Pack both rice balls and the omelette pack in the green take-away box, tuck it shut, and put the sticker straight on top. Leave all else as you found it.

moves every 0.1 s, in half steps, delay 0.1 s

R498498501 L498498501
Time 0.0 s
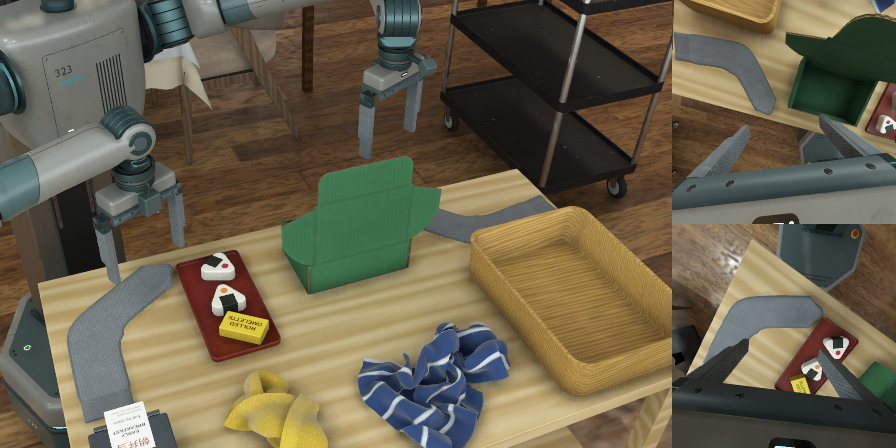C539 R425742511500600500568500573128e355684465 L535722582500600500432500426128e519667665

B499504497
B496513491
R499498502 B493527482
B490539474
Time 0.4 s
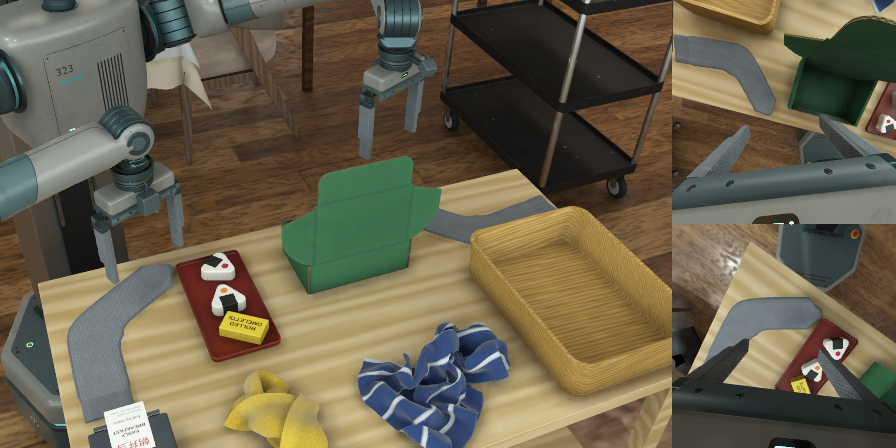C539 R424742513500600500569500572128e354684467 L535722581500600501431500428128e520667665

B488549468
B486556463
B485559460
B485558460
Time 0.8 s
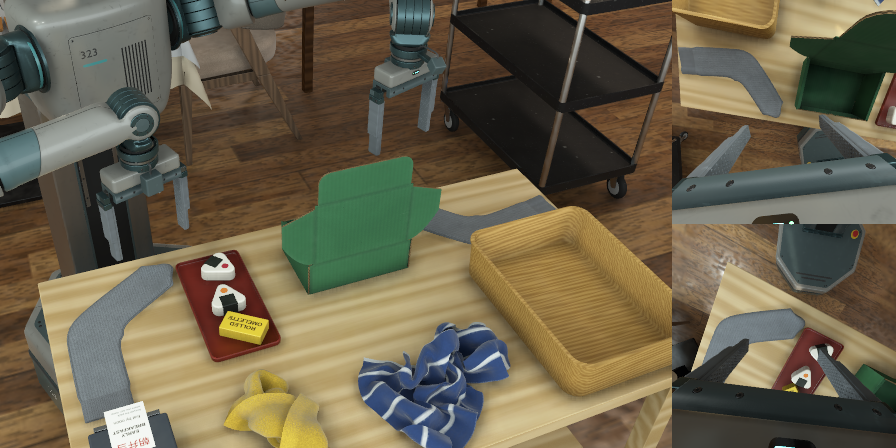C539 R425742527500600500576500565128e350684486 L542722584500600500424500435128e534667668

B487555463
B488549467
B490540473
B493528481
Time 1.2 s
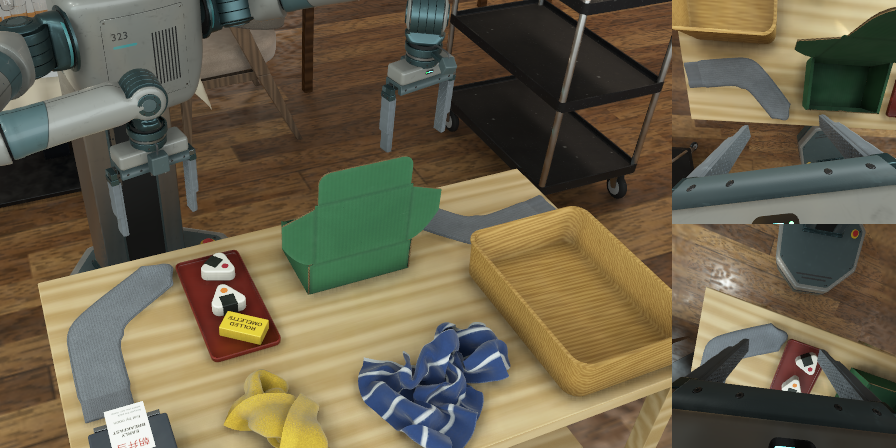C539 R426742541500600500582500557128e347684510 L548722586500600500418500443128e550667670

B496515490
hold
hold
hold
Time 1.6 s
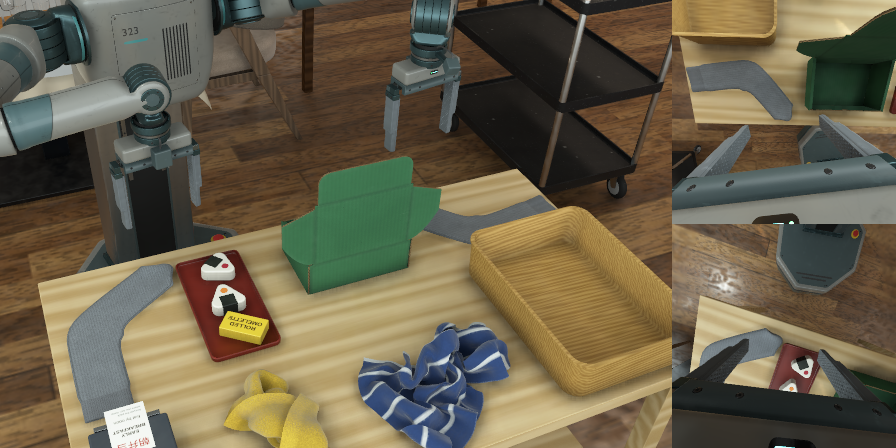C539 R426742545500600500584500554128e346684518 L550722586500600500416500446128e555667670

hold
hold
hold
hold
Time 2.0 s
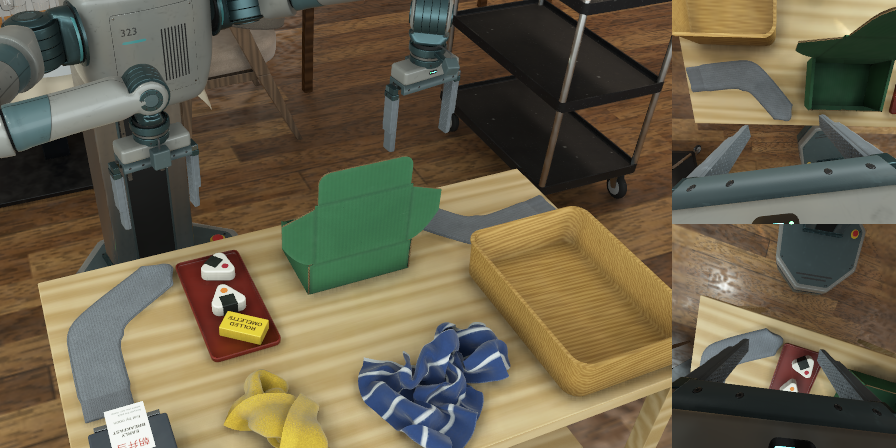C539 R426742545500600500584500554128e346684518 L550722586500600500416500446128e555667670

hold
R505500505501508496460 L529498514
R516500510504516493460 L563498529
R529498516507526489460 L596498545
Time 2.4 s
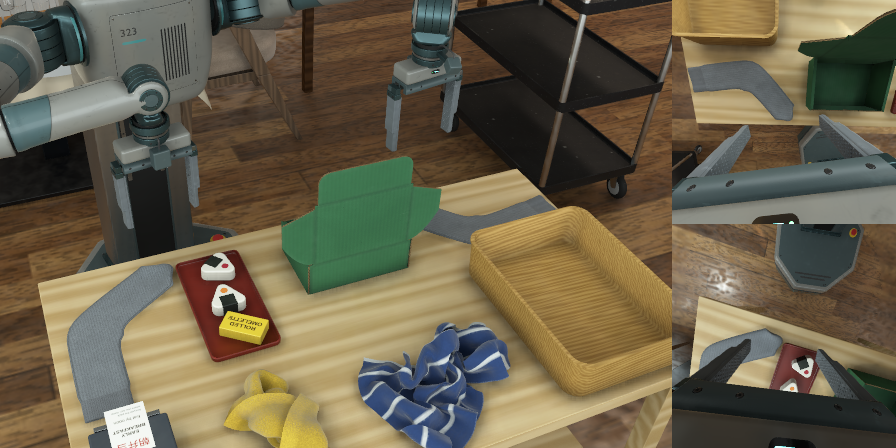C539 R426742545500600500585500553121e346684518 L551722586500600500416500446128e556667670

R538498521510532486479 L605498549
R544498522512538485500 L594498544e505510528
R544496522514540485500 L572498534e502502515
R543494524514540485500 L540496521
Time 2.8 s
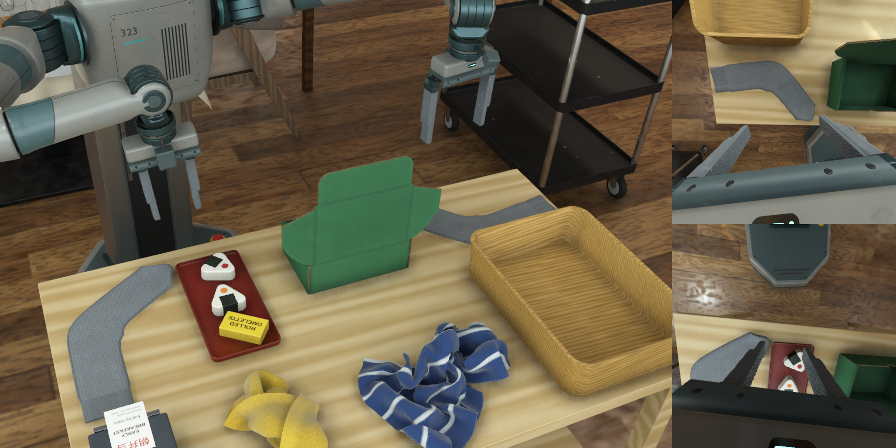C539 R434742549510599506594489532069e347686518 L571722595499600500416499446128e557670677

R543492524516540486500
R543492524517540484500 L501496502
R541490524519540484500
R541488524520540487500
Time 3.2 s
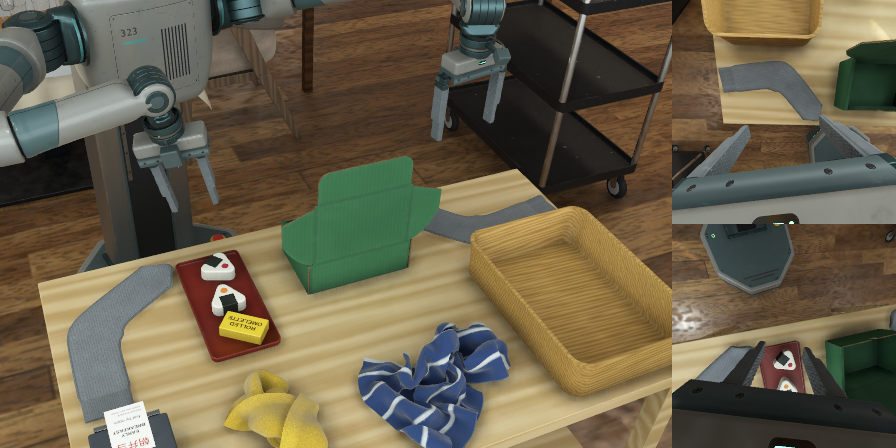C539 R442741553521597512597478506069e349688517 L574722596500600500416500446128e557670679

R541486524522540487500
R541486524523538490500e504508499
R541484524523538490500e504508499
R541482524523536490500
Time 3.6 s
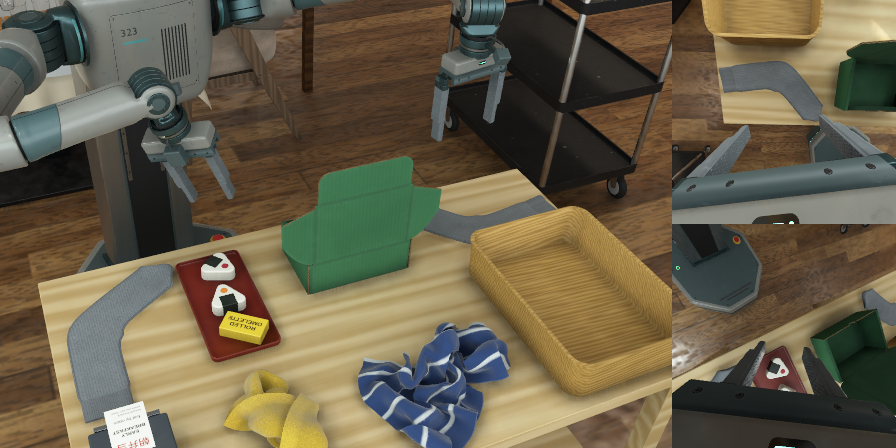C539 R449739557530594517594473482069e350690517 L574722596500600500416500446128e557670679

R541480526525536490500
R539478525527536491500
R539476525529536491500
R537478524529534491500
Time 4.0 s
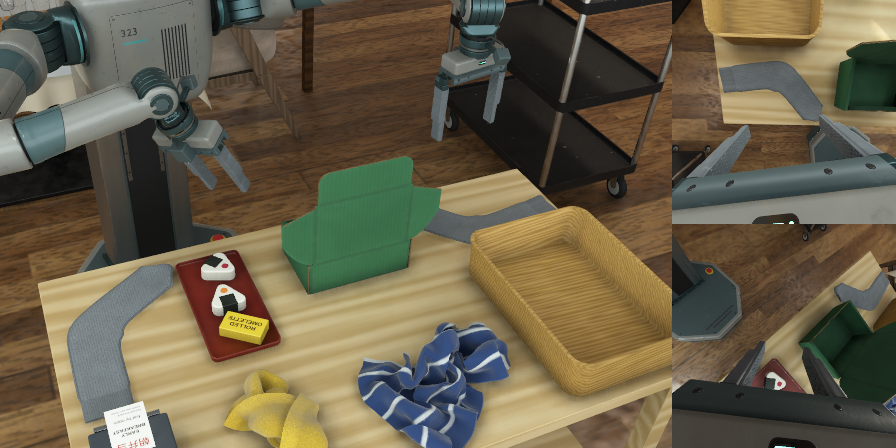C539 R457736561540589523586473456069e351692517 L574722596500600500416500446128e557670679

R537476524531534494500
R534474526531532494500
R534470526533532494500
R532470527535530495500
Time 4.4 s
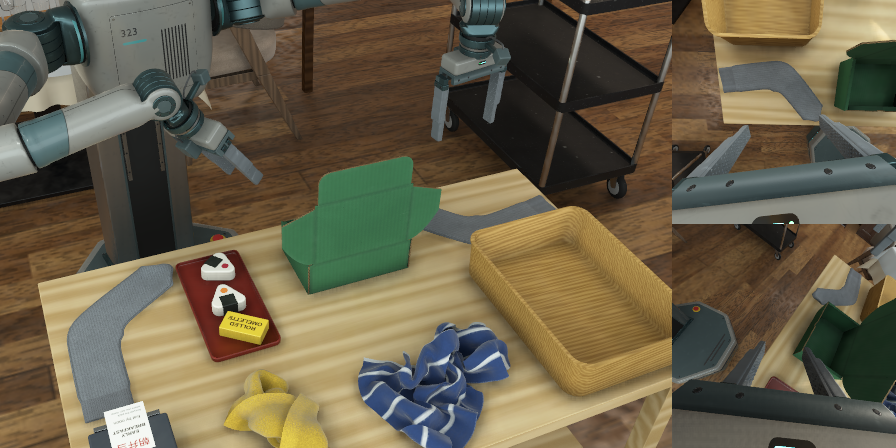C539 R465731566551581531571481432069e353694517 L574722596500600500416500446128e557670679

R533468525536530495500
R530468527536528495500
R528466526536526497500
R528464528538524498500
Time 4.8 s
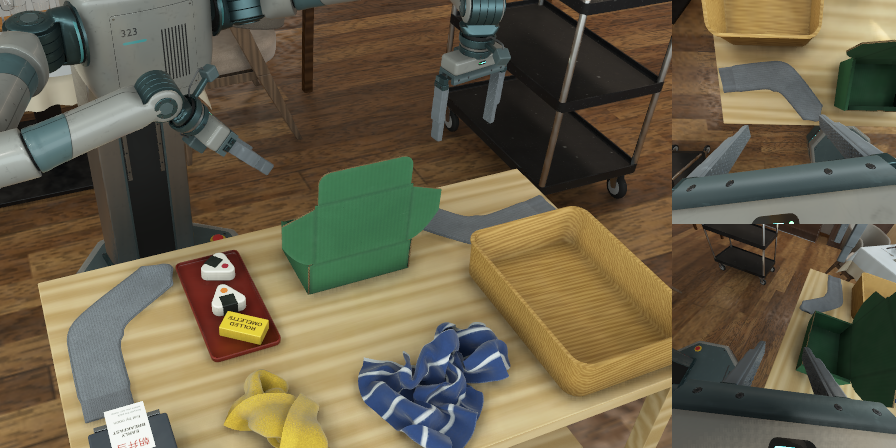C539 R472726570559572537556497417069e354697517 L574722596500600500416500446128e557670679

R528462526540524498500
R526460526540524498500e508512502
R522460525539522500500e508510502
R520458526541520501500e508512502
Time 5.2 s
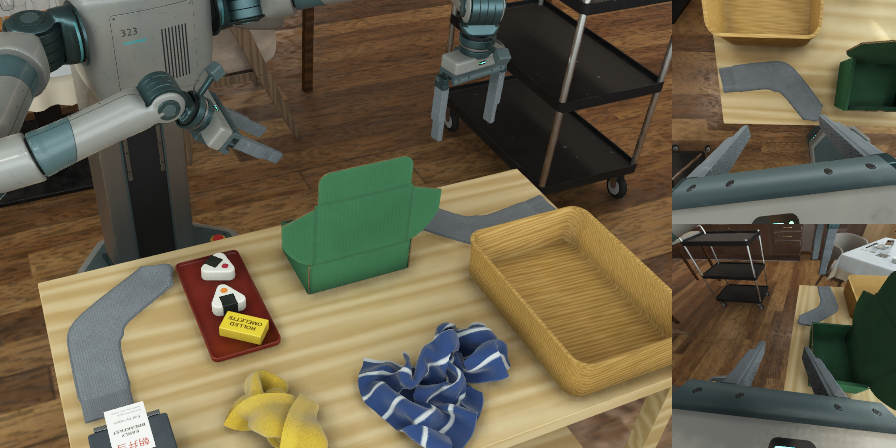C539 R477719575566561544543518411069e355700517 L574722596500600500416500446128e557670679

R520458526543518501500
R520454524543518501500
R521452522543516501500
R519452522543514501500
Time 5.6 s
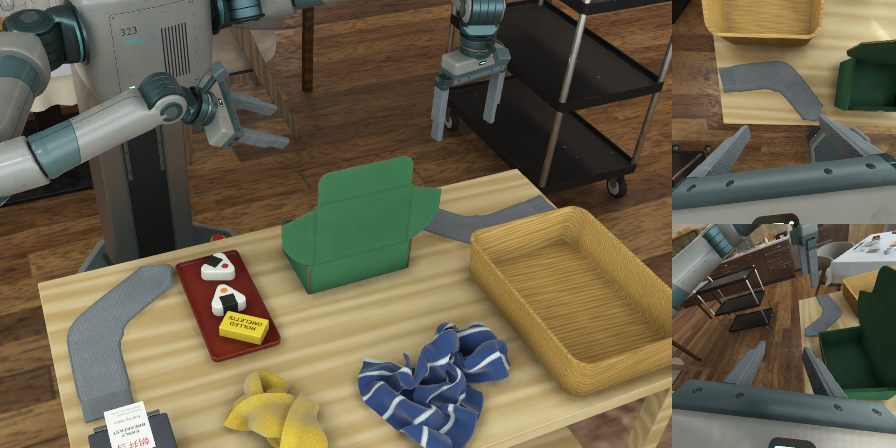C539 R481711579571549551532542415069e357702518 L574722596500600500416500446128e557669679

R518450519543514501500
R516448517543514501500
R515448514543514501500
R515448512545512502500
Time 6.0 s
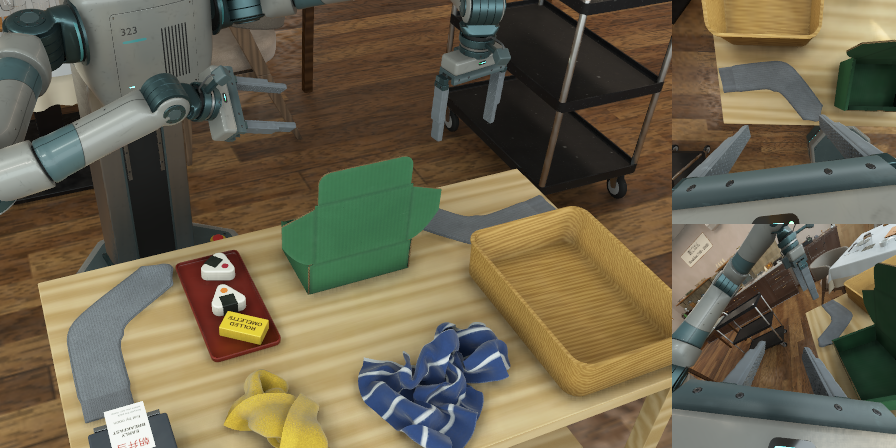C539 R485703583575535556524564427069e358705518 L574722596500600500416500446128e557669679

R514448508545512504500
R516448502545512504500
R517448498543512503500
R518450495543514503500
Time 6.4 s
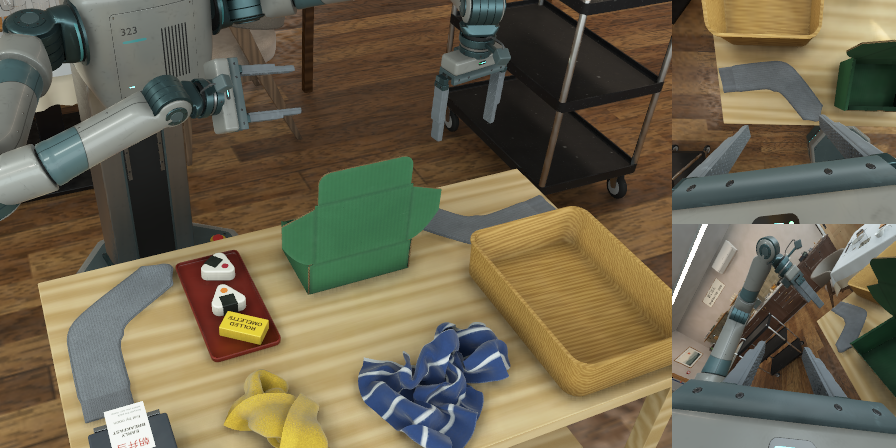C539 R489693583579521558518583446069e359707518 L574722596500600500416500446128e557669679

R520452489543514503500
R519456482542516505500
R521460477542518505500
R522466471542518507500e495466497
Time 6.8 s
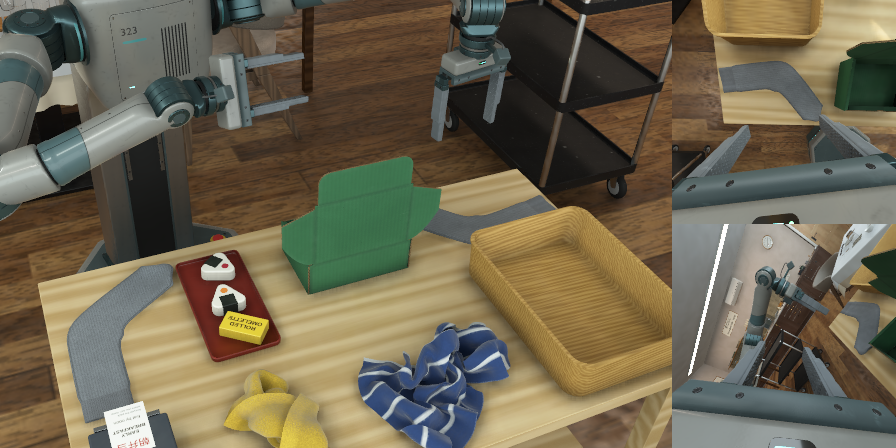C539 R493685581584508554511594469069e360707518 L574722596500600500416500446128e557669679

R521474468541518509500e493448496
R522482465537518510500e487426494
R520488464532518511500e486398498
R516494471528516512500e490362508
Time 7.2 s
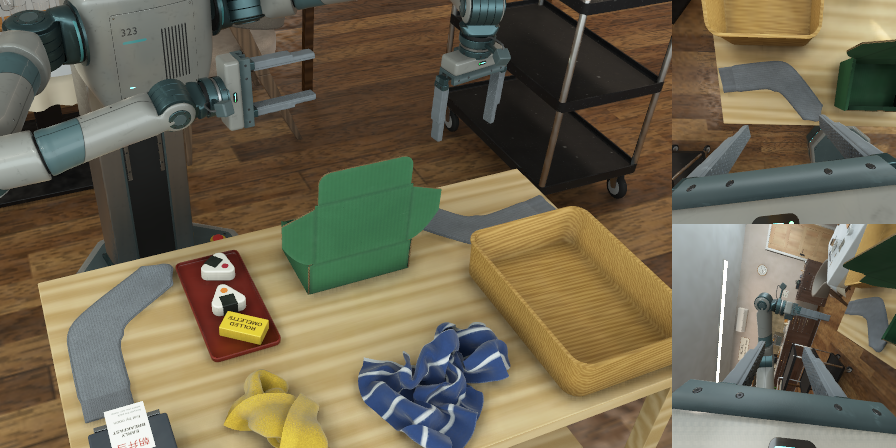C539 R497681575589500545504600493069e358697517 L574722596500600500416500446128e557670679

R511498476524514513500e495346517
R508502477520512512500e501370521
R509504473520512512500e505412518
R510514470523516515500e510434517
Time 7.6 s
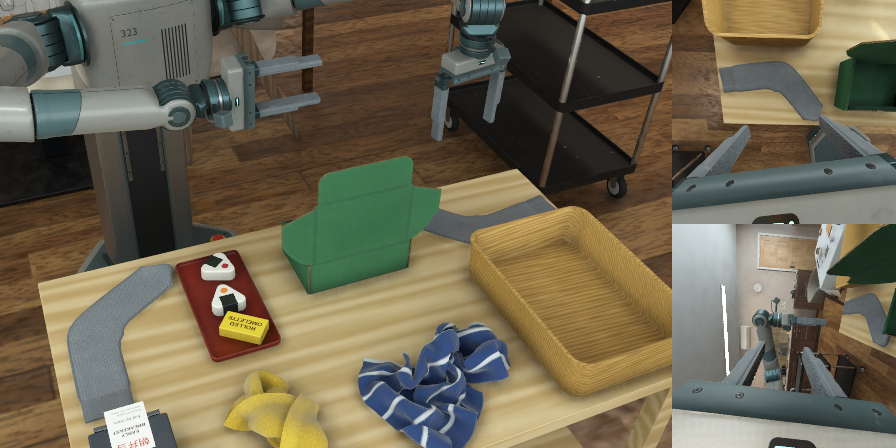C539 R500681570593500538497600508069e356672520 L574722596500600500416500446128e557670679

R512522464528518520500e514440518
R512530462529520524500
R512536462530520527500
R507544465530520529500
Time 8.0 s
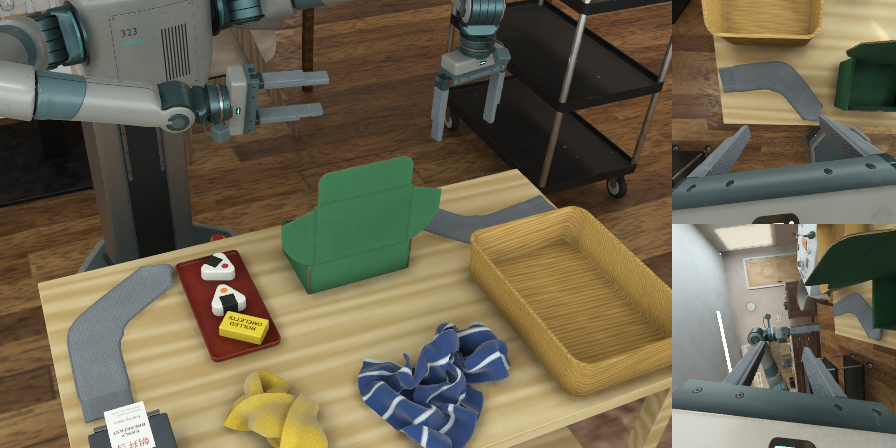C539 R502685564595504529488596524069e358659523 L574722596500600500416500446128e557670679

R504550470531518529500
R499552473531518529500
R496554476529516531500
R496540484520512524500
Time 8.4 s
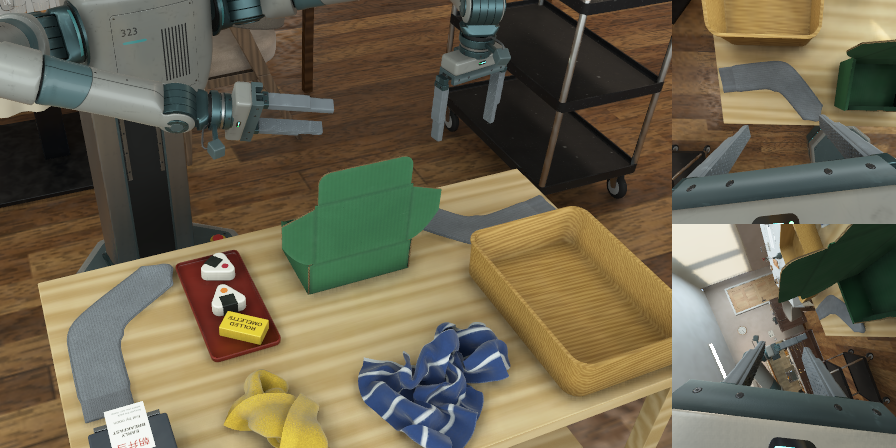C539 R504695557596518519475584547069e361651526 L574722596500600500416500446128e557670679

R495522495511506513500
hold
R496500501
hold
hold
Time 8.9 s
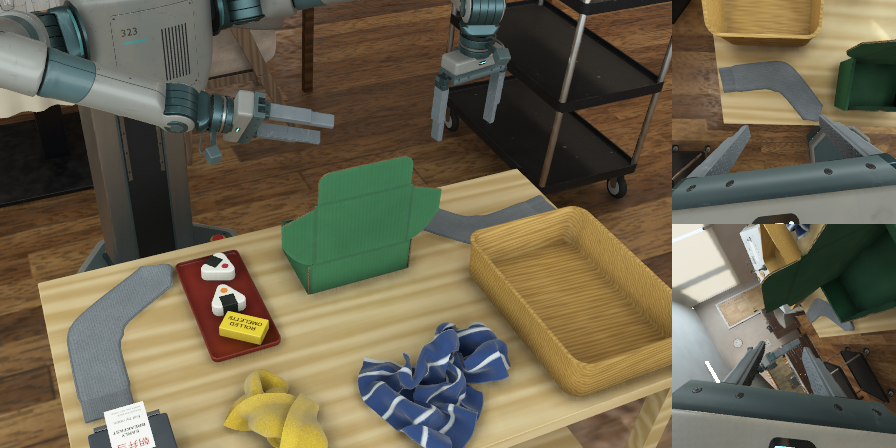C539 R503699556595525517470578554069e363647528 L574722596500600500416500446128e557670679

hold
hold
R495496503 L494496500
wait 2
L498496501
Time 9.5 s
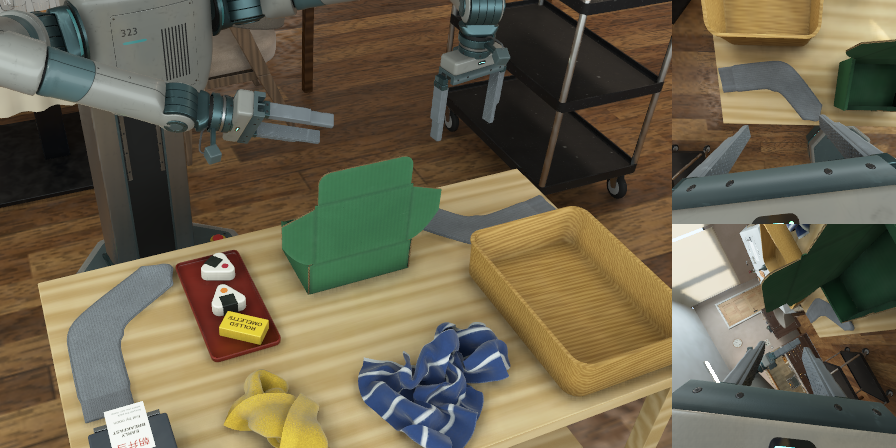C539 R503699556595525517470579554069e363647529 L574722596500600500416500446128e557670679

L498496501
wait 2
Re500514494
Re495526486
Re494534484
Re492536483
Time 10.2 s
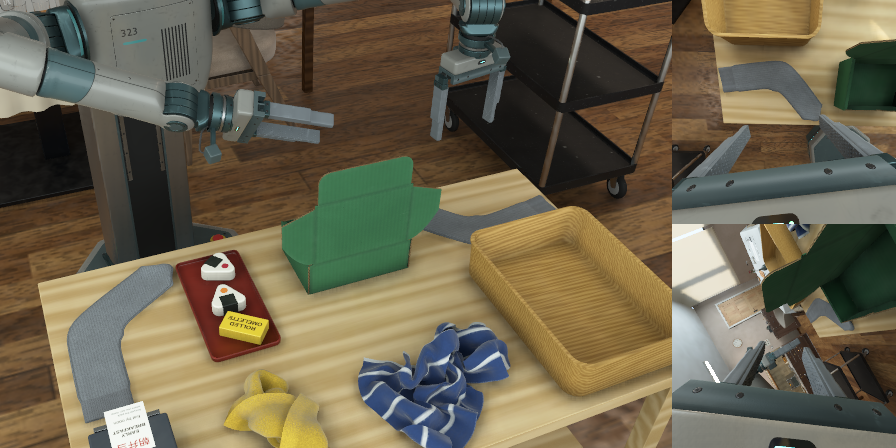C539 R503699556595525517470579554069e362648528 L574722596500600500416500446128e557669679

Re494536484
Re496536484
Re495532486
Re497530489
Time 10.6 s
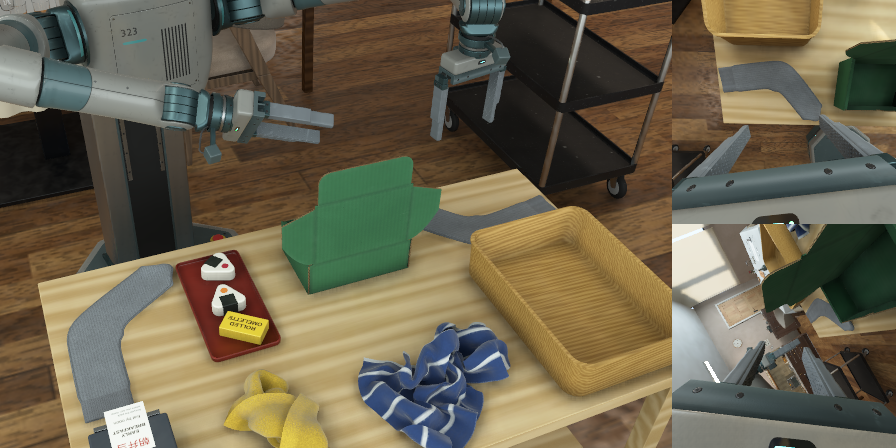C539 R503699556595525517470579554069e361654525 L574722596500600500416500446128e557669679

Re497530489
Re497530489
Re497530489
Re499530489
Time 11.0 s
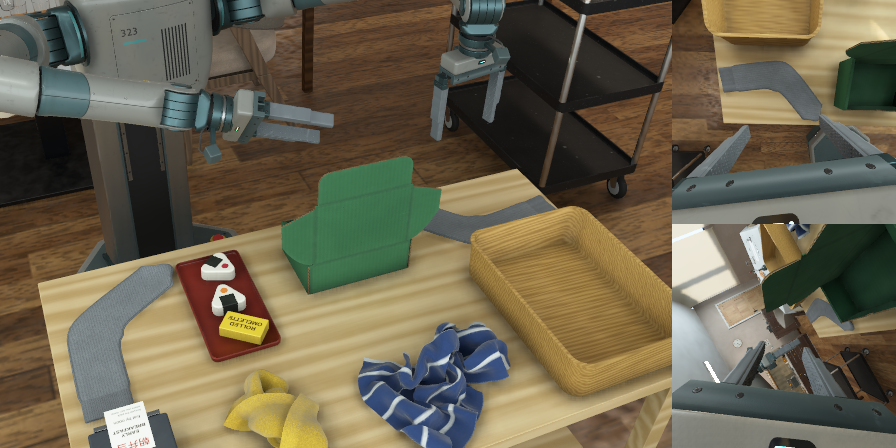C539 R503699556595525517470579554069e360658524 L574722596500600500416500446128e557669679

Re499532489
Re498530491
Re498532491
Re498532491
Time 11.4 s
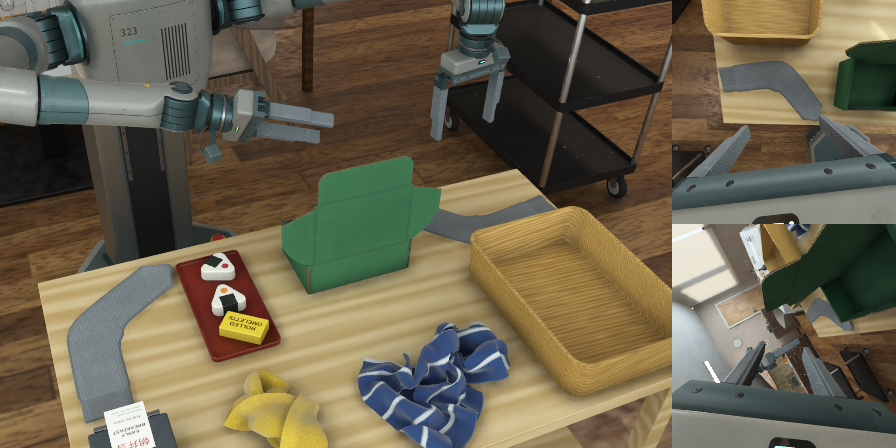C539 R503699556595525517470579554069e359663522 L574722596500600500416500446128e557669679

Re497536489
Re499538489
Re500536492
Re500540492
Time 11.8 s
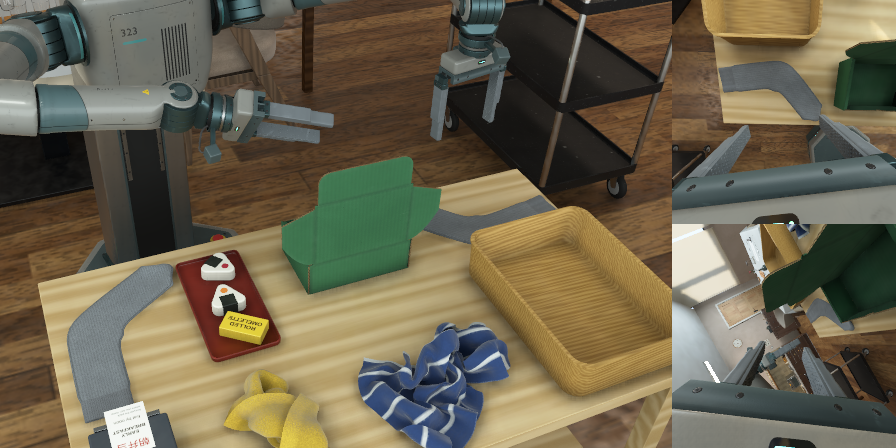C539 R503699556595525517470579554069e358669520 L574722596500600500416500446128e557669679

Re502544492
Re499554489
Re501560490
Re506560493
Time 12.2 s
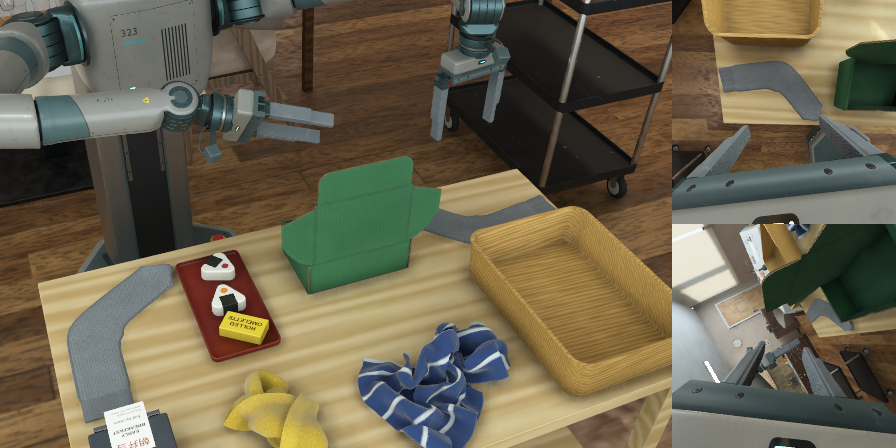C539 R503699556595525517470579554069e358676519 L574722596500600500416500446128e557669679

Re504570493
Re507574496
Re511582499 Le500506492
R496504501502502501500e512582501
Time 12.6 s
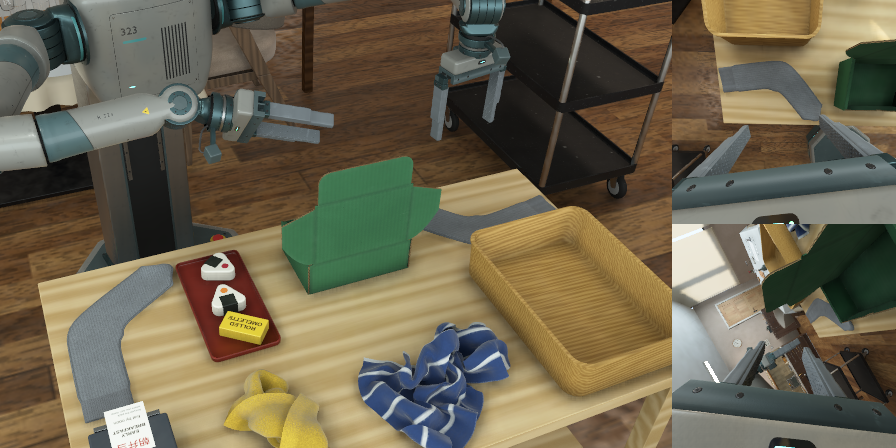C539 R503699556595525517470579554069e358688518 L574722596500600500416500446128e557669679

R493520496511506511500e512558501
R490540491521510522500 Le499500496
R486554490528514528500
R484554491529516531500
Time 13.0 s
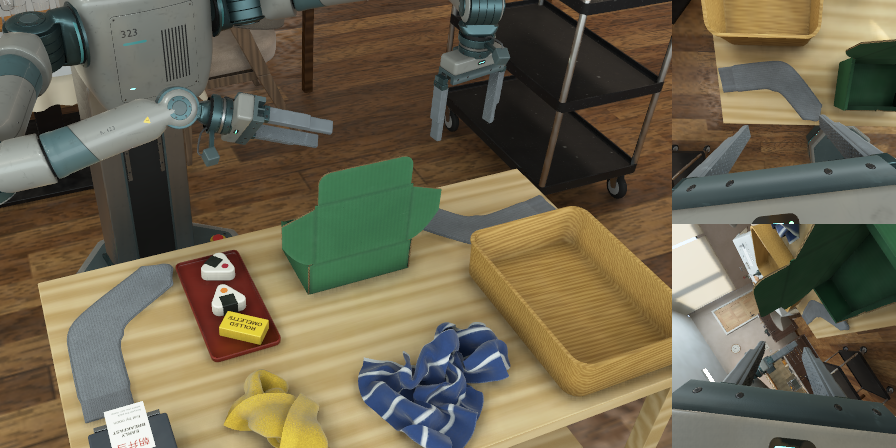C539 R502703555594530516466573560069e360699518 L574722596500600500416500446128e557671679

R477560494529518531500
R477558494529518531500
R475556493529518531500
R472554495527520532500
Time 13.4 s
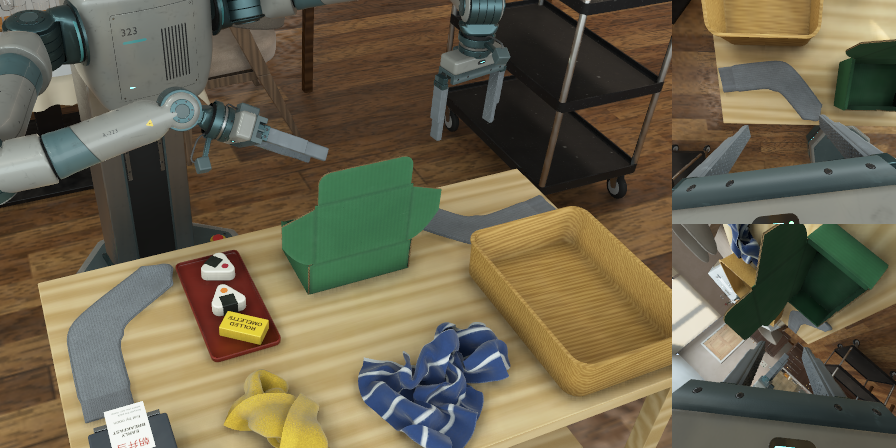C539 R499713554589544513462553575069e361699518 L574722596500600500416500446128e557670679

R471552494527520532500
R468550496527522530500
R467550493525524530500
R465548493525524530500
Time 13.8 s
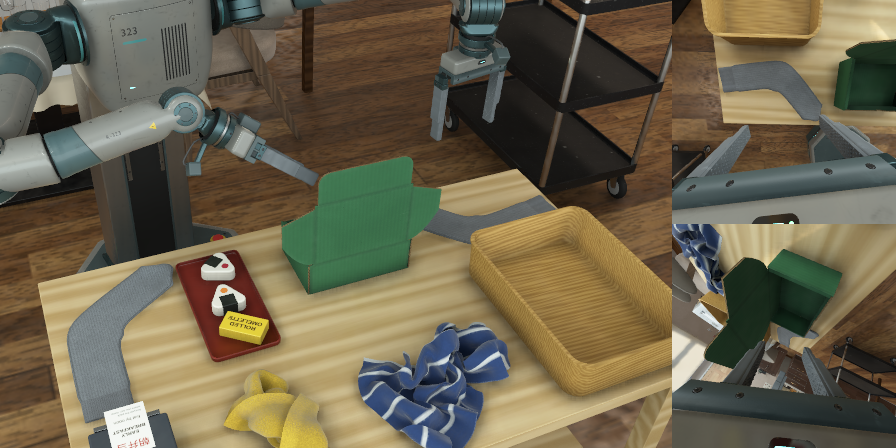C539 R495722553581557512463534586069e361698518 L574722596500600500416500446128e557670679

R463544492523526529500
R463542492523528529500
R461540491521528529500
R461540491521530529500
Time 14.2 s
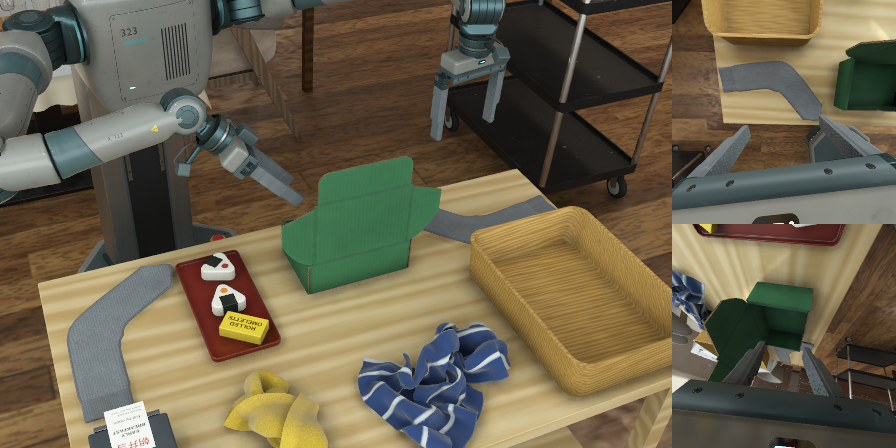C539 R489731551572569510474514595069e362697518 L574722596500600500416500446128e557670679

R459538489519532528500
R459536489518532526500
R458532487516534525500
R458530487516534525500e504484499
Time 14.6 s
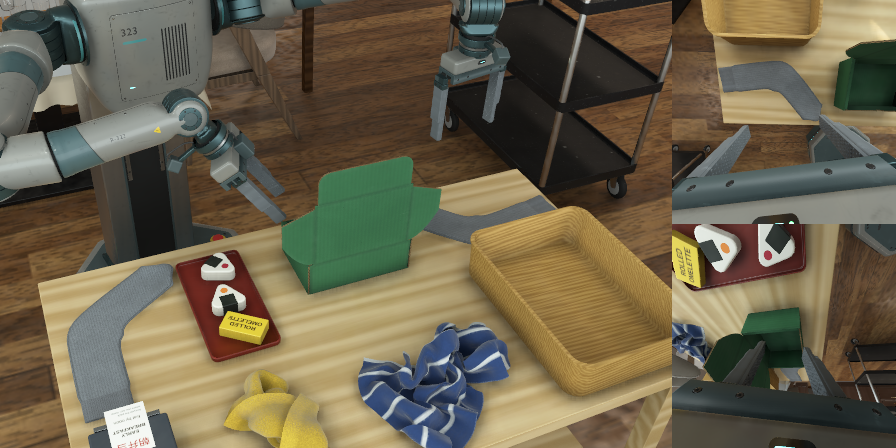C539 R483739550560580507492497600069e362696518 L574722596500600500416500446128e557670679

R456528486514536525500e506484500
R456528486512536524500
R454526486510538523500
R455524484510538523500
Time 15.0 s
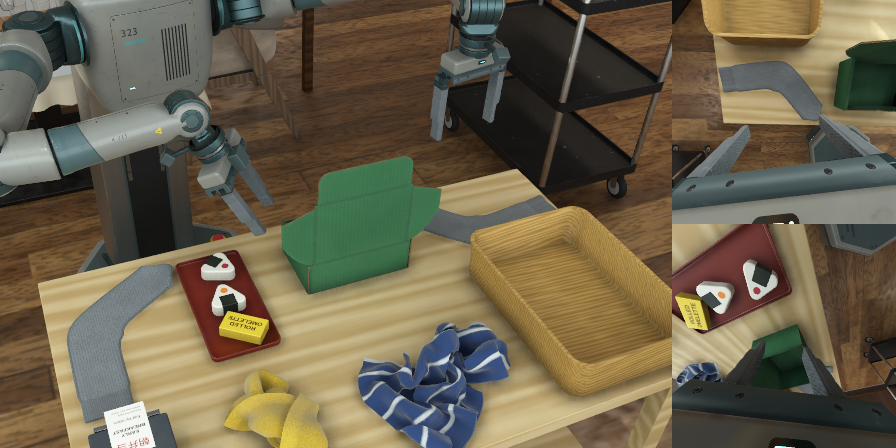C539 R474745547547588503518487597069e362694518 L574722596500600500416500446128e557670679

R455520482508538523500
R455520482506540522500
R455518484504540522500
R453516483505540520500
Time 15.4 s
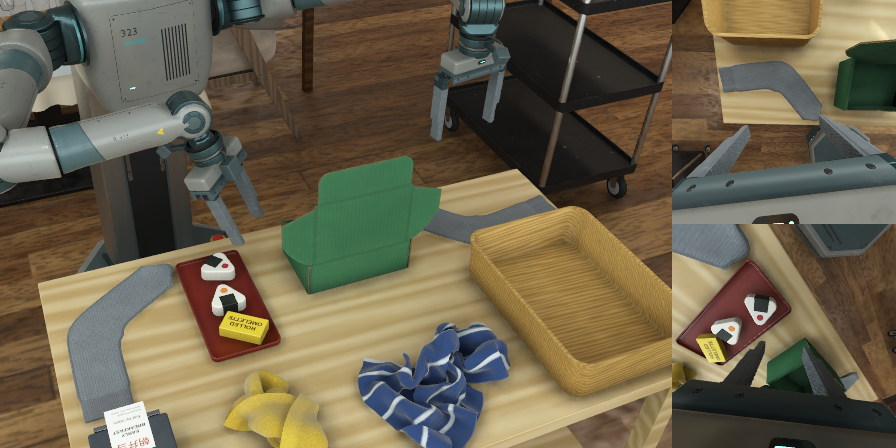C539 R467749544534594499543486589069e363692518 L574722596500600500416500446128e557670679

R453512481503540519500
R454512479501542519500
R455510482499542518500e508480502
R457508484500540516500e508482502
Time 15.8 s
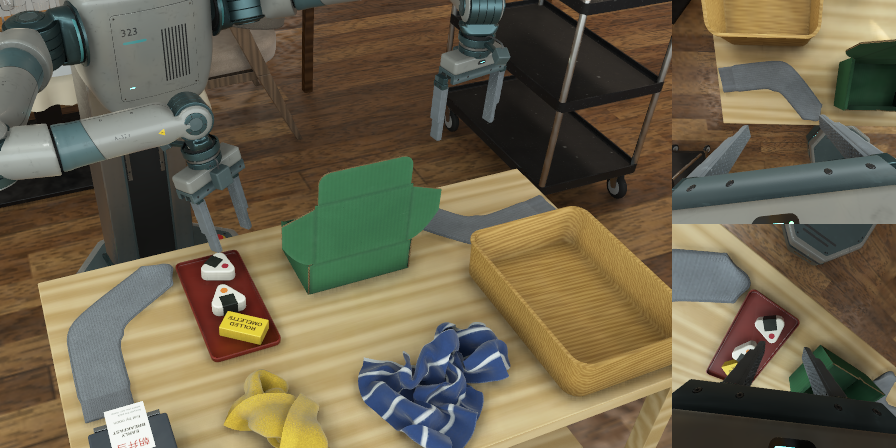C539 R458752540521598494566491574069e363690518 L574722596500600500416500446128e557670679

R464504486498532514500e506486502
R473500491497522510500e506496500
R481502495498514506500e504500501
R488500497499508504500
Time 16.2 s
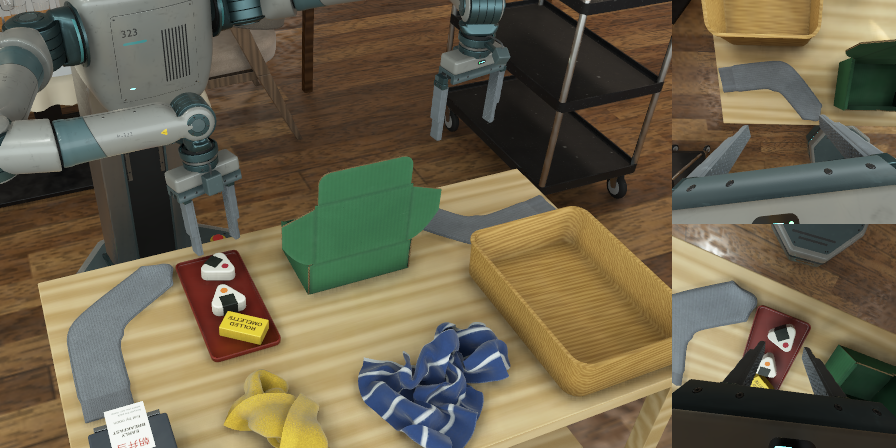C539 R452754537510599490581498559069e364688518 L574722596500600500416500446128e557670679

R490502497499506502500
R494496498499504502500
hold
R496498501
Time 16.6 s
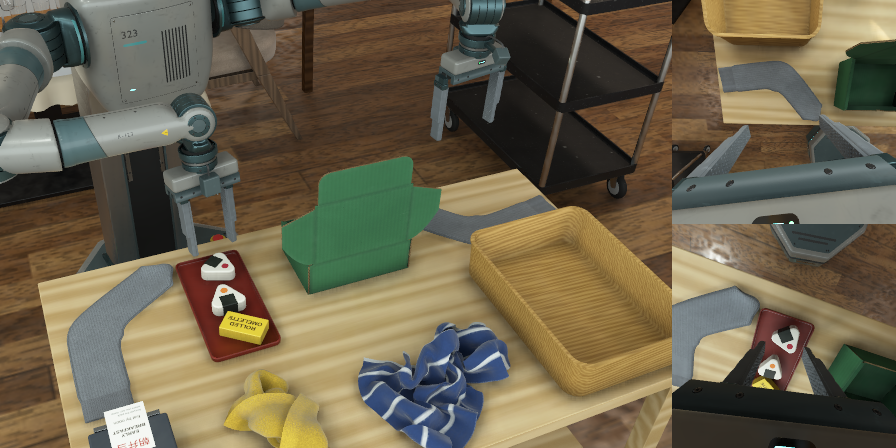C539 R451754537508599489584500555069e364687518 L574722596500600500416500446128e557670679

hold
hold
R500522500
R500546500500498500500
R500562500500496500500
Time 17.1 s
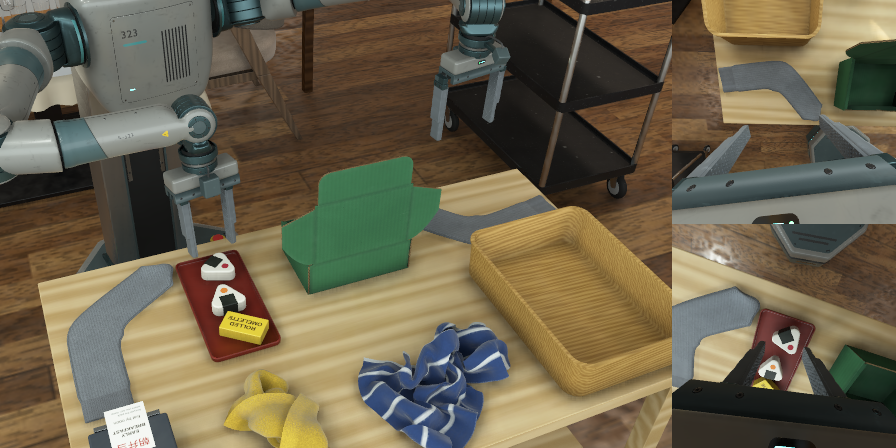C539 R451756537508599489584500554069e364688518 L574722596500600500416500446128e557670679

R500560500
R498552499
R498542501
R498524501
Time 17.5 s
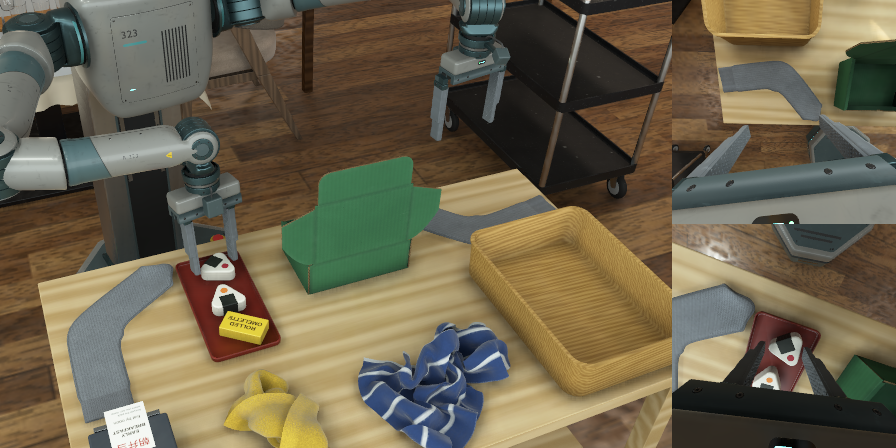C539 R451767537508599489583500556069e365695518 L574722596500600500416500446128e557670679

hold
hold
hold
R498498499500500500497
hold
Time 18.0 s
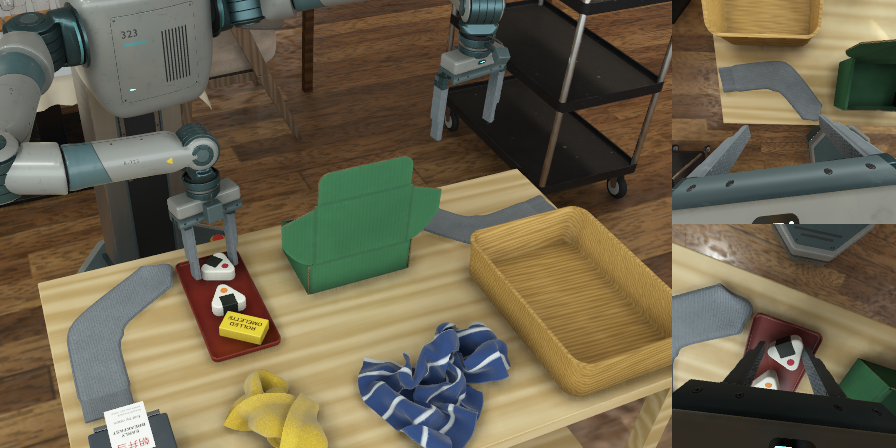C539 R451769537508599489583500556069e365697518 L574722596500600500416500446128e557670679

hold
R498498501500500500497
hold
R498498501501500498497
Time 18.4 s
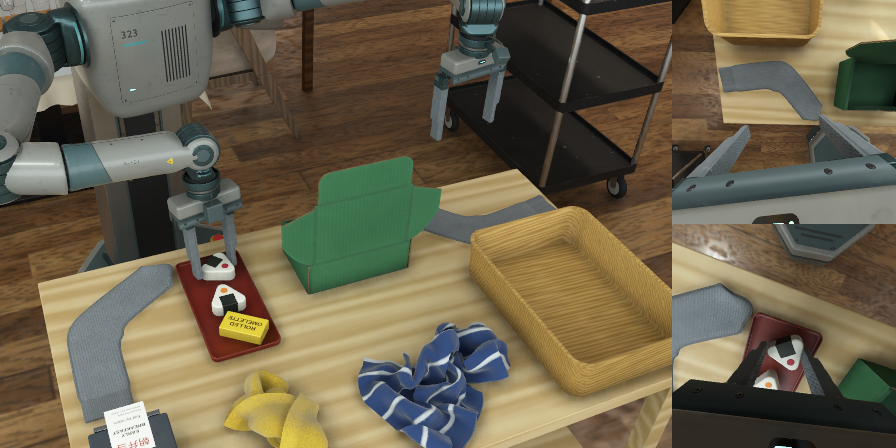C539 R451769537507599489583500556063e365697518 L574722596500600500416500446128e557670679

hold
R498498499498500499497
hold
R498498501500500500500
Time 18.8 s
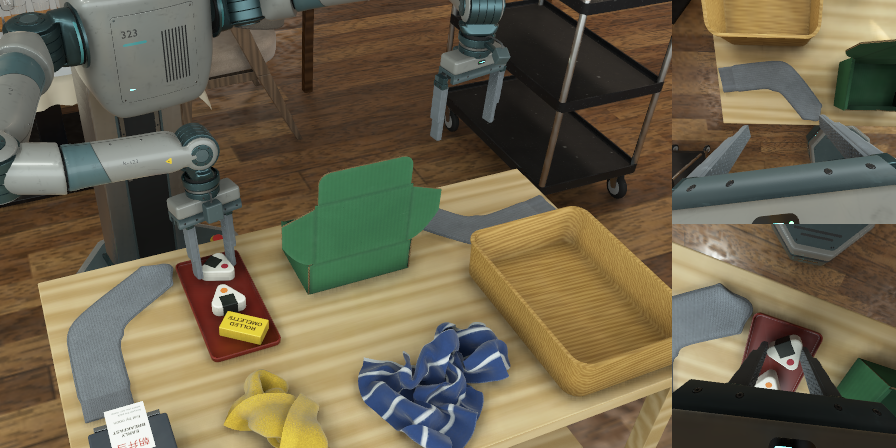C539 R451769537508599488583500556060e365697518 L574722596500600500416500446128e557670679

R499482502
R502452501
R518420501500502500500e520452503
R541404503500506500500e547438511
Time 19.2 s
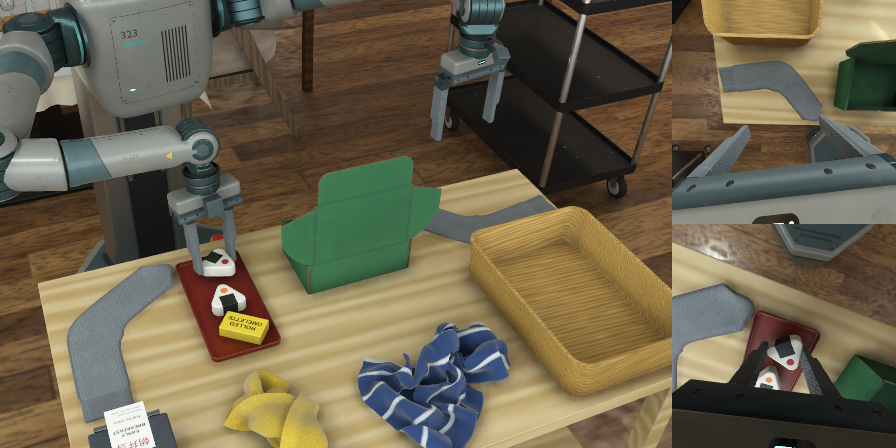C539 R451764537508599489583500556060e365695518 L574722596500600500416500446128e557670679

R571408505500508500500
R595426507500508500500
R611448509500508500500
R617468511498508499500
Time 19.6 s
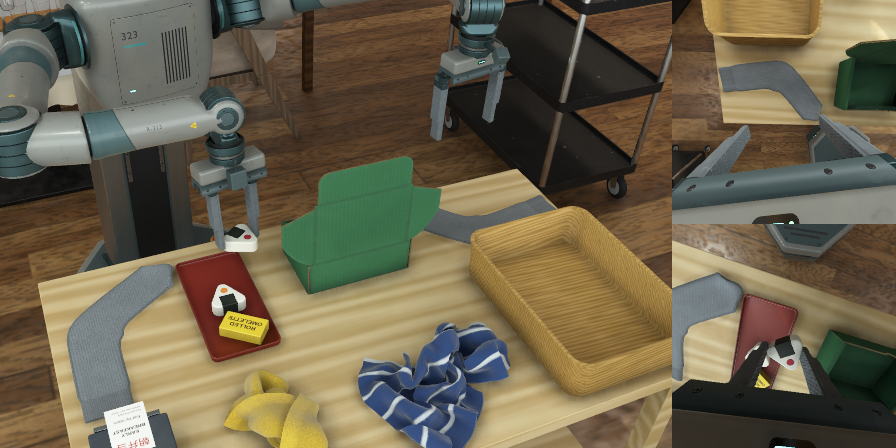C539 R465749537507599489585500552060e376685520 L574722596500600500416500446128e557671678

R622478514499508498500
R623484521499508498500
R622490525499508498500e622494562
R623496529499508498500
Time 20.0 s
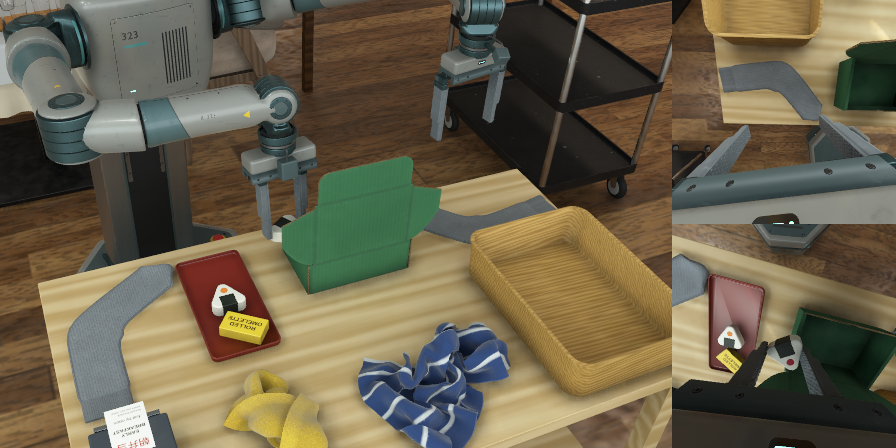C539 R485746539506599489588500548060e398683528 L574722596500600500416500446128e557671678

R622500533499508498500
R621506537499508498500
R614508537499508498500
R607506535499508498500
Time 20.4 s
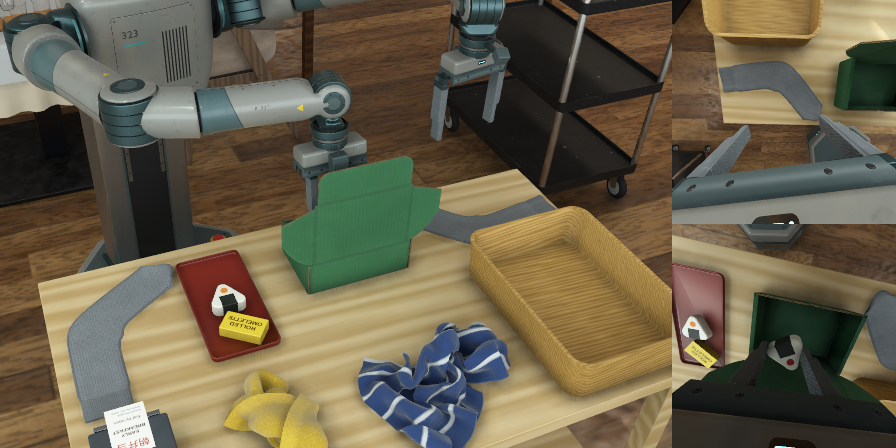C539 R510746546505599488590500543060e419683542 L574722596500600500416500446128e557670678

R586504527499508498500
R559502520
R530502510
hold
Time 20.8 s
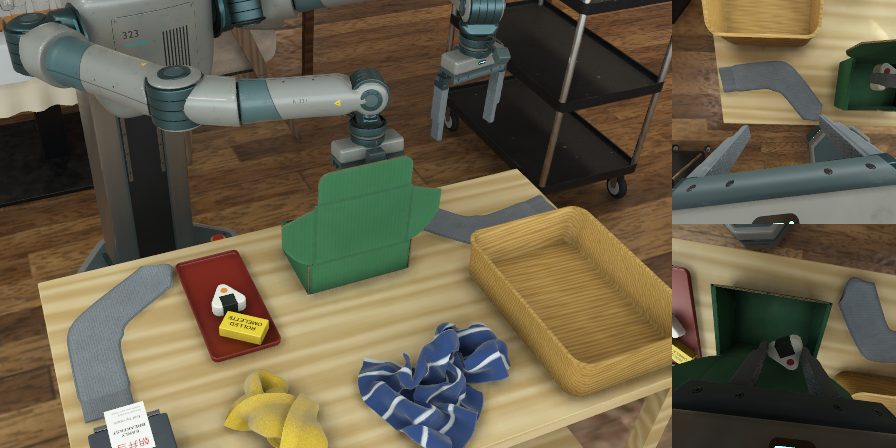C539 R526747550505599488592500539060e436685558 L574722596500600500416500446128e557670678

hold
hold
hold
R499526498498500499500e507512506
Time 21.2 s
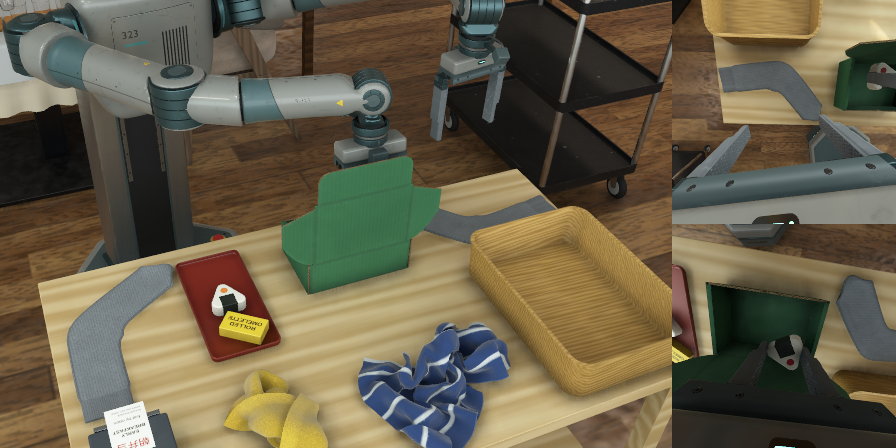C539 R526747550506599488592500539060e437685560 L574722596500600500416500446128e557670678

R502554494
R502574492
R500576492
R500564494
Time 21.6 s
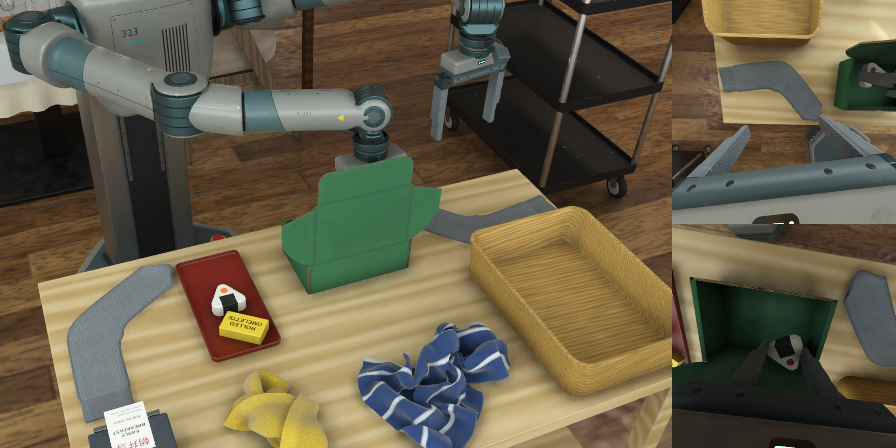C539 R527755549505599487592500539060e438689560 L574722596500600500416500446128e557670679

R499550498
R498540499
R496534501
R496522501
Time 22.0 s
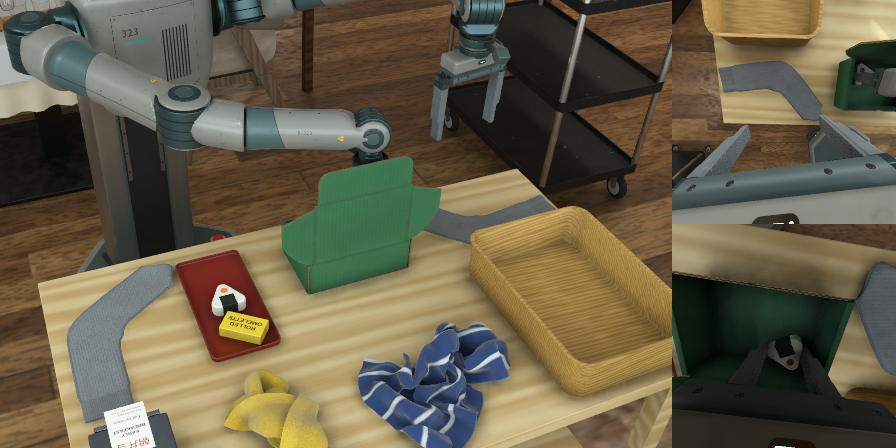C539 R527767548505599487592500539060e438696560 L574722596500600500416500446128e557670679

hold
hold
hold
R498498501500500500510
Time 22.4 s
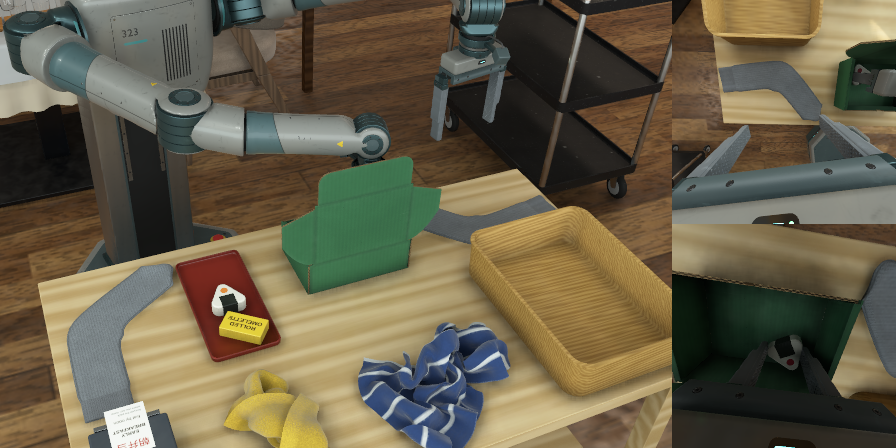C539 R527769548506599487592500539060e438698560 L574722596500600500416500446128e557670679

hold
R498492501
R496466501
R494434500e503462503 Le500504494
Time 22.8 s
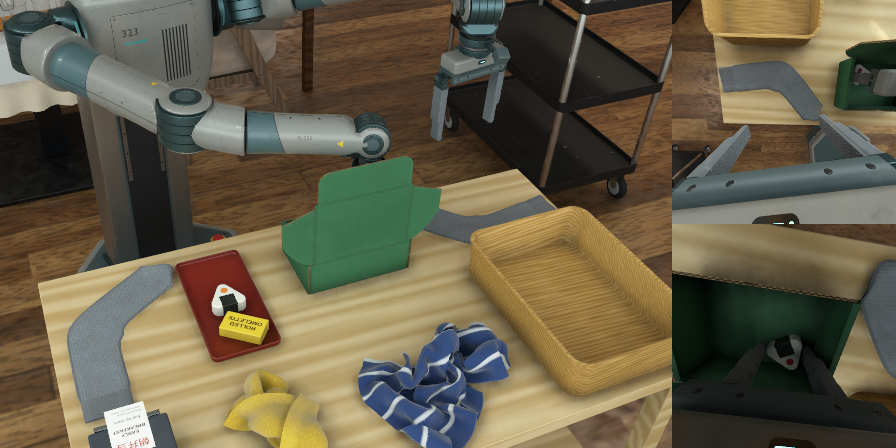C539 R528769548505599487592500539070e438698560 L574722596500600500416500446128e557670679

R486402498e495442495
R474388495500498500500e482436483
R447396488500492500500e455438453
R420416481502484501500
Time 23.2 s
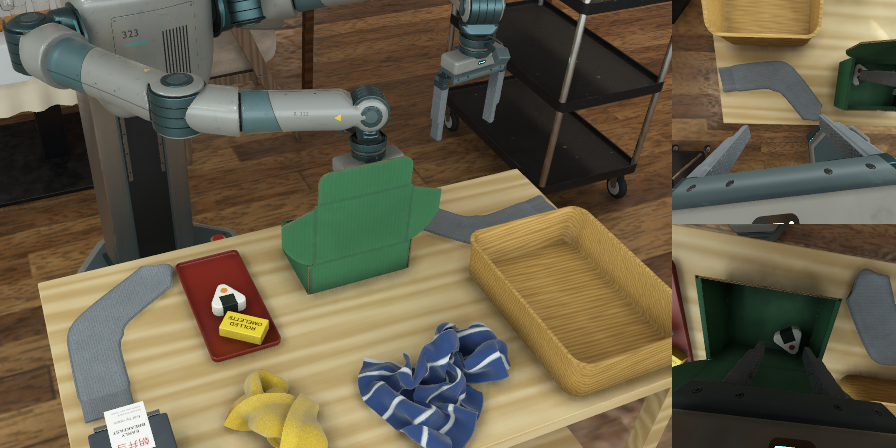C539 R526755548506599487592500539070e436688558 L574722596500600500416500446128e557670678

R396446472502480501500
R382472468502478501500
R377494465502478501500
R376504462502478501500
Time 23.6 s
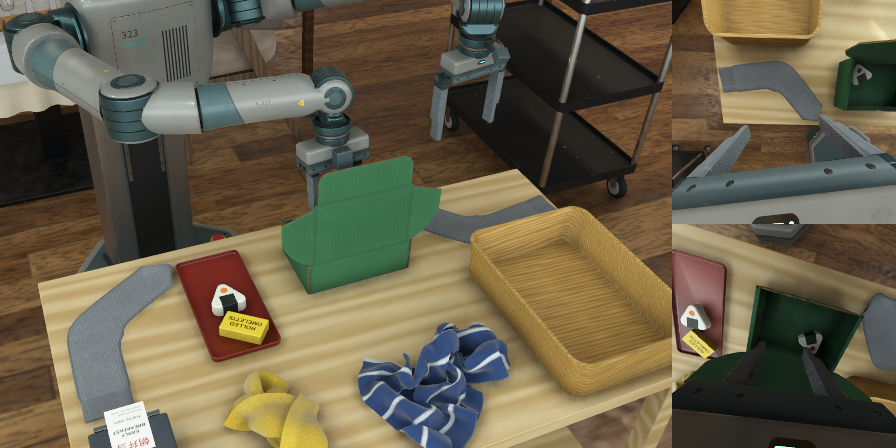C539 R507743543508599487586500551070e420681542 L574722596500600500416500446128e557670678

R379514457501478502500e386508430
R383520450501478502500
R388526441501478502500
R393532436502478501500
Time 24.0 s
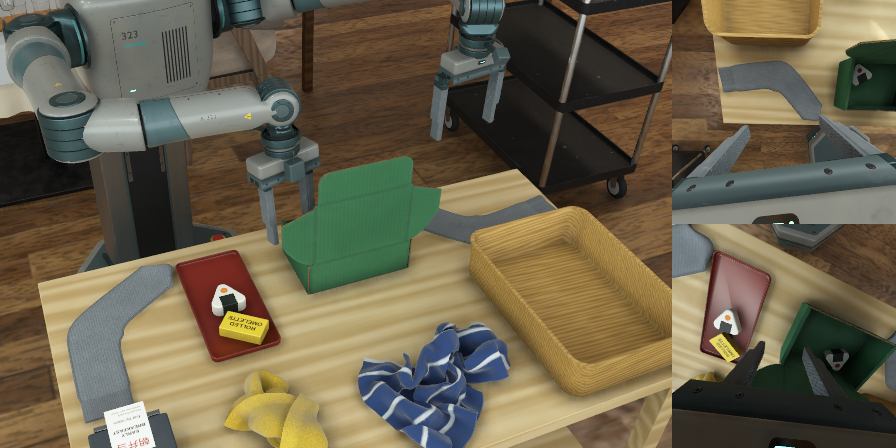C539 R486745535509599489578500562070e398682528 L574722596500600500416500446128e557671678

R399538429500478500500
R406542427500478500500
R414542429499480502500e411526476
R424538436499482502500
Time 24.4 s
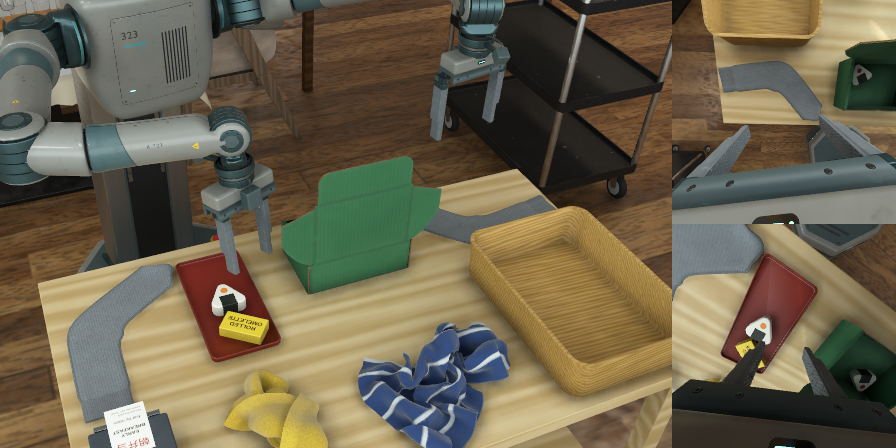C539 R468753522511599490569499573070e378688521 L574722596500600500416500446128e557671678

R442528453499486502500
R461518469
R479506484500496500500
hold
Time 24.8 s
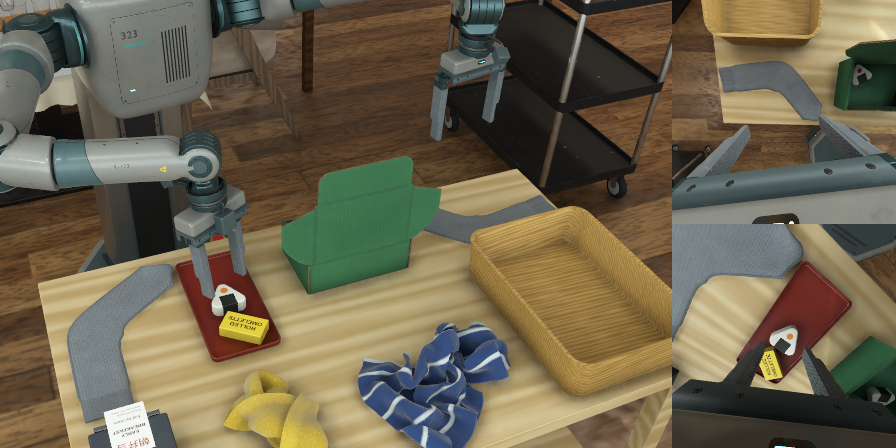C539 R458758514511599491563500578070e366691518 L574722596500600500416500446128e557671679

hold
hold
R500516500
R500532500
R498546499
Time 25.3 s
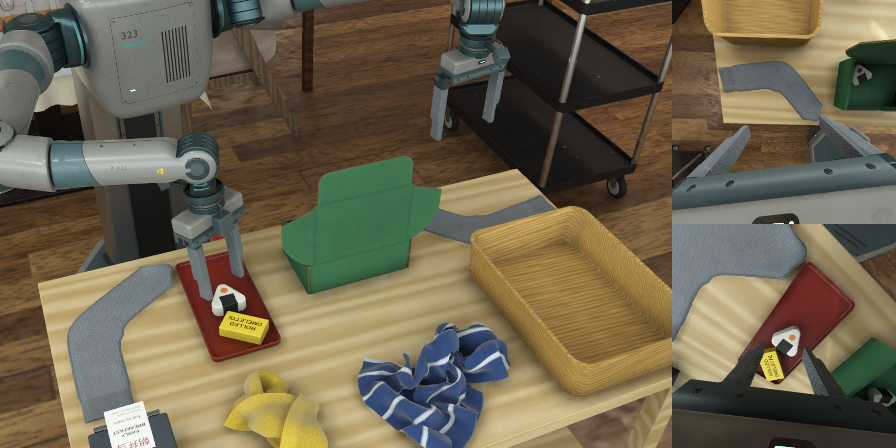C539 R458758513511599491562500578070e365692518 L574722596500600500416500446128e557671679

R498546499
R498540499
R498530501
R498516501500498500500
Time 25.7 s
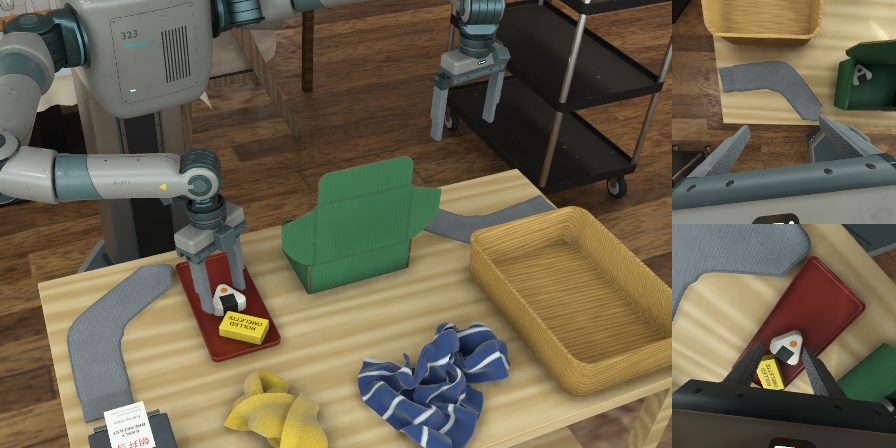C539 R458766513511599491562500578070e365697518 L574722596500600500416500446128e557671679

R498506501
hold
hold
hold
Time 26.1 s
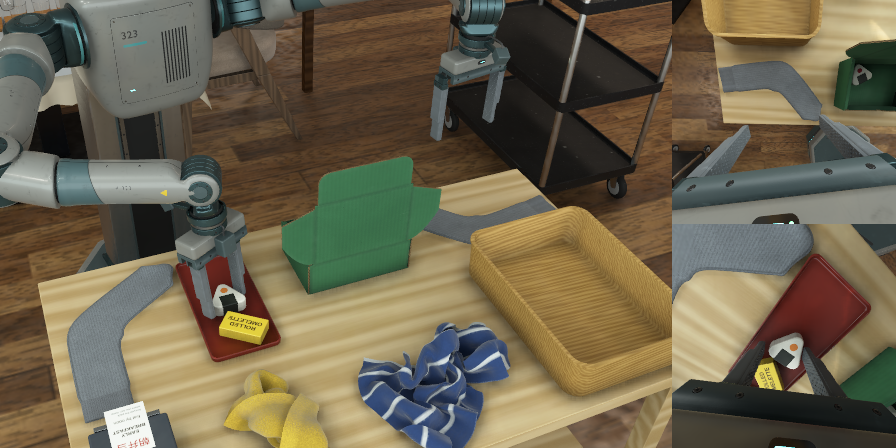C539 R458769513511599492562500579070e365698518 L574722596500600500416500446128e557671679

R498498501500500500497
hold
R498498501500500500497
hold
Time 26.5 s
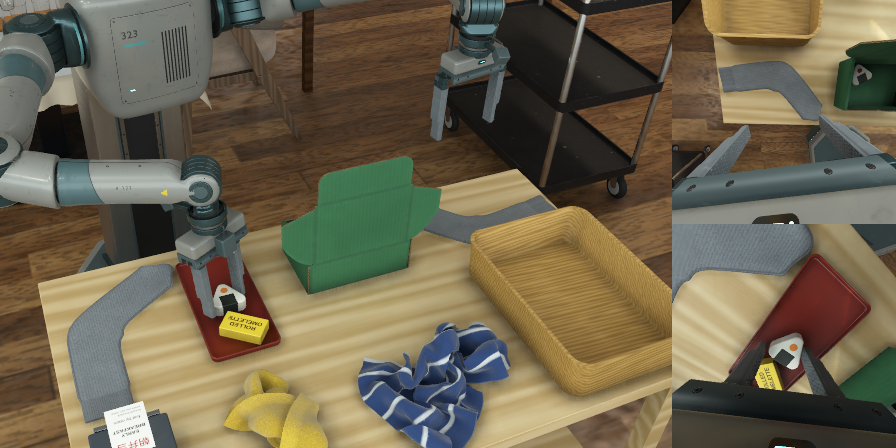C539 R458769513511599492562500579064e365698518 L574722596500600500416500446128e557671679

R498498499500500500497
hold
R498498499501500498497
hold
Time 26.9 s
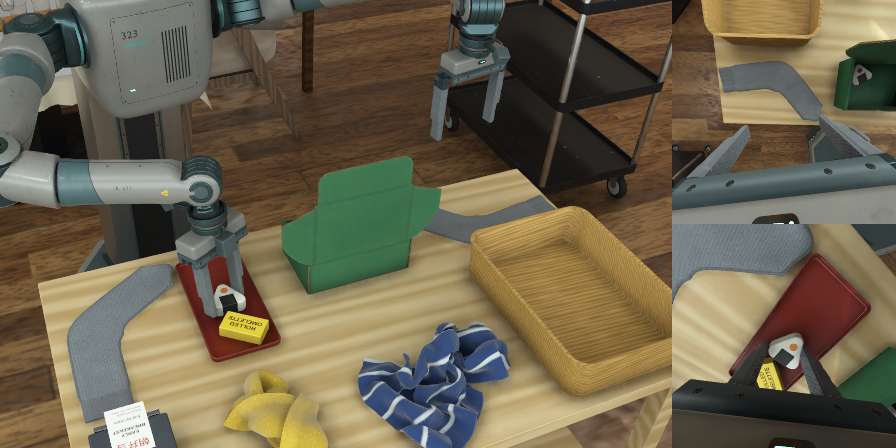C539 R458769513511599492562500579061e366698518 L574722596500600500416500446128e557671679

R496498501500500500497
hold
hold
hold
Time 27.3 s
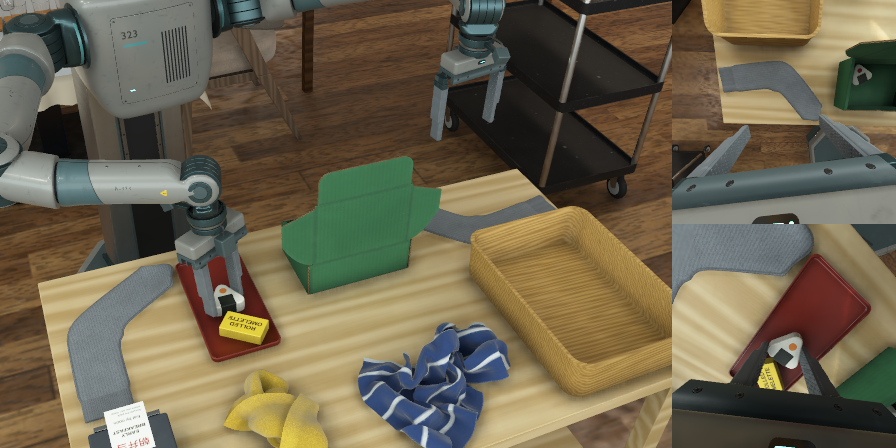C539 R458769513511599492562500579057e365698518 L574722596500600500416500446128e557671679

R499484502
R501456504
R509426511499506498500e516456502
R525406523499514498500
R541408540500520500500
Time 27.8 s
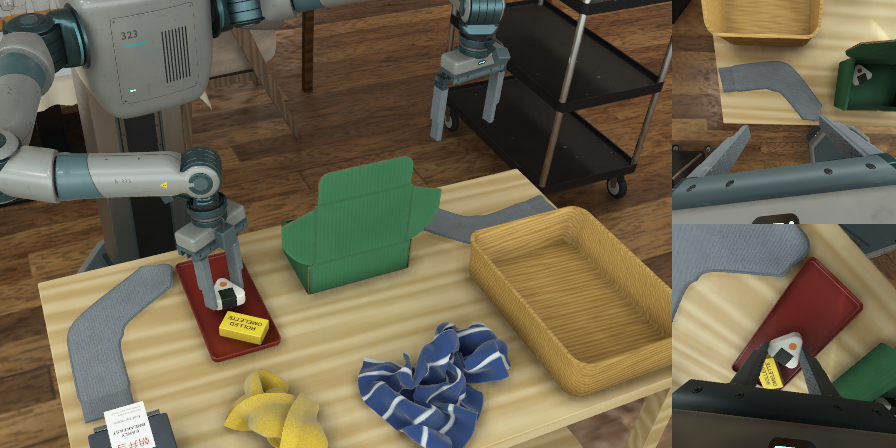C539 R459763514511599492562500578058e366695518 L574722596500600500416500446128e557671679

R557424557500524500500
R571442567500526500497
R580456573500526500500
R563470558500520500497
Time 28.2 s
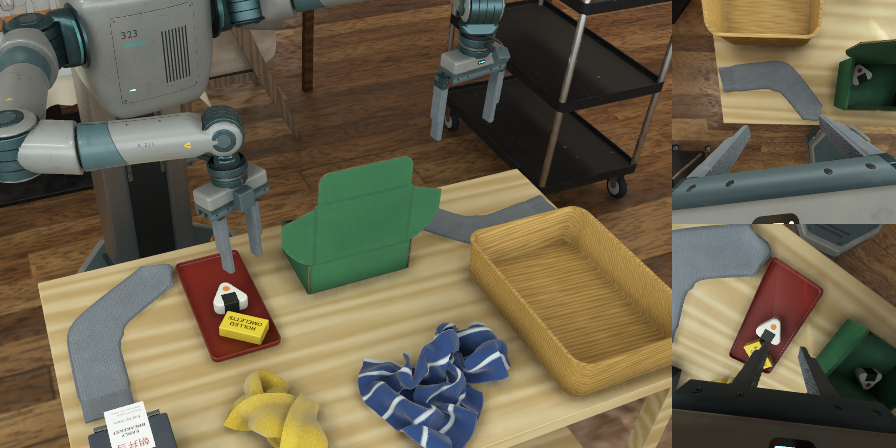C539 R469749523510599490573500569053e377686521 L574722596500600500416500446128e557671679

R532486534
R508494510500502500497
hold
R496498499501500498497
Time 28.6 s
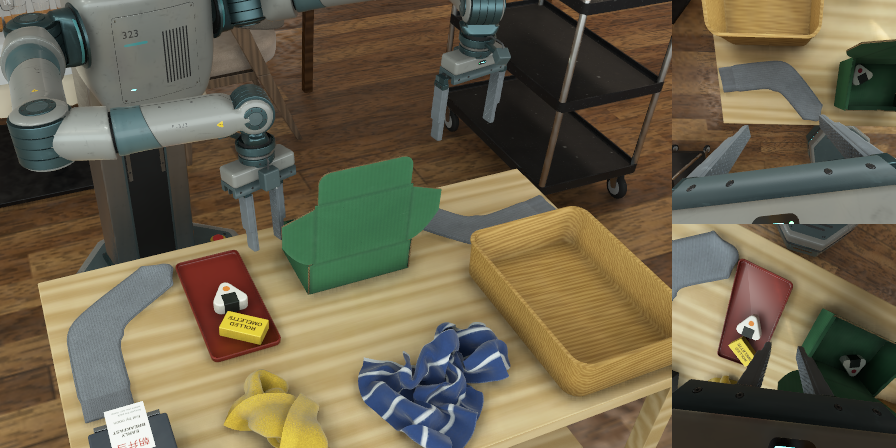C539 R477745530508599489579500562046e387684524 L574722596500600500416500446128e557670678

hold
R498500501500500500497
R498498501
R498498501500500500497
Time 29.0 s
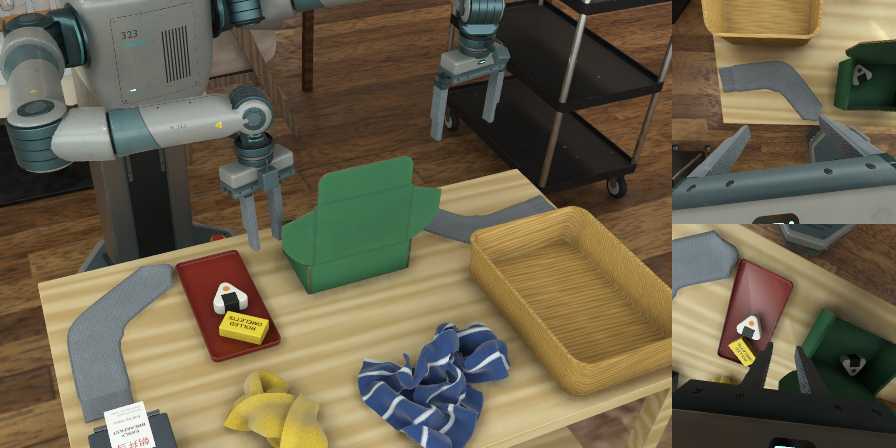C539 R477745530509599489579500562041e387684524 L574722596500600500416500446128e557670679

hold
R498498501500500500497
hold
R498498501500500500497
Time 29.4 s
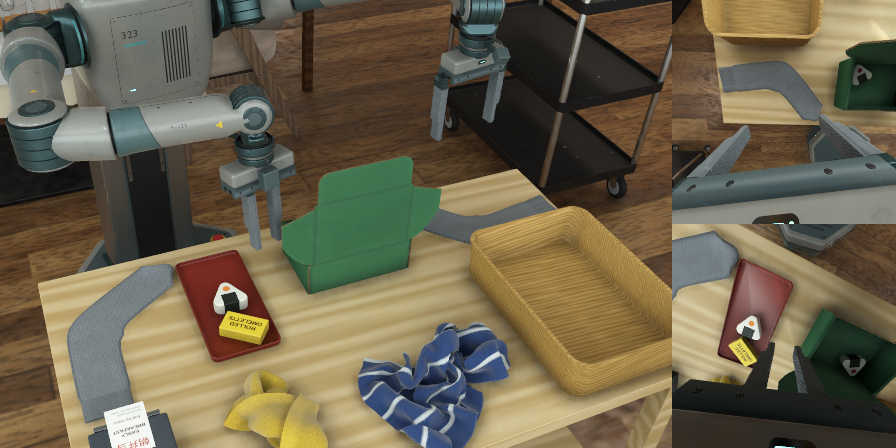C539 R477745530509599489579500562035e387684524 L574722596500600500416500446128e557670679

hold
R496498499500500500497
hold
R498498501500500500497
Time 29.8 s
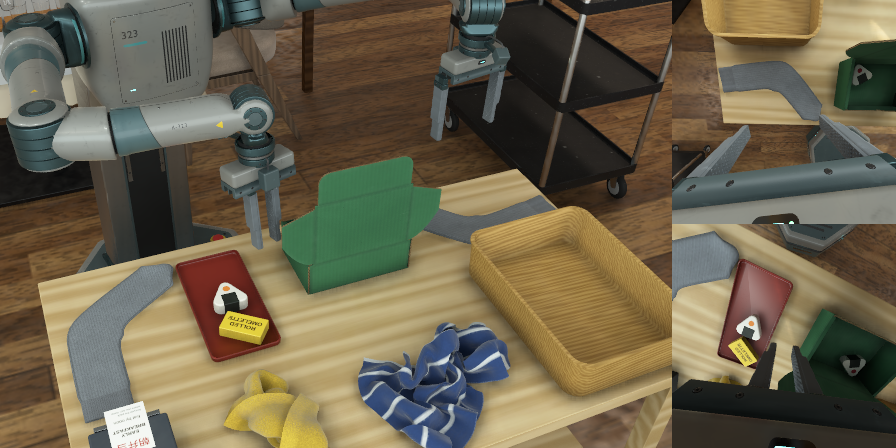C539 R477745530508599489579500562028e387684524 L574722596500600500416500446128e557671679

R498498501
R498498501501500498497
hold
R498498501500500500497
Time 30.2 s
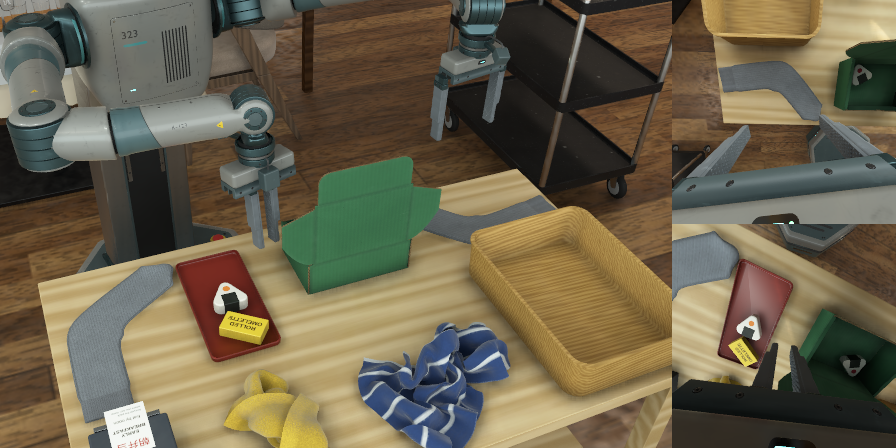C539 R477745530508599489579500562023e387684524 L574722596500600500416500446128e557670679

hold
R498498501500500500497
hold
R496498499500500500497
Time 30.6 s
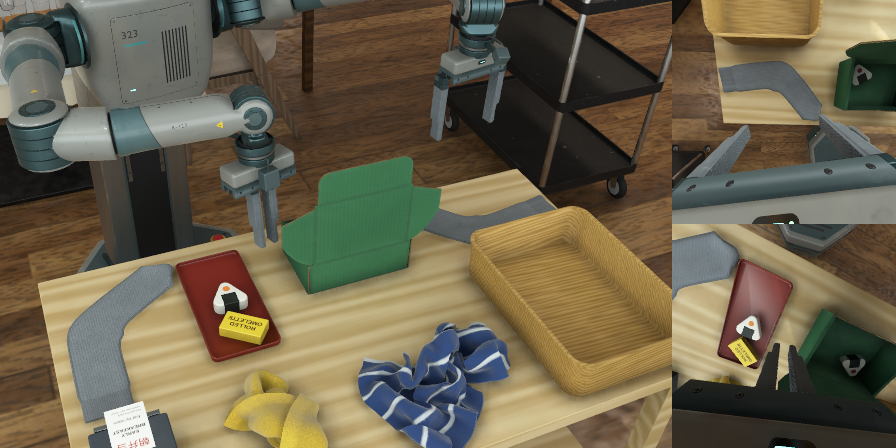C539 R477745530508599489579500562017e387684524 L574722596500600500416500446128e557670679

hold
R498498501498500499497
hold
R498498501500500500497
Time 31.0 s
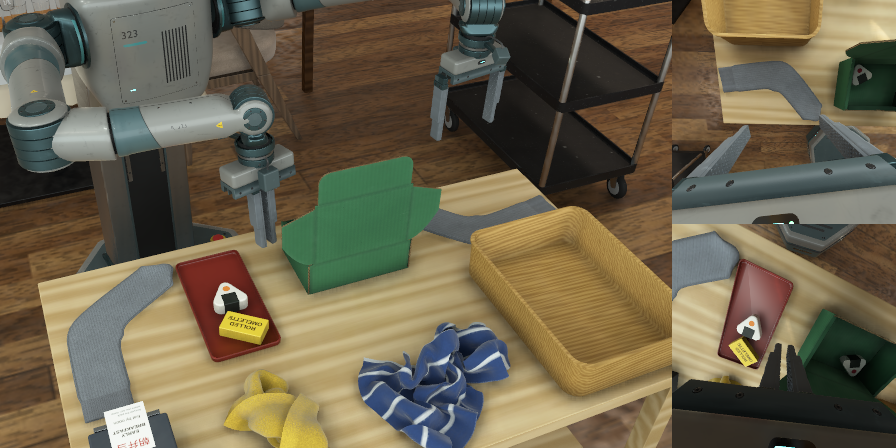C539 R477745530508599489579500562011e387684524 L574722596500600500416500446128e557670679

hold
R496498499500500500540
R484508490500496500540
R467520475501490498540
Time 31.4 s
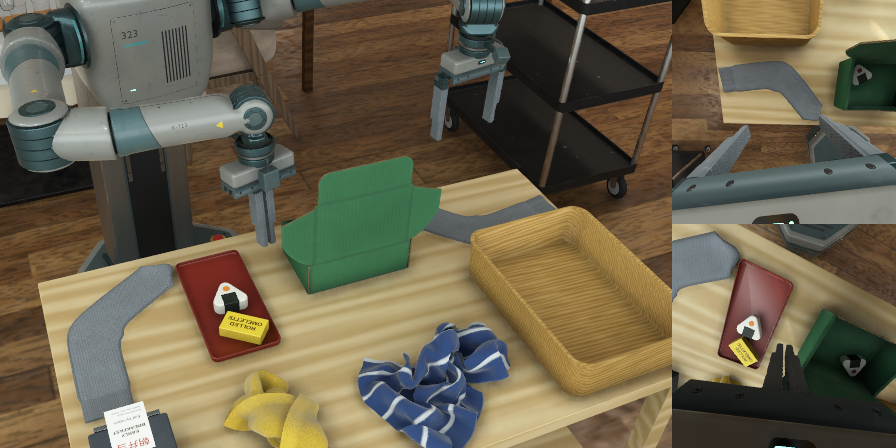C539 R477745530508599489579500562016e387684524 L574722596500600500416500446128e557670679

R447534457501486498524
R434544445500482500500
R431546442500482500500
R436542447500482500500
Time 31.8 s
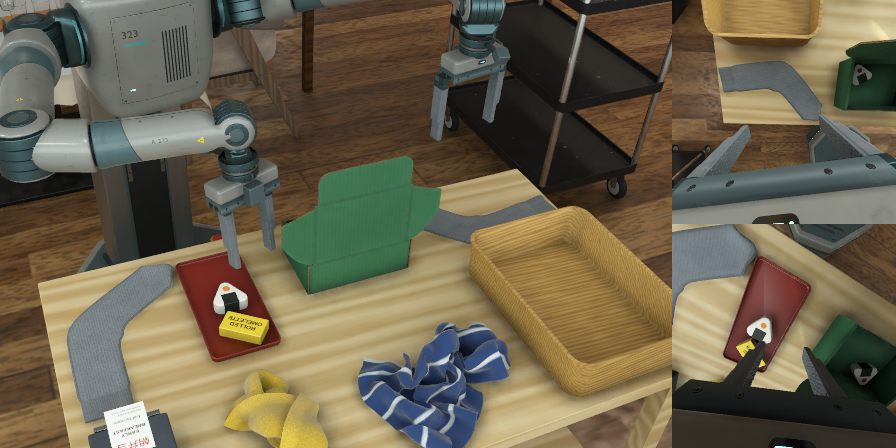C539 R469751523510599490573500568069e378688521 L574722596500600500416500446128e557670678

R449532459500486500500e447518490
R464522472 Le500502494
R481510485500496500500
hold
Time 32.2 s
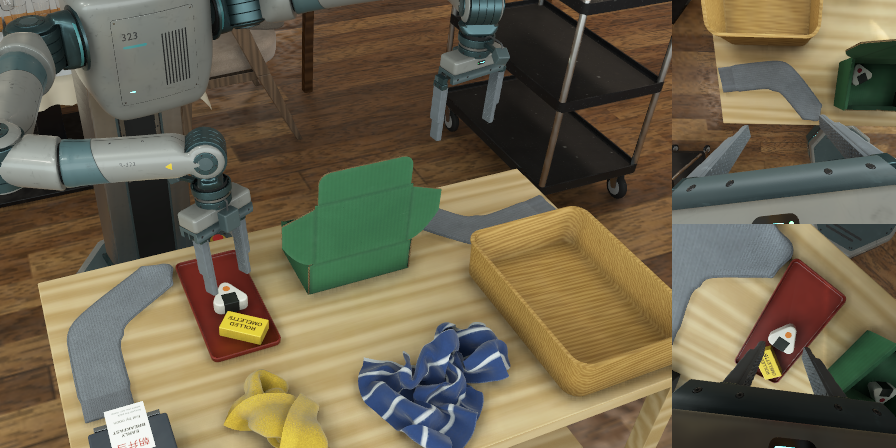C539 R460758515511599491567500574069e367692518 L574722596500600500416500446128e557671678

hold
hold
hold
R498514501
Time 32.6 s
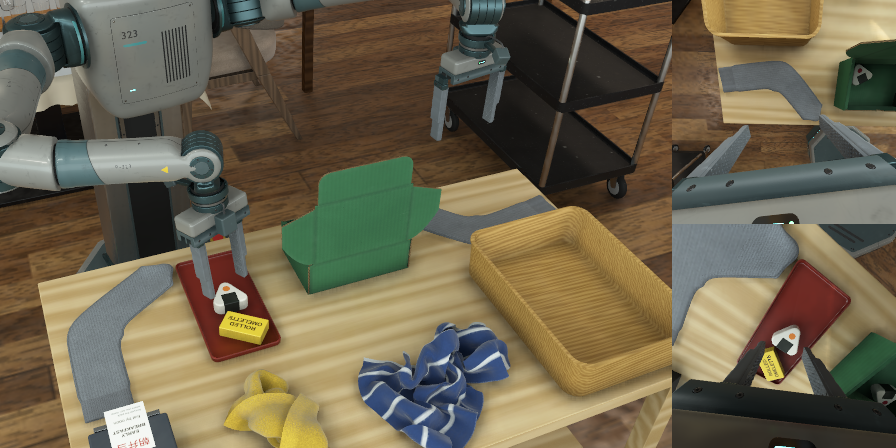C539 R459758514511599491566500575069e366691518 L574722596500600500416500446128e557671679

R497532503
R497546503500498500500
R498546501
R498538501
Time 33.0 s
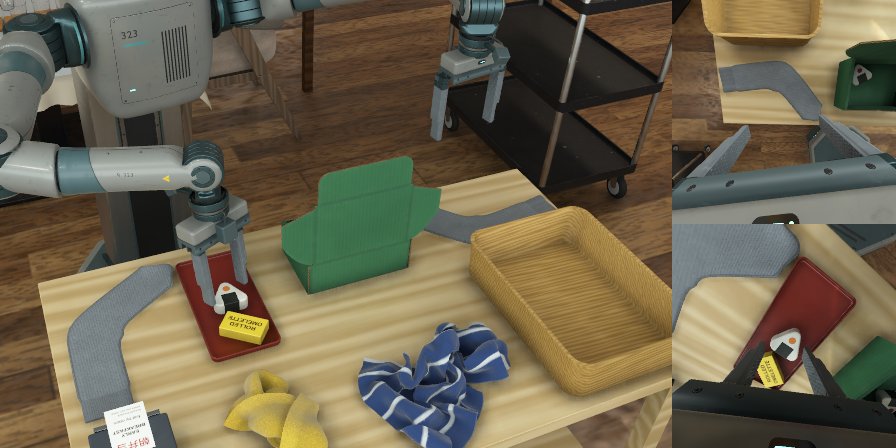C539 R459763515510599491566500575069e366694518 L574722596500600500416500446128e557671679

R498530501
R498516501
R498506501
hold
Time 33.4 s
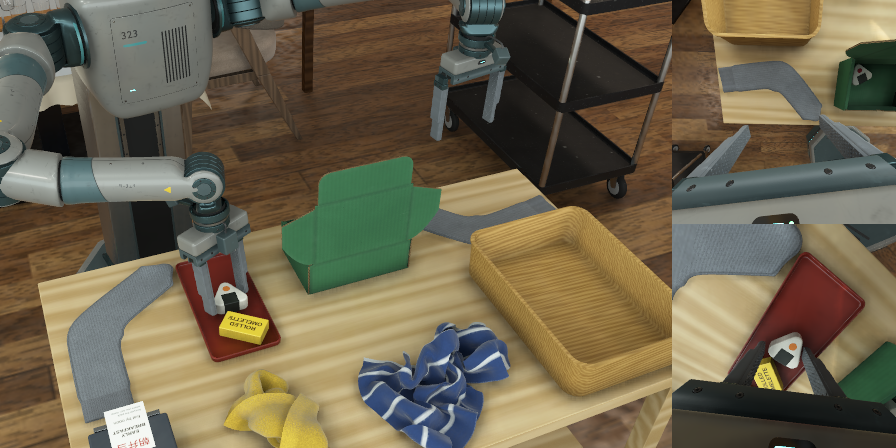C539 R459769515511599491566500575069e367698518 L574722596500600500416500446128e557671679

hold
hold
R498498501500500500497
hold
R498498501500500500497
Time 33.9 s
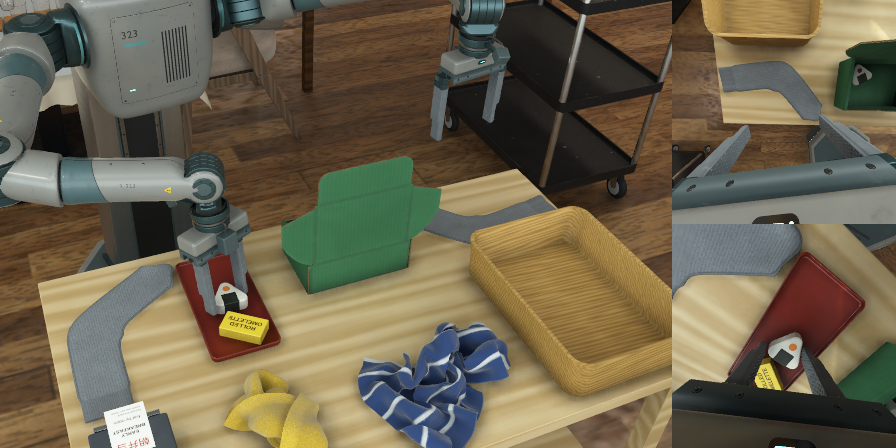C539 R459769515510599491566500575066e367698518 L574722596500600500416500446128e557671679

hold
R498498499500500500497
hold
R498498501500500500497
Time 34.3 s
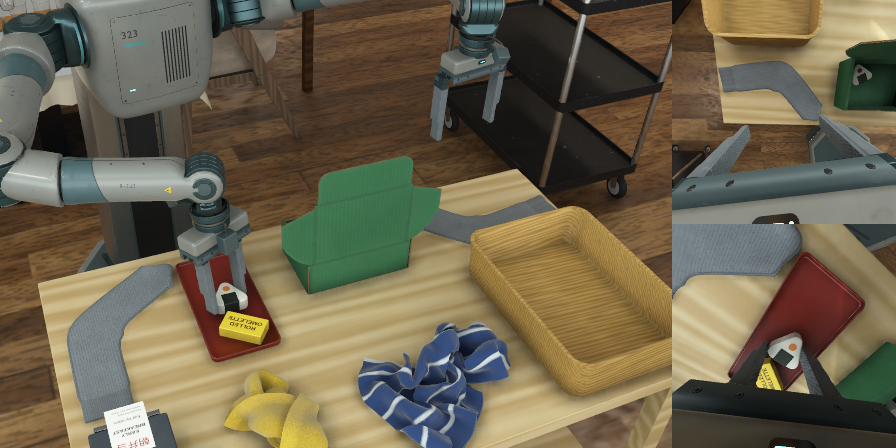C539 R459769515510599491566500575060e367698518 L574722596500600500416500446128e557671679

R498498501
R498498501500500500497
hold
R499480502
R503448505
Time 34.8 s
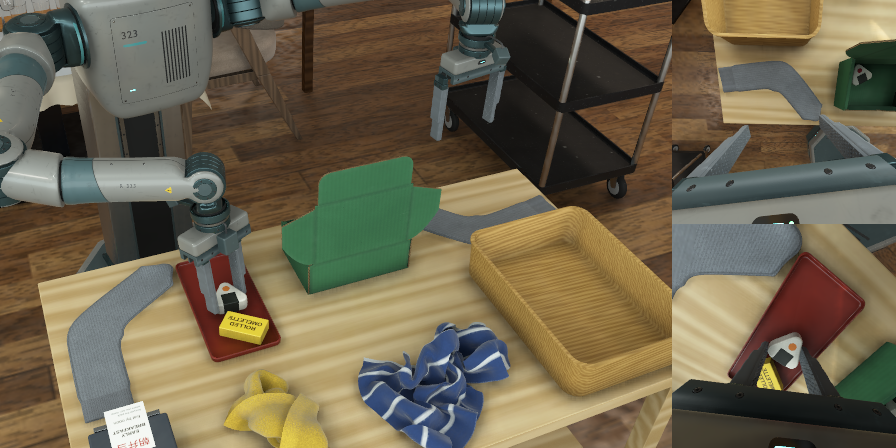C539 R459769515510599491566500575058e367698518 L574722596500600500416500446128e557671679

R514416516499506498500
R533398532499516498500
R552404551500522500500
R571422567500526500500
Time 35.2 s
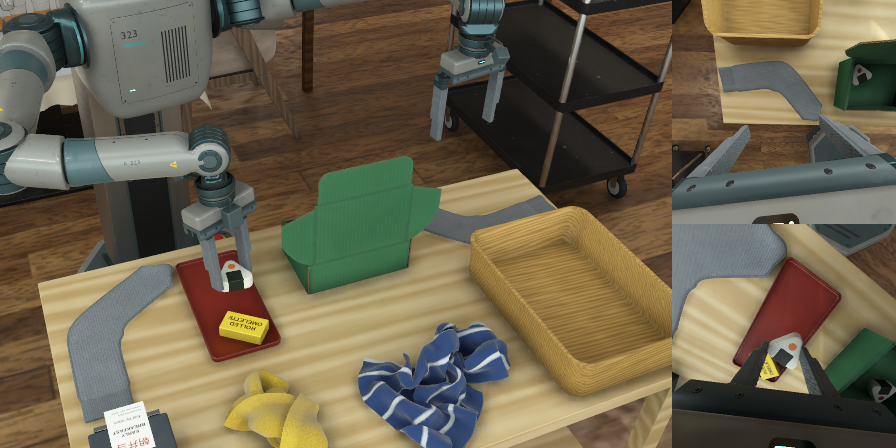C539 R463755518510599490570500571058e369692519 L574722596500600500416500446128e557671679

R585442577500526500500e603460532
R595458579500526500500
R600466575500526500500
R606474568500526500500
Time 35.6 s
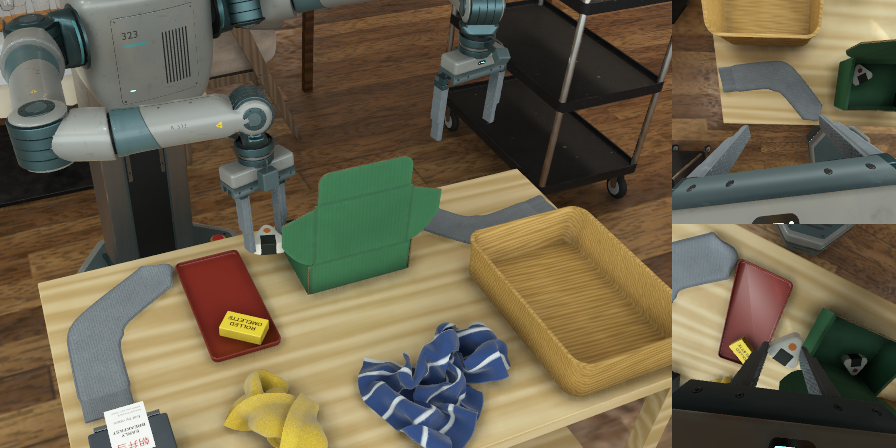C539 R479745531508599489581500559058e387684524 L574722596500600500416500446128e557671678

R612484555500526500500
R617496542501524498500e623500573
R600512529499522498500e602506567
R568528516499518498500
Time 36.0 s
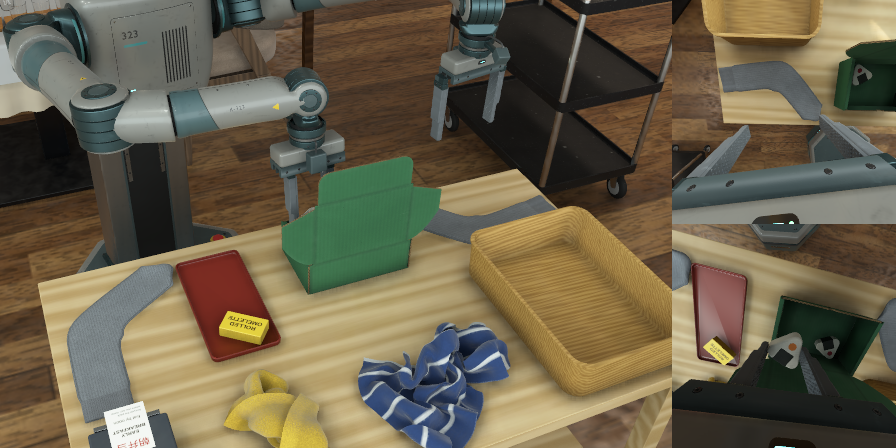C539 R500743541505599488589500545058e409682535 L574722596500600500416500446128e557671678

R535530507499512498500
R512518501
hold
L496496501
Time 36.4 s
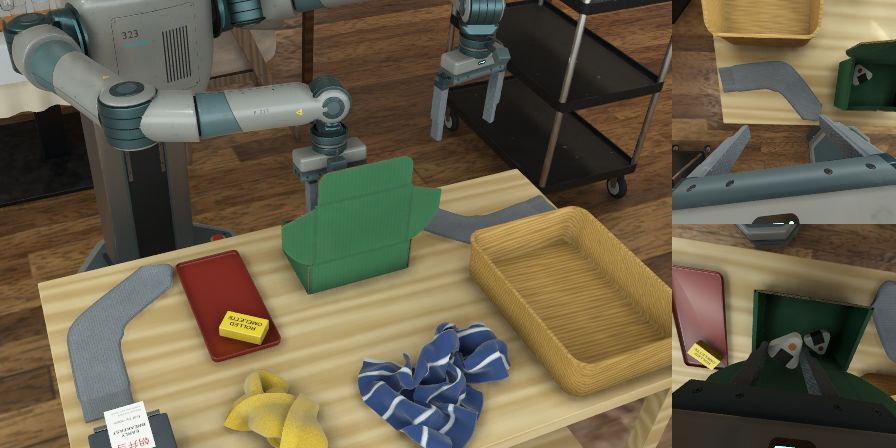C539 R507747542505599487592500538058e419684541 L574722596500600500416500446128e557670678

hold
hold
R499528498
R500556494
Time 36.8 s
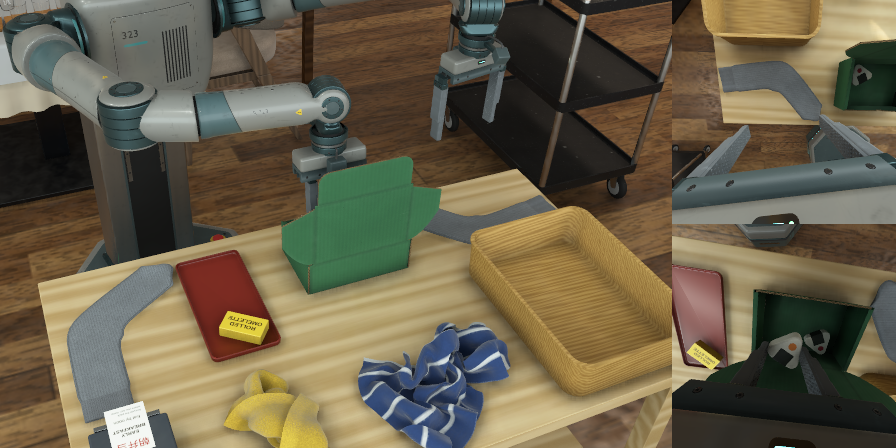C539 R507747542505599487592500539058e419684541 L574722596500600500416500446128e557670678

R500576492
R500574492
R499564496
R499550498e506530502
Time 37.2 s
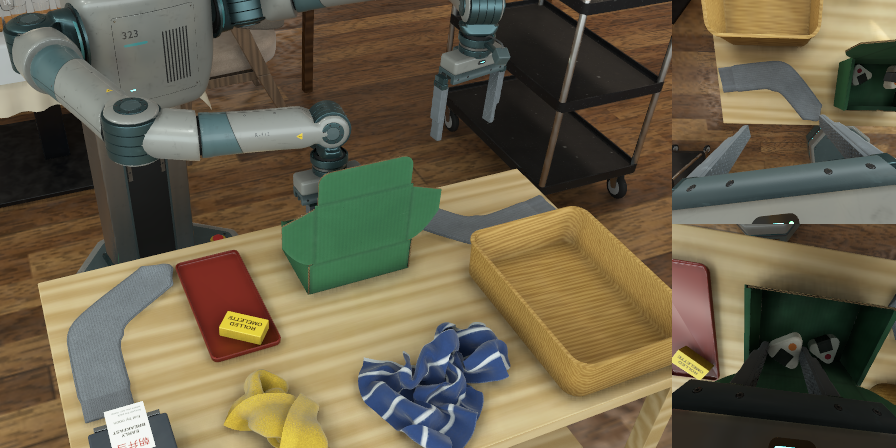C539 R508761541505599487592500539058e419691541 L574722596500600500416500446128e557670678

R499540498e505520503
R498534499
R498522501
R498508501
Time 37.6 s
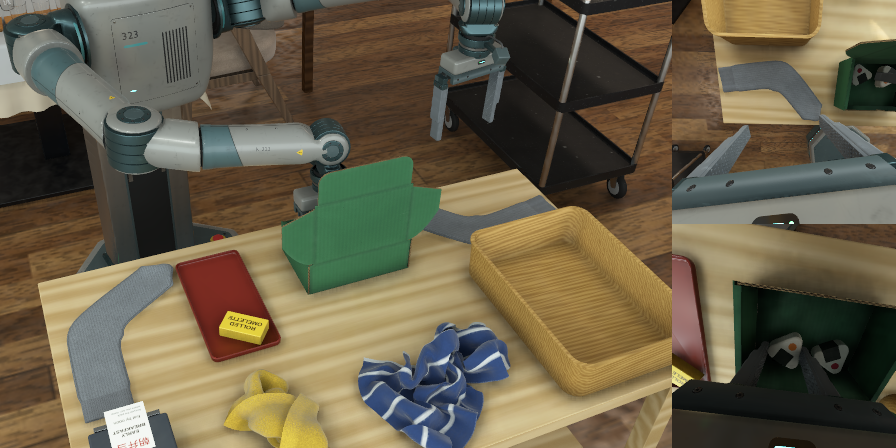C539 R508768540505599487592500539058e419696541 L574722596500600500416500446128e557671678

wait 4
R496498499
hold
hold
hold
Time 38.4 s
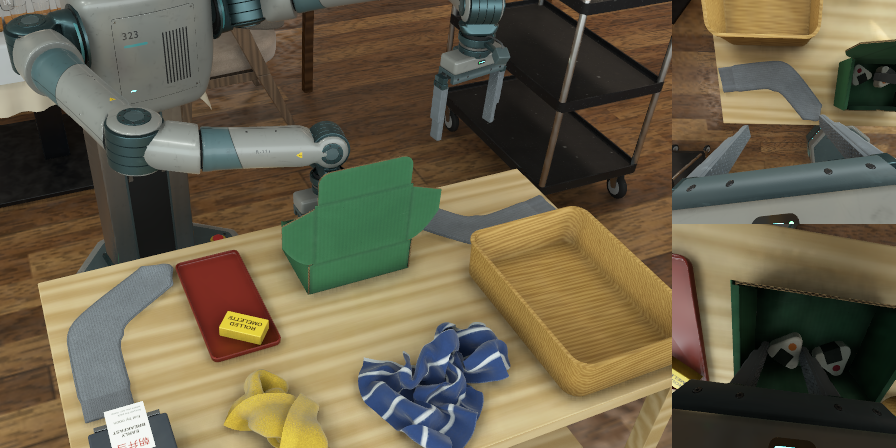C539 R508769540506599487592500539058e419697541 L574722596500600500416500446128e557671678

R498496501500500500512
hold
hold
hold
R498494499
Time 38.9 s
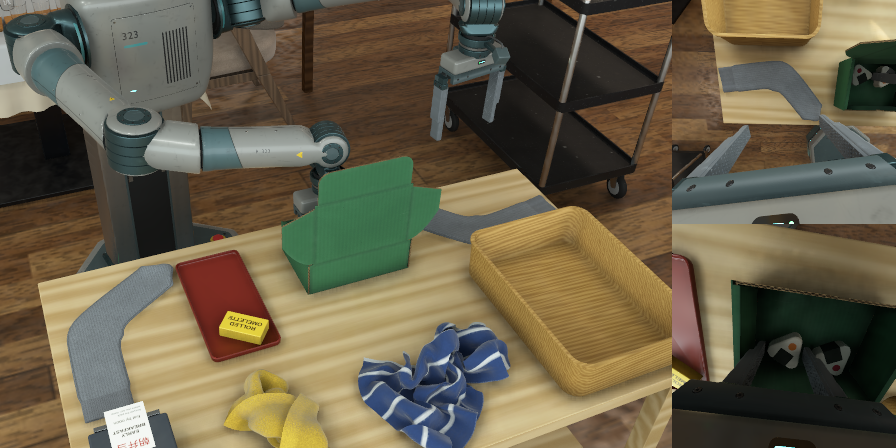C539 R508769540505599487592500539070e419697541 L574722596500600500416500446128e557671678

R498470499
R498438501
R496406501
R491388502500502500500
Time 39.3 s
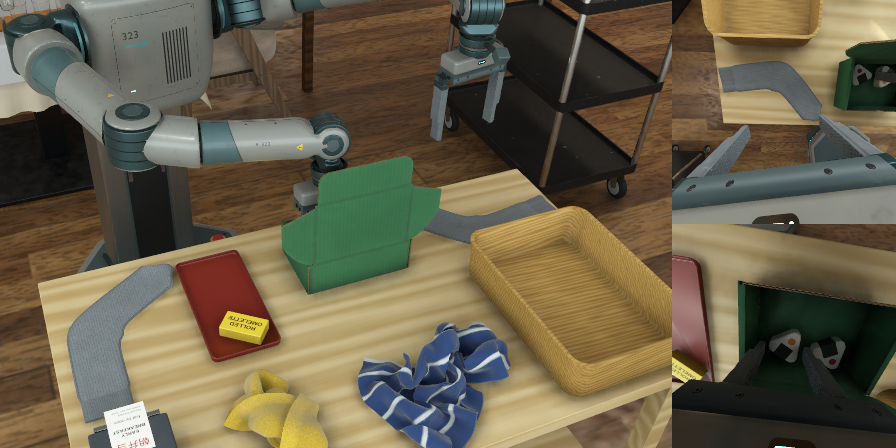C539 R508763540505599487592500539070e419694541 L574722596500600500416500446128e557671678

R477384502500510500500e490436497
R456390503500518500500e475436487
R426412505500524500500e450448470
R401440504500526500500e429460458
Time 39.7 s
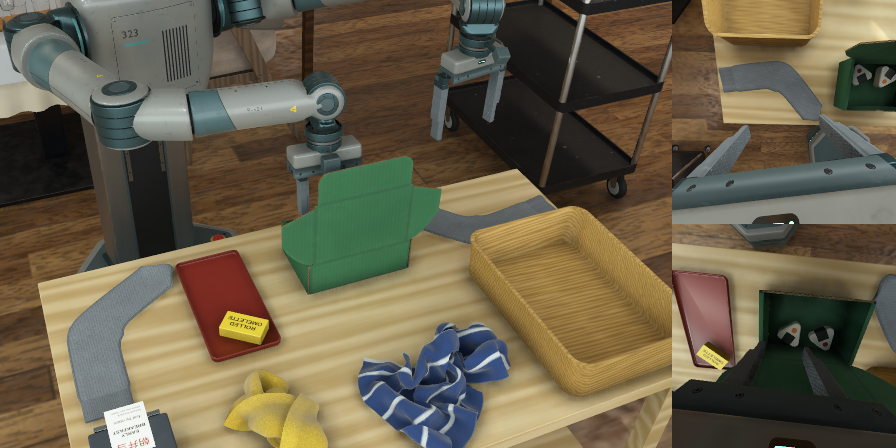C539 R503742540505599486595500532070e416683539 L574722596500600500416500446128e557670678

R382468506502526501500e416478450
R376488500502526501500
R378506486501526502500
R387518465501526502500
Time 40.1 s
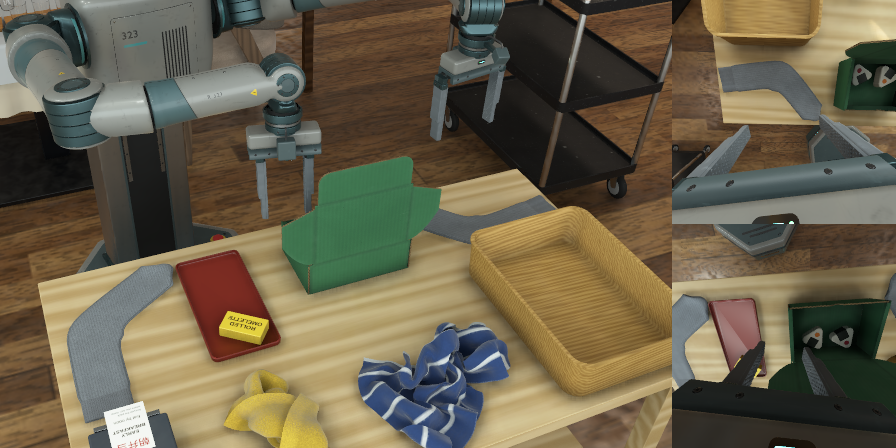C539 R486737541503599486598499518070e401677531 L574722596500600500416500446128e557671678

R411532439501528502500
R436544416502528501500
R465550399500526500500
R486552393500526500500e484528491
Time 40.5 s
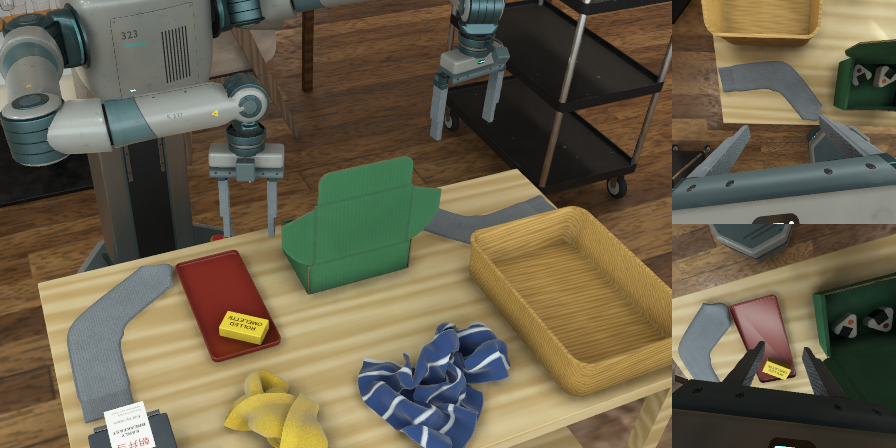C539 R468743529500599486600499499070e385681524 L574722596500600500416500446128e557671678

R497552389499526502500e501530498
R502548393500526500500e512528501
R502544401498524499500
R503540414498520499500
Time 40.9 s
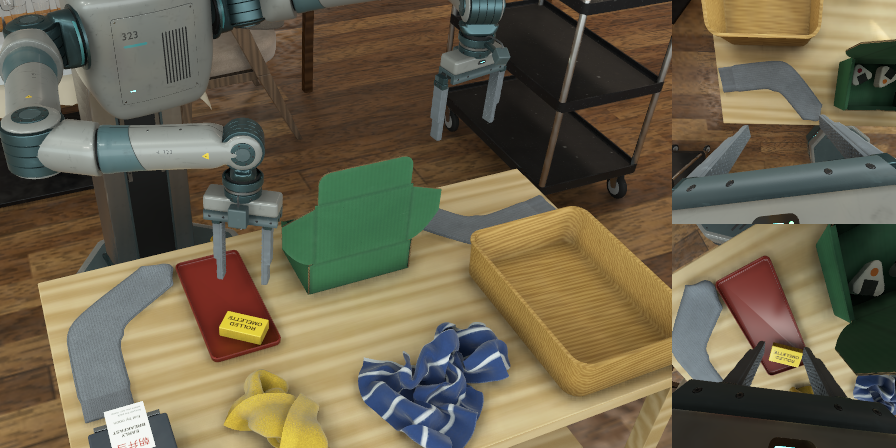C539 R468753510497599487599500483070e384686522 L574722596500600500416500446128e557671678

R503528436498514499500
R502516461498510499500
R498506483
hold
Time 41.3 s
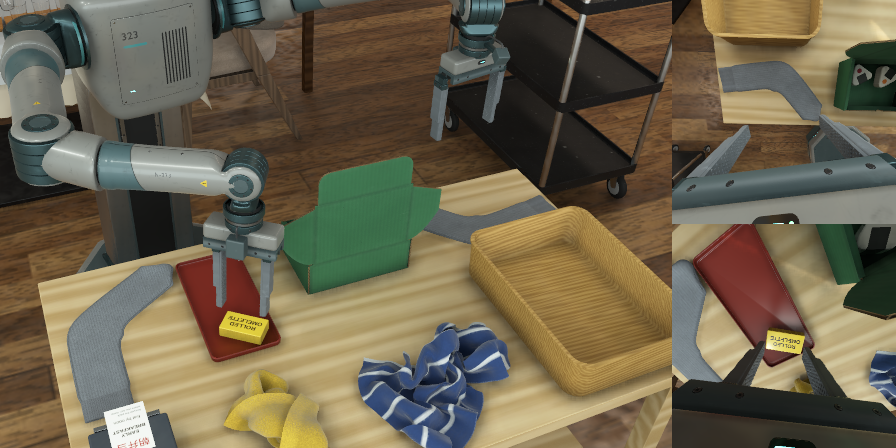C539 R468758499496599487597500474070e386690523 L574722596500600500416500446128e557671678

hold
R498498499
hold
R498500499500500500521
R498514501
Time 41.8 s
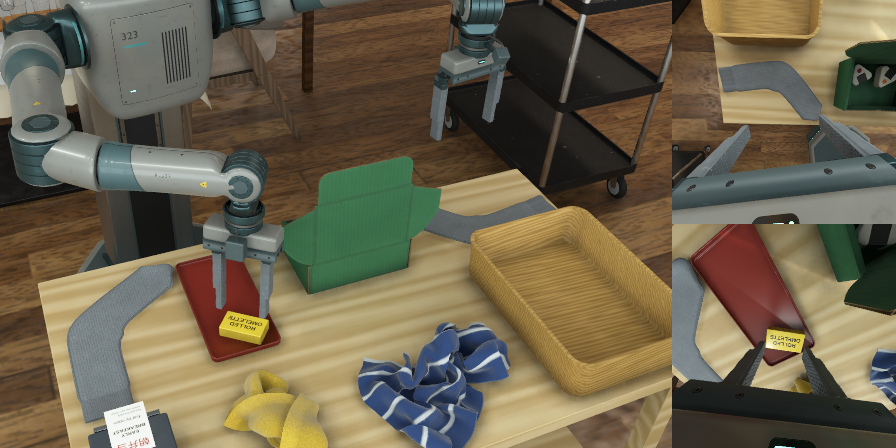C539 R468758498496599487596500474070e386690523 L574722596500600500416500446128e557671678

R498532501
R498544501
R498546499
R498540499
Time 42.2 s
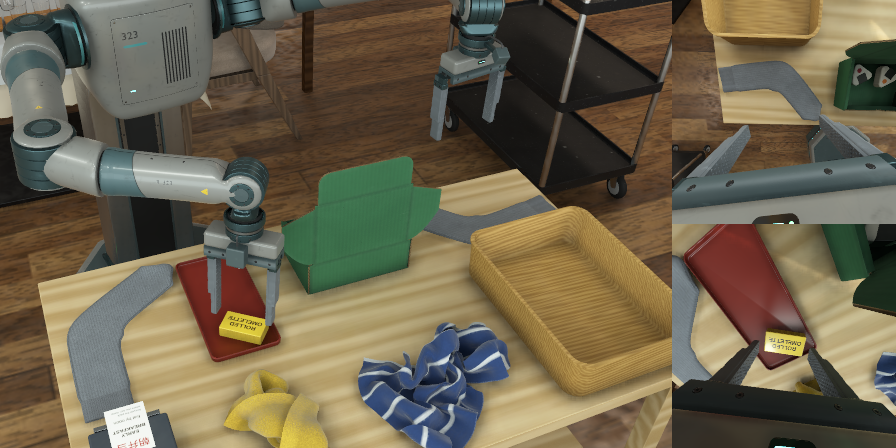C539 R468762498496599487596500474091e387693523 L574722596500600500416500446128e557671678

R498530501
R498516501
hold
hold
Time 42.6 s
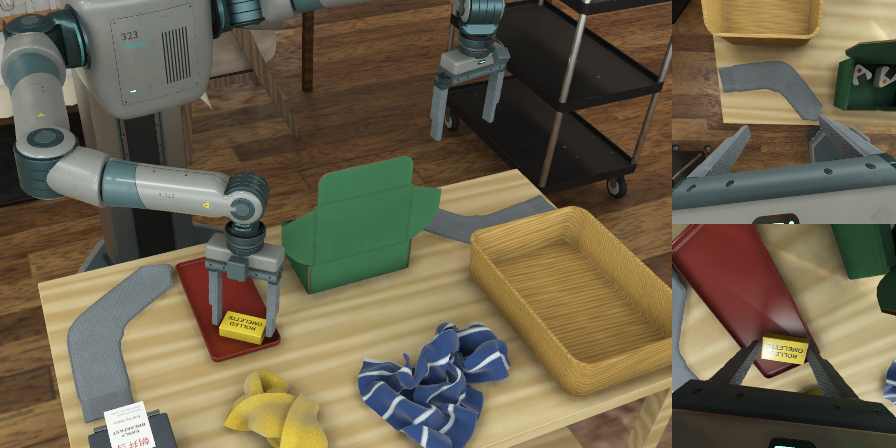C539 R468769498496599487596500474091e387697523 L574722596500600500416500446128e557671678

hold
R498498501500500500497
hold
R498498501500500500497
hold
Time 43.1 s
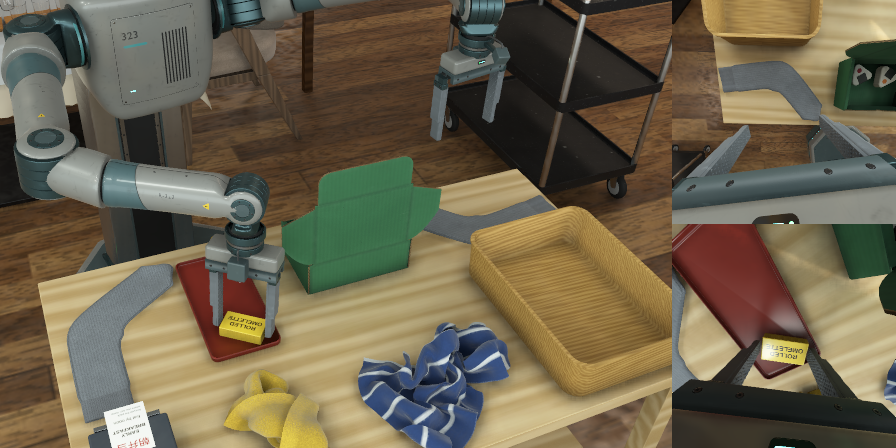C539 R468769498496599487596500474088e387697523 L574722596500600500416500446128e557671678

R498498501501500498497
hold
R498498501500500500497
hold
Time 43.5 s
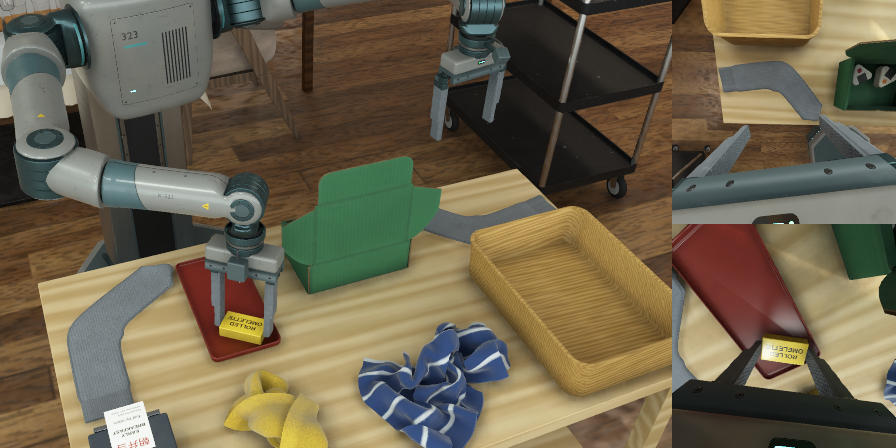C539 R468769498496599487596500474081e386697523 L574722596500600500416500446128e557671678

R498498499498500499497
hold
R498482501
R498454501e508472502
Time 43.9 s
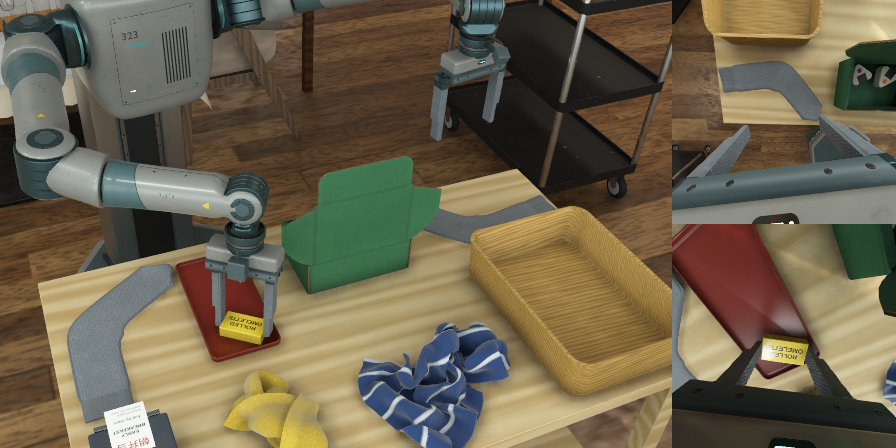C539 R468769498496599486596500474079e386697523 L574722596500600500416500446128e557671678

R498418501500496500500
R498392501500490500500
R498378501500484500500
R497374505502480501500
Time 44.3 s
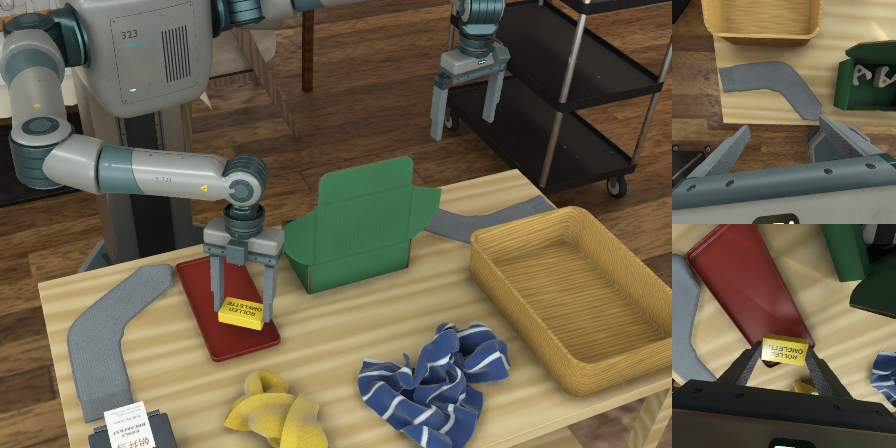C539 R468760498497599486597500475079e386690523 L574722596500600500416500446128e557670679

R497380520502480501500e502438509
R496390546500480500500e500440508
R494412575500480500500e494448507
R491440601500480500500
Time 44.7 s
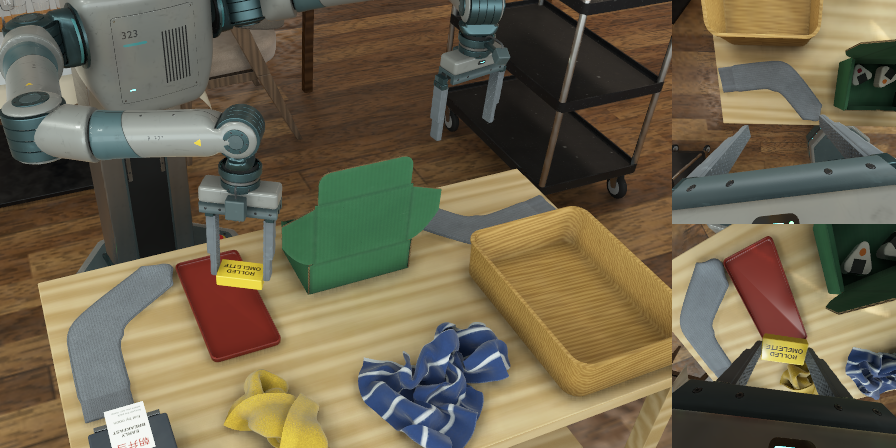C539 R468738500498599486599500487079e385678524 L574722596500600500416500446128e557671679

R491470616500480500500
R494490623500480500500
R503500625502480501500
R519508623502480501500
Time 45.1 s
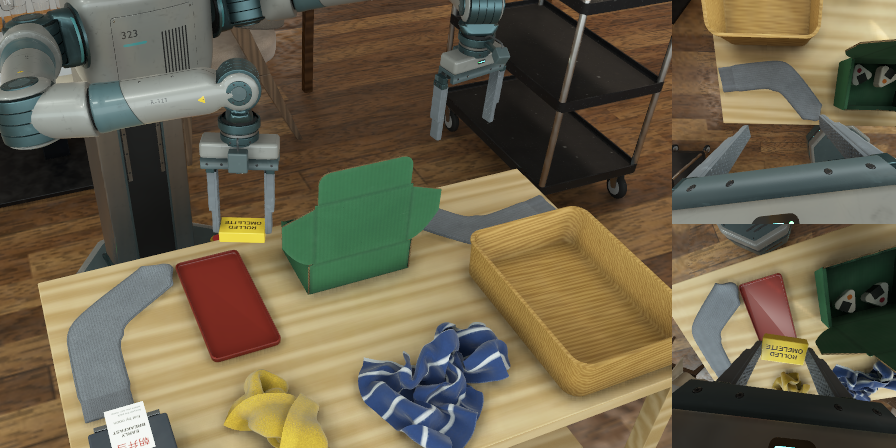C539 R468728521501599485600500501079e383673524 L574722596500600500416500446128e557670679

R541514617502480501500e562500523
R563520604502480501500
R580526586502480501500
R595530569502480501500
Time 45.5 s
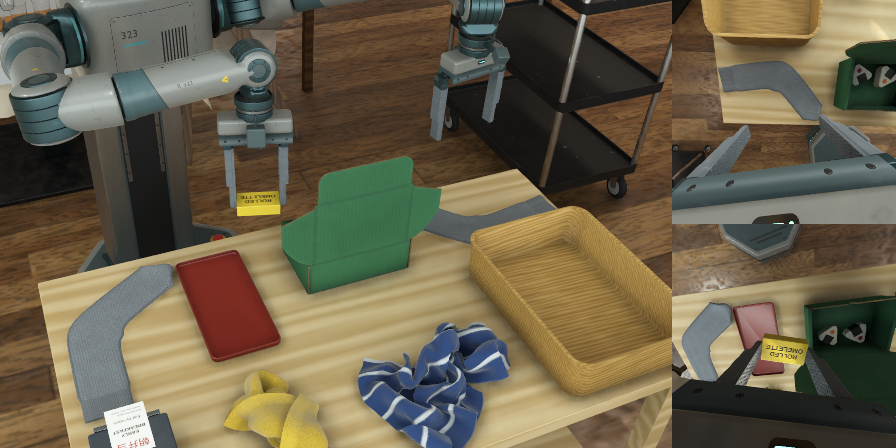C539 R475730542502599486599500514079e392673527 L574722596500600500416500446128e557671678

R605532555500480500500
R610534546501480498500
R607538541501480498500e593526560
R604542538501480498500e587528563
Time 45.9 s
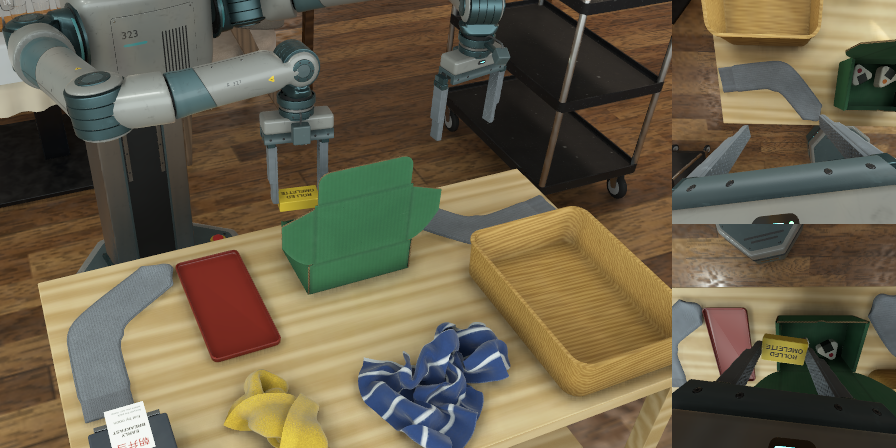C539 R491735552503599487597501525079e411677536 L574722596500600500416500446128e557671678

R585546531499482498500e572532555
R556544521499486498500e550532538
R528534510499490498500
R510518503
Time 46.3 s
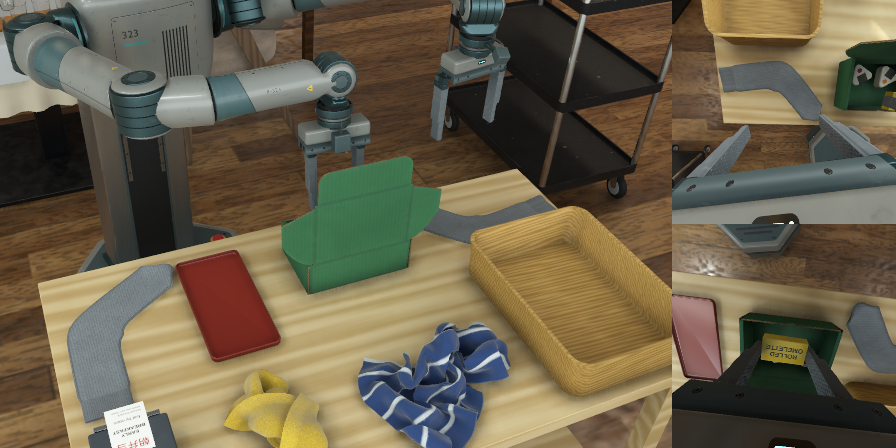C539 R509744558504599488593501536079e424682546 L574722596500600500416500446128e557670678

hold
hold
hold
hold
R496526499
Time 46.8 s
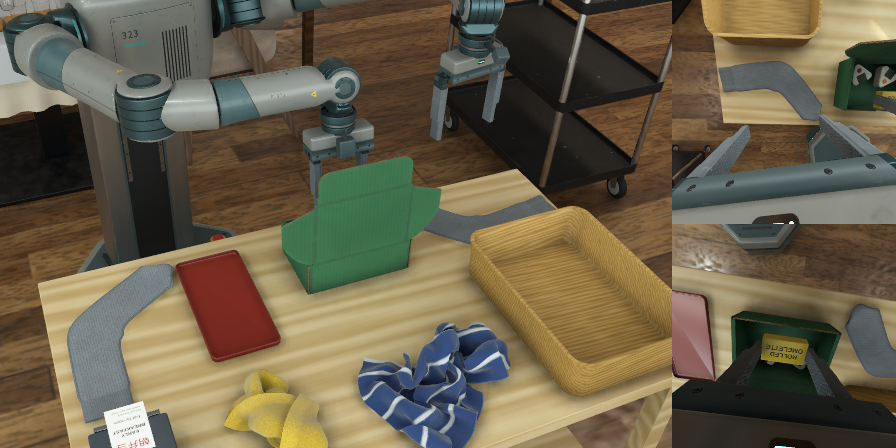C539 R512747559505599487592500539079e425683547 L574722596500600500416500446128e557670678

R496556499
R496576499
R498576499
R498564501
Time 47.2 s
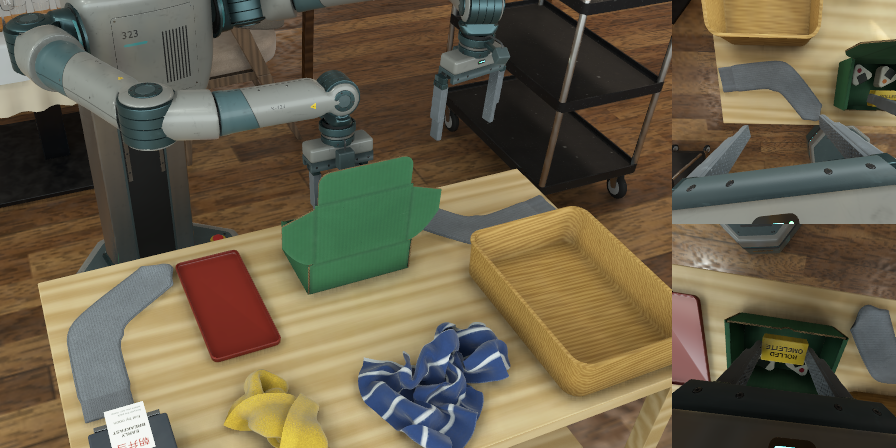C539 R512755559505599487592500539079e425688546 L574722596500600500416500446128e557671678

R498550501e503526503
R498540501e505522503
R498534499
R498522501
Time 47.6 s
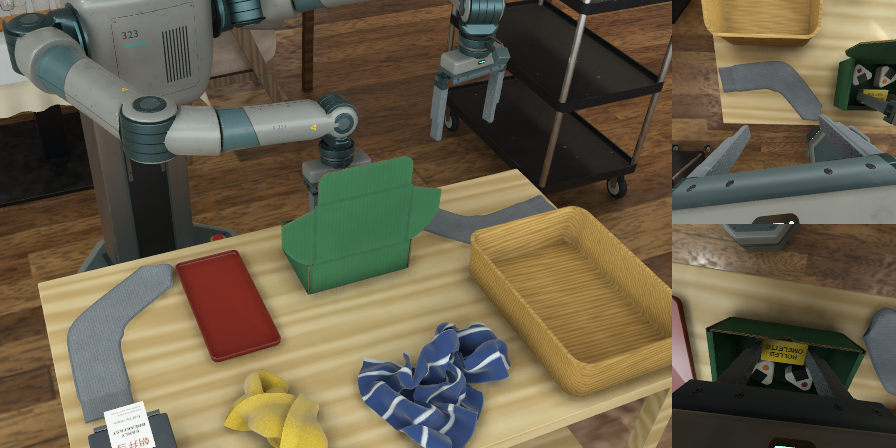C539 R512766559505599487592500539079e425694546 L574722596500600500416500446128e557670678

hold
hold
hold
R498498501500500500511 L498498491498508501460
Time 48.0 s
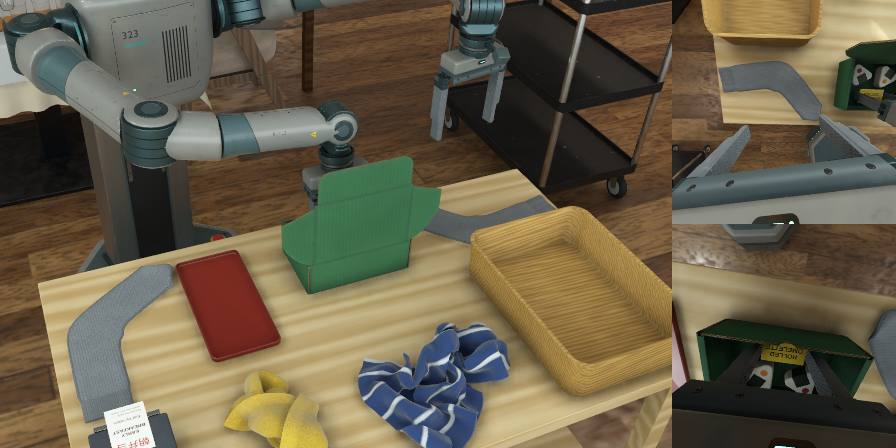C539 R512769559505599487592500539079e425696546 L574722596500600500416500446128e557670678

R498492499 L501498480493518502460
R498466499 L503500468489530503460
R498436499 L504500462487536503460
R496406501500498500500 L503498457485540502460
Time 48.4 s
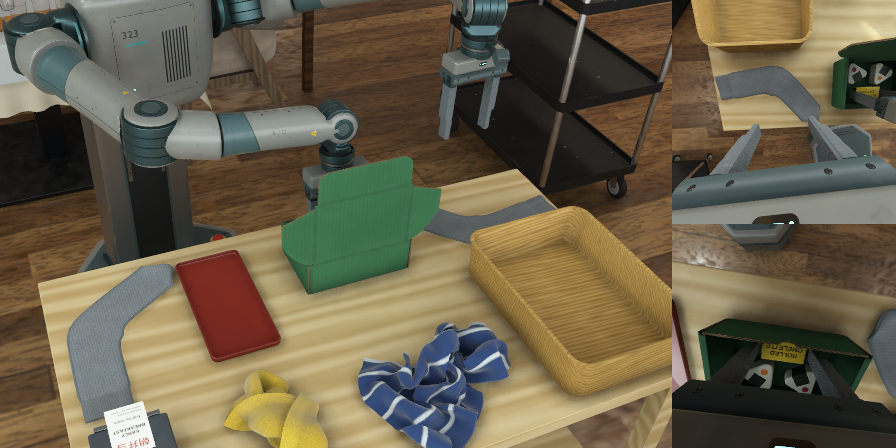C539 R512768559505599487592500539090e425695546 L574722593498600497411497455087e557671677

R496392501500492500500e499438504 L504498455484542504484
R492400500501480502500 L504498454482542504500
R490416497501466502500 L504500454482542504500
R486432496501458504500 L504500455484542504500
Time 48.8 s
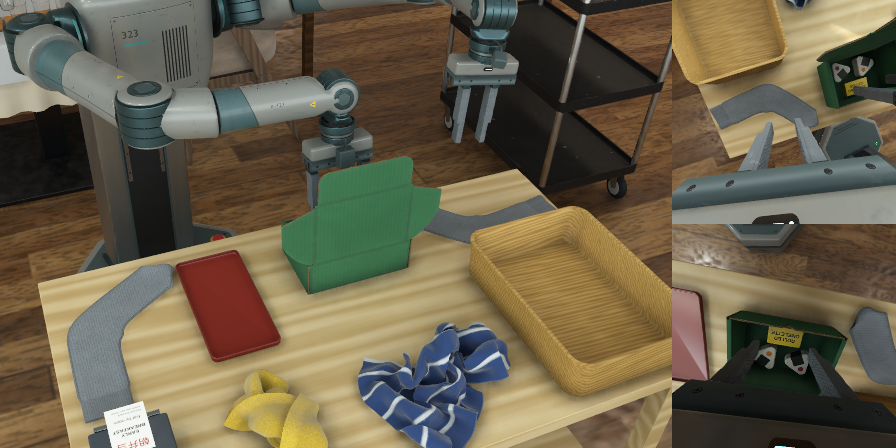C539 R511750559506599488590500544090e425685546 L576722585493599489402491480040e557673673

R483436493501456504500 L502498455484542504500
R477438492501456504500 L499498456484542504500
R472440488503456503500 L499498456482542504500e493506459
R466442487503456505500 L499500456483542502500e492508454
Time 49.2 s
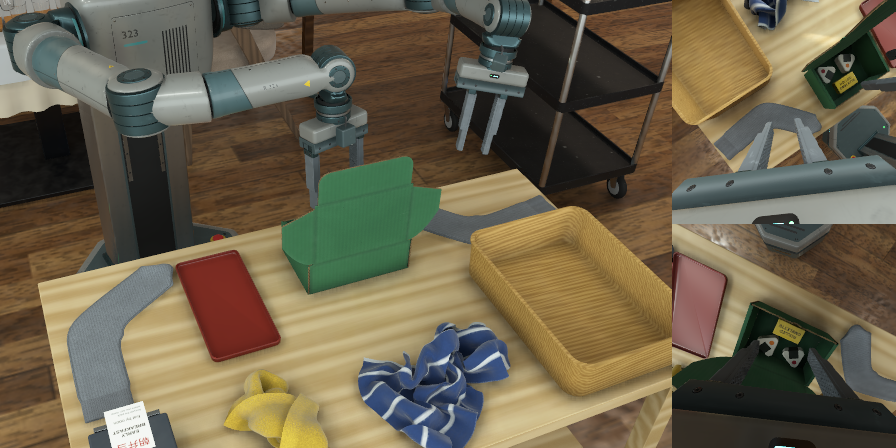C539 R509738558506599490575502566090e422679544 L576723577486597482401487507040e557676667

R463446484501456504500 L496498455483542502500
R458452480501456504500 L491498456484542504500
R456456478501456504500e465482478 L489498458484542504500
R453460473503458505500e466484478 L487500457484542504500
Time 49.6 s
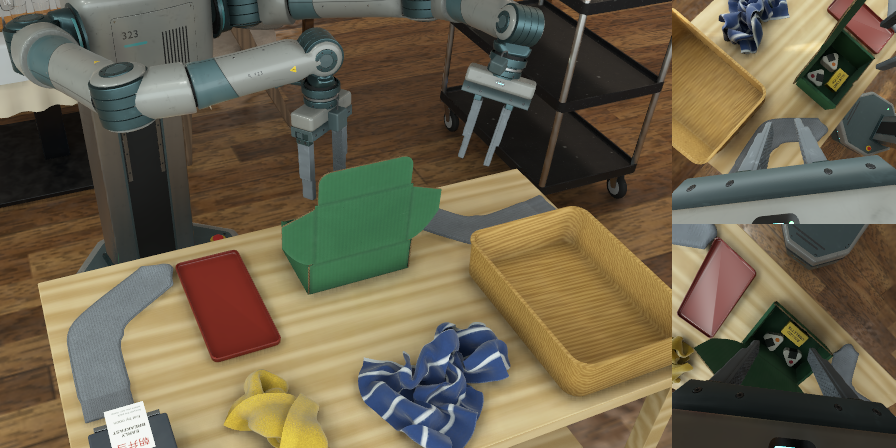C539 R503729555506600493553503585090e416675541 L576723568478595477407487535040e555677660

R455464467503458505500e468486481 L482498458485542502500
R459468460503456505500 L477498461485542502500
R465470453501456504500 L473498464484542504500
R472474449501456504500 L468496466484542504500
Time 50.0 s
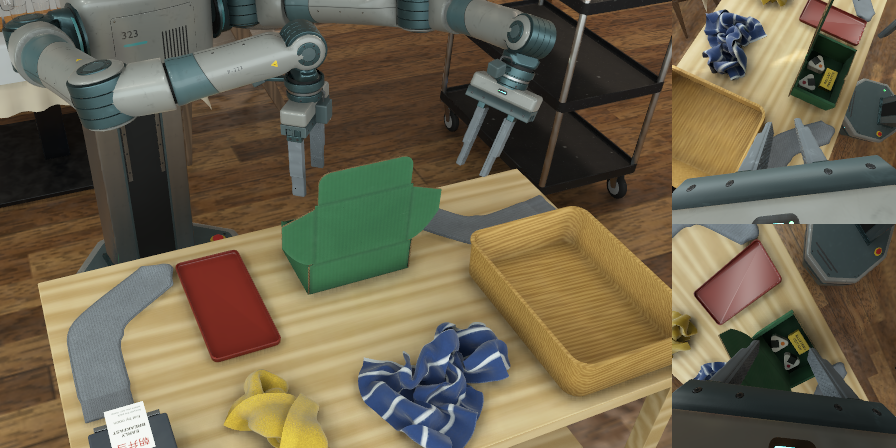C539 R496723550505600496531503595090e409672537 L574723562470592475418488557040e552679649

R480480445501456504500 L465496470484542504500
R485484440501456504500 L460496473484542504500
R490488437501456504500 L459498476484542504500
R494492436501456504500 L460498481484538504500
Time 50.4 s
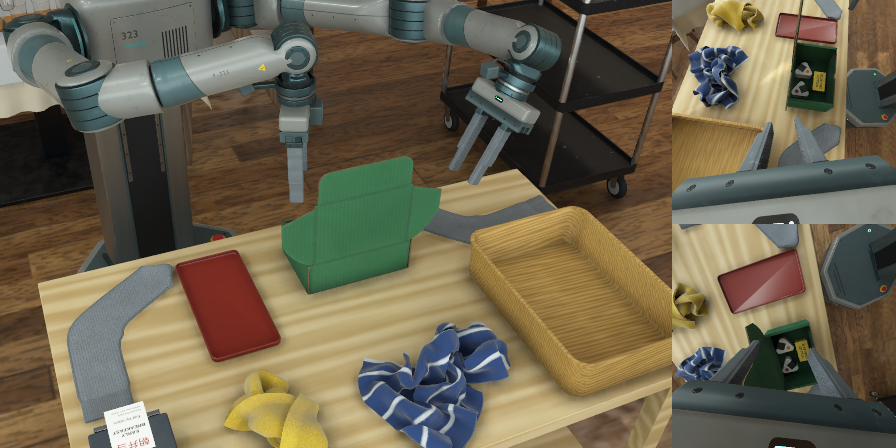C539 R491719539503600498500502600090e406671535 L568723555459588476440493579040e547680640

R498496437501456502500 L462496488487534503500
R501498444501460502500 L471496492491524502500
R501498451499466502500 L480496497496514501500
R501498465499474502500 L487498501498506499500
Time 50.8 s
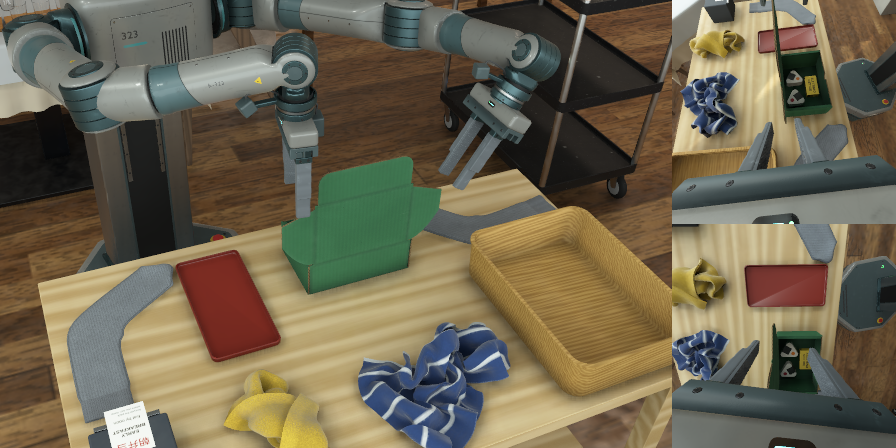C539 R491718527501600500473500596090e408672536 L562723551452585479458499591040e544681634

R500498477498484501500
R498496491498492499500
hold
R496498499
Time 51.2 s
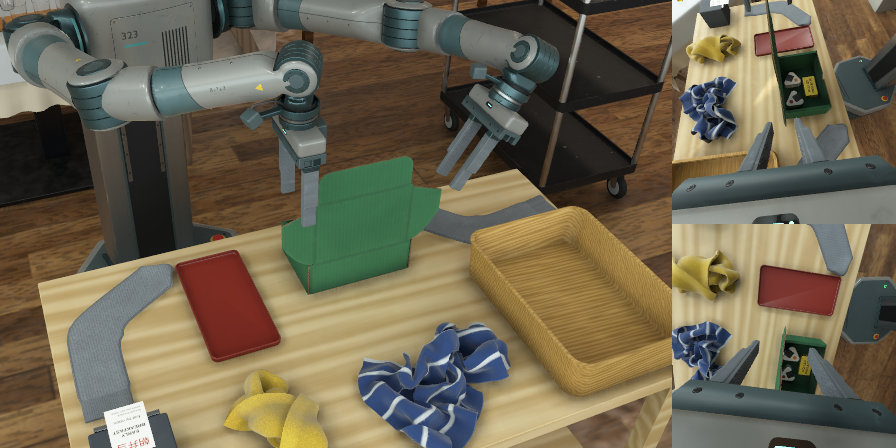C539 R492718522500600500462499592090e410672537 L561723551451585479461500592040e544682633

hold
hold
hold
hold
L493498502
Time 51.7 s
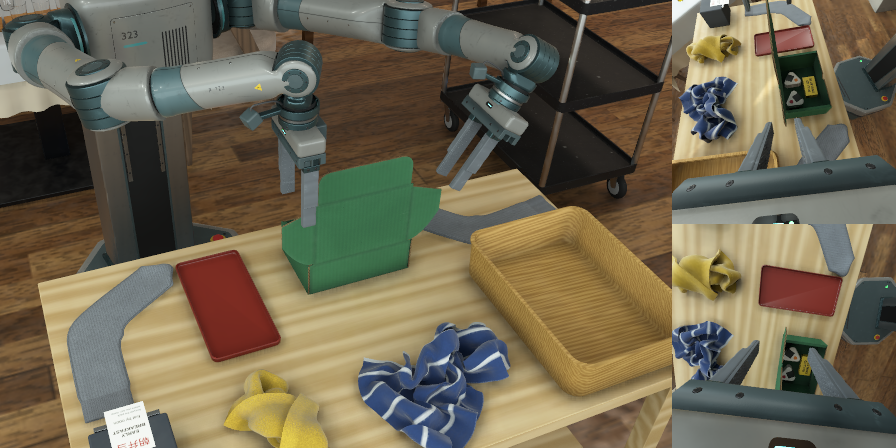C539 R492718522500600500461500592090e410672537 L561723551452585479461500592040e544682633

L493498504
hold
hold
hold
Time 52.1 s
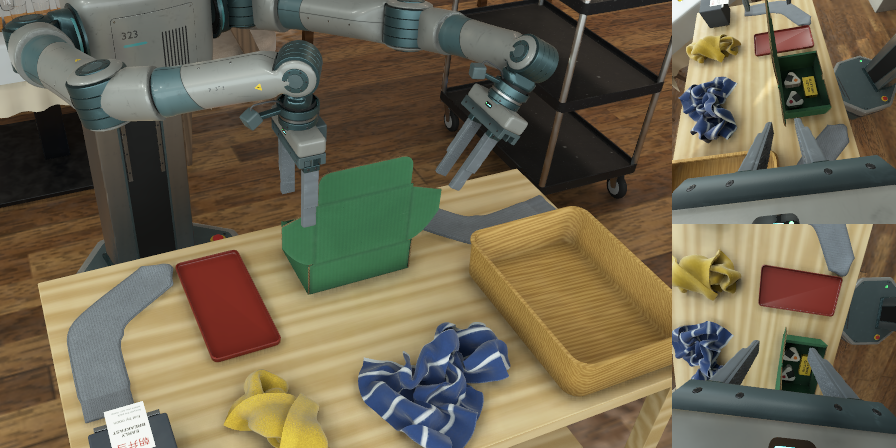C539 R492718522500600500461500592090e410672537 L561723551452585479461500592040e544682634

R498516501500500500460 L484514498500500500490
R497536503500500500460e501518496 L477530494e505518503
R497552503500500500460 L471542492
R495552503500500500475 L471542492
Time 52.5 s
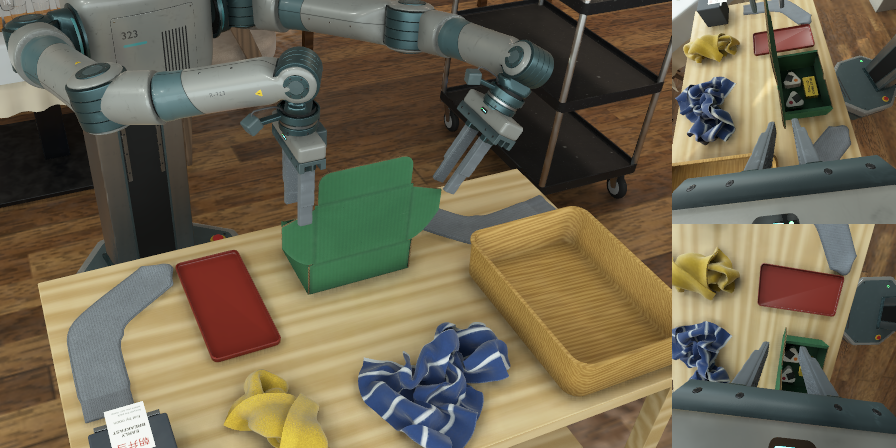C539 R492721522500600500461500592055e410673537 L559726551452585479461500592030e545683635

R495544503 L472536495
R495532503 L478526496
R498518501 L486514498
hold
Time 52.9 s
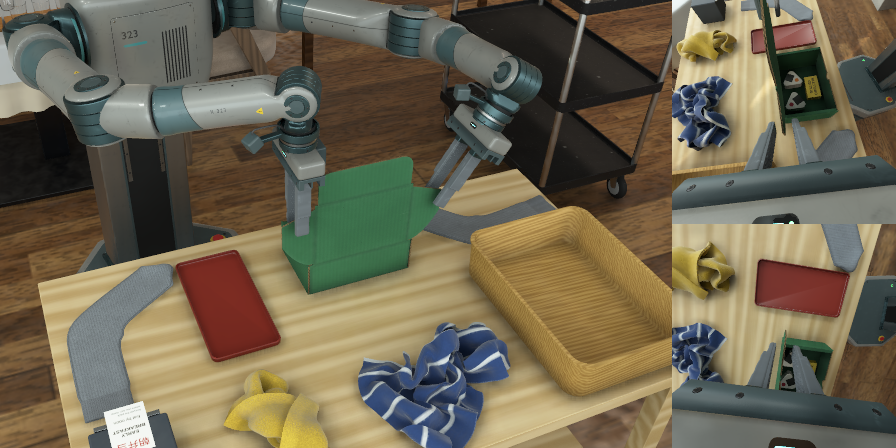C539 R492730522500600500461500592030e408678535 L555733549452585479461500592030e548687638

hold
hold
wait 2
L498496499
hold
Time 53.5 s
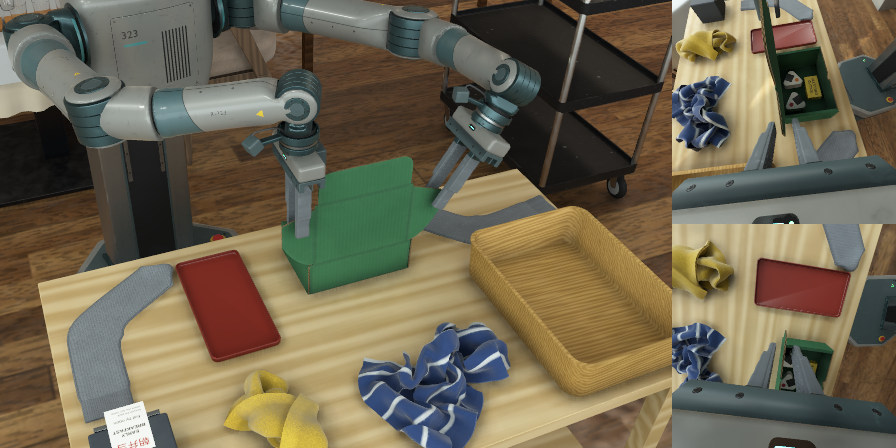C539 R492730522500600500461500592030e408678535 L555734549451585479461500592030e548688639

hold
hold
R496498501500500500470 L496498501500500500470
hold
hold
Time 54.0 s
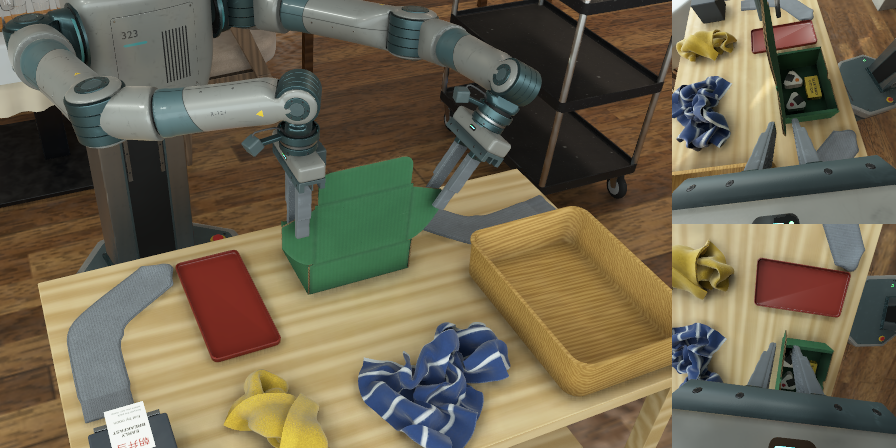C539 R492730522500600500461500592023e408678535 L555733549451585479461500592026e547688638

hold
R495498503500502500500 L497498503
R495498505500510500500 L494498507500492500500
R494498507500518500500 L493498511498480499500
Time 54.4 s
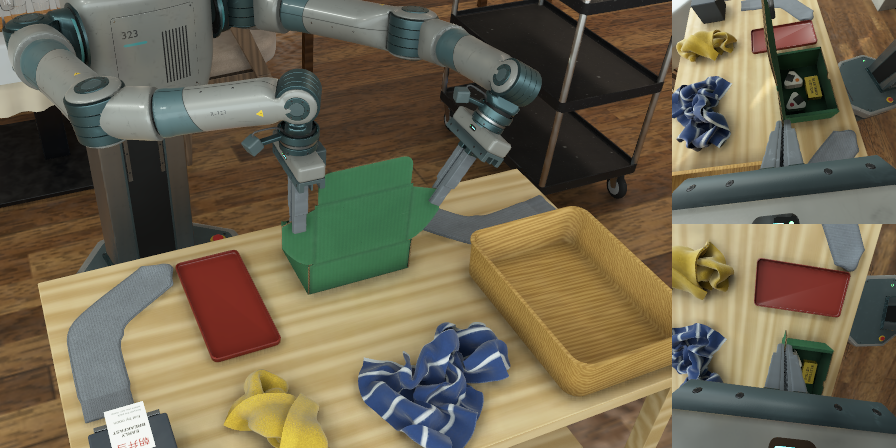C539 R492730522500600500462500592002e408678535 L555733549451585479461500592002e547688638

R493498511498530499500 L490498516498468499500
R494498515499538498500 L489498518496462499500e535506586
R493498517499544498500 L485498519496458499500e532504589
R493498519497546497500 L483498518496456501500
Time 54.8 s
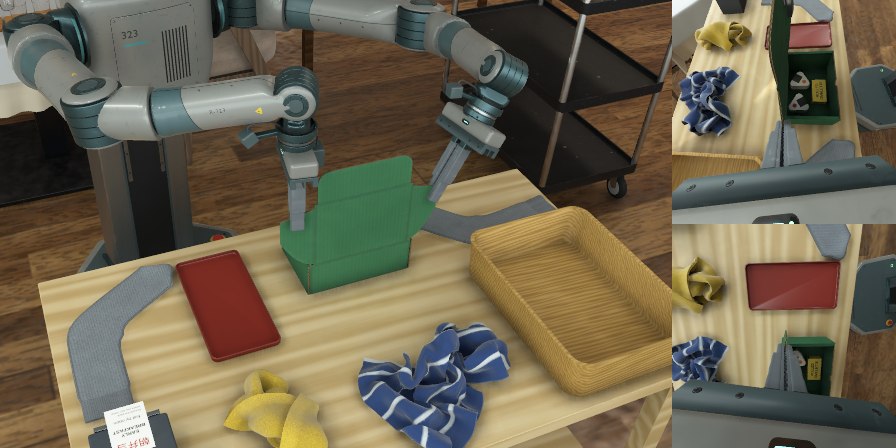C539 R491730524501600498480502598002e407678534 L554734551457585469443502582002e553690650

R493498519497546497500 L481498518496454501500
R495498517497546497500e494496500 L481500518496454501500
R497500518497546495500 L479500517494456500500
R497500518497546495500 L479500517494456500500
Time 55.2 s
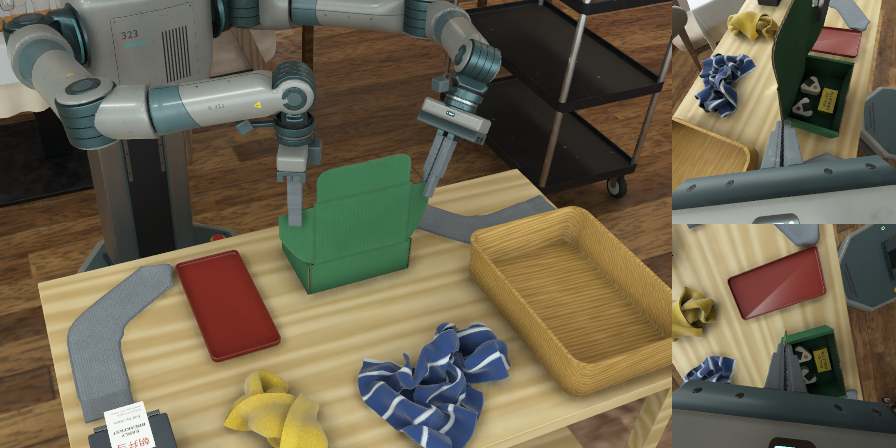C539 R491730527502600496505504600002e405678533 L552734554467584457424504565002e558690666

R497500518497544495500 L479500515494456500500
R499500518495544495500 L478500513493456502500e505492551
R499500520496544493500 L478502513491458502500
R499500520496546493500 L476502512491458502500
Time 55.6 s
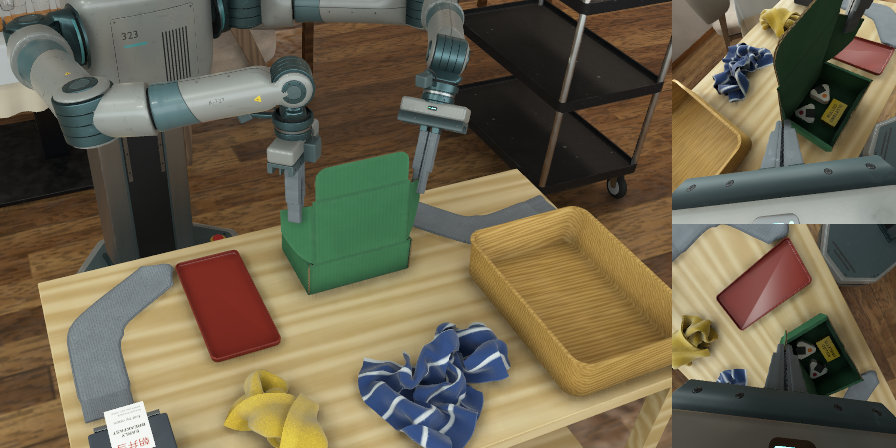C539 R491731530503600492533506594002e404677532 L548734557481582445409506541002e560690678

R501502519496546493500 L476502512491458502500
R502502517496544493500 L477502510491456502500
R504502518494544490500 L477504508489456503500
R503502519494544490500e503496503 L476504506489458503500
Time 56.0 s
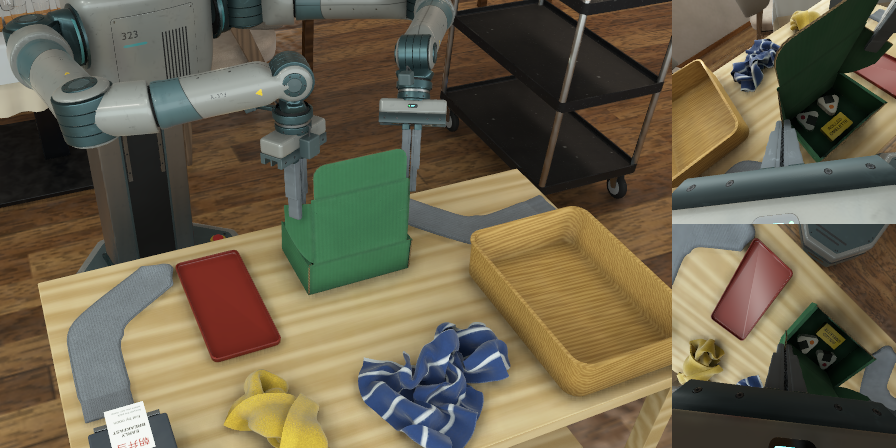C539 R492732534506599487561507579002e404677532 L544735559499577437401507510002e560689685

R504502518495544488500 L476504506489458503500
R504504518495544488500 L476504506489458503500
R504504518493542486500 L476506504486458505500
R504504518492542485500 L476506504484460504500
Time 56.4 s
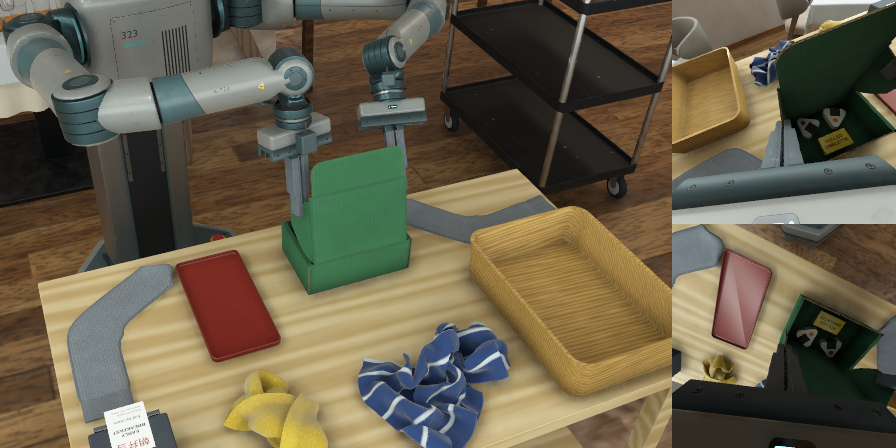C539 R493732536508598482579505561002e404677533 L541736560514573433401506486002e560690685

R503506519490538483500 L476510506482462504500
R501510521484534481500 L477514508477468500500
R496516524475522479500 L480520511470478496500
R491520527466512478500e503494503 L483526516463488490500
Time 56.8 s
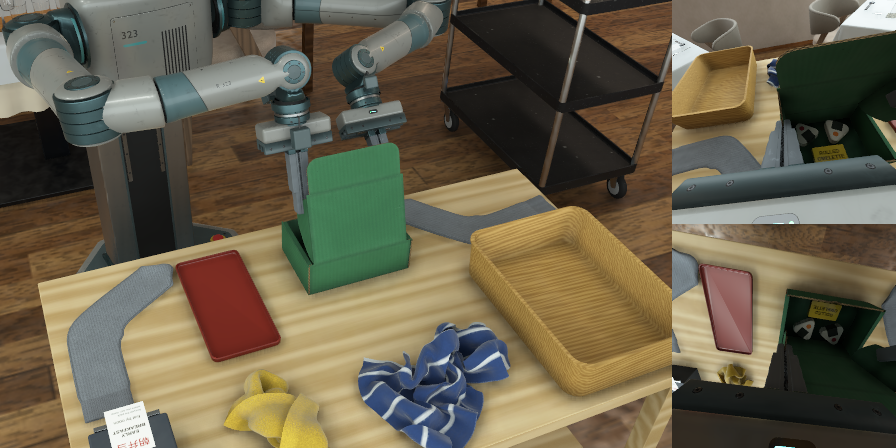C539 R493734540512595472592500540002e405677533 L537738561530565430408501461002e560695681

R488524528462506479500 L487528519462496486500
R488528528462502481500 L488530520461500483500
R487528524461500483500 L491532516463502482500e493566540
R488528520464498486500 L494530515468504481500e490562537
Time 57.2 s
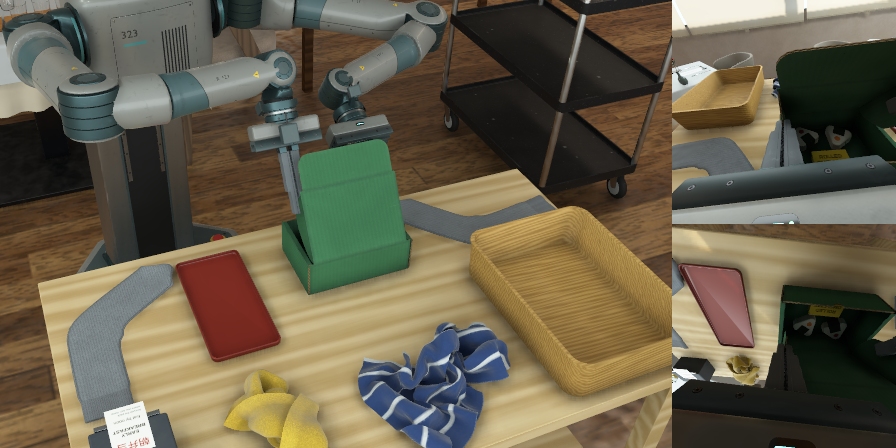C539 R492739545522583448594497535002e406676533 L535744564538540417410497457002e560708687

R490522514472498488500 L497522512478506482500e492544531
R494514509481498493500 L498514508487508486500e493526525
hold
L498502501499502496500
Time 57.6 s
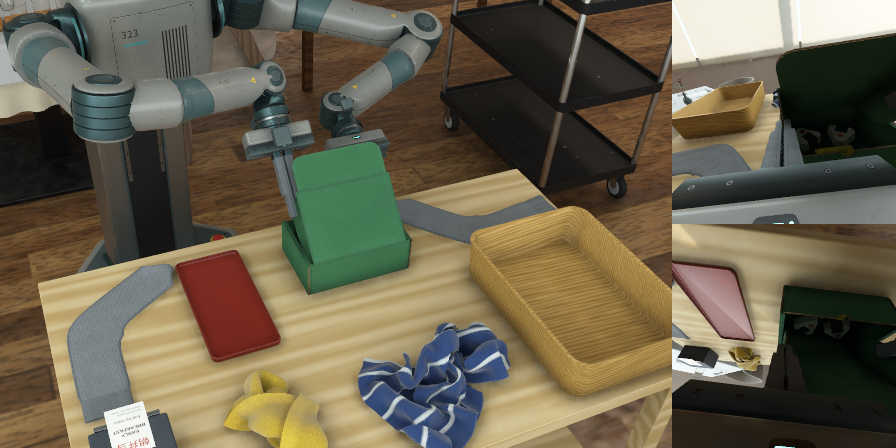C539 R491743547527572436593497536002e410678536 L535747566538523411408499461002e558717693

hold
hold
R498498501
R498498501501500498540
R498498501501500498540
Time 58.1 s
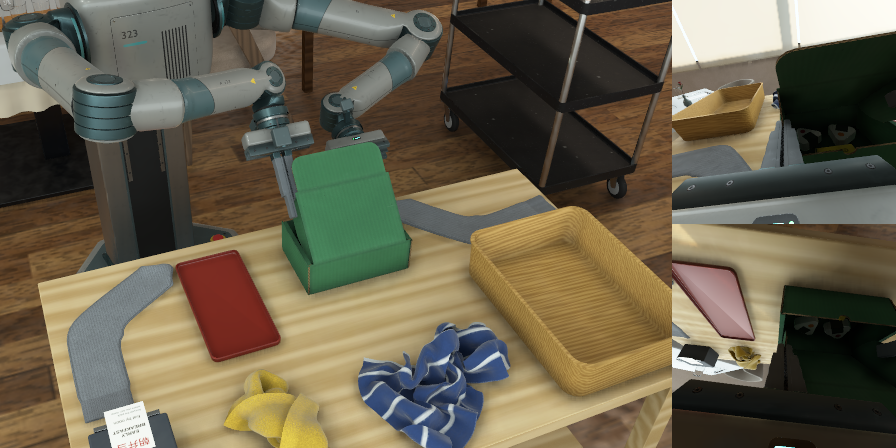C539 R491743547527571435593498537002e410678536 L535748566538522410408501461002e558718694

R498498501500500500540
R498498499500500500519
hold
hold
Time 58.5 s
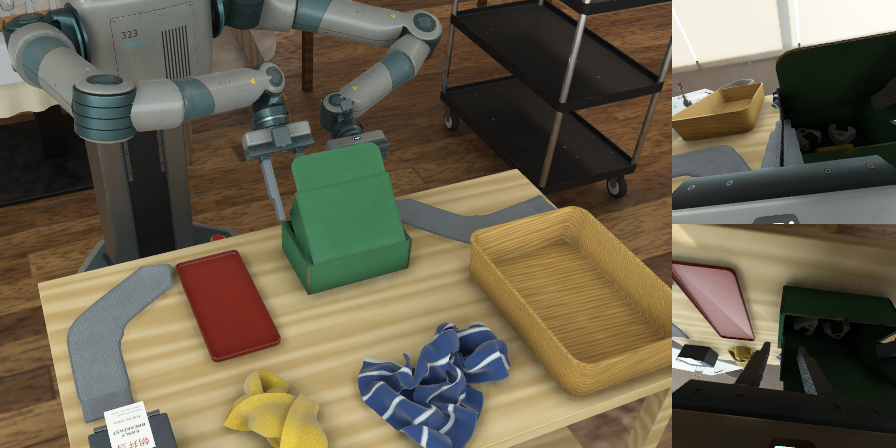C539 R491743547528571435593497537050e410678536 L535748566538522410408501461002e558718694

R495496503500498500500
R492486512498492506500
R487474524499484512500
R478460535499474518500
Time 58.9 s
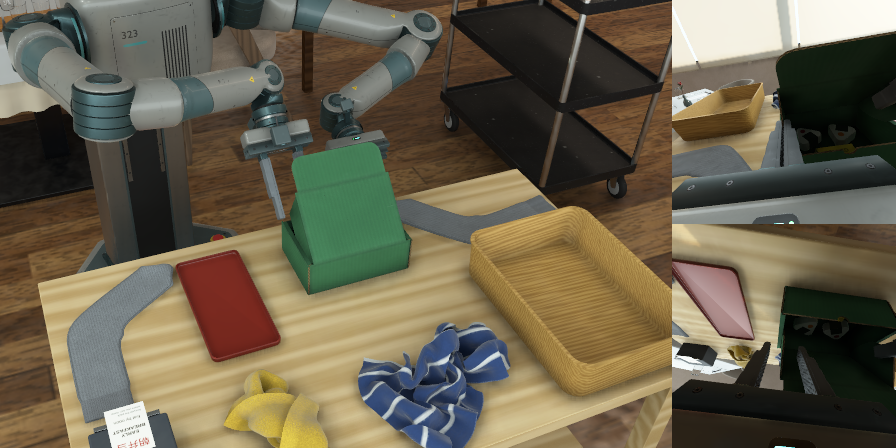C539 R490742548528571436592499539050e410677536 L535748566538522410408501461002e558718694

R471452540501466521500
R465452536502464523500
R465456530501464525500
R470456525500464525500e468452496
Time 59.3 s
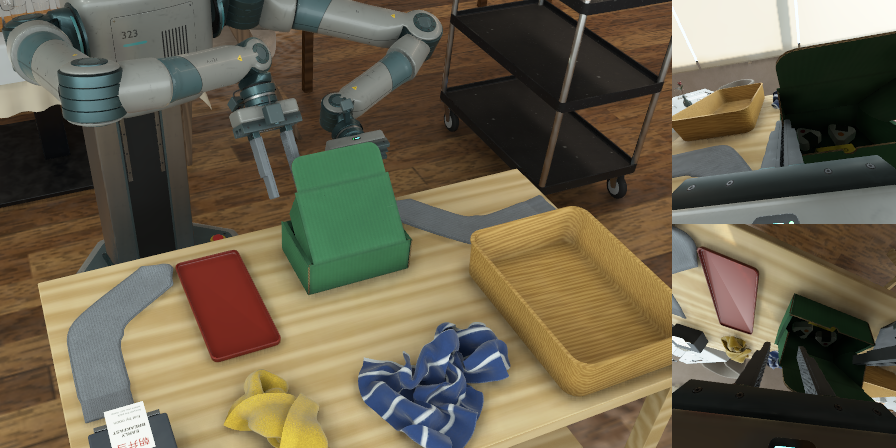C539 R486735554531575441583509555050e406670535 L535748566538522410408501461002e558718694

R475450522500462525500
R490450520500462525500
R504450516501464525500
R518454511501464525500
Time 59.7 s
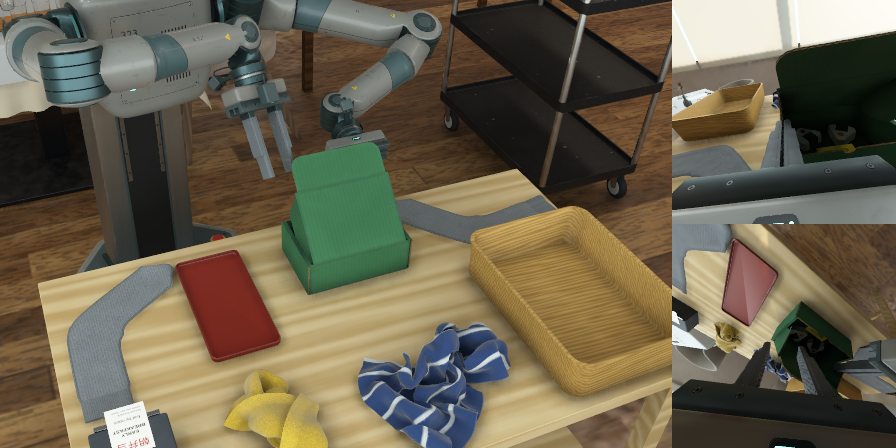C539 R482727559532579448565521573050e401661535 L535748566538522410408501461002e558718694

R524454511500464525500
R532456511500462525500
R537454508500462525500
R540456507500462525500
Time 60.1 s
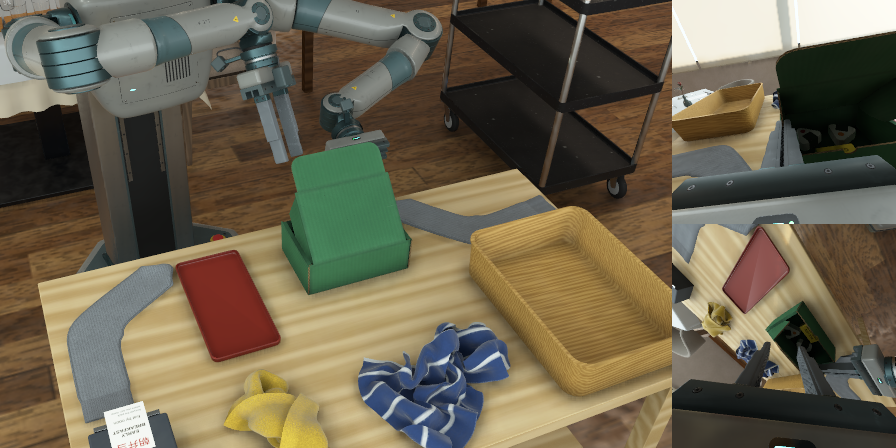C539 R488718561529585457539531587050e401656537 L535748566538522410408501461002e558718694

R540460505500462525500
R541466501500462523500
R543474495500462523500
R549482488500462523500
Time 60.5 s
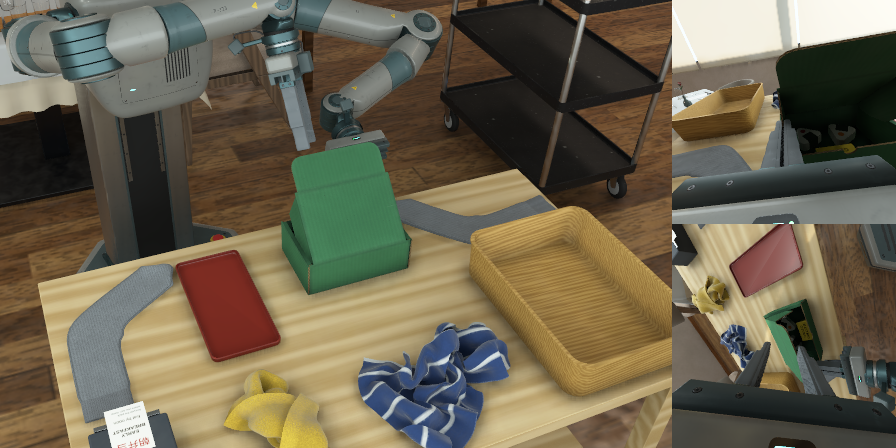C539 R496711561525590464512534593050e406653541 L535748566538522410408501461002e558718694

R554490484500462525500
R556502478498462524500
R554510475498464522500
R546514477498464522500
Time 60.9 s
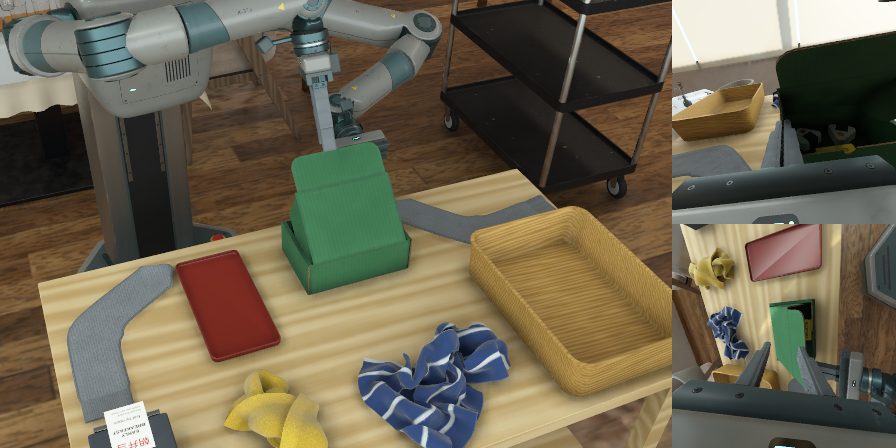C539 R505710558519593469488534593050e414655546 L535748566538522410408501461002e558718694

R536516483499466520500
R522524496498476514500e533514523
R509534511497488505500
R495538528492496498500
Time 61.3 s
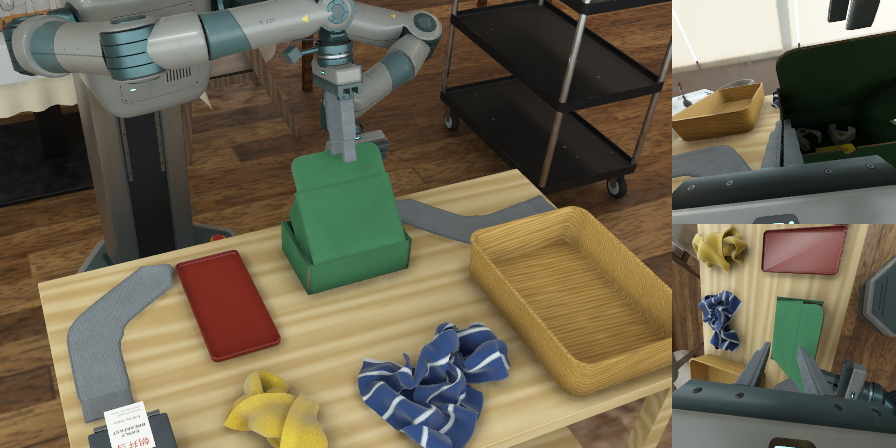C539 R512713555512595472465531588050e422659552 L535748566538522410408501461002e558718694

R486540536489498495500
R483544533487500494500
R486550529487500494500
R491556516489500495500
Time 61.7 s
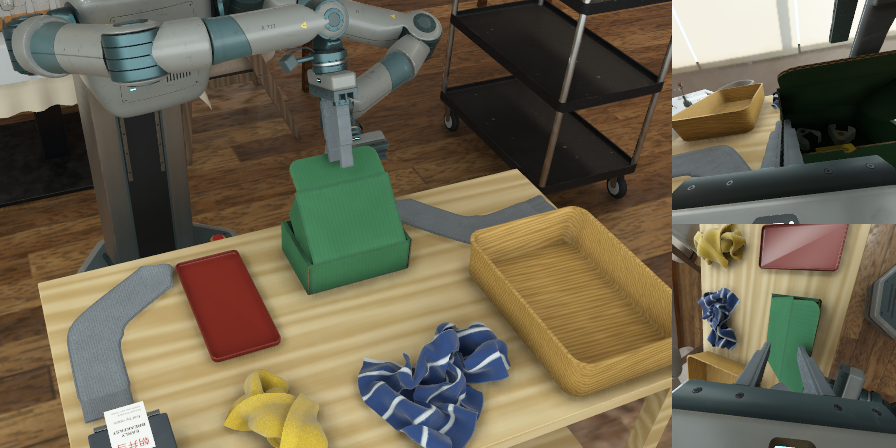C539 R511722561515593465464538585049e422660551 L535748566538521410408501461002e558718694

R497560505489500495500 L498496499
R500554494489500495500
R503544488
R499514496500500500500
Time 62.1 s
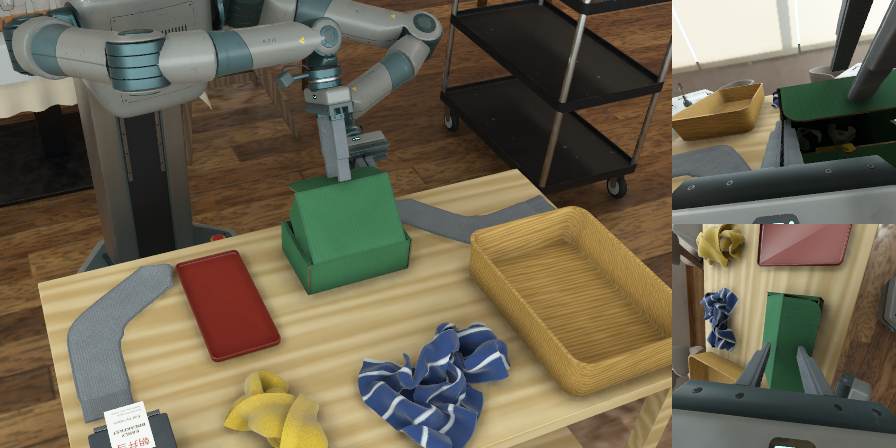C539 R511730562517590459465545582049e423664550 L535748566538522410408501461002e558718694

R494486507508500502500e499494502
R493468511511500505500
R494466509511500505500
R495476505
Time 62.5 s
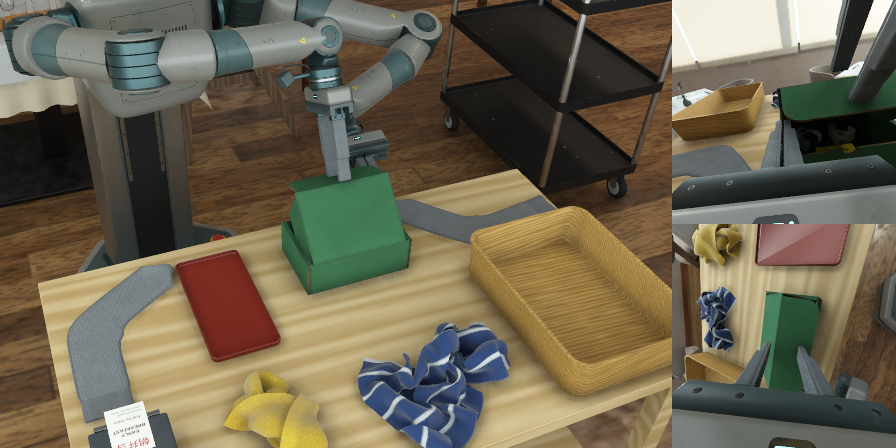C539 R510729562516591462464541584050e423663550 L535748566538523410408501462002e558717694

hold
hold
hold
L498498501500500500518
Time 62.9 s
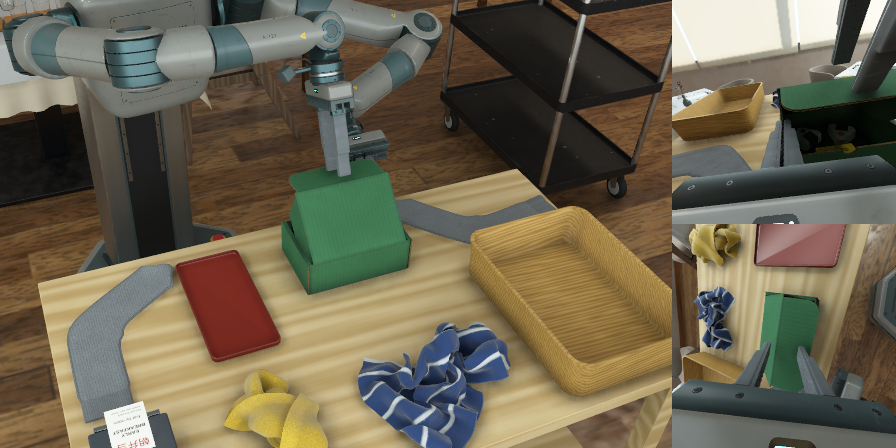C539 R510727563515592464464539585050e423662551 L535748566538523410408501462002e558717694

hold
hold
hold
L495496505
L484490529
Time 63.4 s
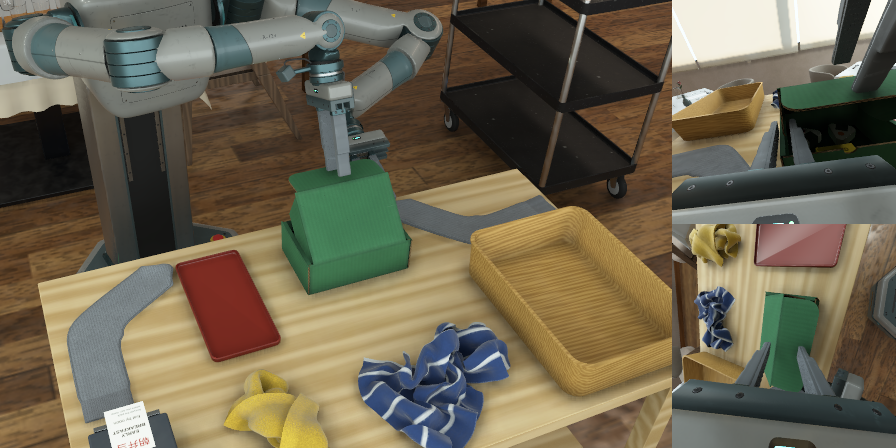C539 R510727563515592464464539585050e423662551 L535748566538523410408501462020e558717694

L477482554502500501500
L493472564509502506500
L518466555517504513500
L546460535526504517500
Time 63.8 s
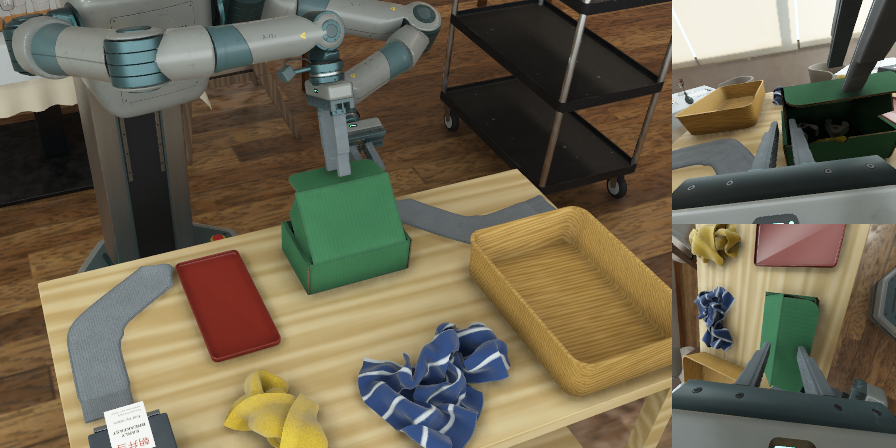C539 R510727563515592464464539585050e423662551 L534745575537526411407500462020e558715701

L562460517530506520500
L566464493533506523500
L562470471534506526500e508436486
Re503502503 L545480456534508528500e511444451
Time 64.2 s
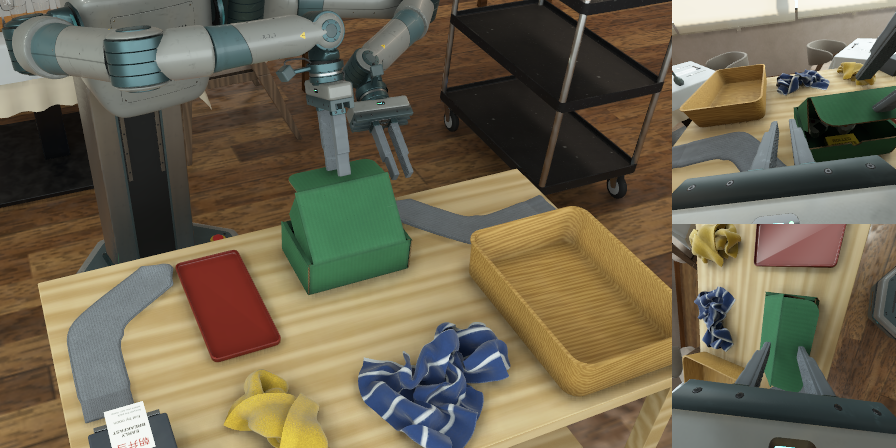C539 R510727563515592464464539585050e423662551 L545739577529547417407495465020e558702711

L531490448536508528500
L520498441536508526500
L517502430536506526500
L515502421536506526500
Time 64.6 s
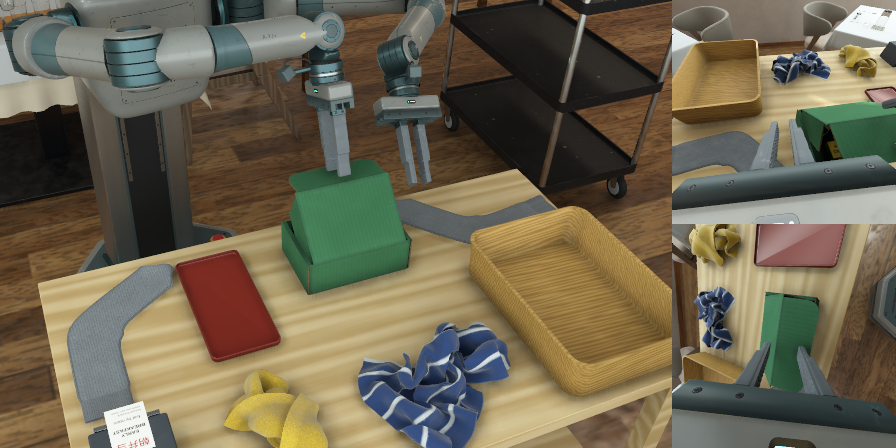C539 R510727563515592464464539585050e423662551 L552737567515568429406487467020e560692700

L517502415536506526500
L513502421534508526500
L509502430534508526500
L501504436534506526500
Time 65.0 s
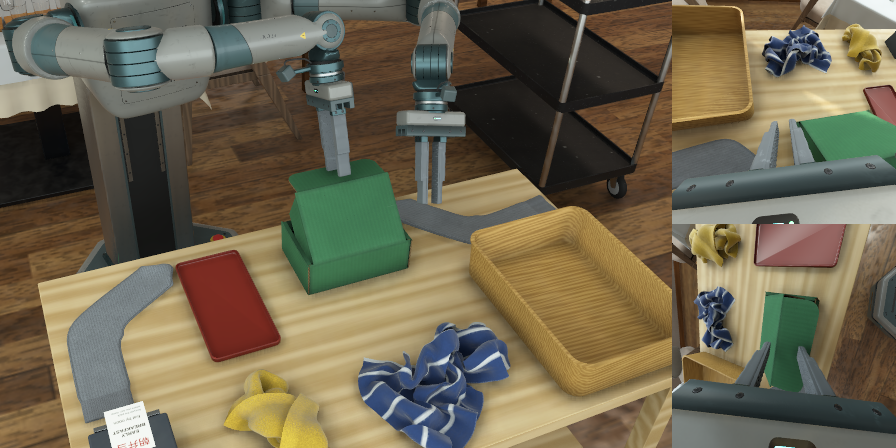C539 R510727563515592464464539585050e423662551 L555738552499584446408479468020e560687676

L492506438535506524500
L468514435535506524500e447488343
L445520435535506524500
L432528444535506524500
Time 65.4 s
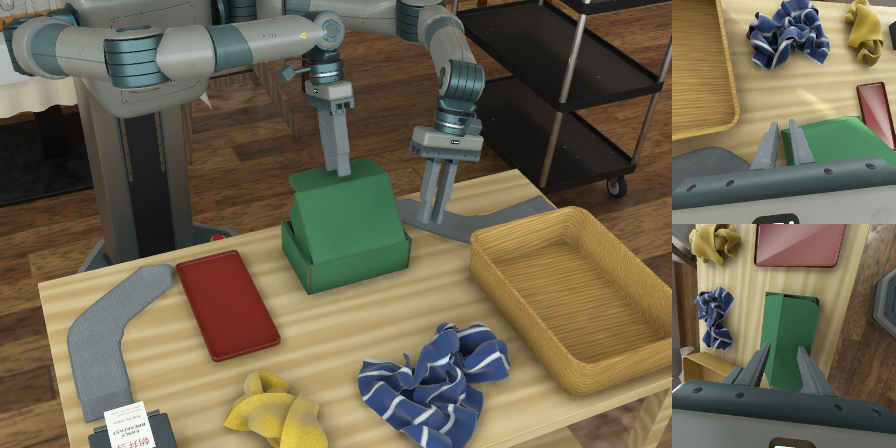C539 R510727563515592464464539585050e423662551 L553740541485592464410472467020e553685650

L430534460533506523500
L436542475524504517500
R498498501500500500500 L445550481514502508500
L457558484
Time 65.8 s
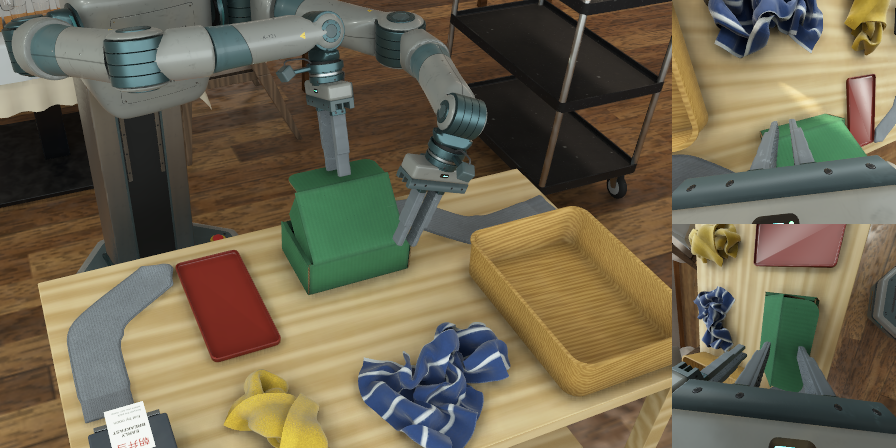C539 R510727563515592464464539585050e423662551 L540747533469594486413466464020e540687626

L464564486
L472560490
L479550492
L486530496e493516488
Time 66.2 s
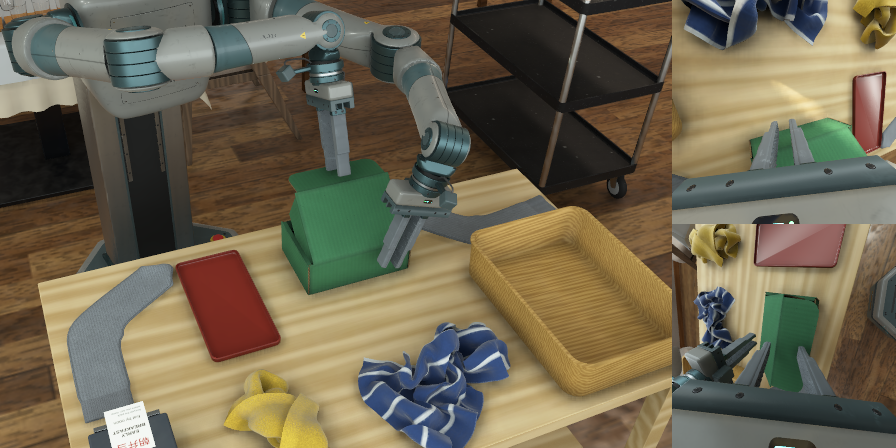C539 R510727563515592464464539585050e423662551 L534759530469594487413466463020e538693623

L492514500e494508490
L496502501e494504492
Le496504493
hold
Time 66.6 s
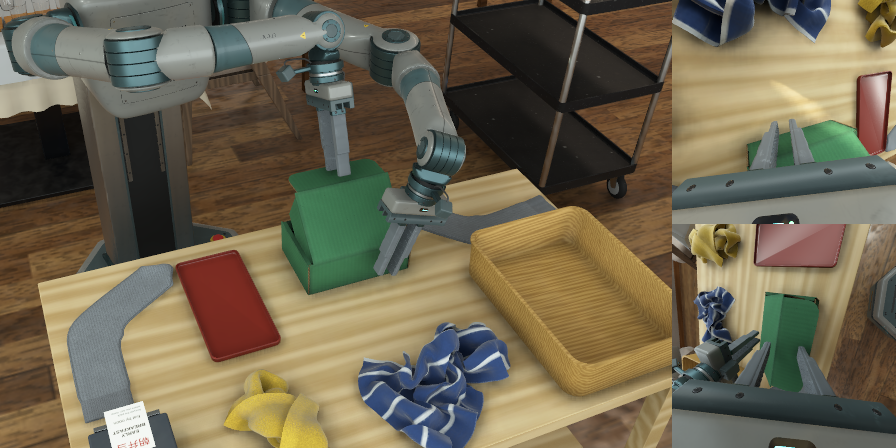C539 R510727563515592464464539585050e423662551 L533762530469594487413466463020e538695623

hold
L493498511500500500540
R498502499 L490498522500500500540
R499512498 L488496528500500500540
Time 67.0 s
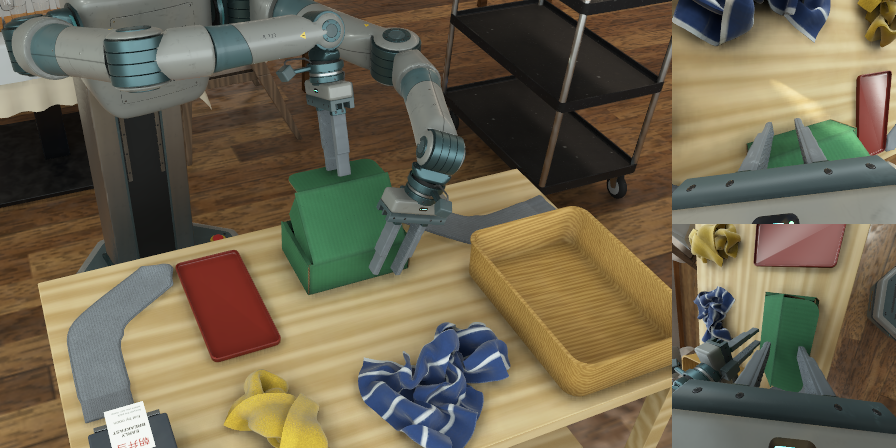C539 R510727563515592464464539585050e423662551 L533762530469594487413466463055e538695623

R499524496 L490496528500500500530
R502534494499500498500 L491496518
R502536492495500497500
R503534490489500495500
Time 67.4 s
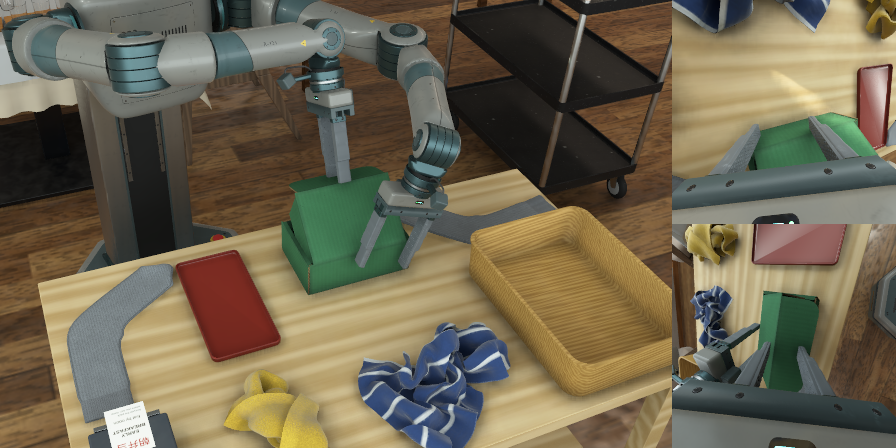C539 R511732562515592464464539585050e423664550 L532762535469594487413466463090e542695628

R503530488482500491500
R504528486478500490500
R504526485476500489500
R505526483480500490500
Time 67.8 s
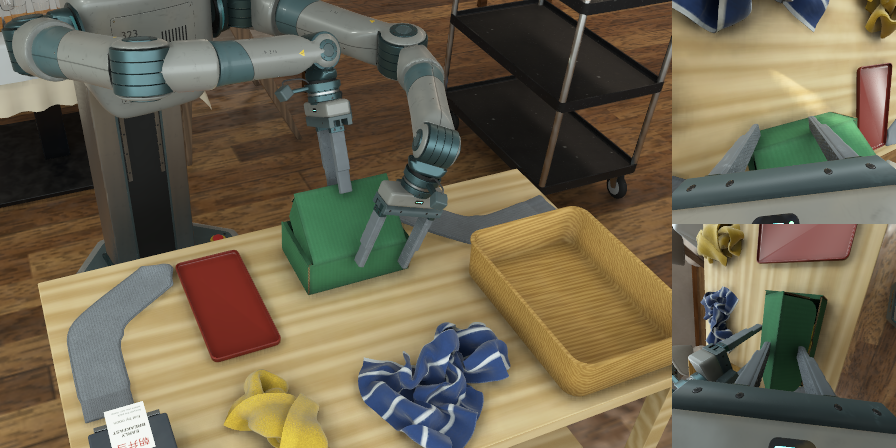C539 R511737560520587454466550580050e424666550 L532762535469594487413466464090e542695628

R504528485485500494500
R503532488
R499536498498500499500
R495536505506500502500
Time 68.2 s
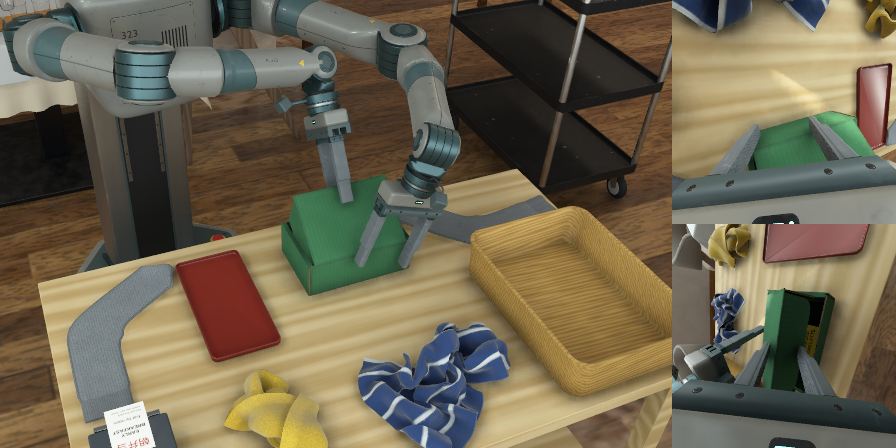C539 R512743558522582448467557575051e426669551 L532762535469594487413466464090e542695628

R494532509513500506500
R494526509524500511500e497526489
R494520509534502513500e493526486
R494516509539502517500
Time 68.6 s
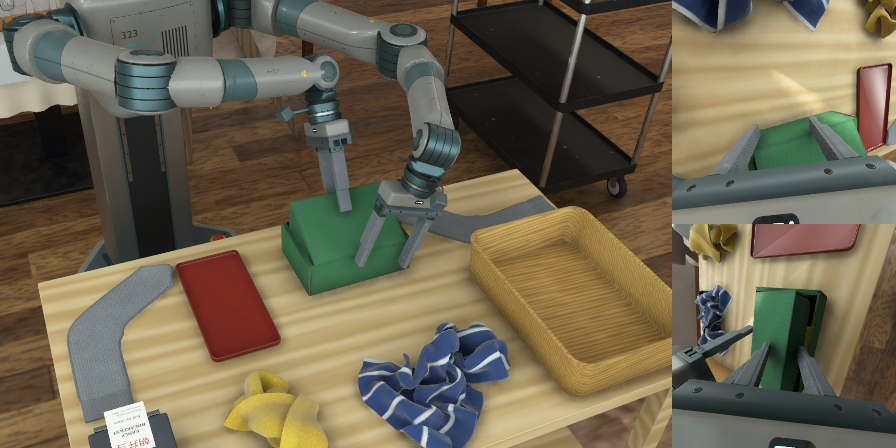C539 R512748560519588456465548580051e426673550 L532762535469594487413466463090e542695628

R493516511543500518500
R492516512543500518500
R492516512543500518500
R493518511543500518500
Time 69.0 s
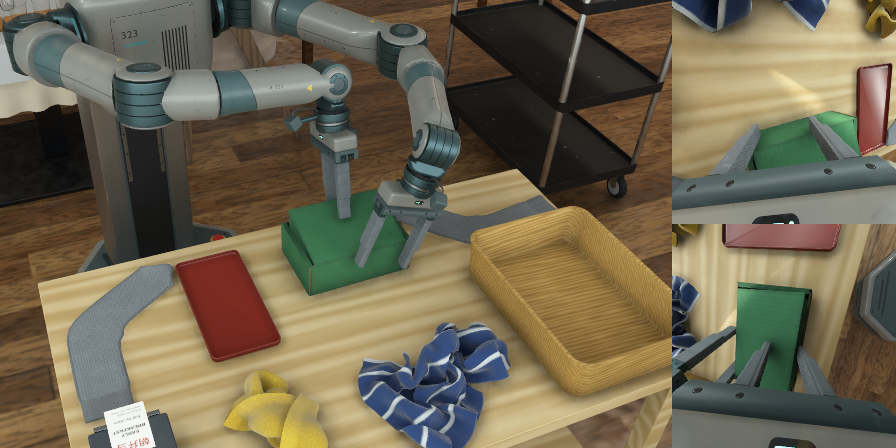C539 R511751561509597479462522590050e425678547 L532762535469594487413466463090e542695628

R494518509541500517500
R494514507534500513500
R495510505525500509500 L498498501
R497506503513500506500
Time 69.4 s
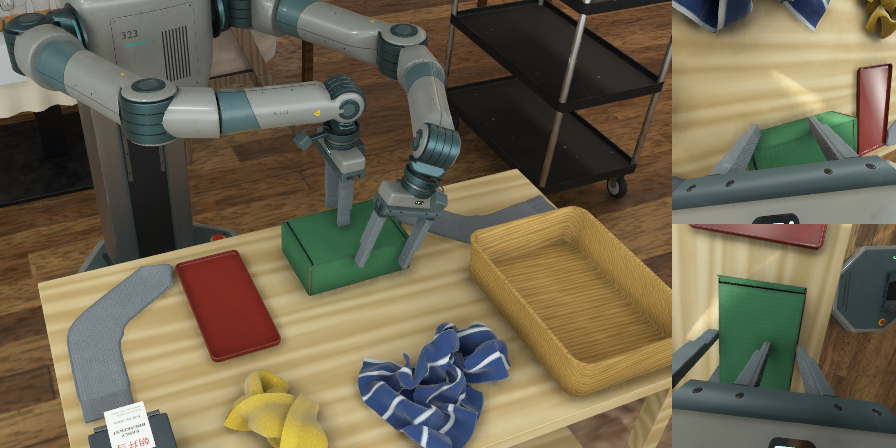C539 R510754562499600503461497592050e426685547 L532762535469594487413466463090e542695629

hold
R497500503
hold
hold
R491470494499498498500 L498498501500500500460
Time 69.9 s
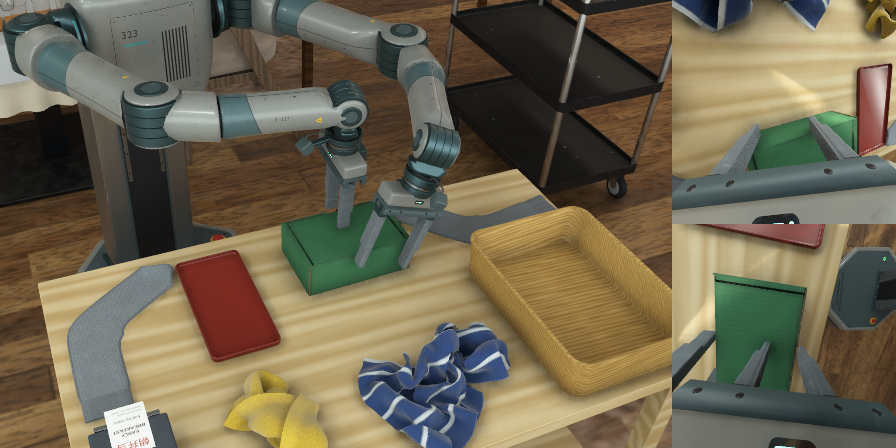C539 R510754562497600506461493592050e427687548 L532762535469594487413466463090e542695629

R482446481494498492500e478462482 L498492499500500500460
R462438450487496486500 L500468494500500500460
R440454424482494481500 L501440488498500499460
R426474405481492478500 L502422486494506492466e490460485
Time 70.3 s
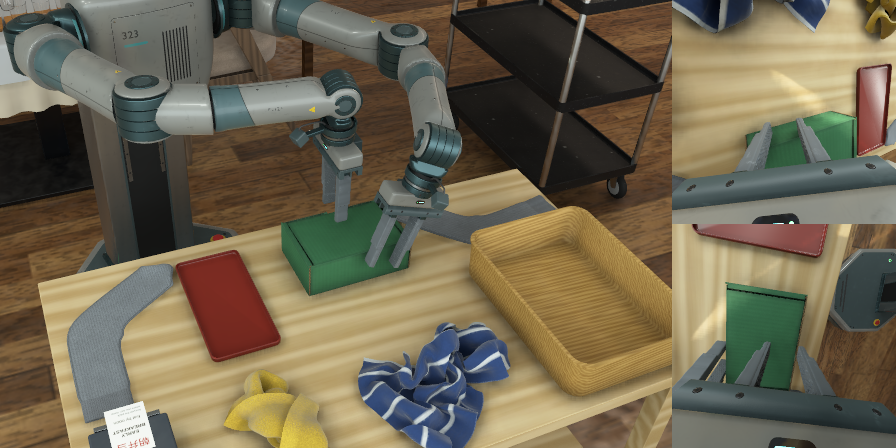C539 R508748559501600502460499592050e422682544 L532760534469594487413466463046e542694628

R423488401479492478500 L499422489490512485500e497452503
R423496401479492478500 L495428497483516479500e509450519
R423498401477492477500 L491438504478520475500e519460536
R423498401477492477500 L480450511476522473500
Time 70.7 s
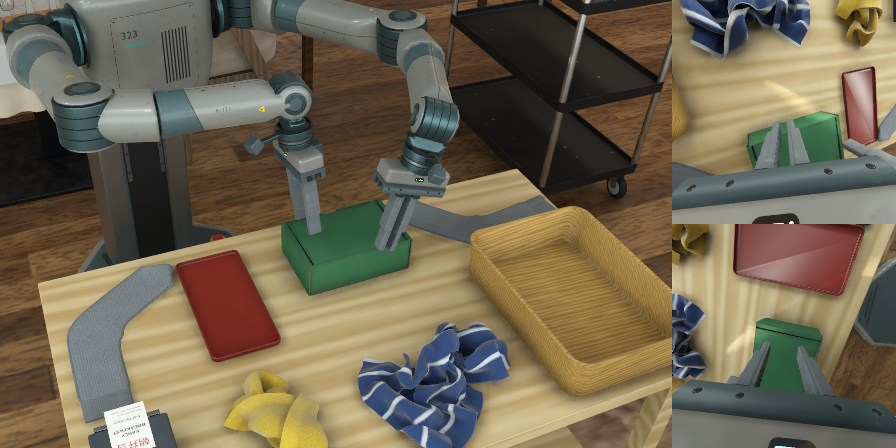C539 R495745541516598489456517588050e401679530 L532747532475595483409471470012e542686629

R423498401479492478500 L471462517476522473500
R423498401479492478500 L461472523478522473500
R422496398479492478500e372520467 L456480525478522473500
R423496401477492477500e372522476 L449488528478520473500
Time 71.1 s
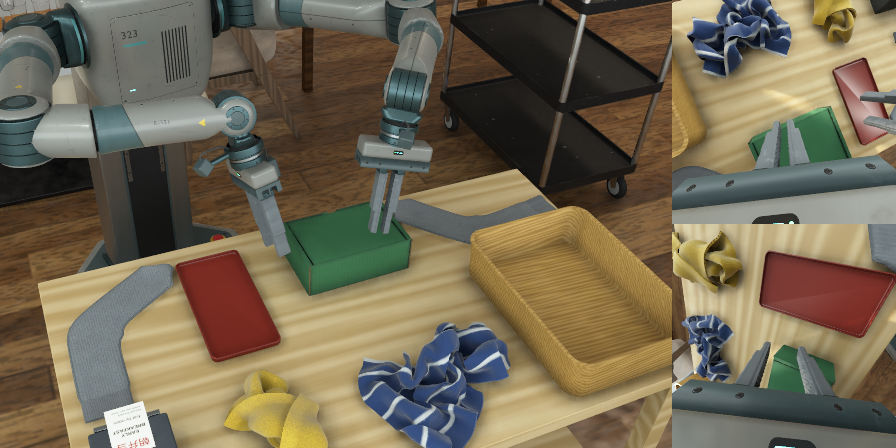C539 R481745523530592477456535582050e377681521 L528740534488595471402484487012e547680639

R423496401477492477500e368524483 L451492528480518476500
R423496402477492477500 L461494523486514484500
R423494401477492477500 L473496515491510489500
R423496401477492477500
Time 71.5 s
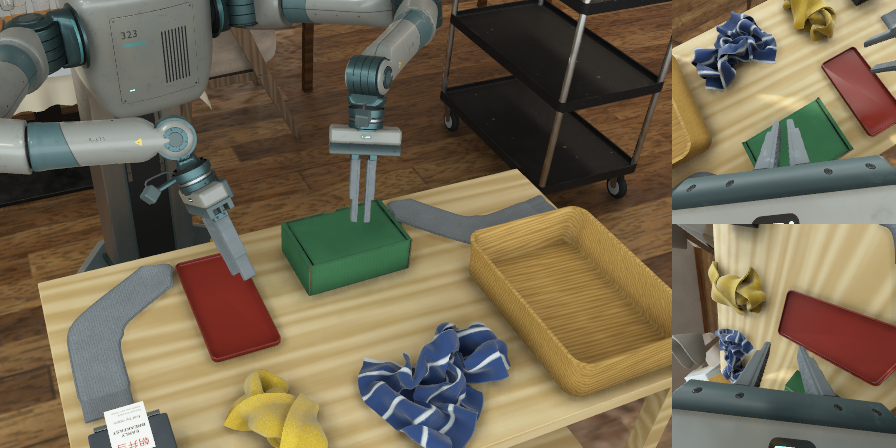C539 R467744504544583466458553574050e352685518 L520738539499591460400498500012e550678647

R423494401477492477500 L493498504
R423494402479492478500
R423492402477492477500e388534524
R422492404477492477500e400526525
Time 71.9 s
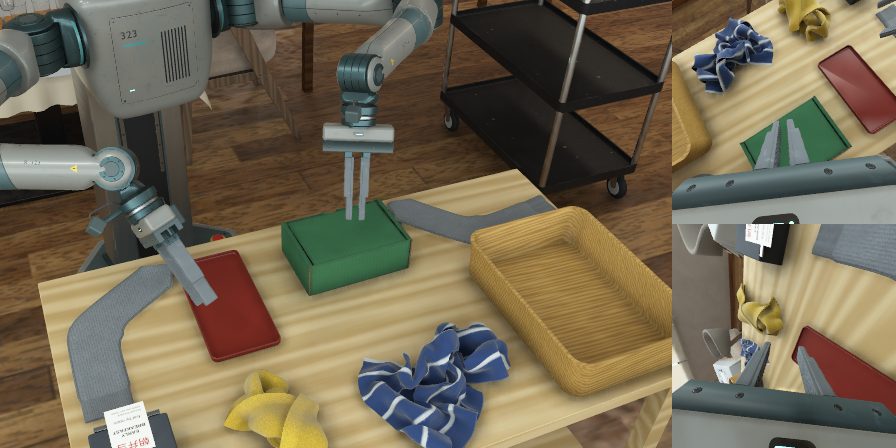C539 R453743486557570458463568563050e329692520 L518738540500591458400500502012e551677648

R422492404477492477500
R424492405478492475500
R422492404478492475500
R422496404478492475500
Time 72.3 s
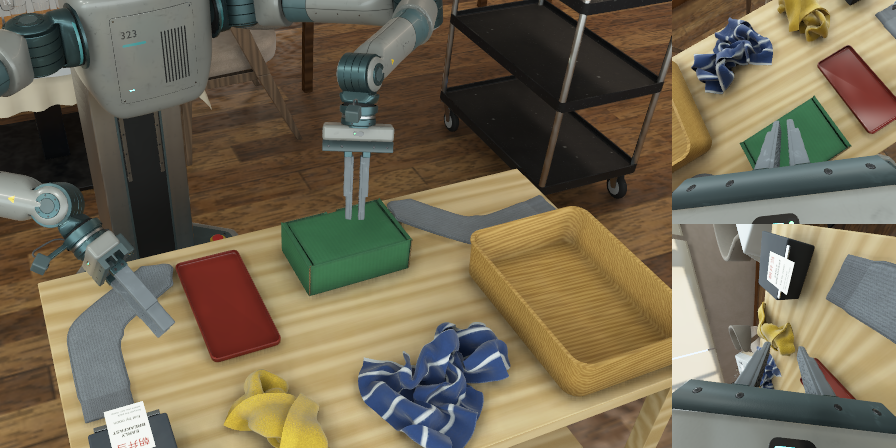C539 R439742469569555453470581551050e311697525 L518738540500591458400500502012e551677648

R424500407477492477500
R428514412477494477500
R436528423479494478500
R458538449482494481500
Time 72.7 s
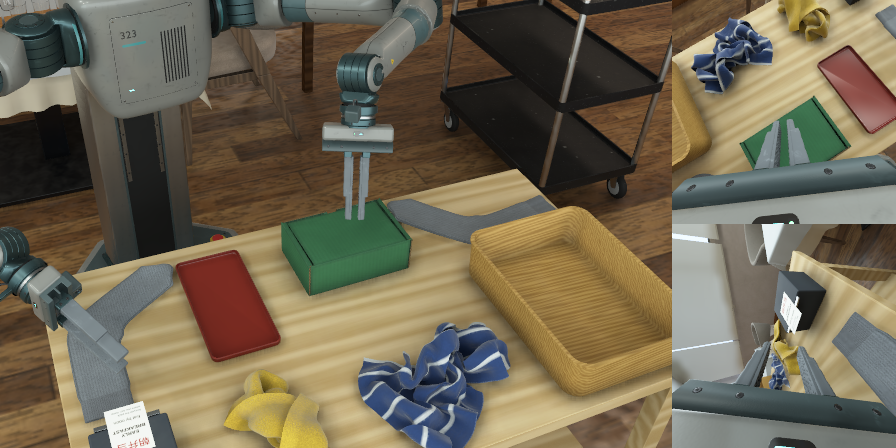C539 R426743453577540450479589539050e301700530 L518738540500591458400500502012e551678647

R480534474487496486500
R495524495
R499510502497500497500
hold
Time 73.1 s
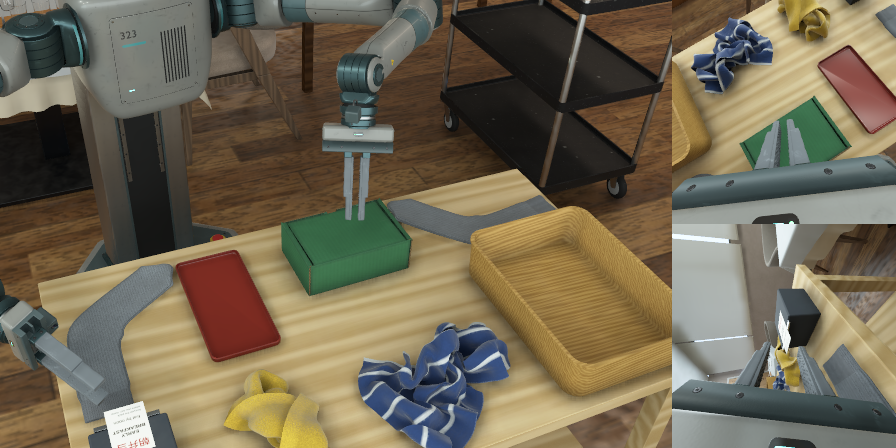C539 R419750444582526450488595530050e302703530 L518738540500591458400500502012e551678647

hold
hold
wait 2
R503496505 L501500502
R505496505 L505500503
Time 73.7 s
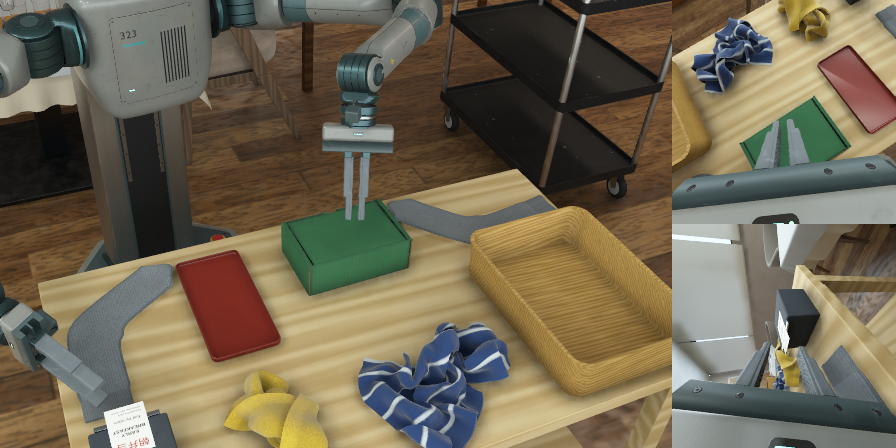C539 R419750444582525449489595529050e302704530 L518738540500591458400500502012e551678647

R505496505
hold
hold
hold
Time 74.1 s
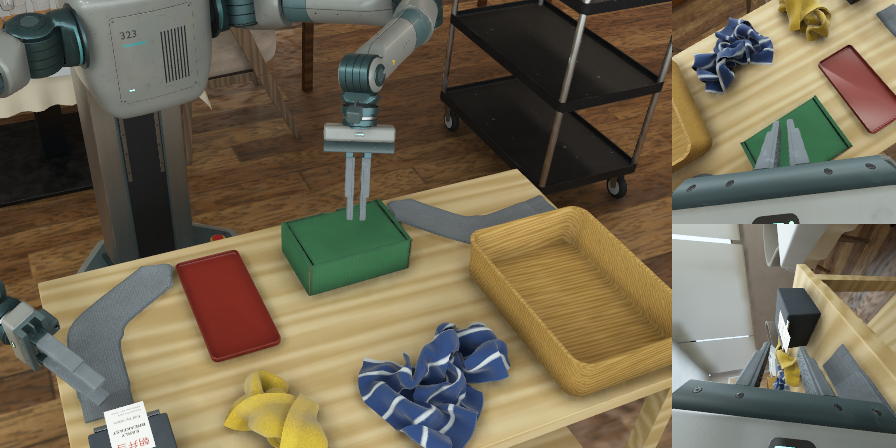C539 R419750445582525449489595529050e302705530 L519738540500591458400500502012e551678648

R514502495500500500480
R526508488
R538510483
R538510481
R534510482
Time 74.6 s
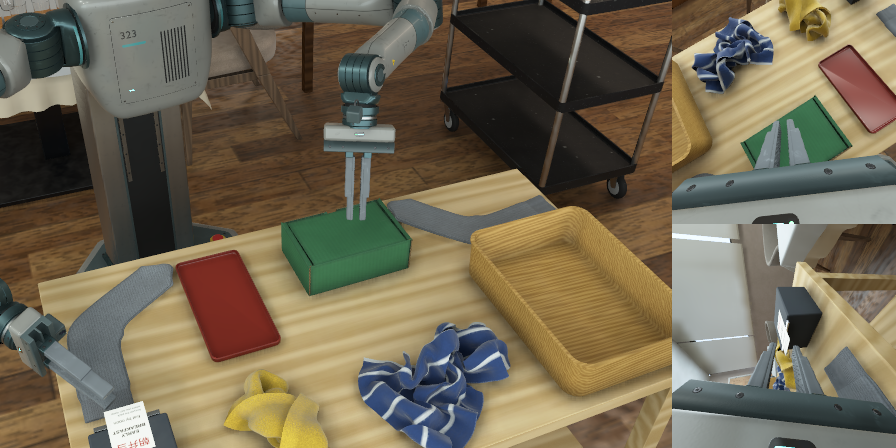C539 R423752442583525450489595529030e306705528 L519738540500591458400500502012e551678648

R529508485
R517504492
R509500498
hold
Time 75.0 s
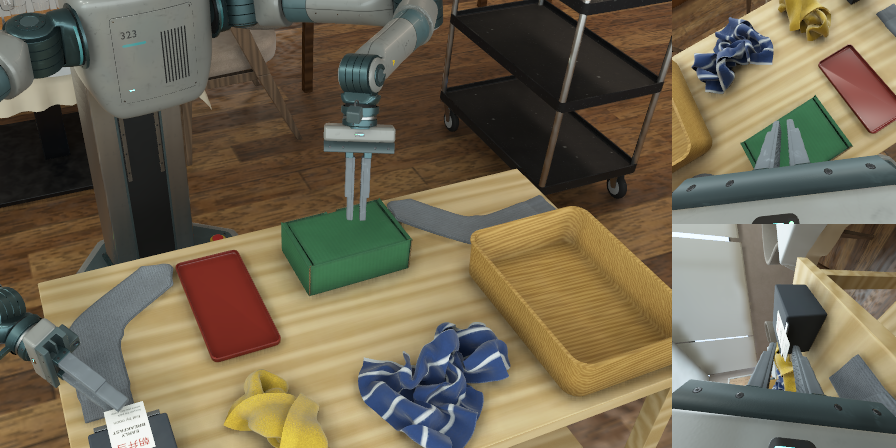C539 R428754439583525450489595529030e312706526 L519738540500591458400500502012e551678648

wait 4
R499498504
hold
hold
R501498502500500500470
hold
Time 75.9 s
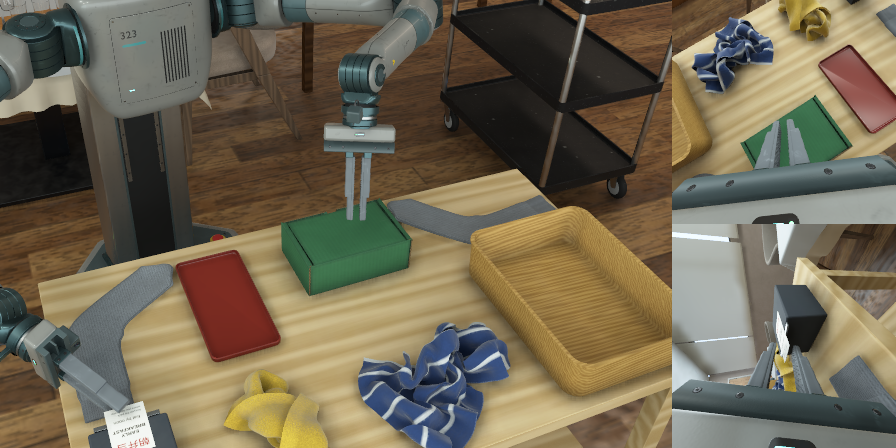C539 R428754439583525450489595529029e312706526 L519738540500591458400500502012e551678648

hold
R499506504
R498494506
R498472508
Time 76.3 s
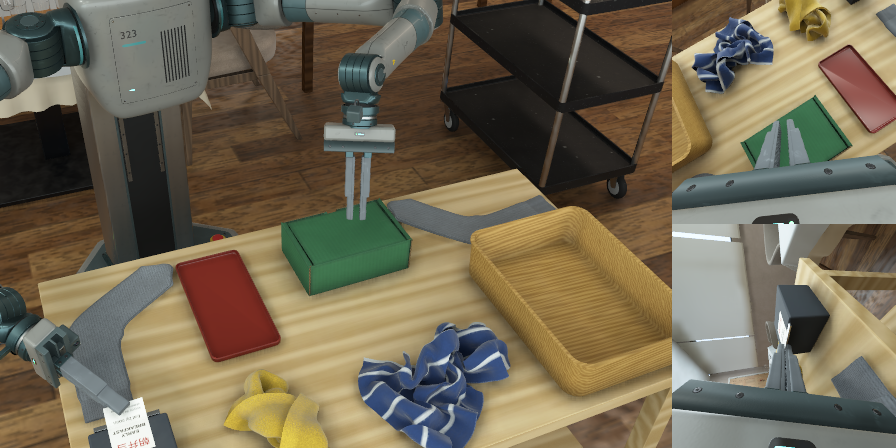C539 R429753439583525449489595528000e312706525 L519738540500591458400500502012e551678648

R496446514
R495422519
R504424532
R520438549
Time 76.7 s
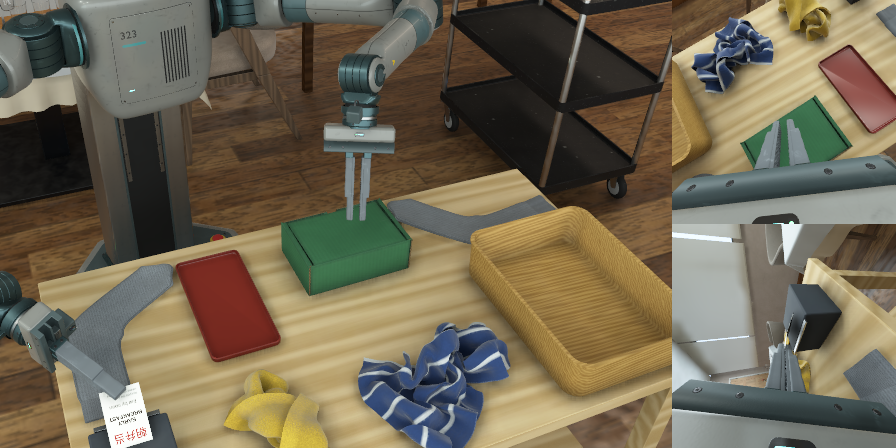C539 R428744441582525449489595529000e309702526 L518738540500591458400500502012e551678648

R534454565500498500500e482544512
R550472582e495564509
R563488596
R573500607
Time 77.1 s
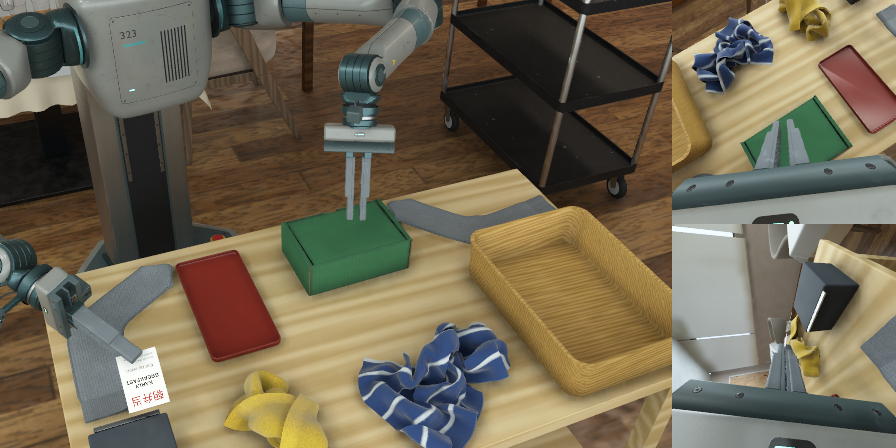C539 R435736452583526450488595529000e305707529 L519738540500591458400500502012e551678648

R577502608
R578502608
R578504608
R578506610500498500500
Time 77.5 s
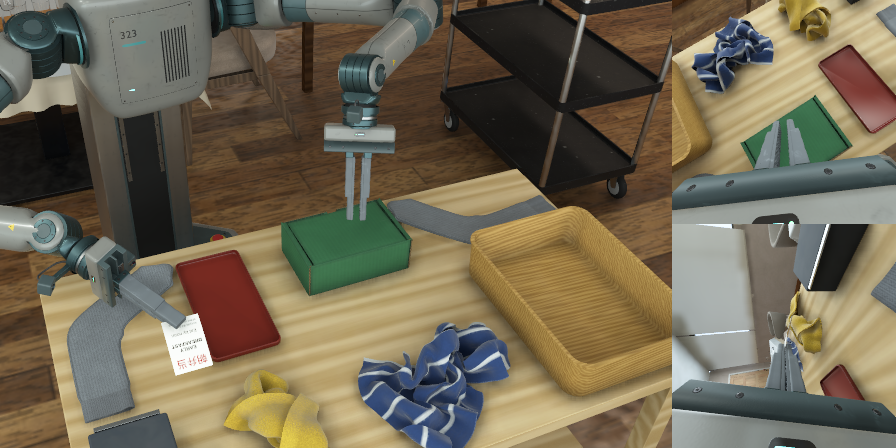C539 R447737469583526450488595529000e310721529 L519738540500591458400500502012e551678648

R578506610
R578504610
R578506610
R576506610
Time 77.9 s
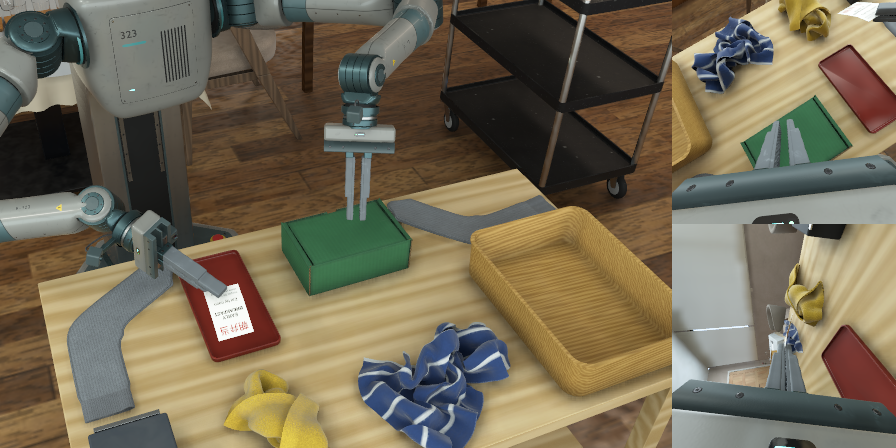C539 R463739491583526451488595529000e321732529 L519738540500591458400500502012e551678648

R577504608498498499500e593546500
R577506608e598544504
R578506610e606544508
R577506612
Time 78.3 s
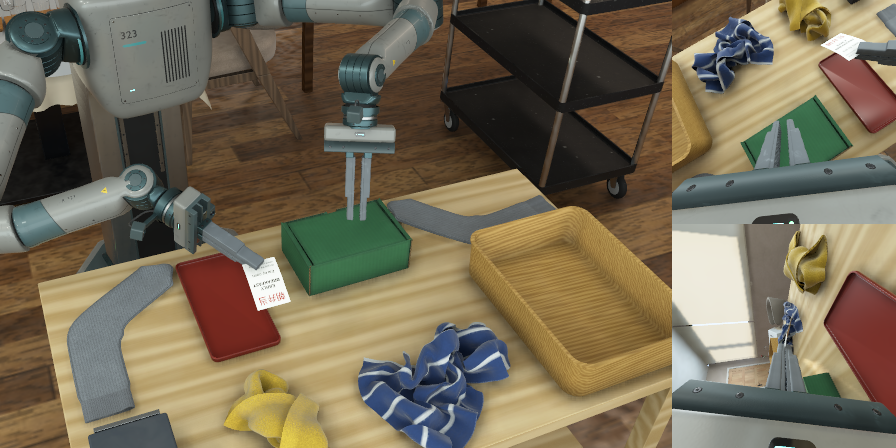C539 R478740510583525451488595528000e338741529 L519738540500591458400500502012e551678648

R576506610
R576506610
R577506608
R577506608
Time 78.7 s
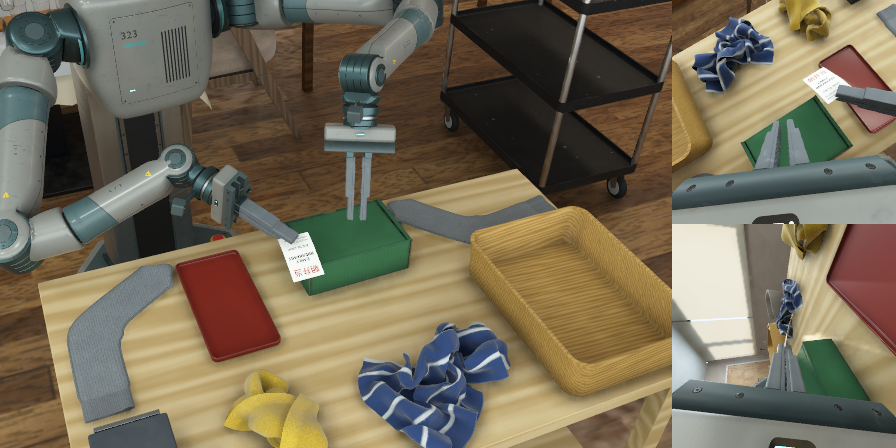C539 R492741530583525451488595528000e358749532 L519738540500591458400500502012e551678648

R577506608500498500500e614528545
R572506602e606522545
R564504594e595516546
R545504570
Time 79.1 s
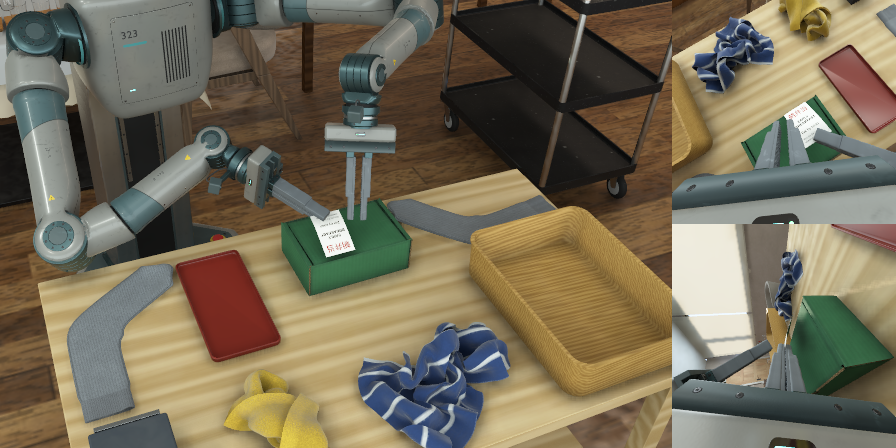C539 R505743547584525451488595528000e379755540 L519738540499591458400500502012e551678648

R498498499
hold
hold
hold
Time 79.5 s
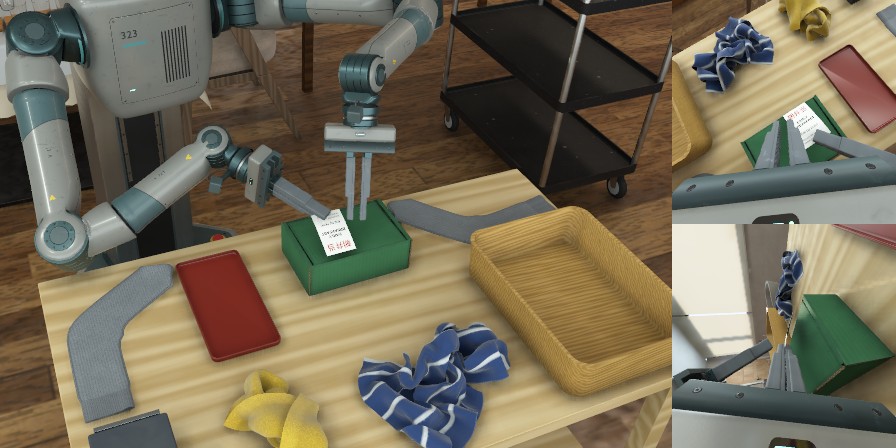C539 R505743547584525452487595528000e380755540 L519738540499591458400500502012e551678648

hold
Re500488492
R498498501e500462475
Re502436461
Re504422455
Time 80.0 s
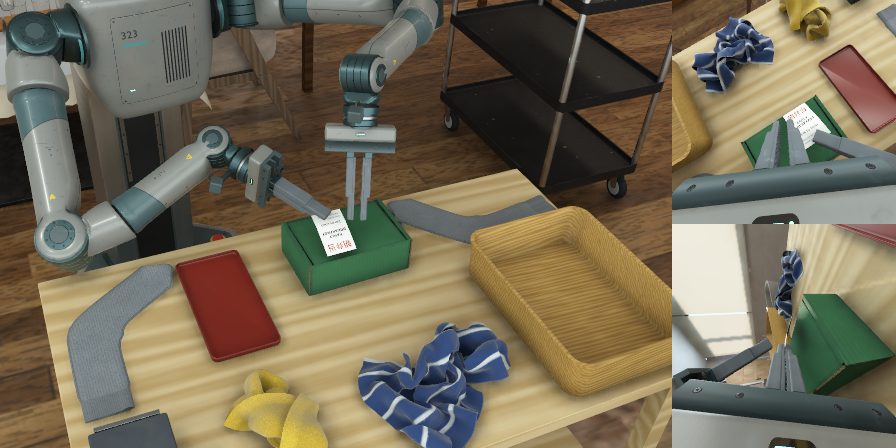C539 R505743547584525452487595528000e380753538 L519738540499591458400500502012e551678648

Re505418458
Re509414461
Re511414466
Re512414470
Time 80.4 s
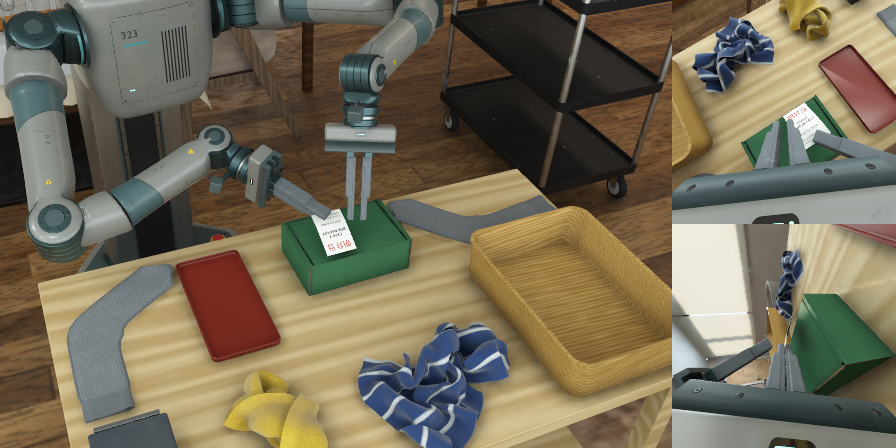C539 R505743547584525452488595528000e381739531 L519738540500591458400500502012e551678648

Re515414475
Re515412477
Re517412482
R498498499e515432490
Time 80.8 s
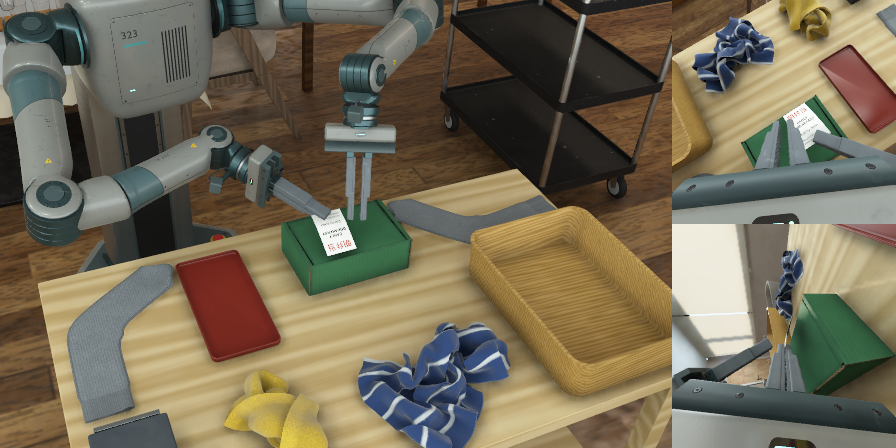C539 R505743547584525452488595528000e384723526 L519738540500591458400500502012e551678648

Re509464496
hold
hold
hold
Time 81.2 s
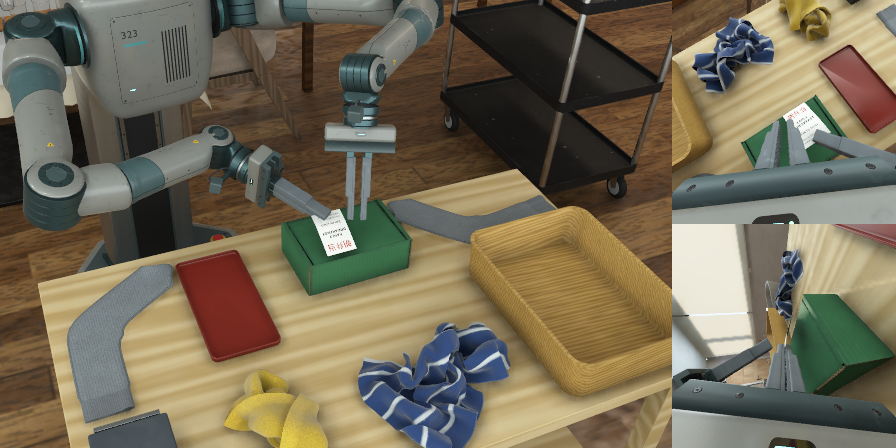C539 R505743547584525452488595528000e385715524 L519738540499591458400500502012e551678648

R515498527
R532500550e556510523
R538502560e566514530
R531502548e555510527
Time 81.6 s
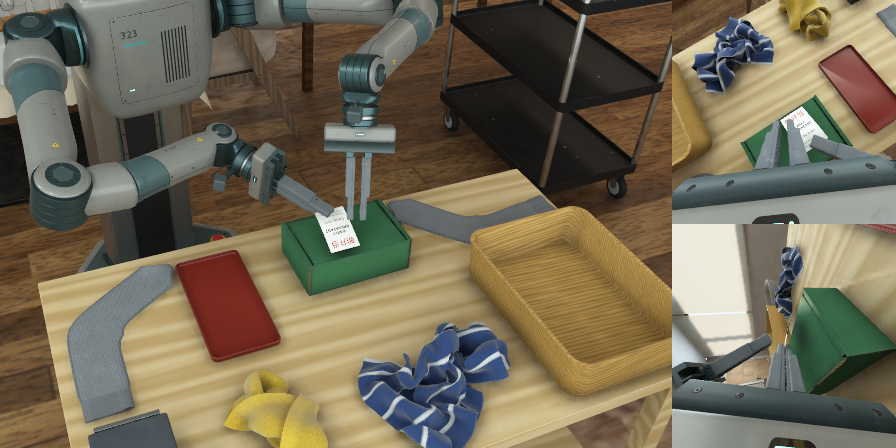C539 R508743551584525452487595528000e390715526 L519738540500591458400500502012e551678648

R517500529e533506517
hold
hold
hold
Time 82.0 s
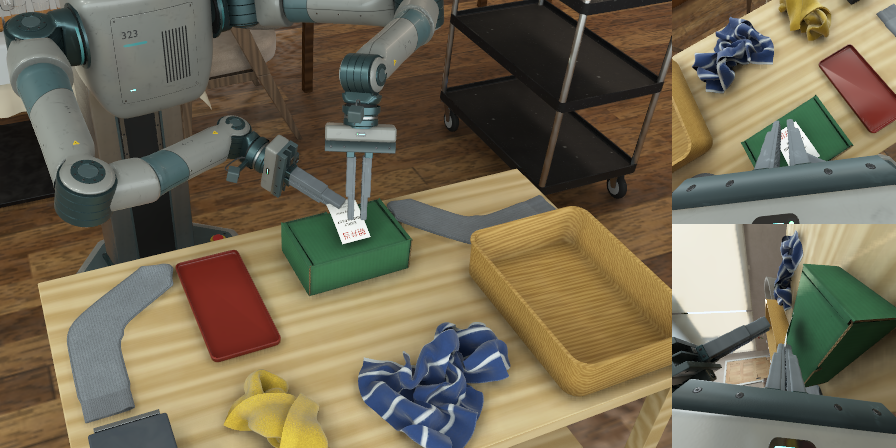C539 R513743557584525452487595528000e397716529 L519738540499591458400500502012e551678648

hold
hold
hold
R496498499
R495498497
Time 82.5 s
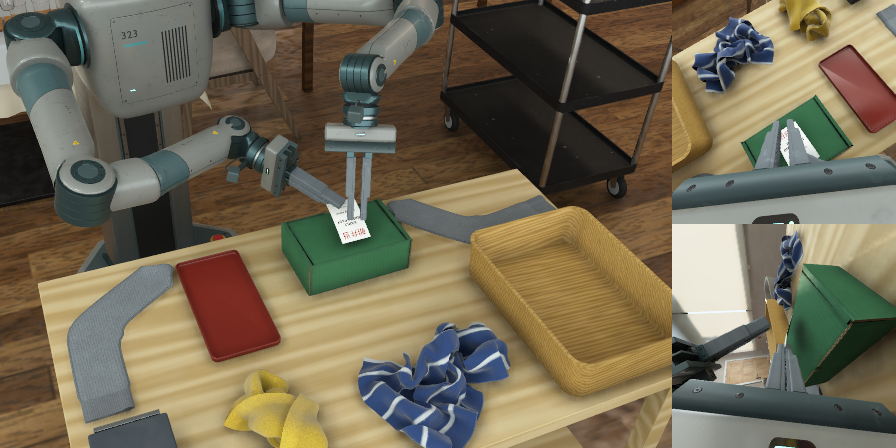C539 R512743557584526452487595528000e397717529 L519738540499591458400500502012e551678648

hold
hold
hold
R498508501 L495526503
R498520501 L494552507
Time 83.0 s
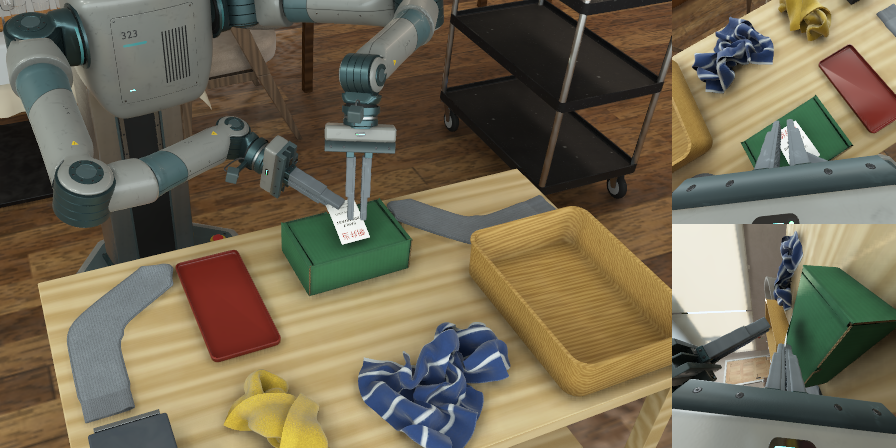C539 R512743557584525452487595528000e397716529 L519738540499591458400500502012e551678648

R496528501 L494562509
R496526499 L495550505
R496516499 L495536503
L495528503
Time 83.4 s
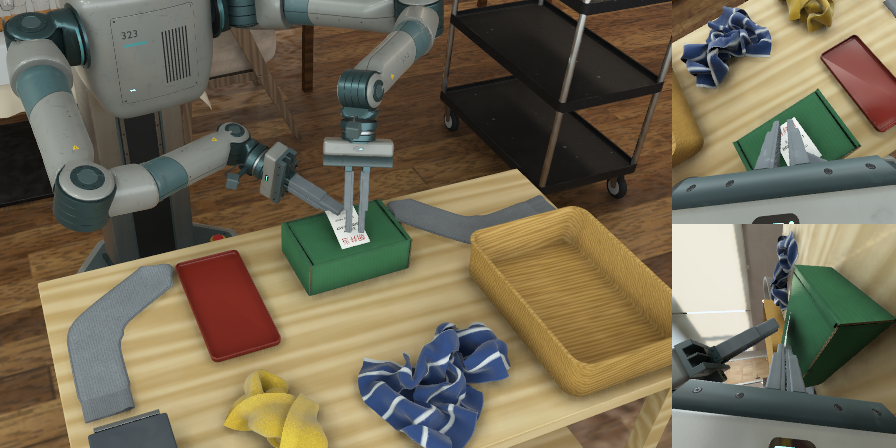C539 R512748557584526452487595528000e396720530 L518748541499591458400500502012e552683648

L497524503
L498522501
hold
hold
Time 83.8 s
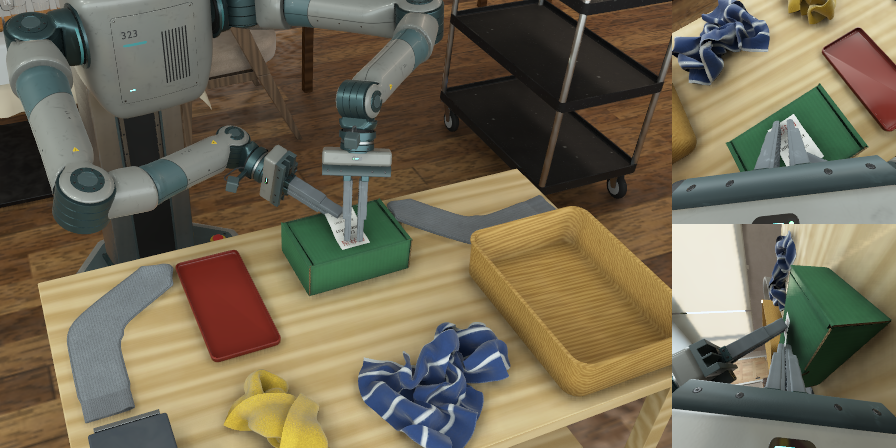C539 R512749557584525452487595528000e396721530 L518752541500591458400500502012e552686648

hold
R498498501500500500513
hold
hold
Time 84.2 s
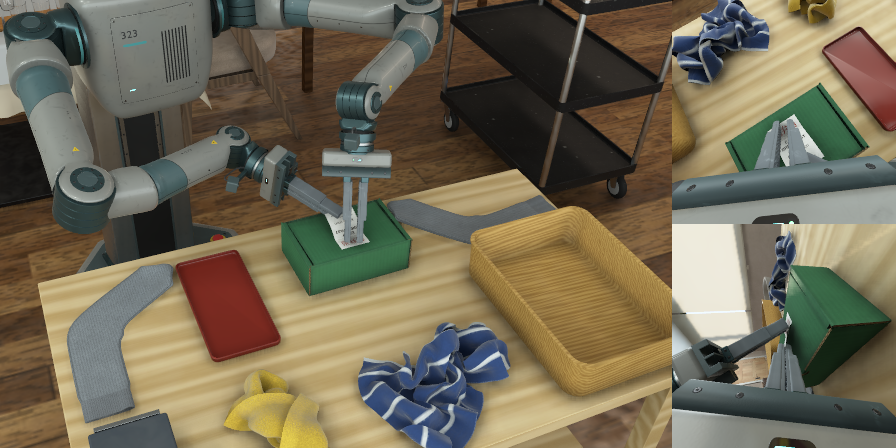C539 R512749556584526452487595528000e396721530 L518753541500591458400500502012e552686648

hold
hold
hold
R497498503
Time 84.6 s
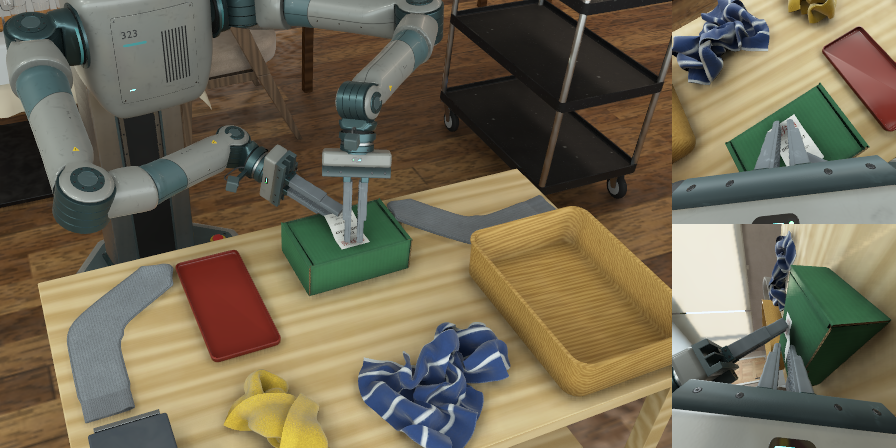C539 R512749557584526452487595528013e396721530 L518753541500591458400500502012e552686648

R485498519502500501500
R471496538504500501500e505504503
R460496556506500502500e511506507
R458498563506500502500e514512510
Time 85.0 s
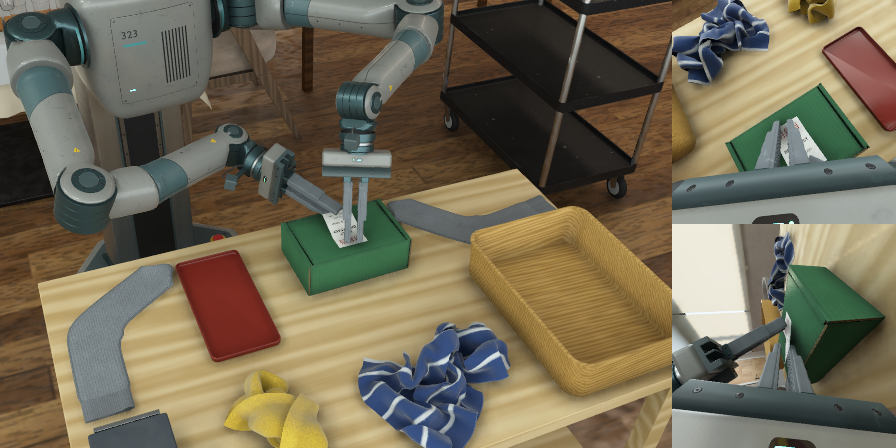C539 R510749559583526452487595529013e396721530 L518753541499591458400500502012e552686648

R462510564508500502500e517522515
R473524561507500504500
R485542541507500504500
R494552513505500503500
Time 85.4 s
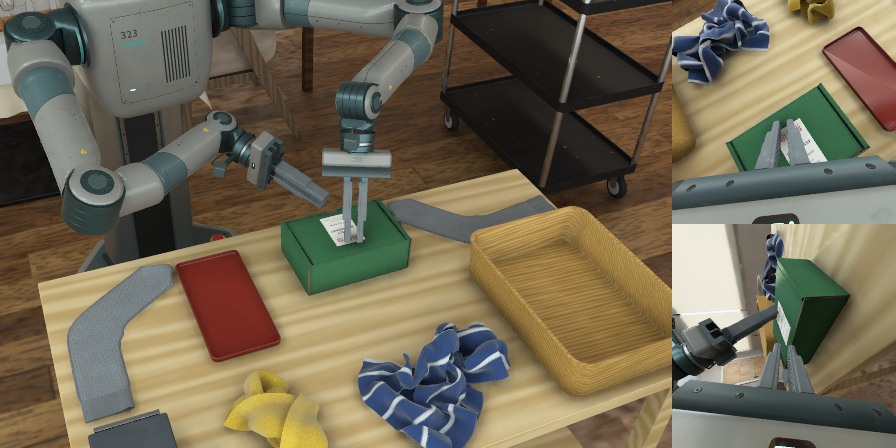C539 R504751571583530453485593533013e400724533 L518753542500591458400500502012e552686648

R503544490506500502500
R506526479 L496504501
R505508483504500501500 L490504516e502496507
L483504533
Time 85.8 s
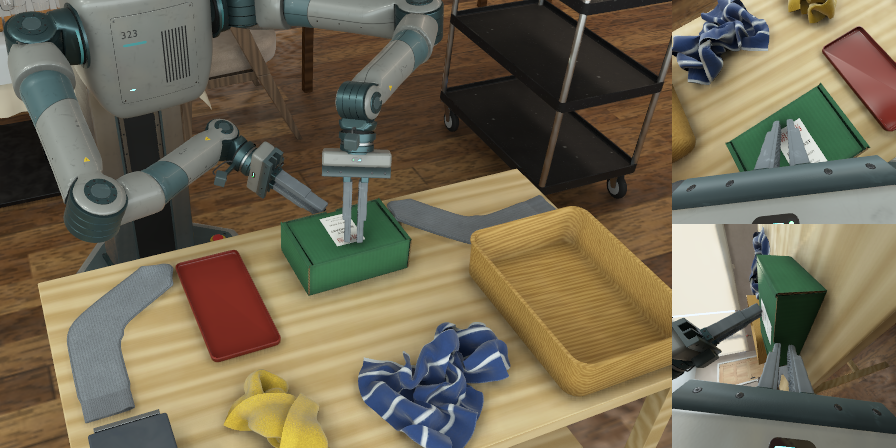C539 R504759571583533454484592536013e398730534 L518753542500591458400500502012e552686648

R499498498 L477504548
L473504553
L473504555
L473504553
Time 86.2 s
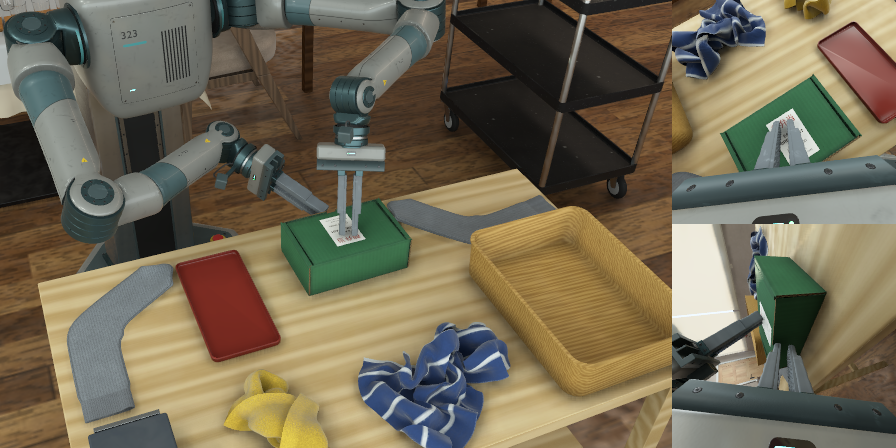C539 R504759570583533455483591537013e398729533 L516753547500590457400501502013e554685652

L477502548
L478500542
L483486531
R496496501 L488470520
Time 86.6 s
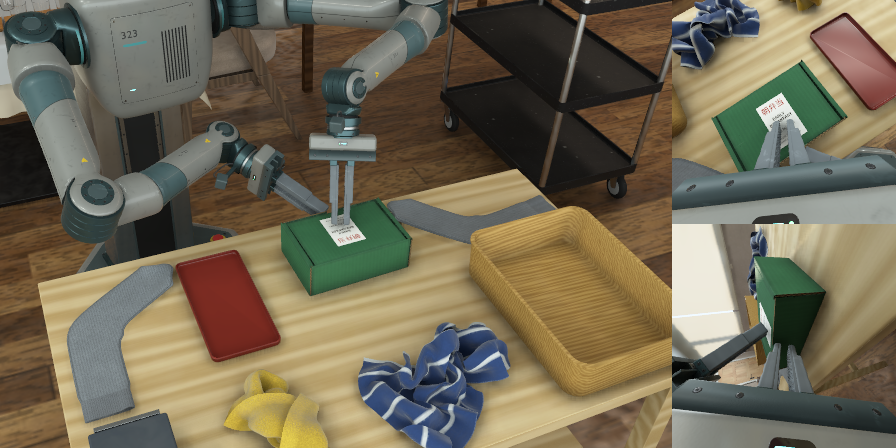C539 R504759570583534455483591537013e398729533 L512754556500590457400501502012e556686658

R480484513e502490499 L494454509e497472503
R465472524 L495454503
R467474522 L498466501
hold
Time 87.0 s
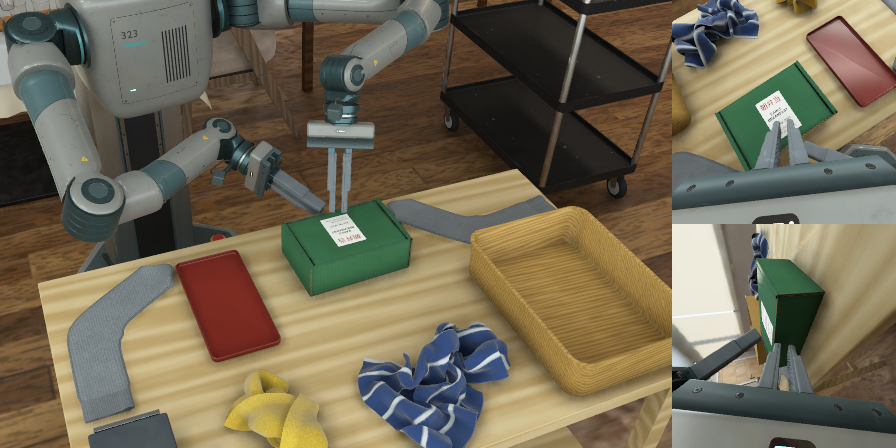C539 R502757572583534455483591537013e398728533 L511748559500591458400500502012e556682659

R495494503
hold
hold
L496498501
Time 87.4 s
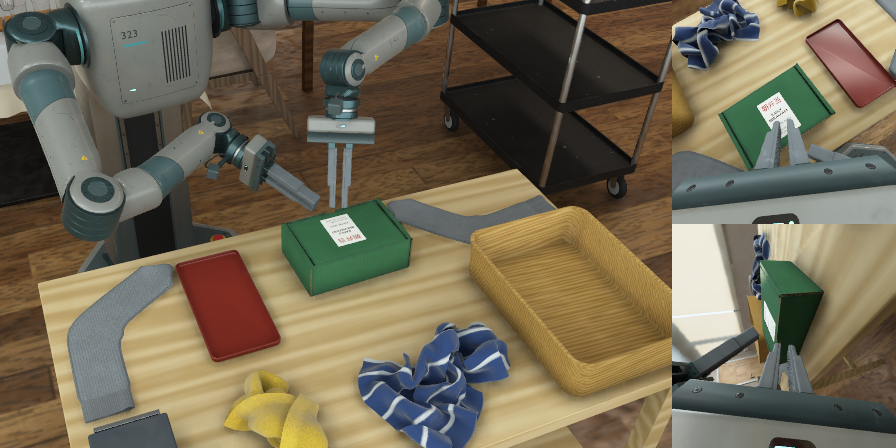C539 R500755573583534455483591537013e398728533 L511746559499591458400500502012e555681659

hold
L494498500
L492498498
hold
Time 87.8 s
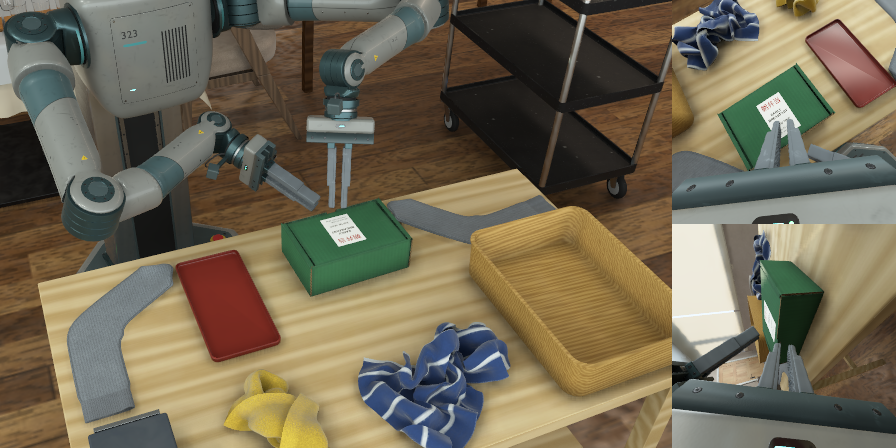C539 R500755573583534455483591537013e398728533 L510746559499591458400500502012e555681659

hold
hold
R496494501500500500540 L499494502500500500540
R486470496500500500540 L511474507500500500540
R476440489500500500540 L525450515500500500540
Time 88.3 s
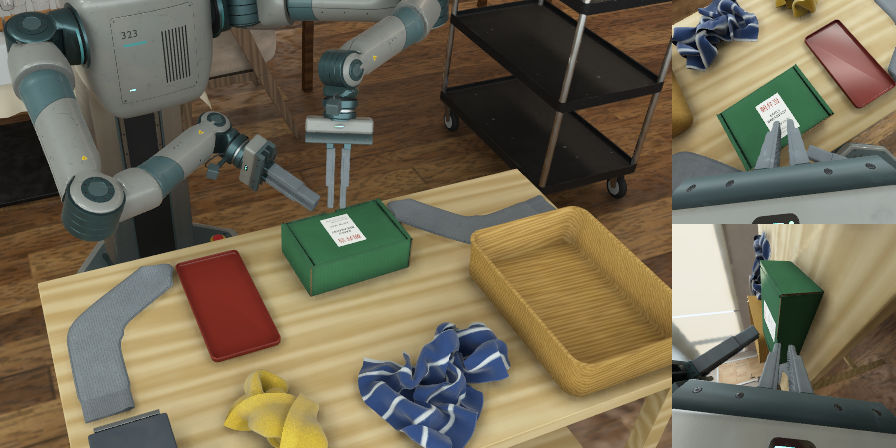C539 R500755573583534455483591537024e398728533 L510746558499591458400500502012e555680659

R459414483500500500540e475442470 L541430524500500500540
R448402480498500499540e468432466 L553422533500500500540
R438402475498500499536e457430466 L566428547500500500540
R439412473e449434466 L574440555500500500540
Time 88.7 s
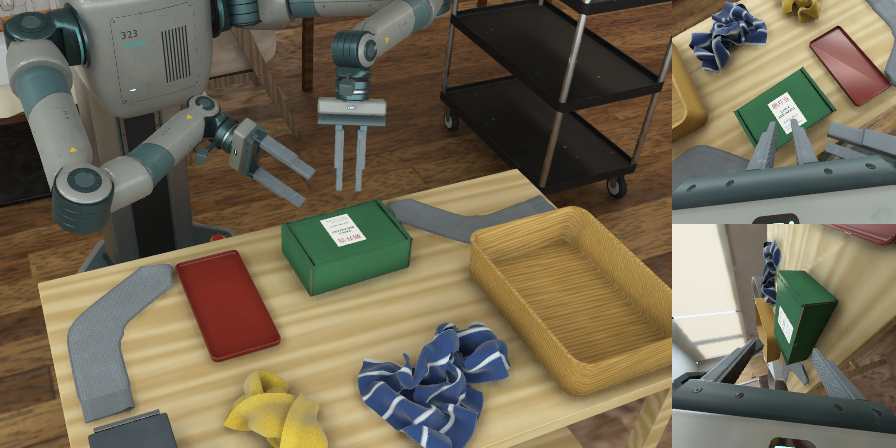C539 R494742570583534455483591537104e394719529 L517735562499591458400500502041e556677666

R450430476 L574450557501500498540
R465452484 L566458553501500498540
R481474493 L551470541501500498536
L534480526500500500500
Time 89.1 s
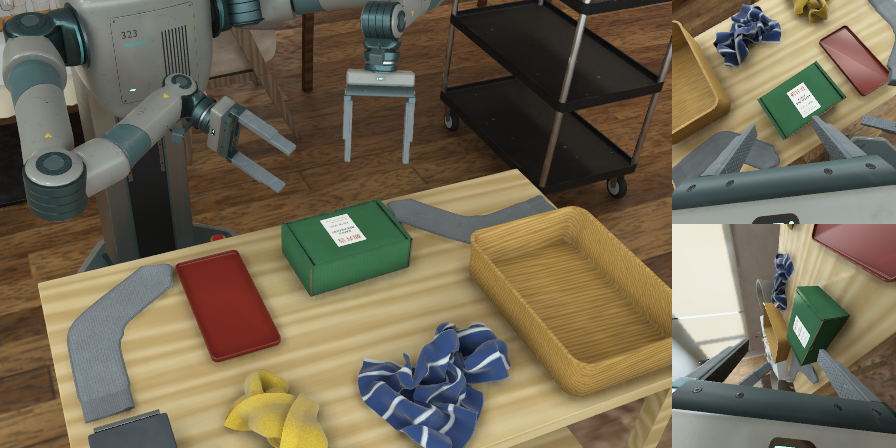C539 R485730567583533455483591537128e387709524 L529726571499591458400500502103e558675680

L517488513
L505494505
hold
hold
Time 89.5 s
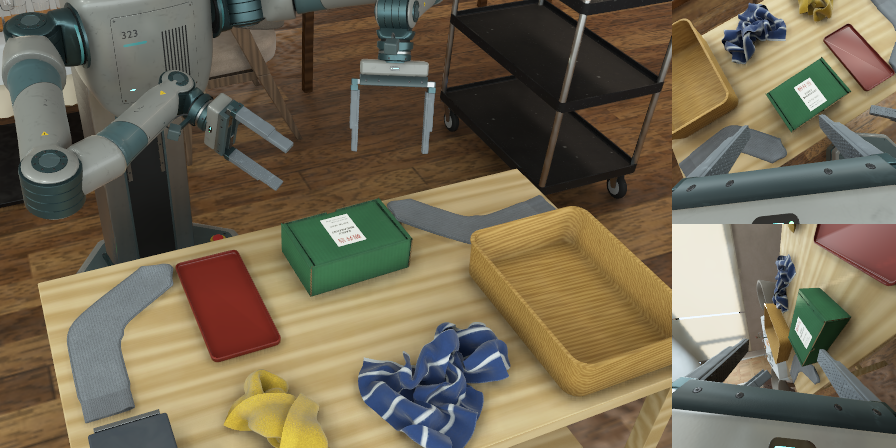C539 R484728566583533455483591537128e386708523 L535723575499591458400500502128e559676684

hold
hold
hold
hold
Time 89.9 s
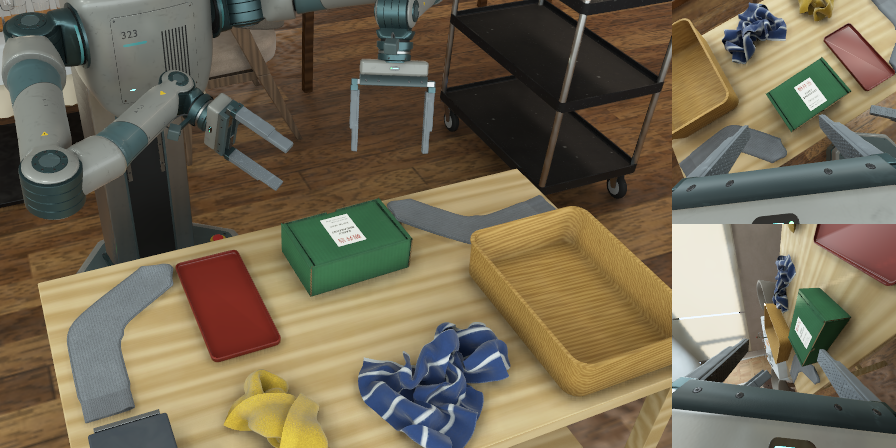C539 R484728566583533455483592537128e386708524 L535723575499591458400500502128e559676684

hold
hold
hold
hold
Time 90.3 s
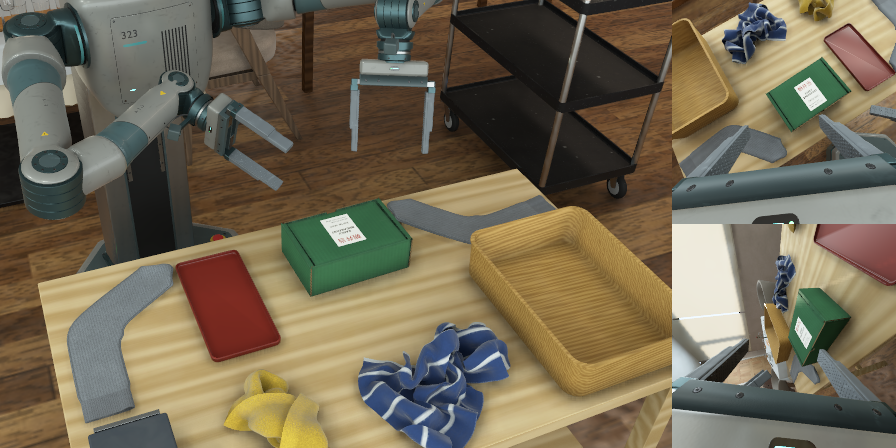C539 R484728566583533455483592537128e386708524 L535723575499591458400500502128e559676684

done
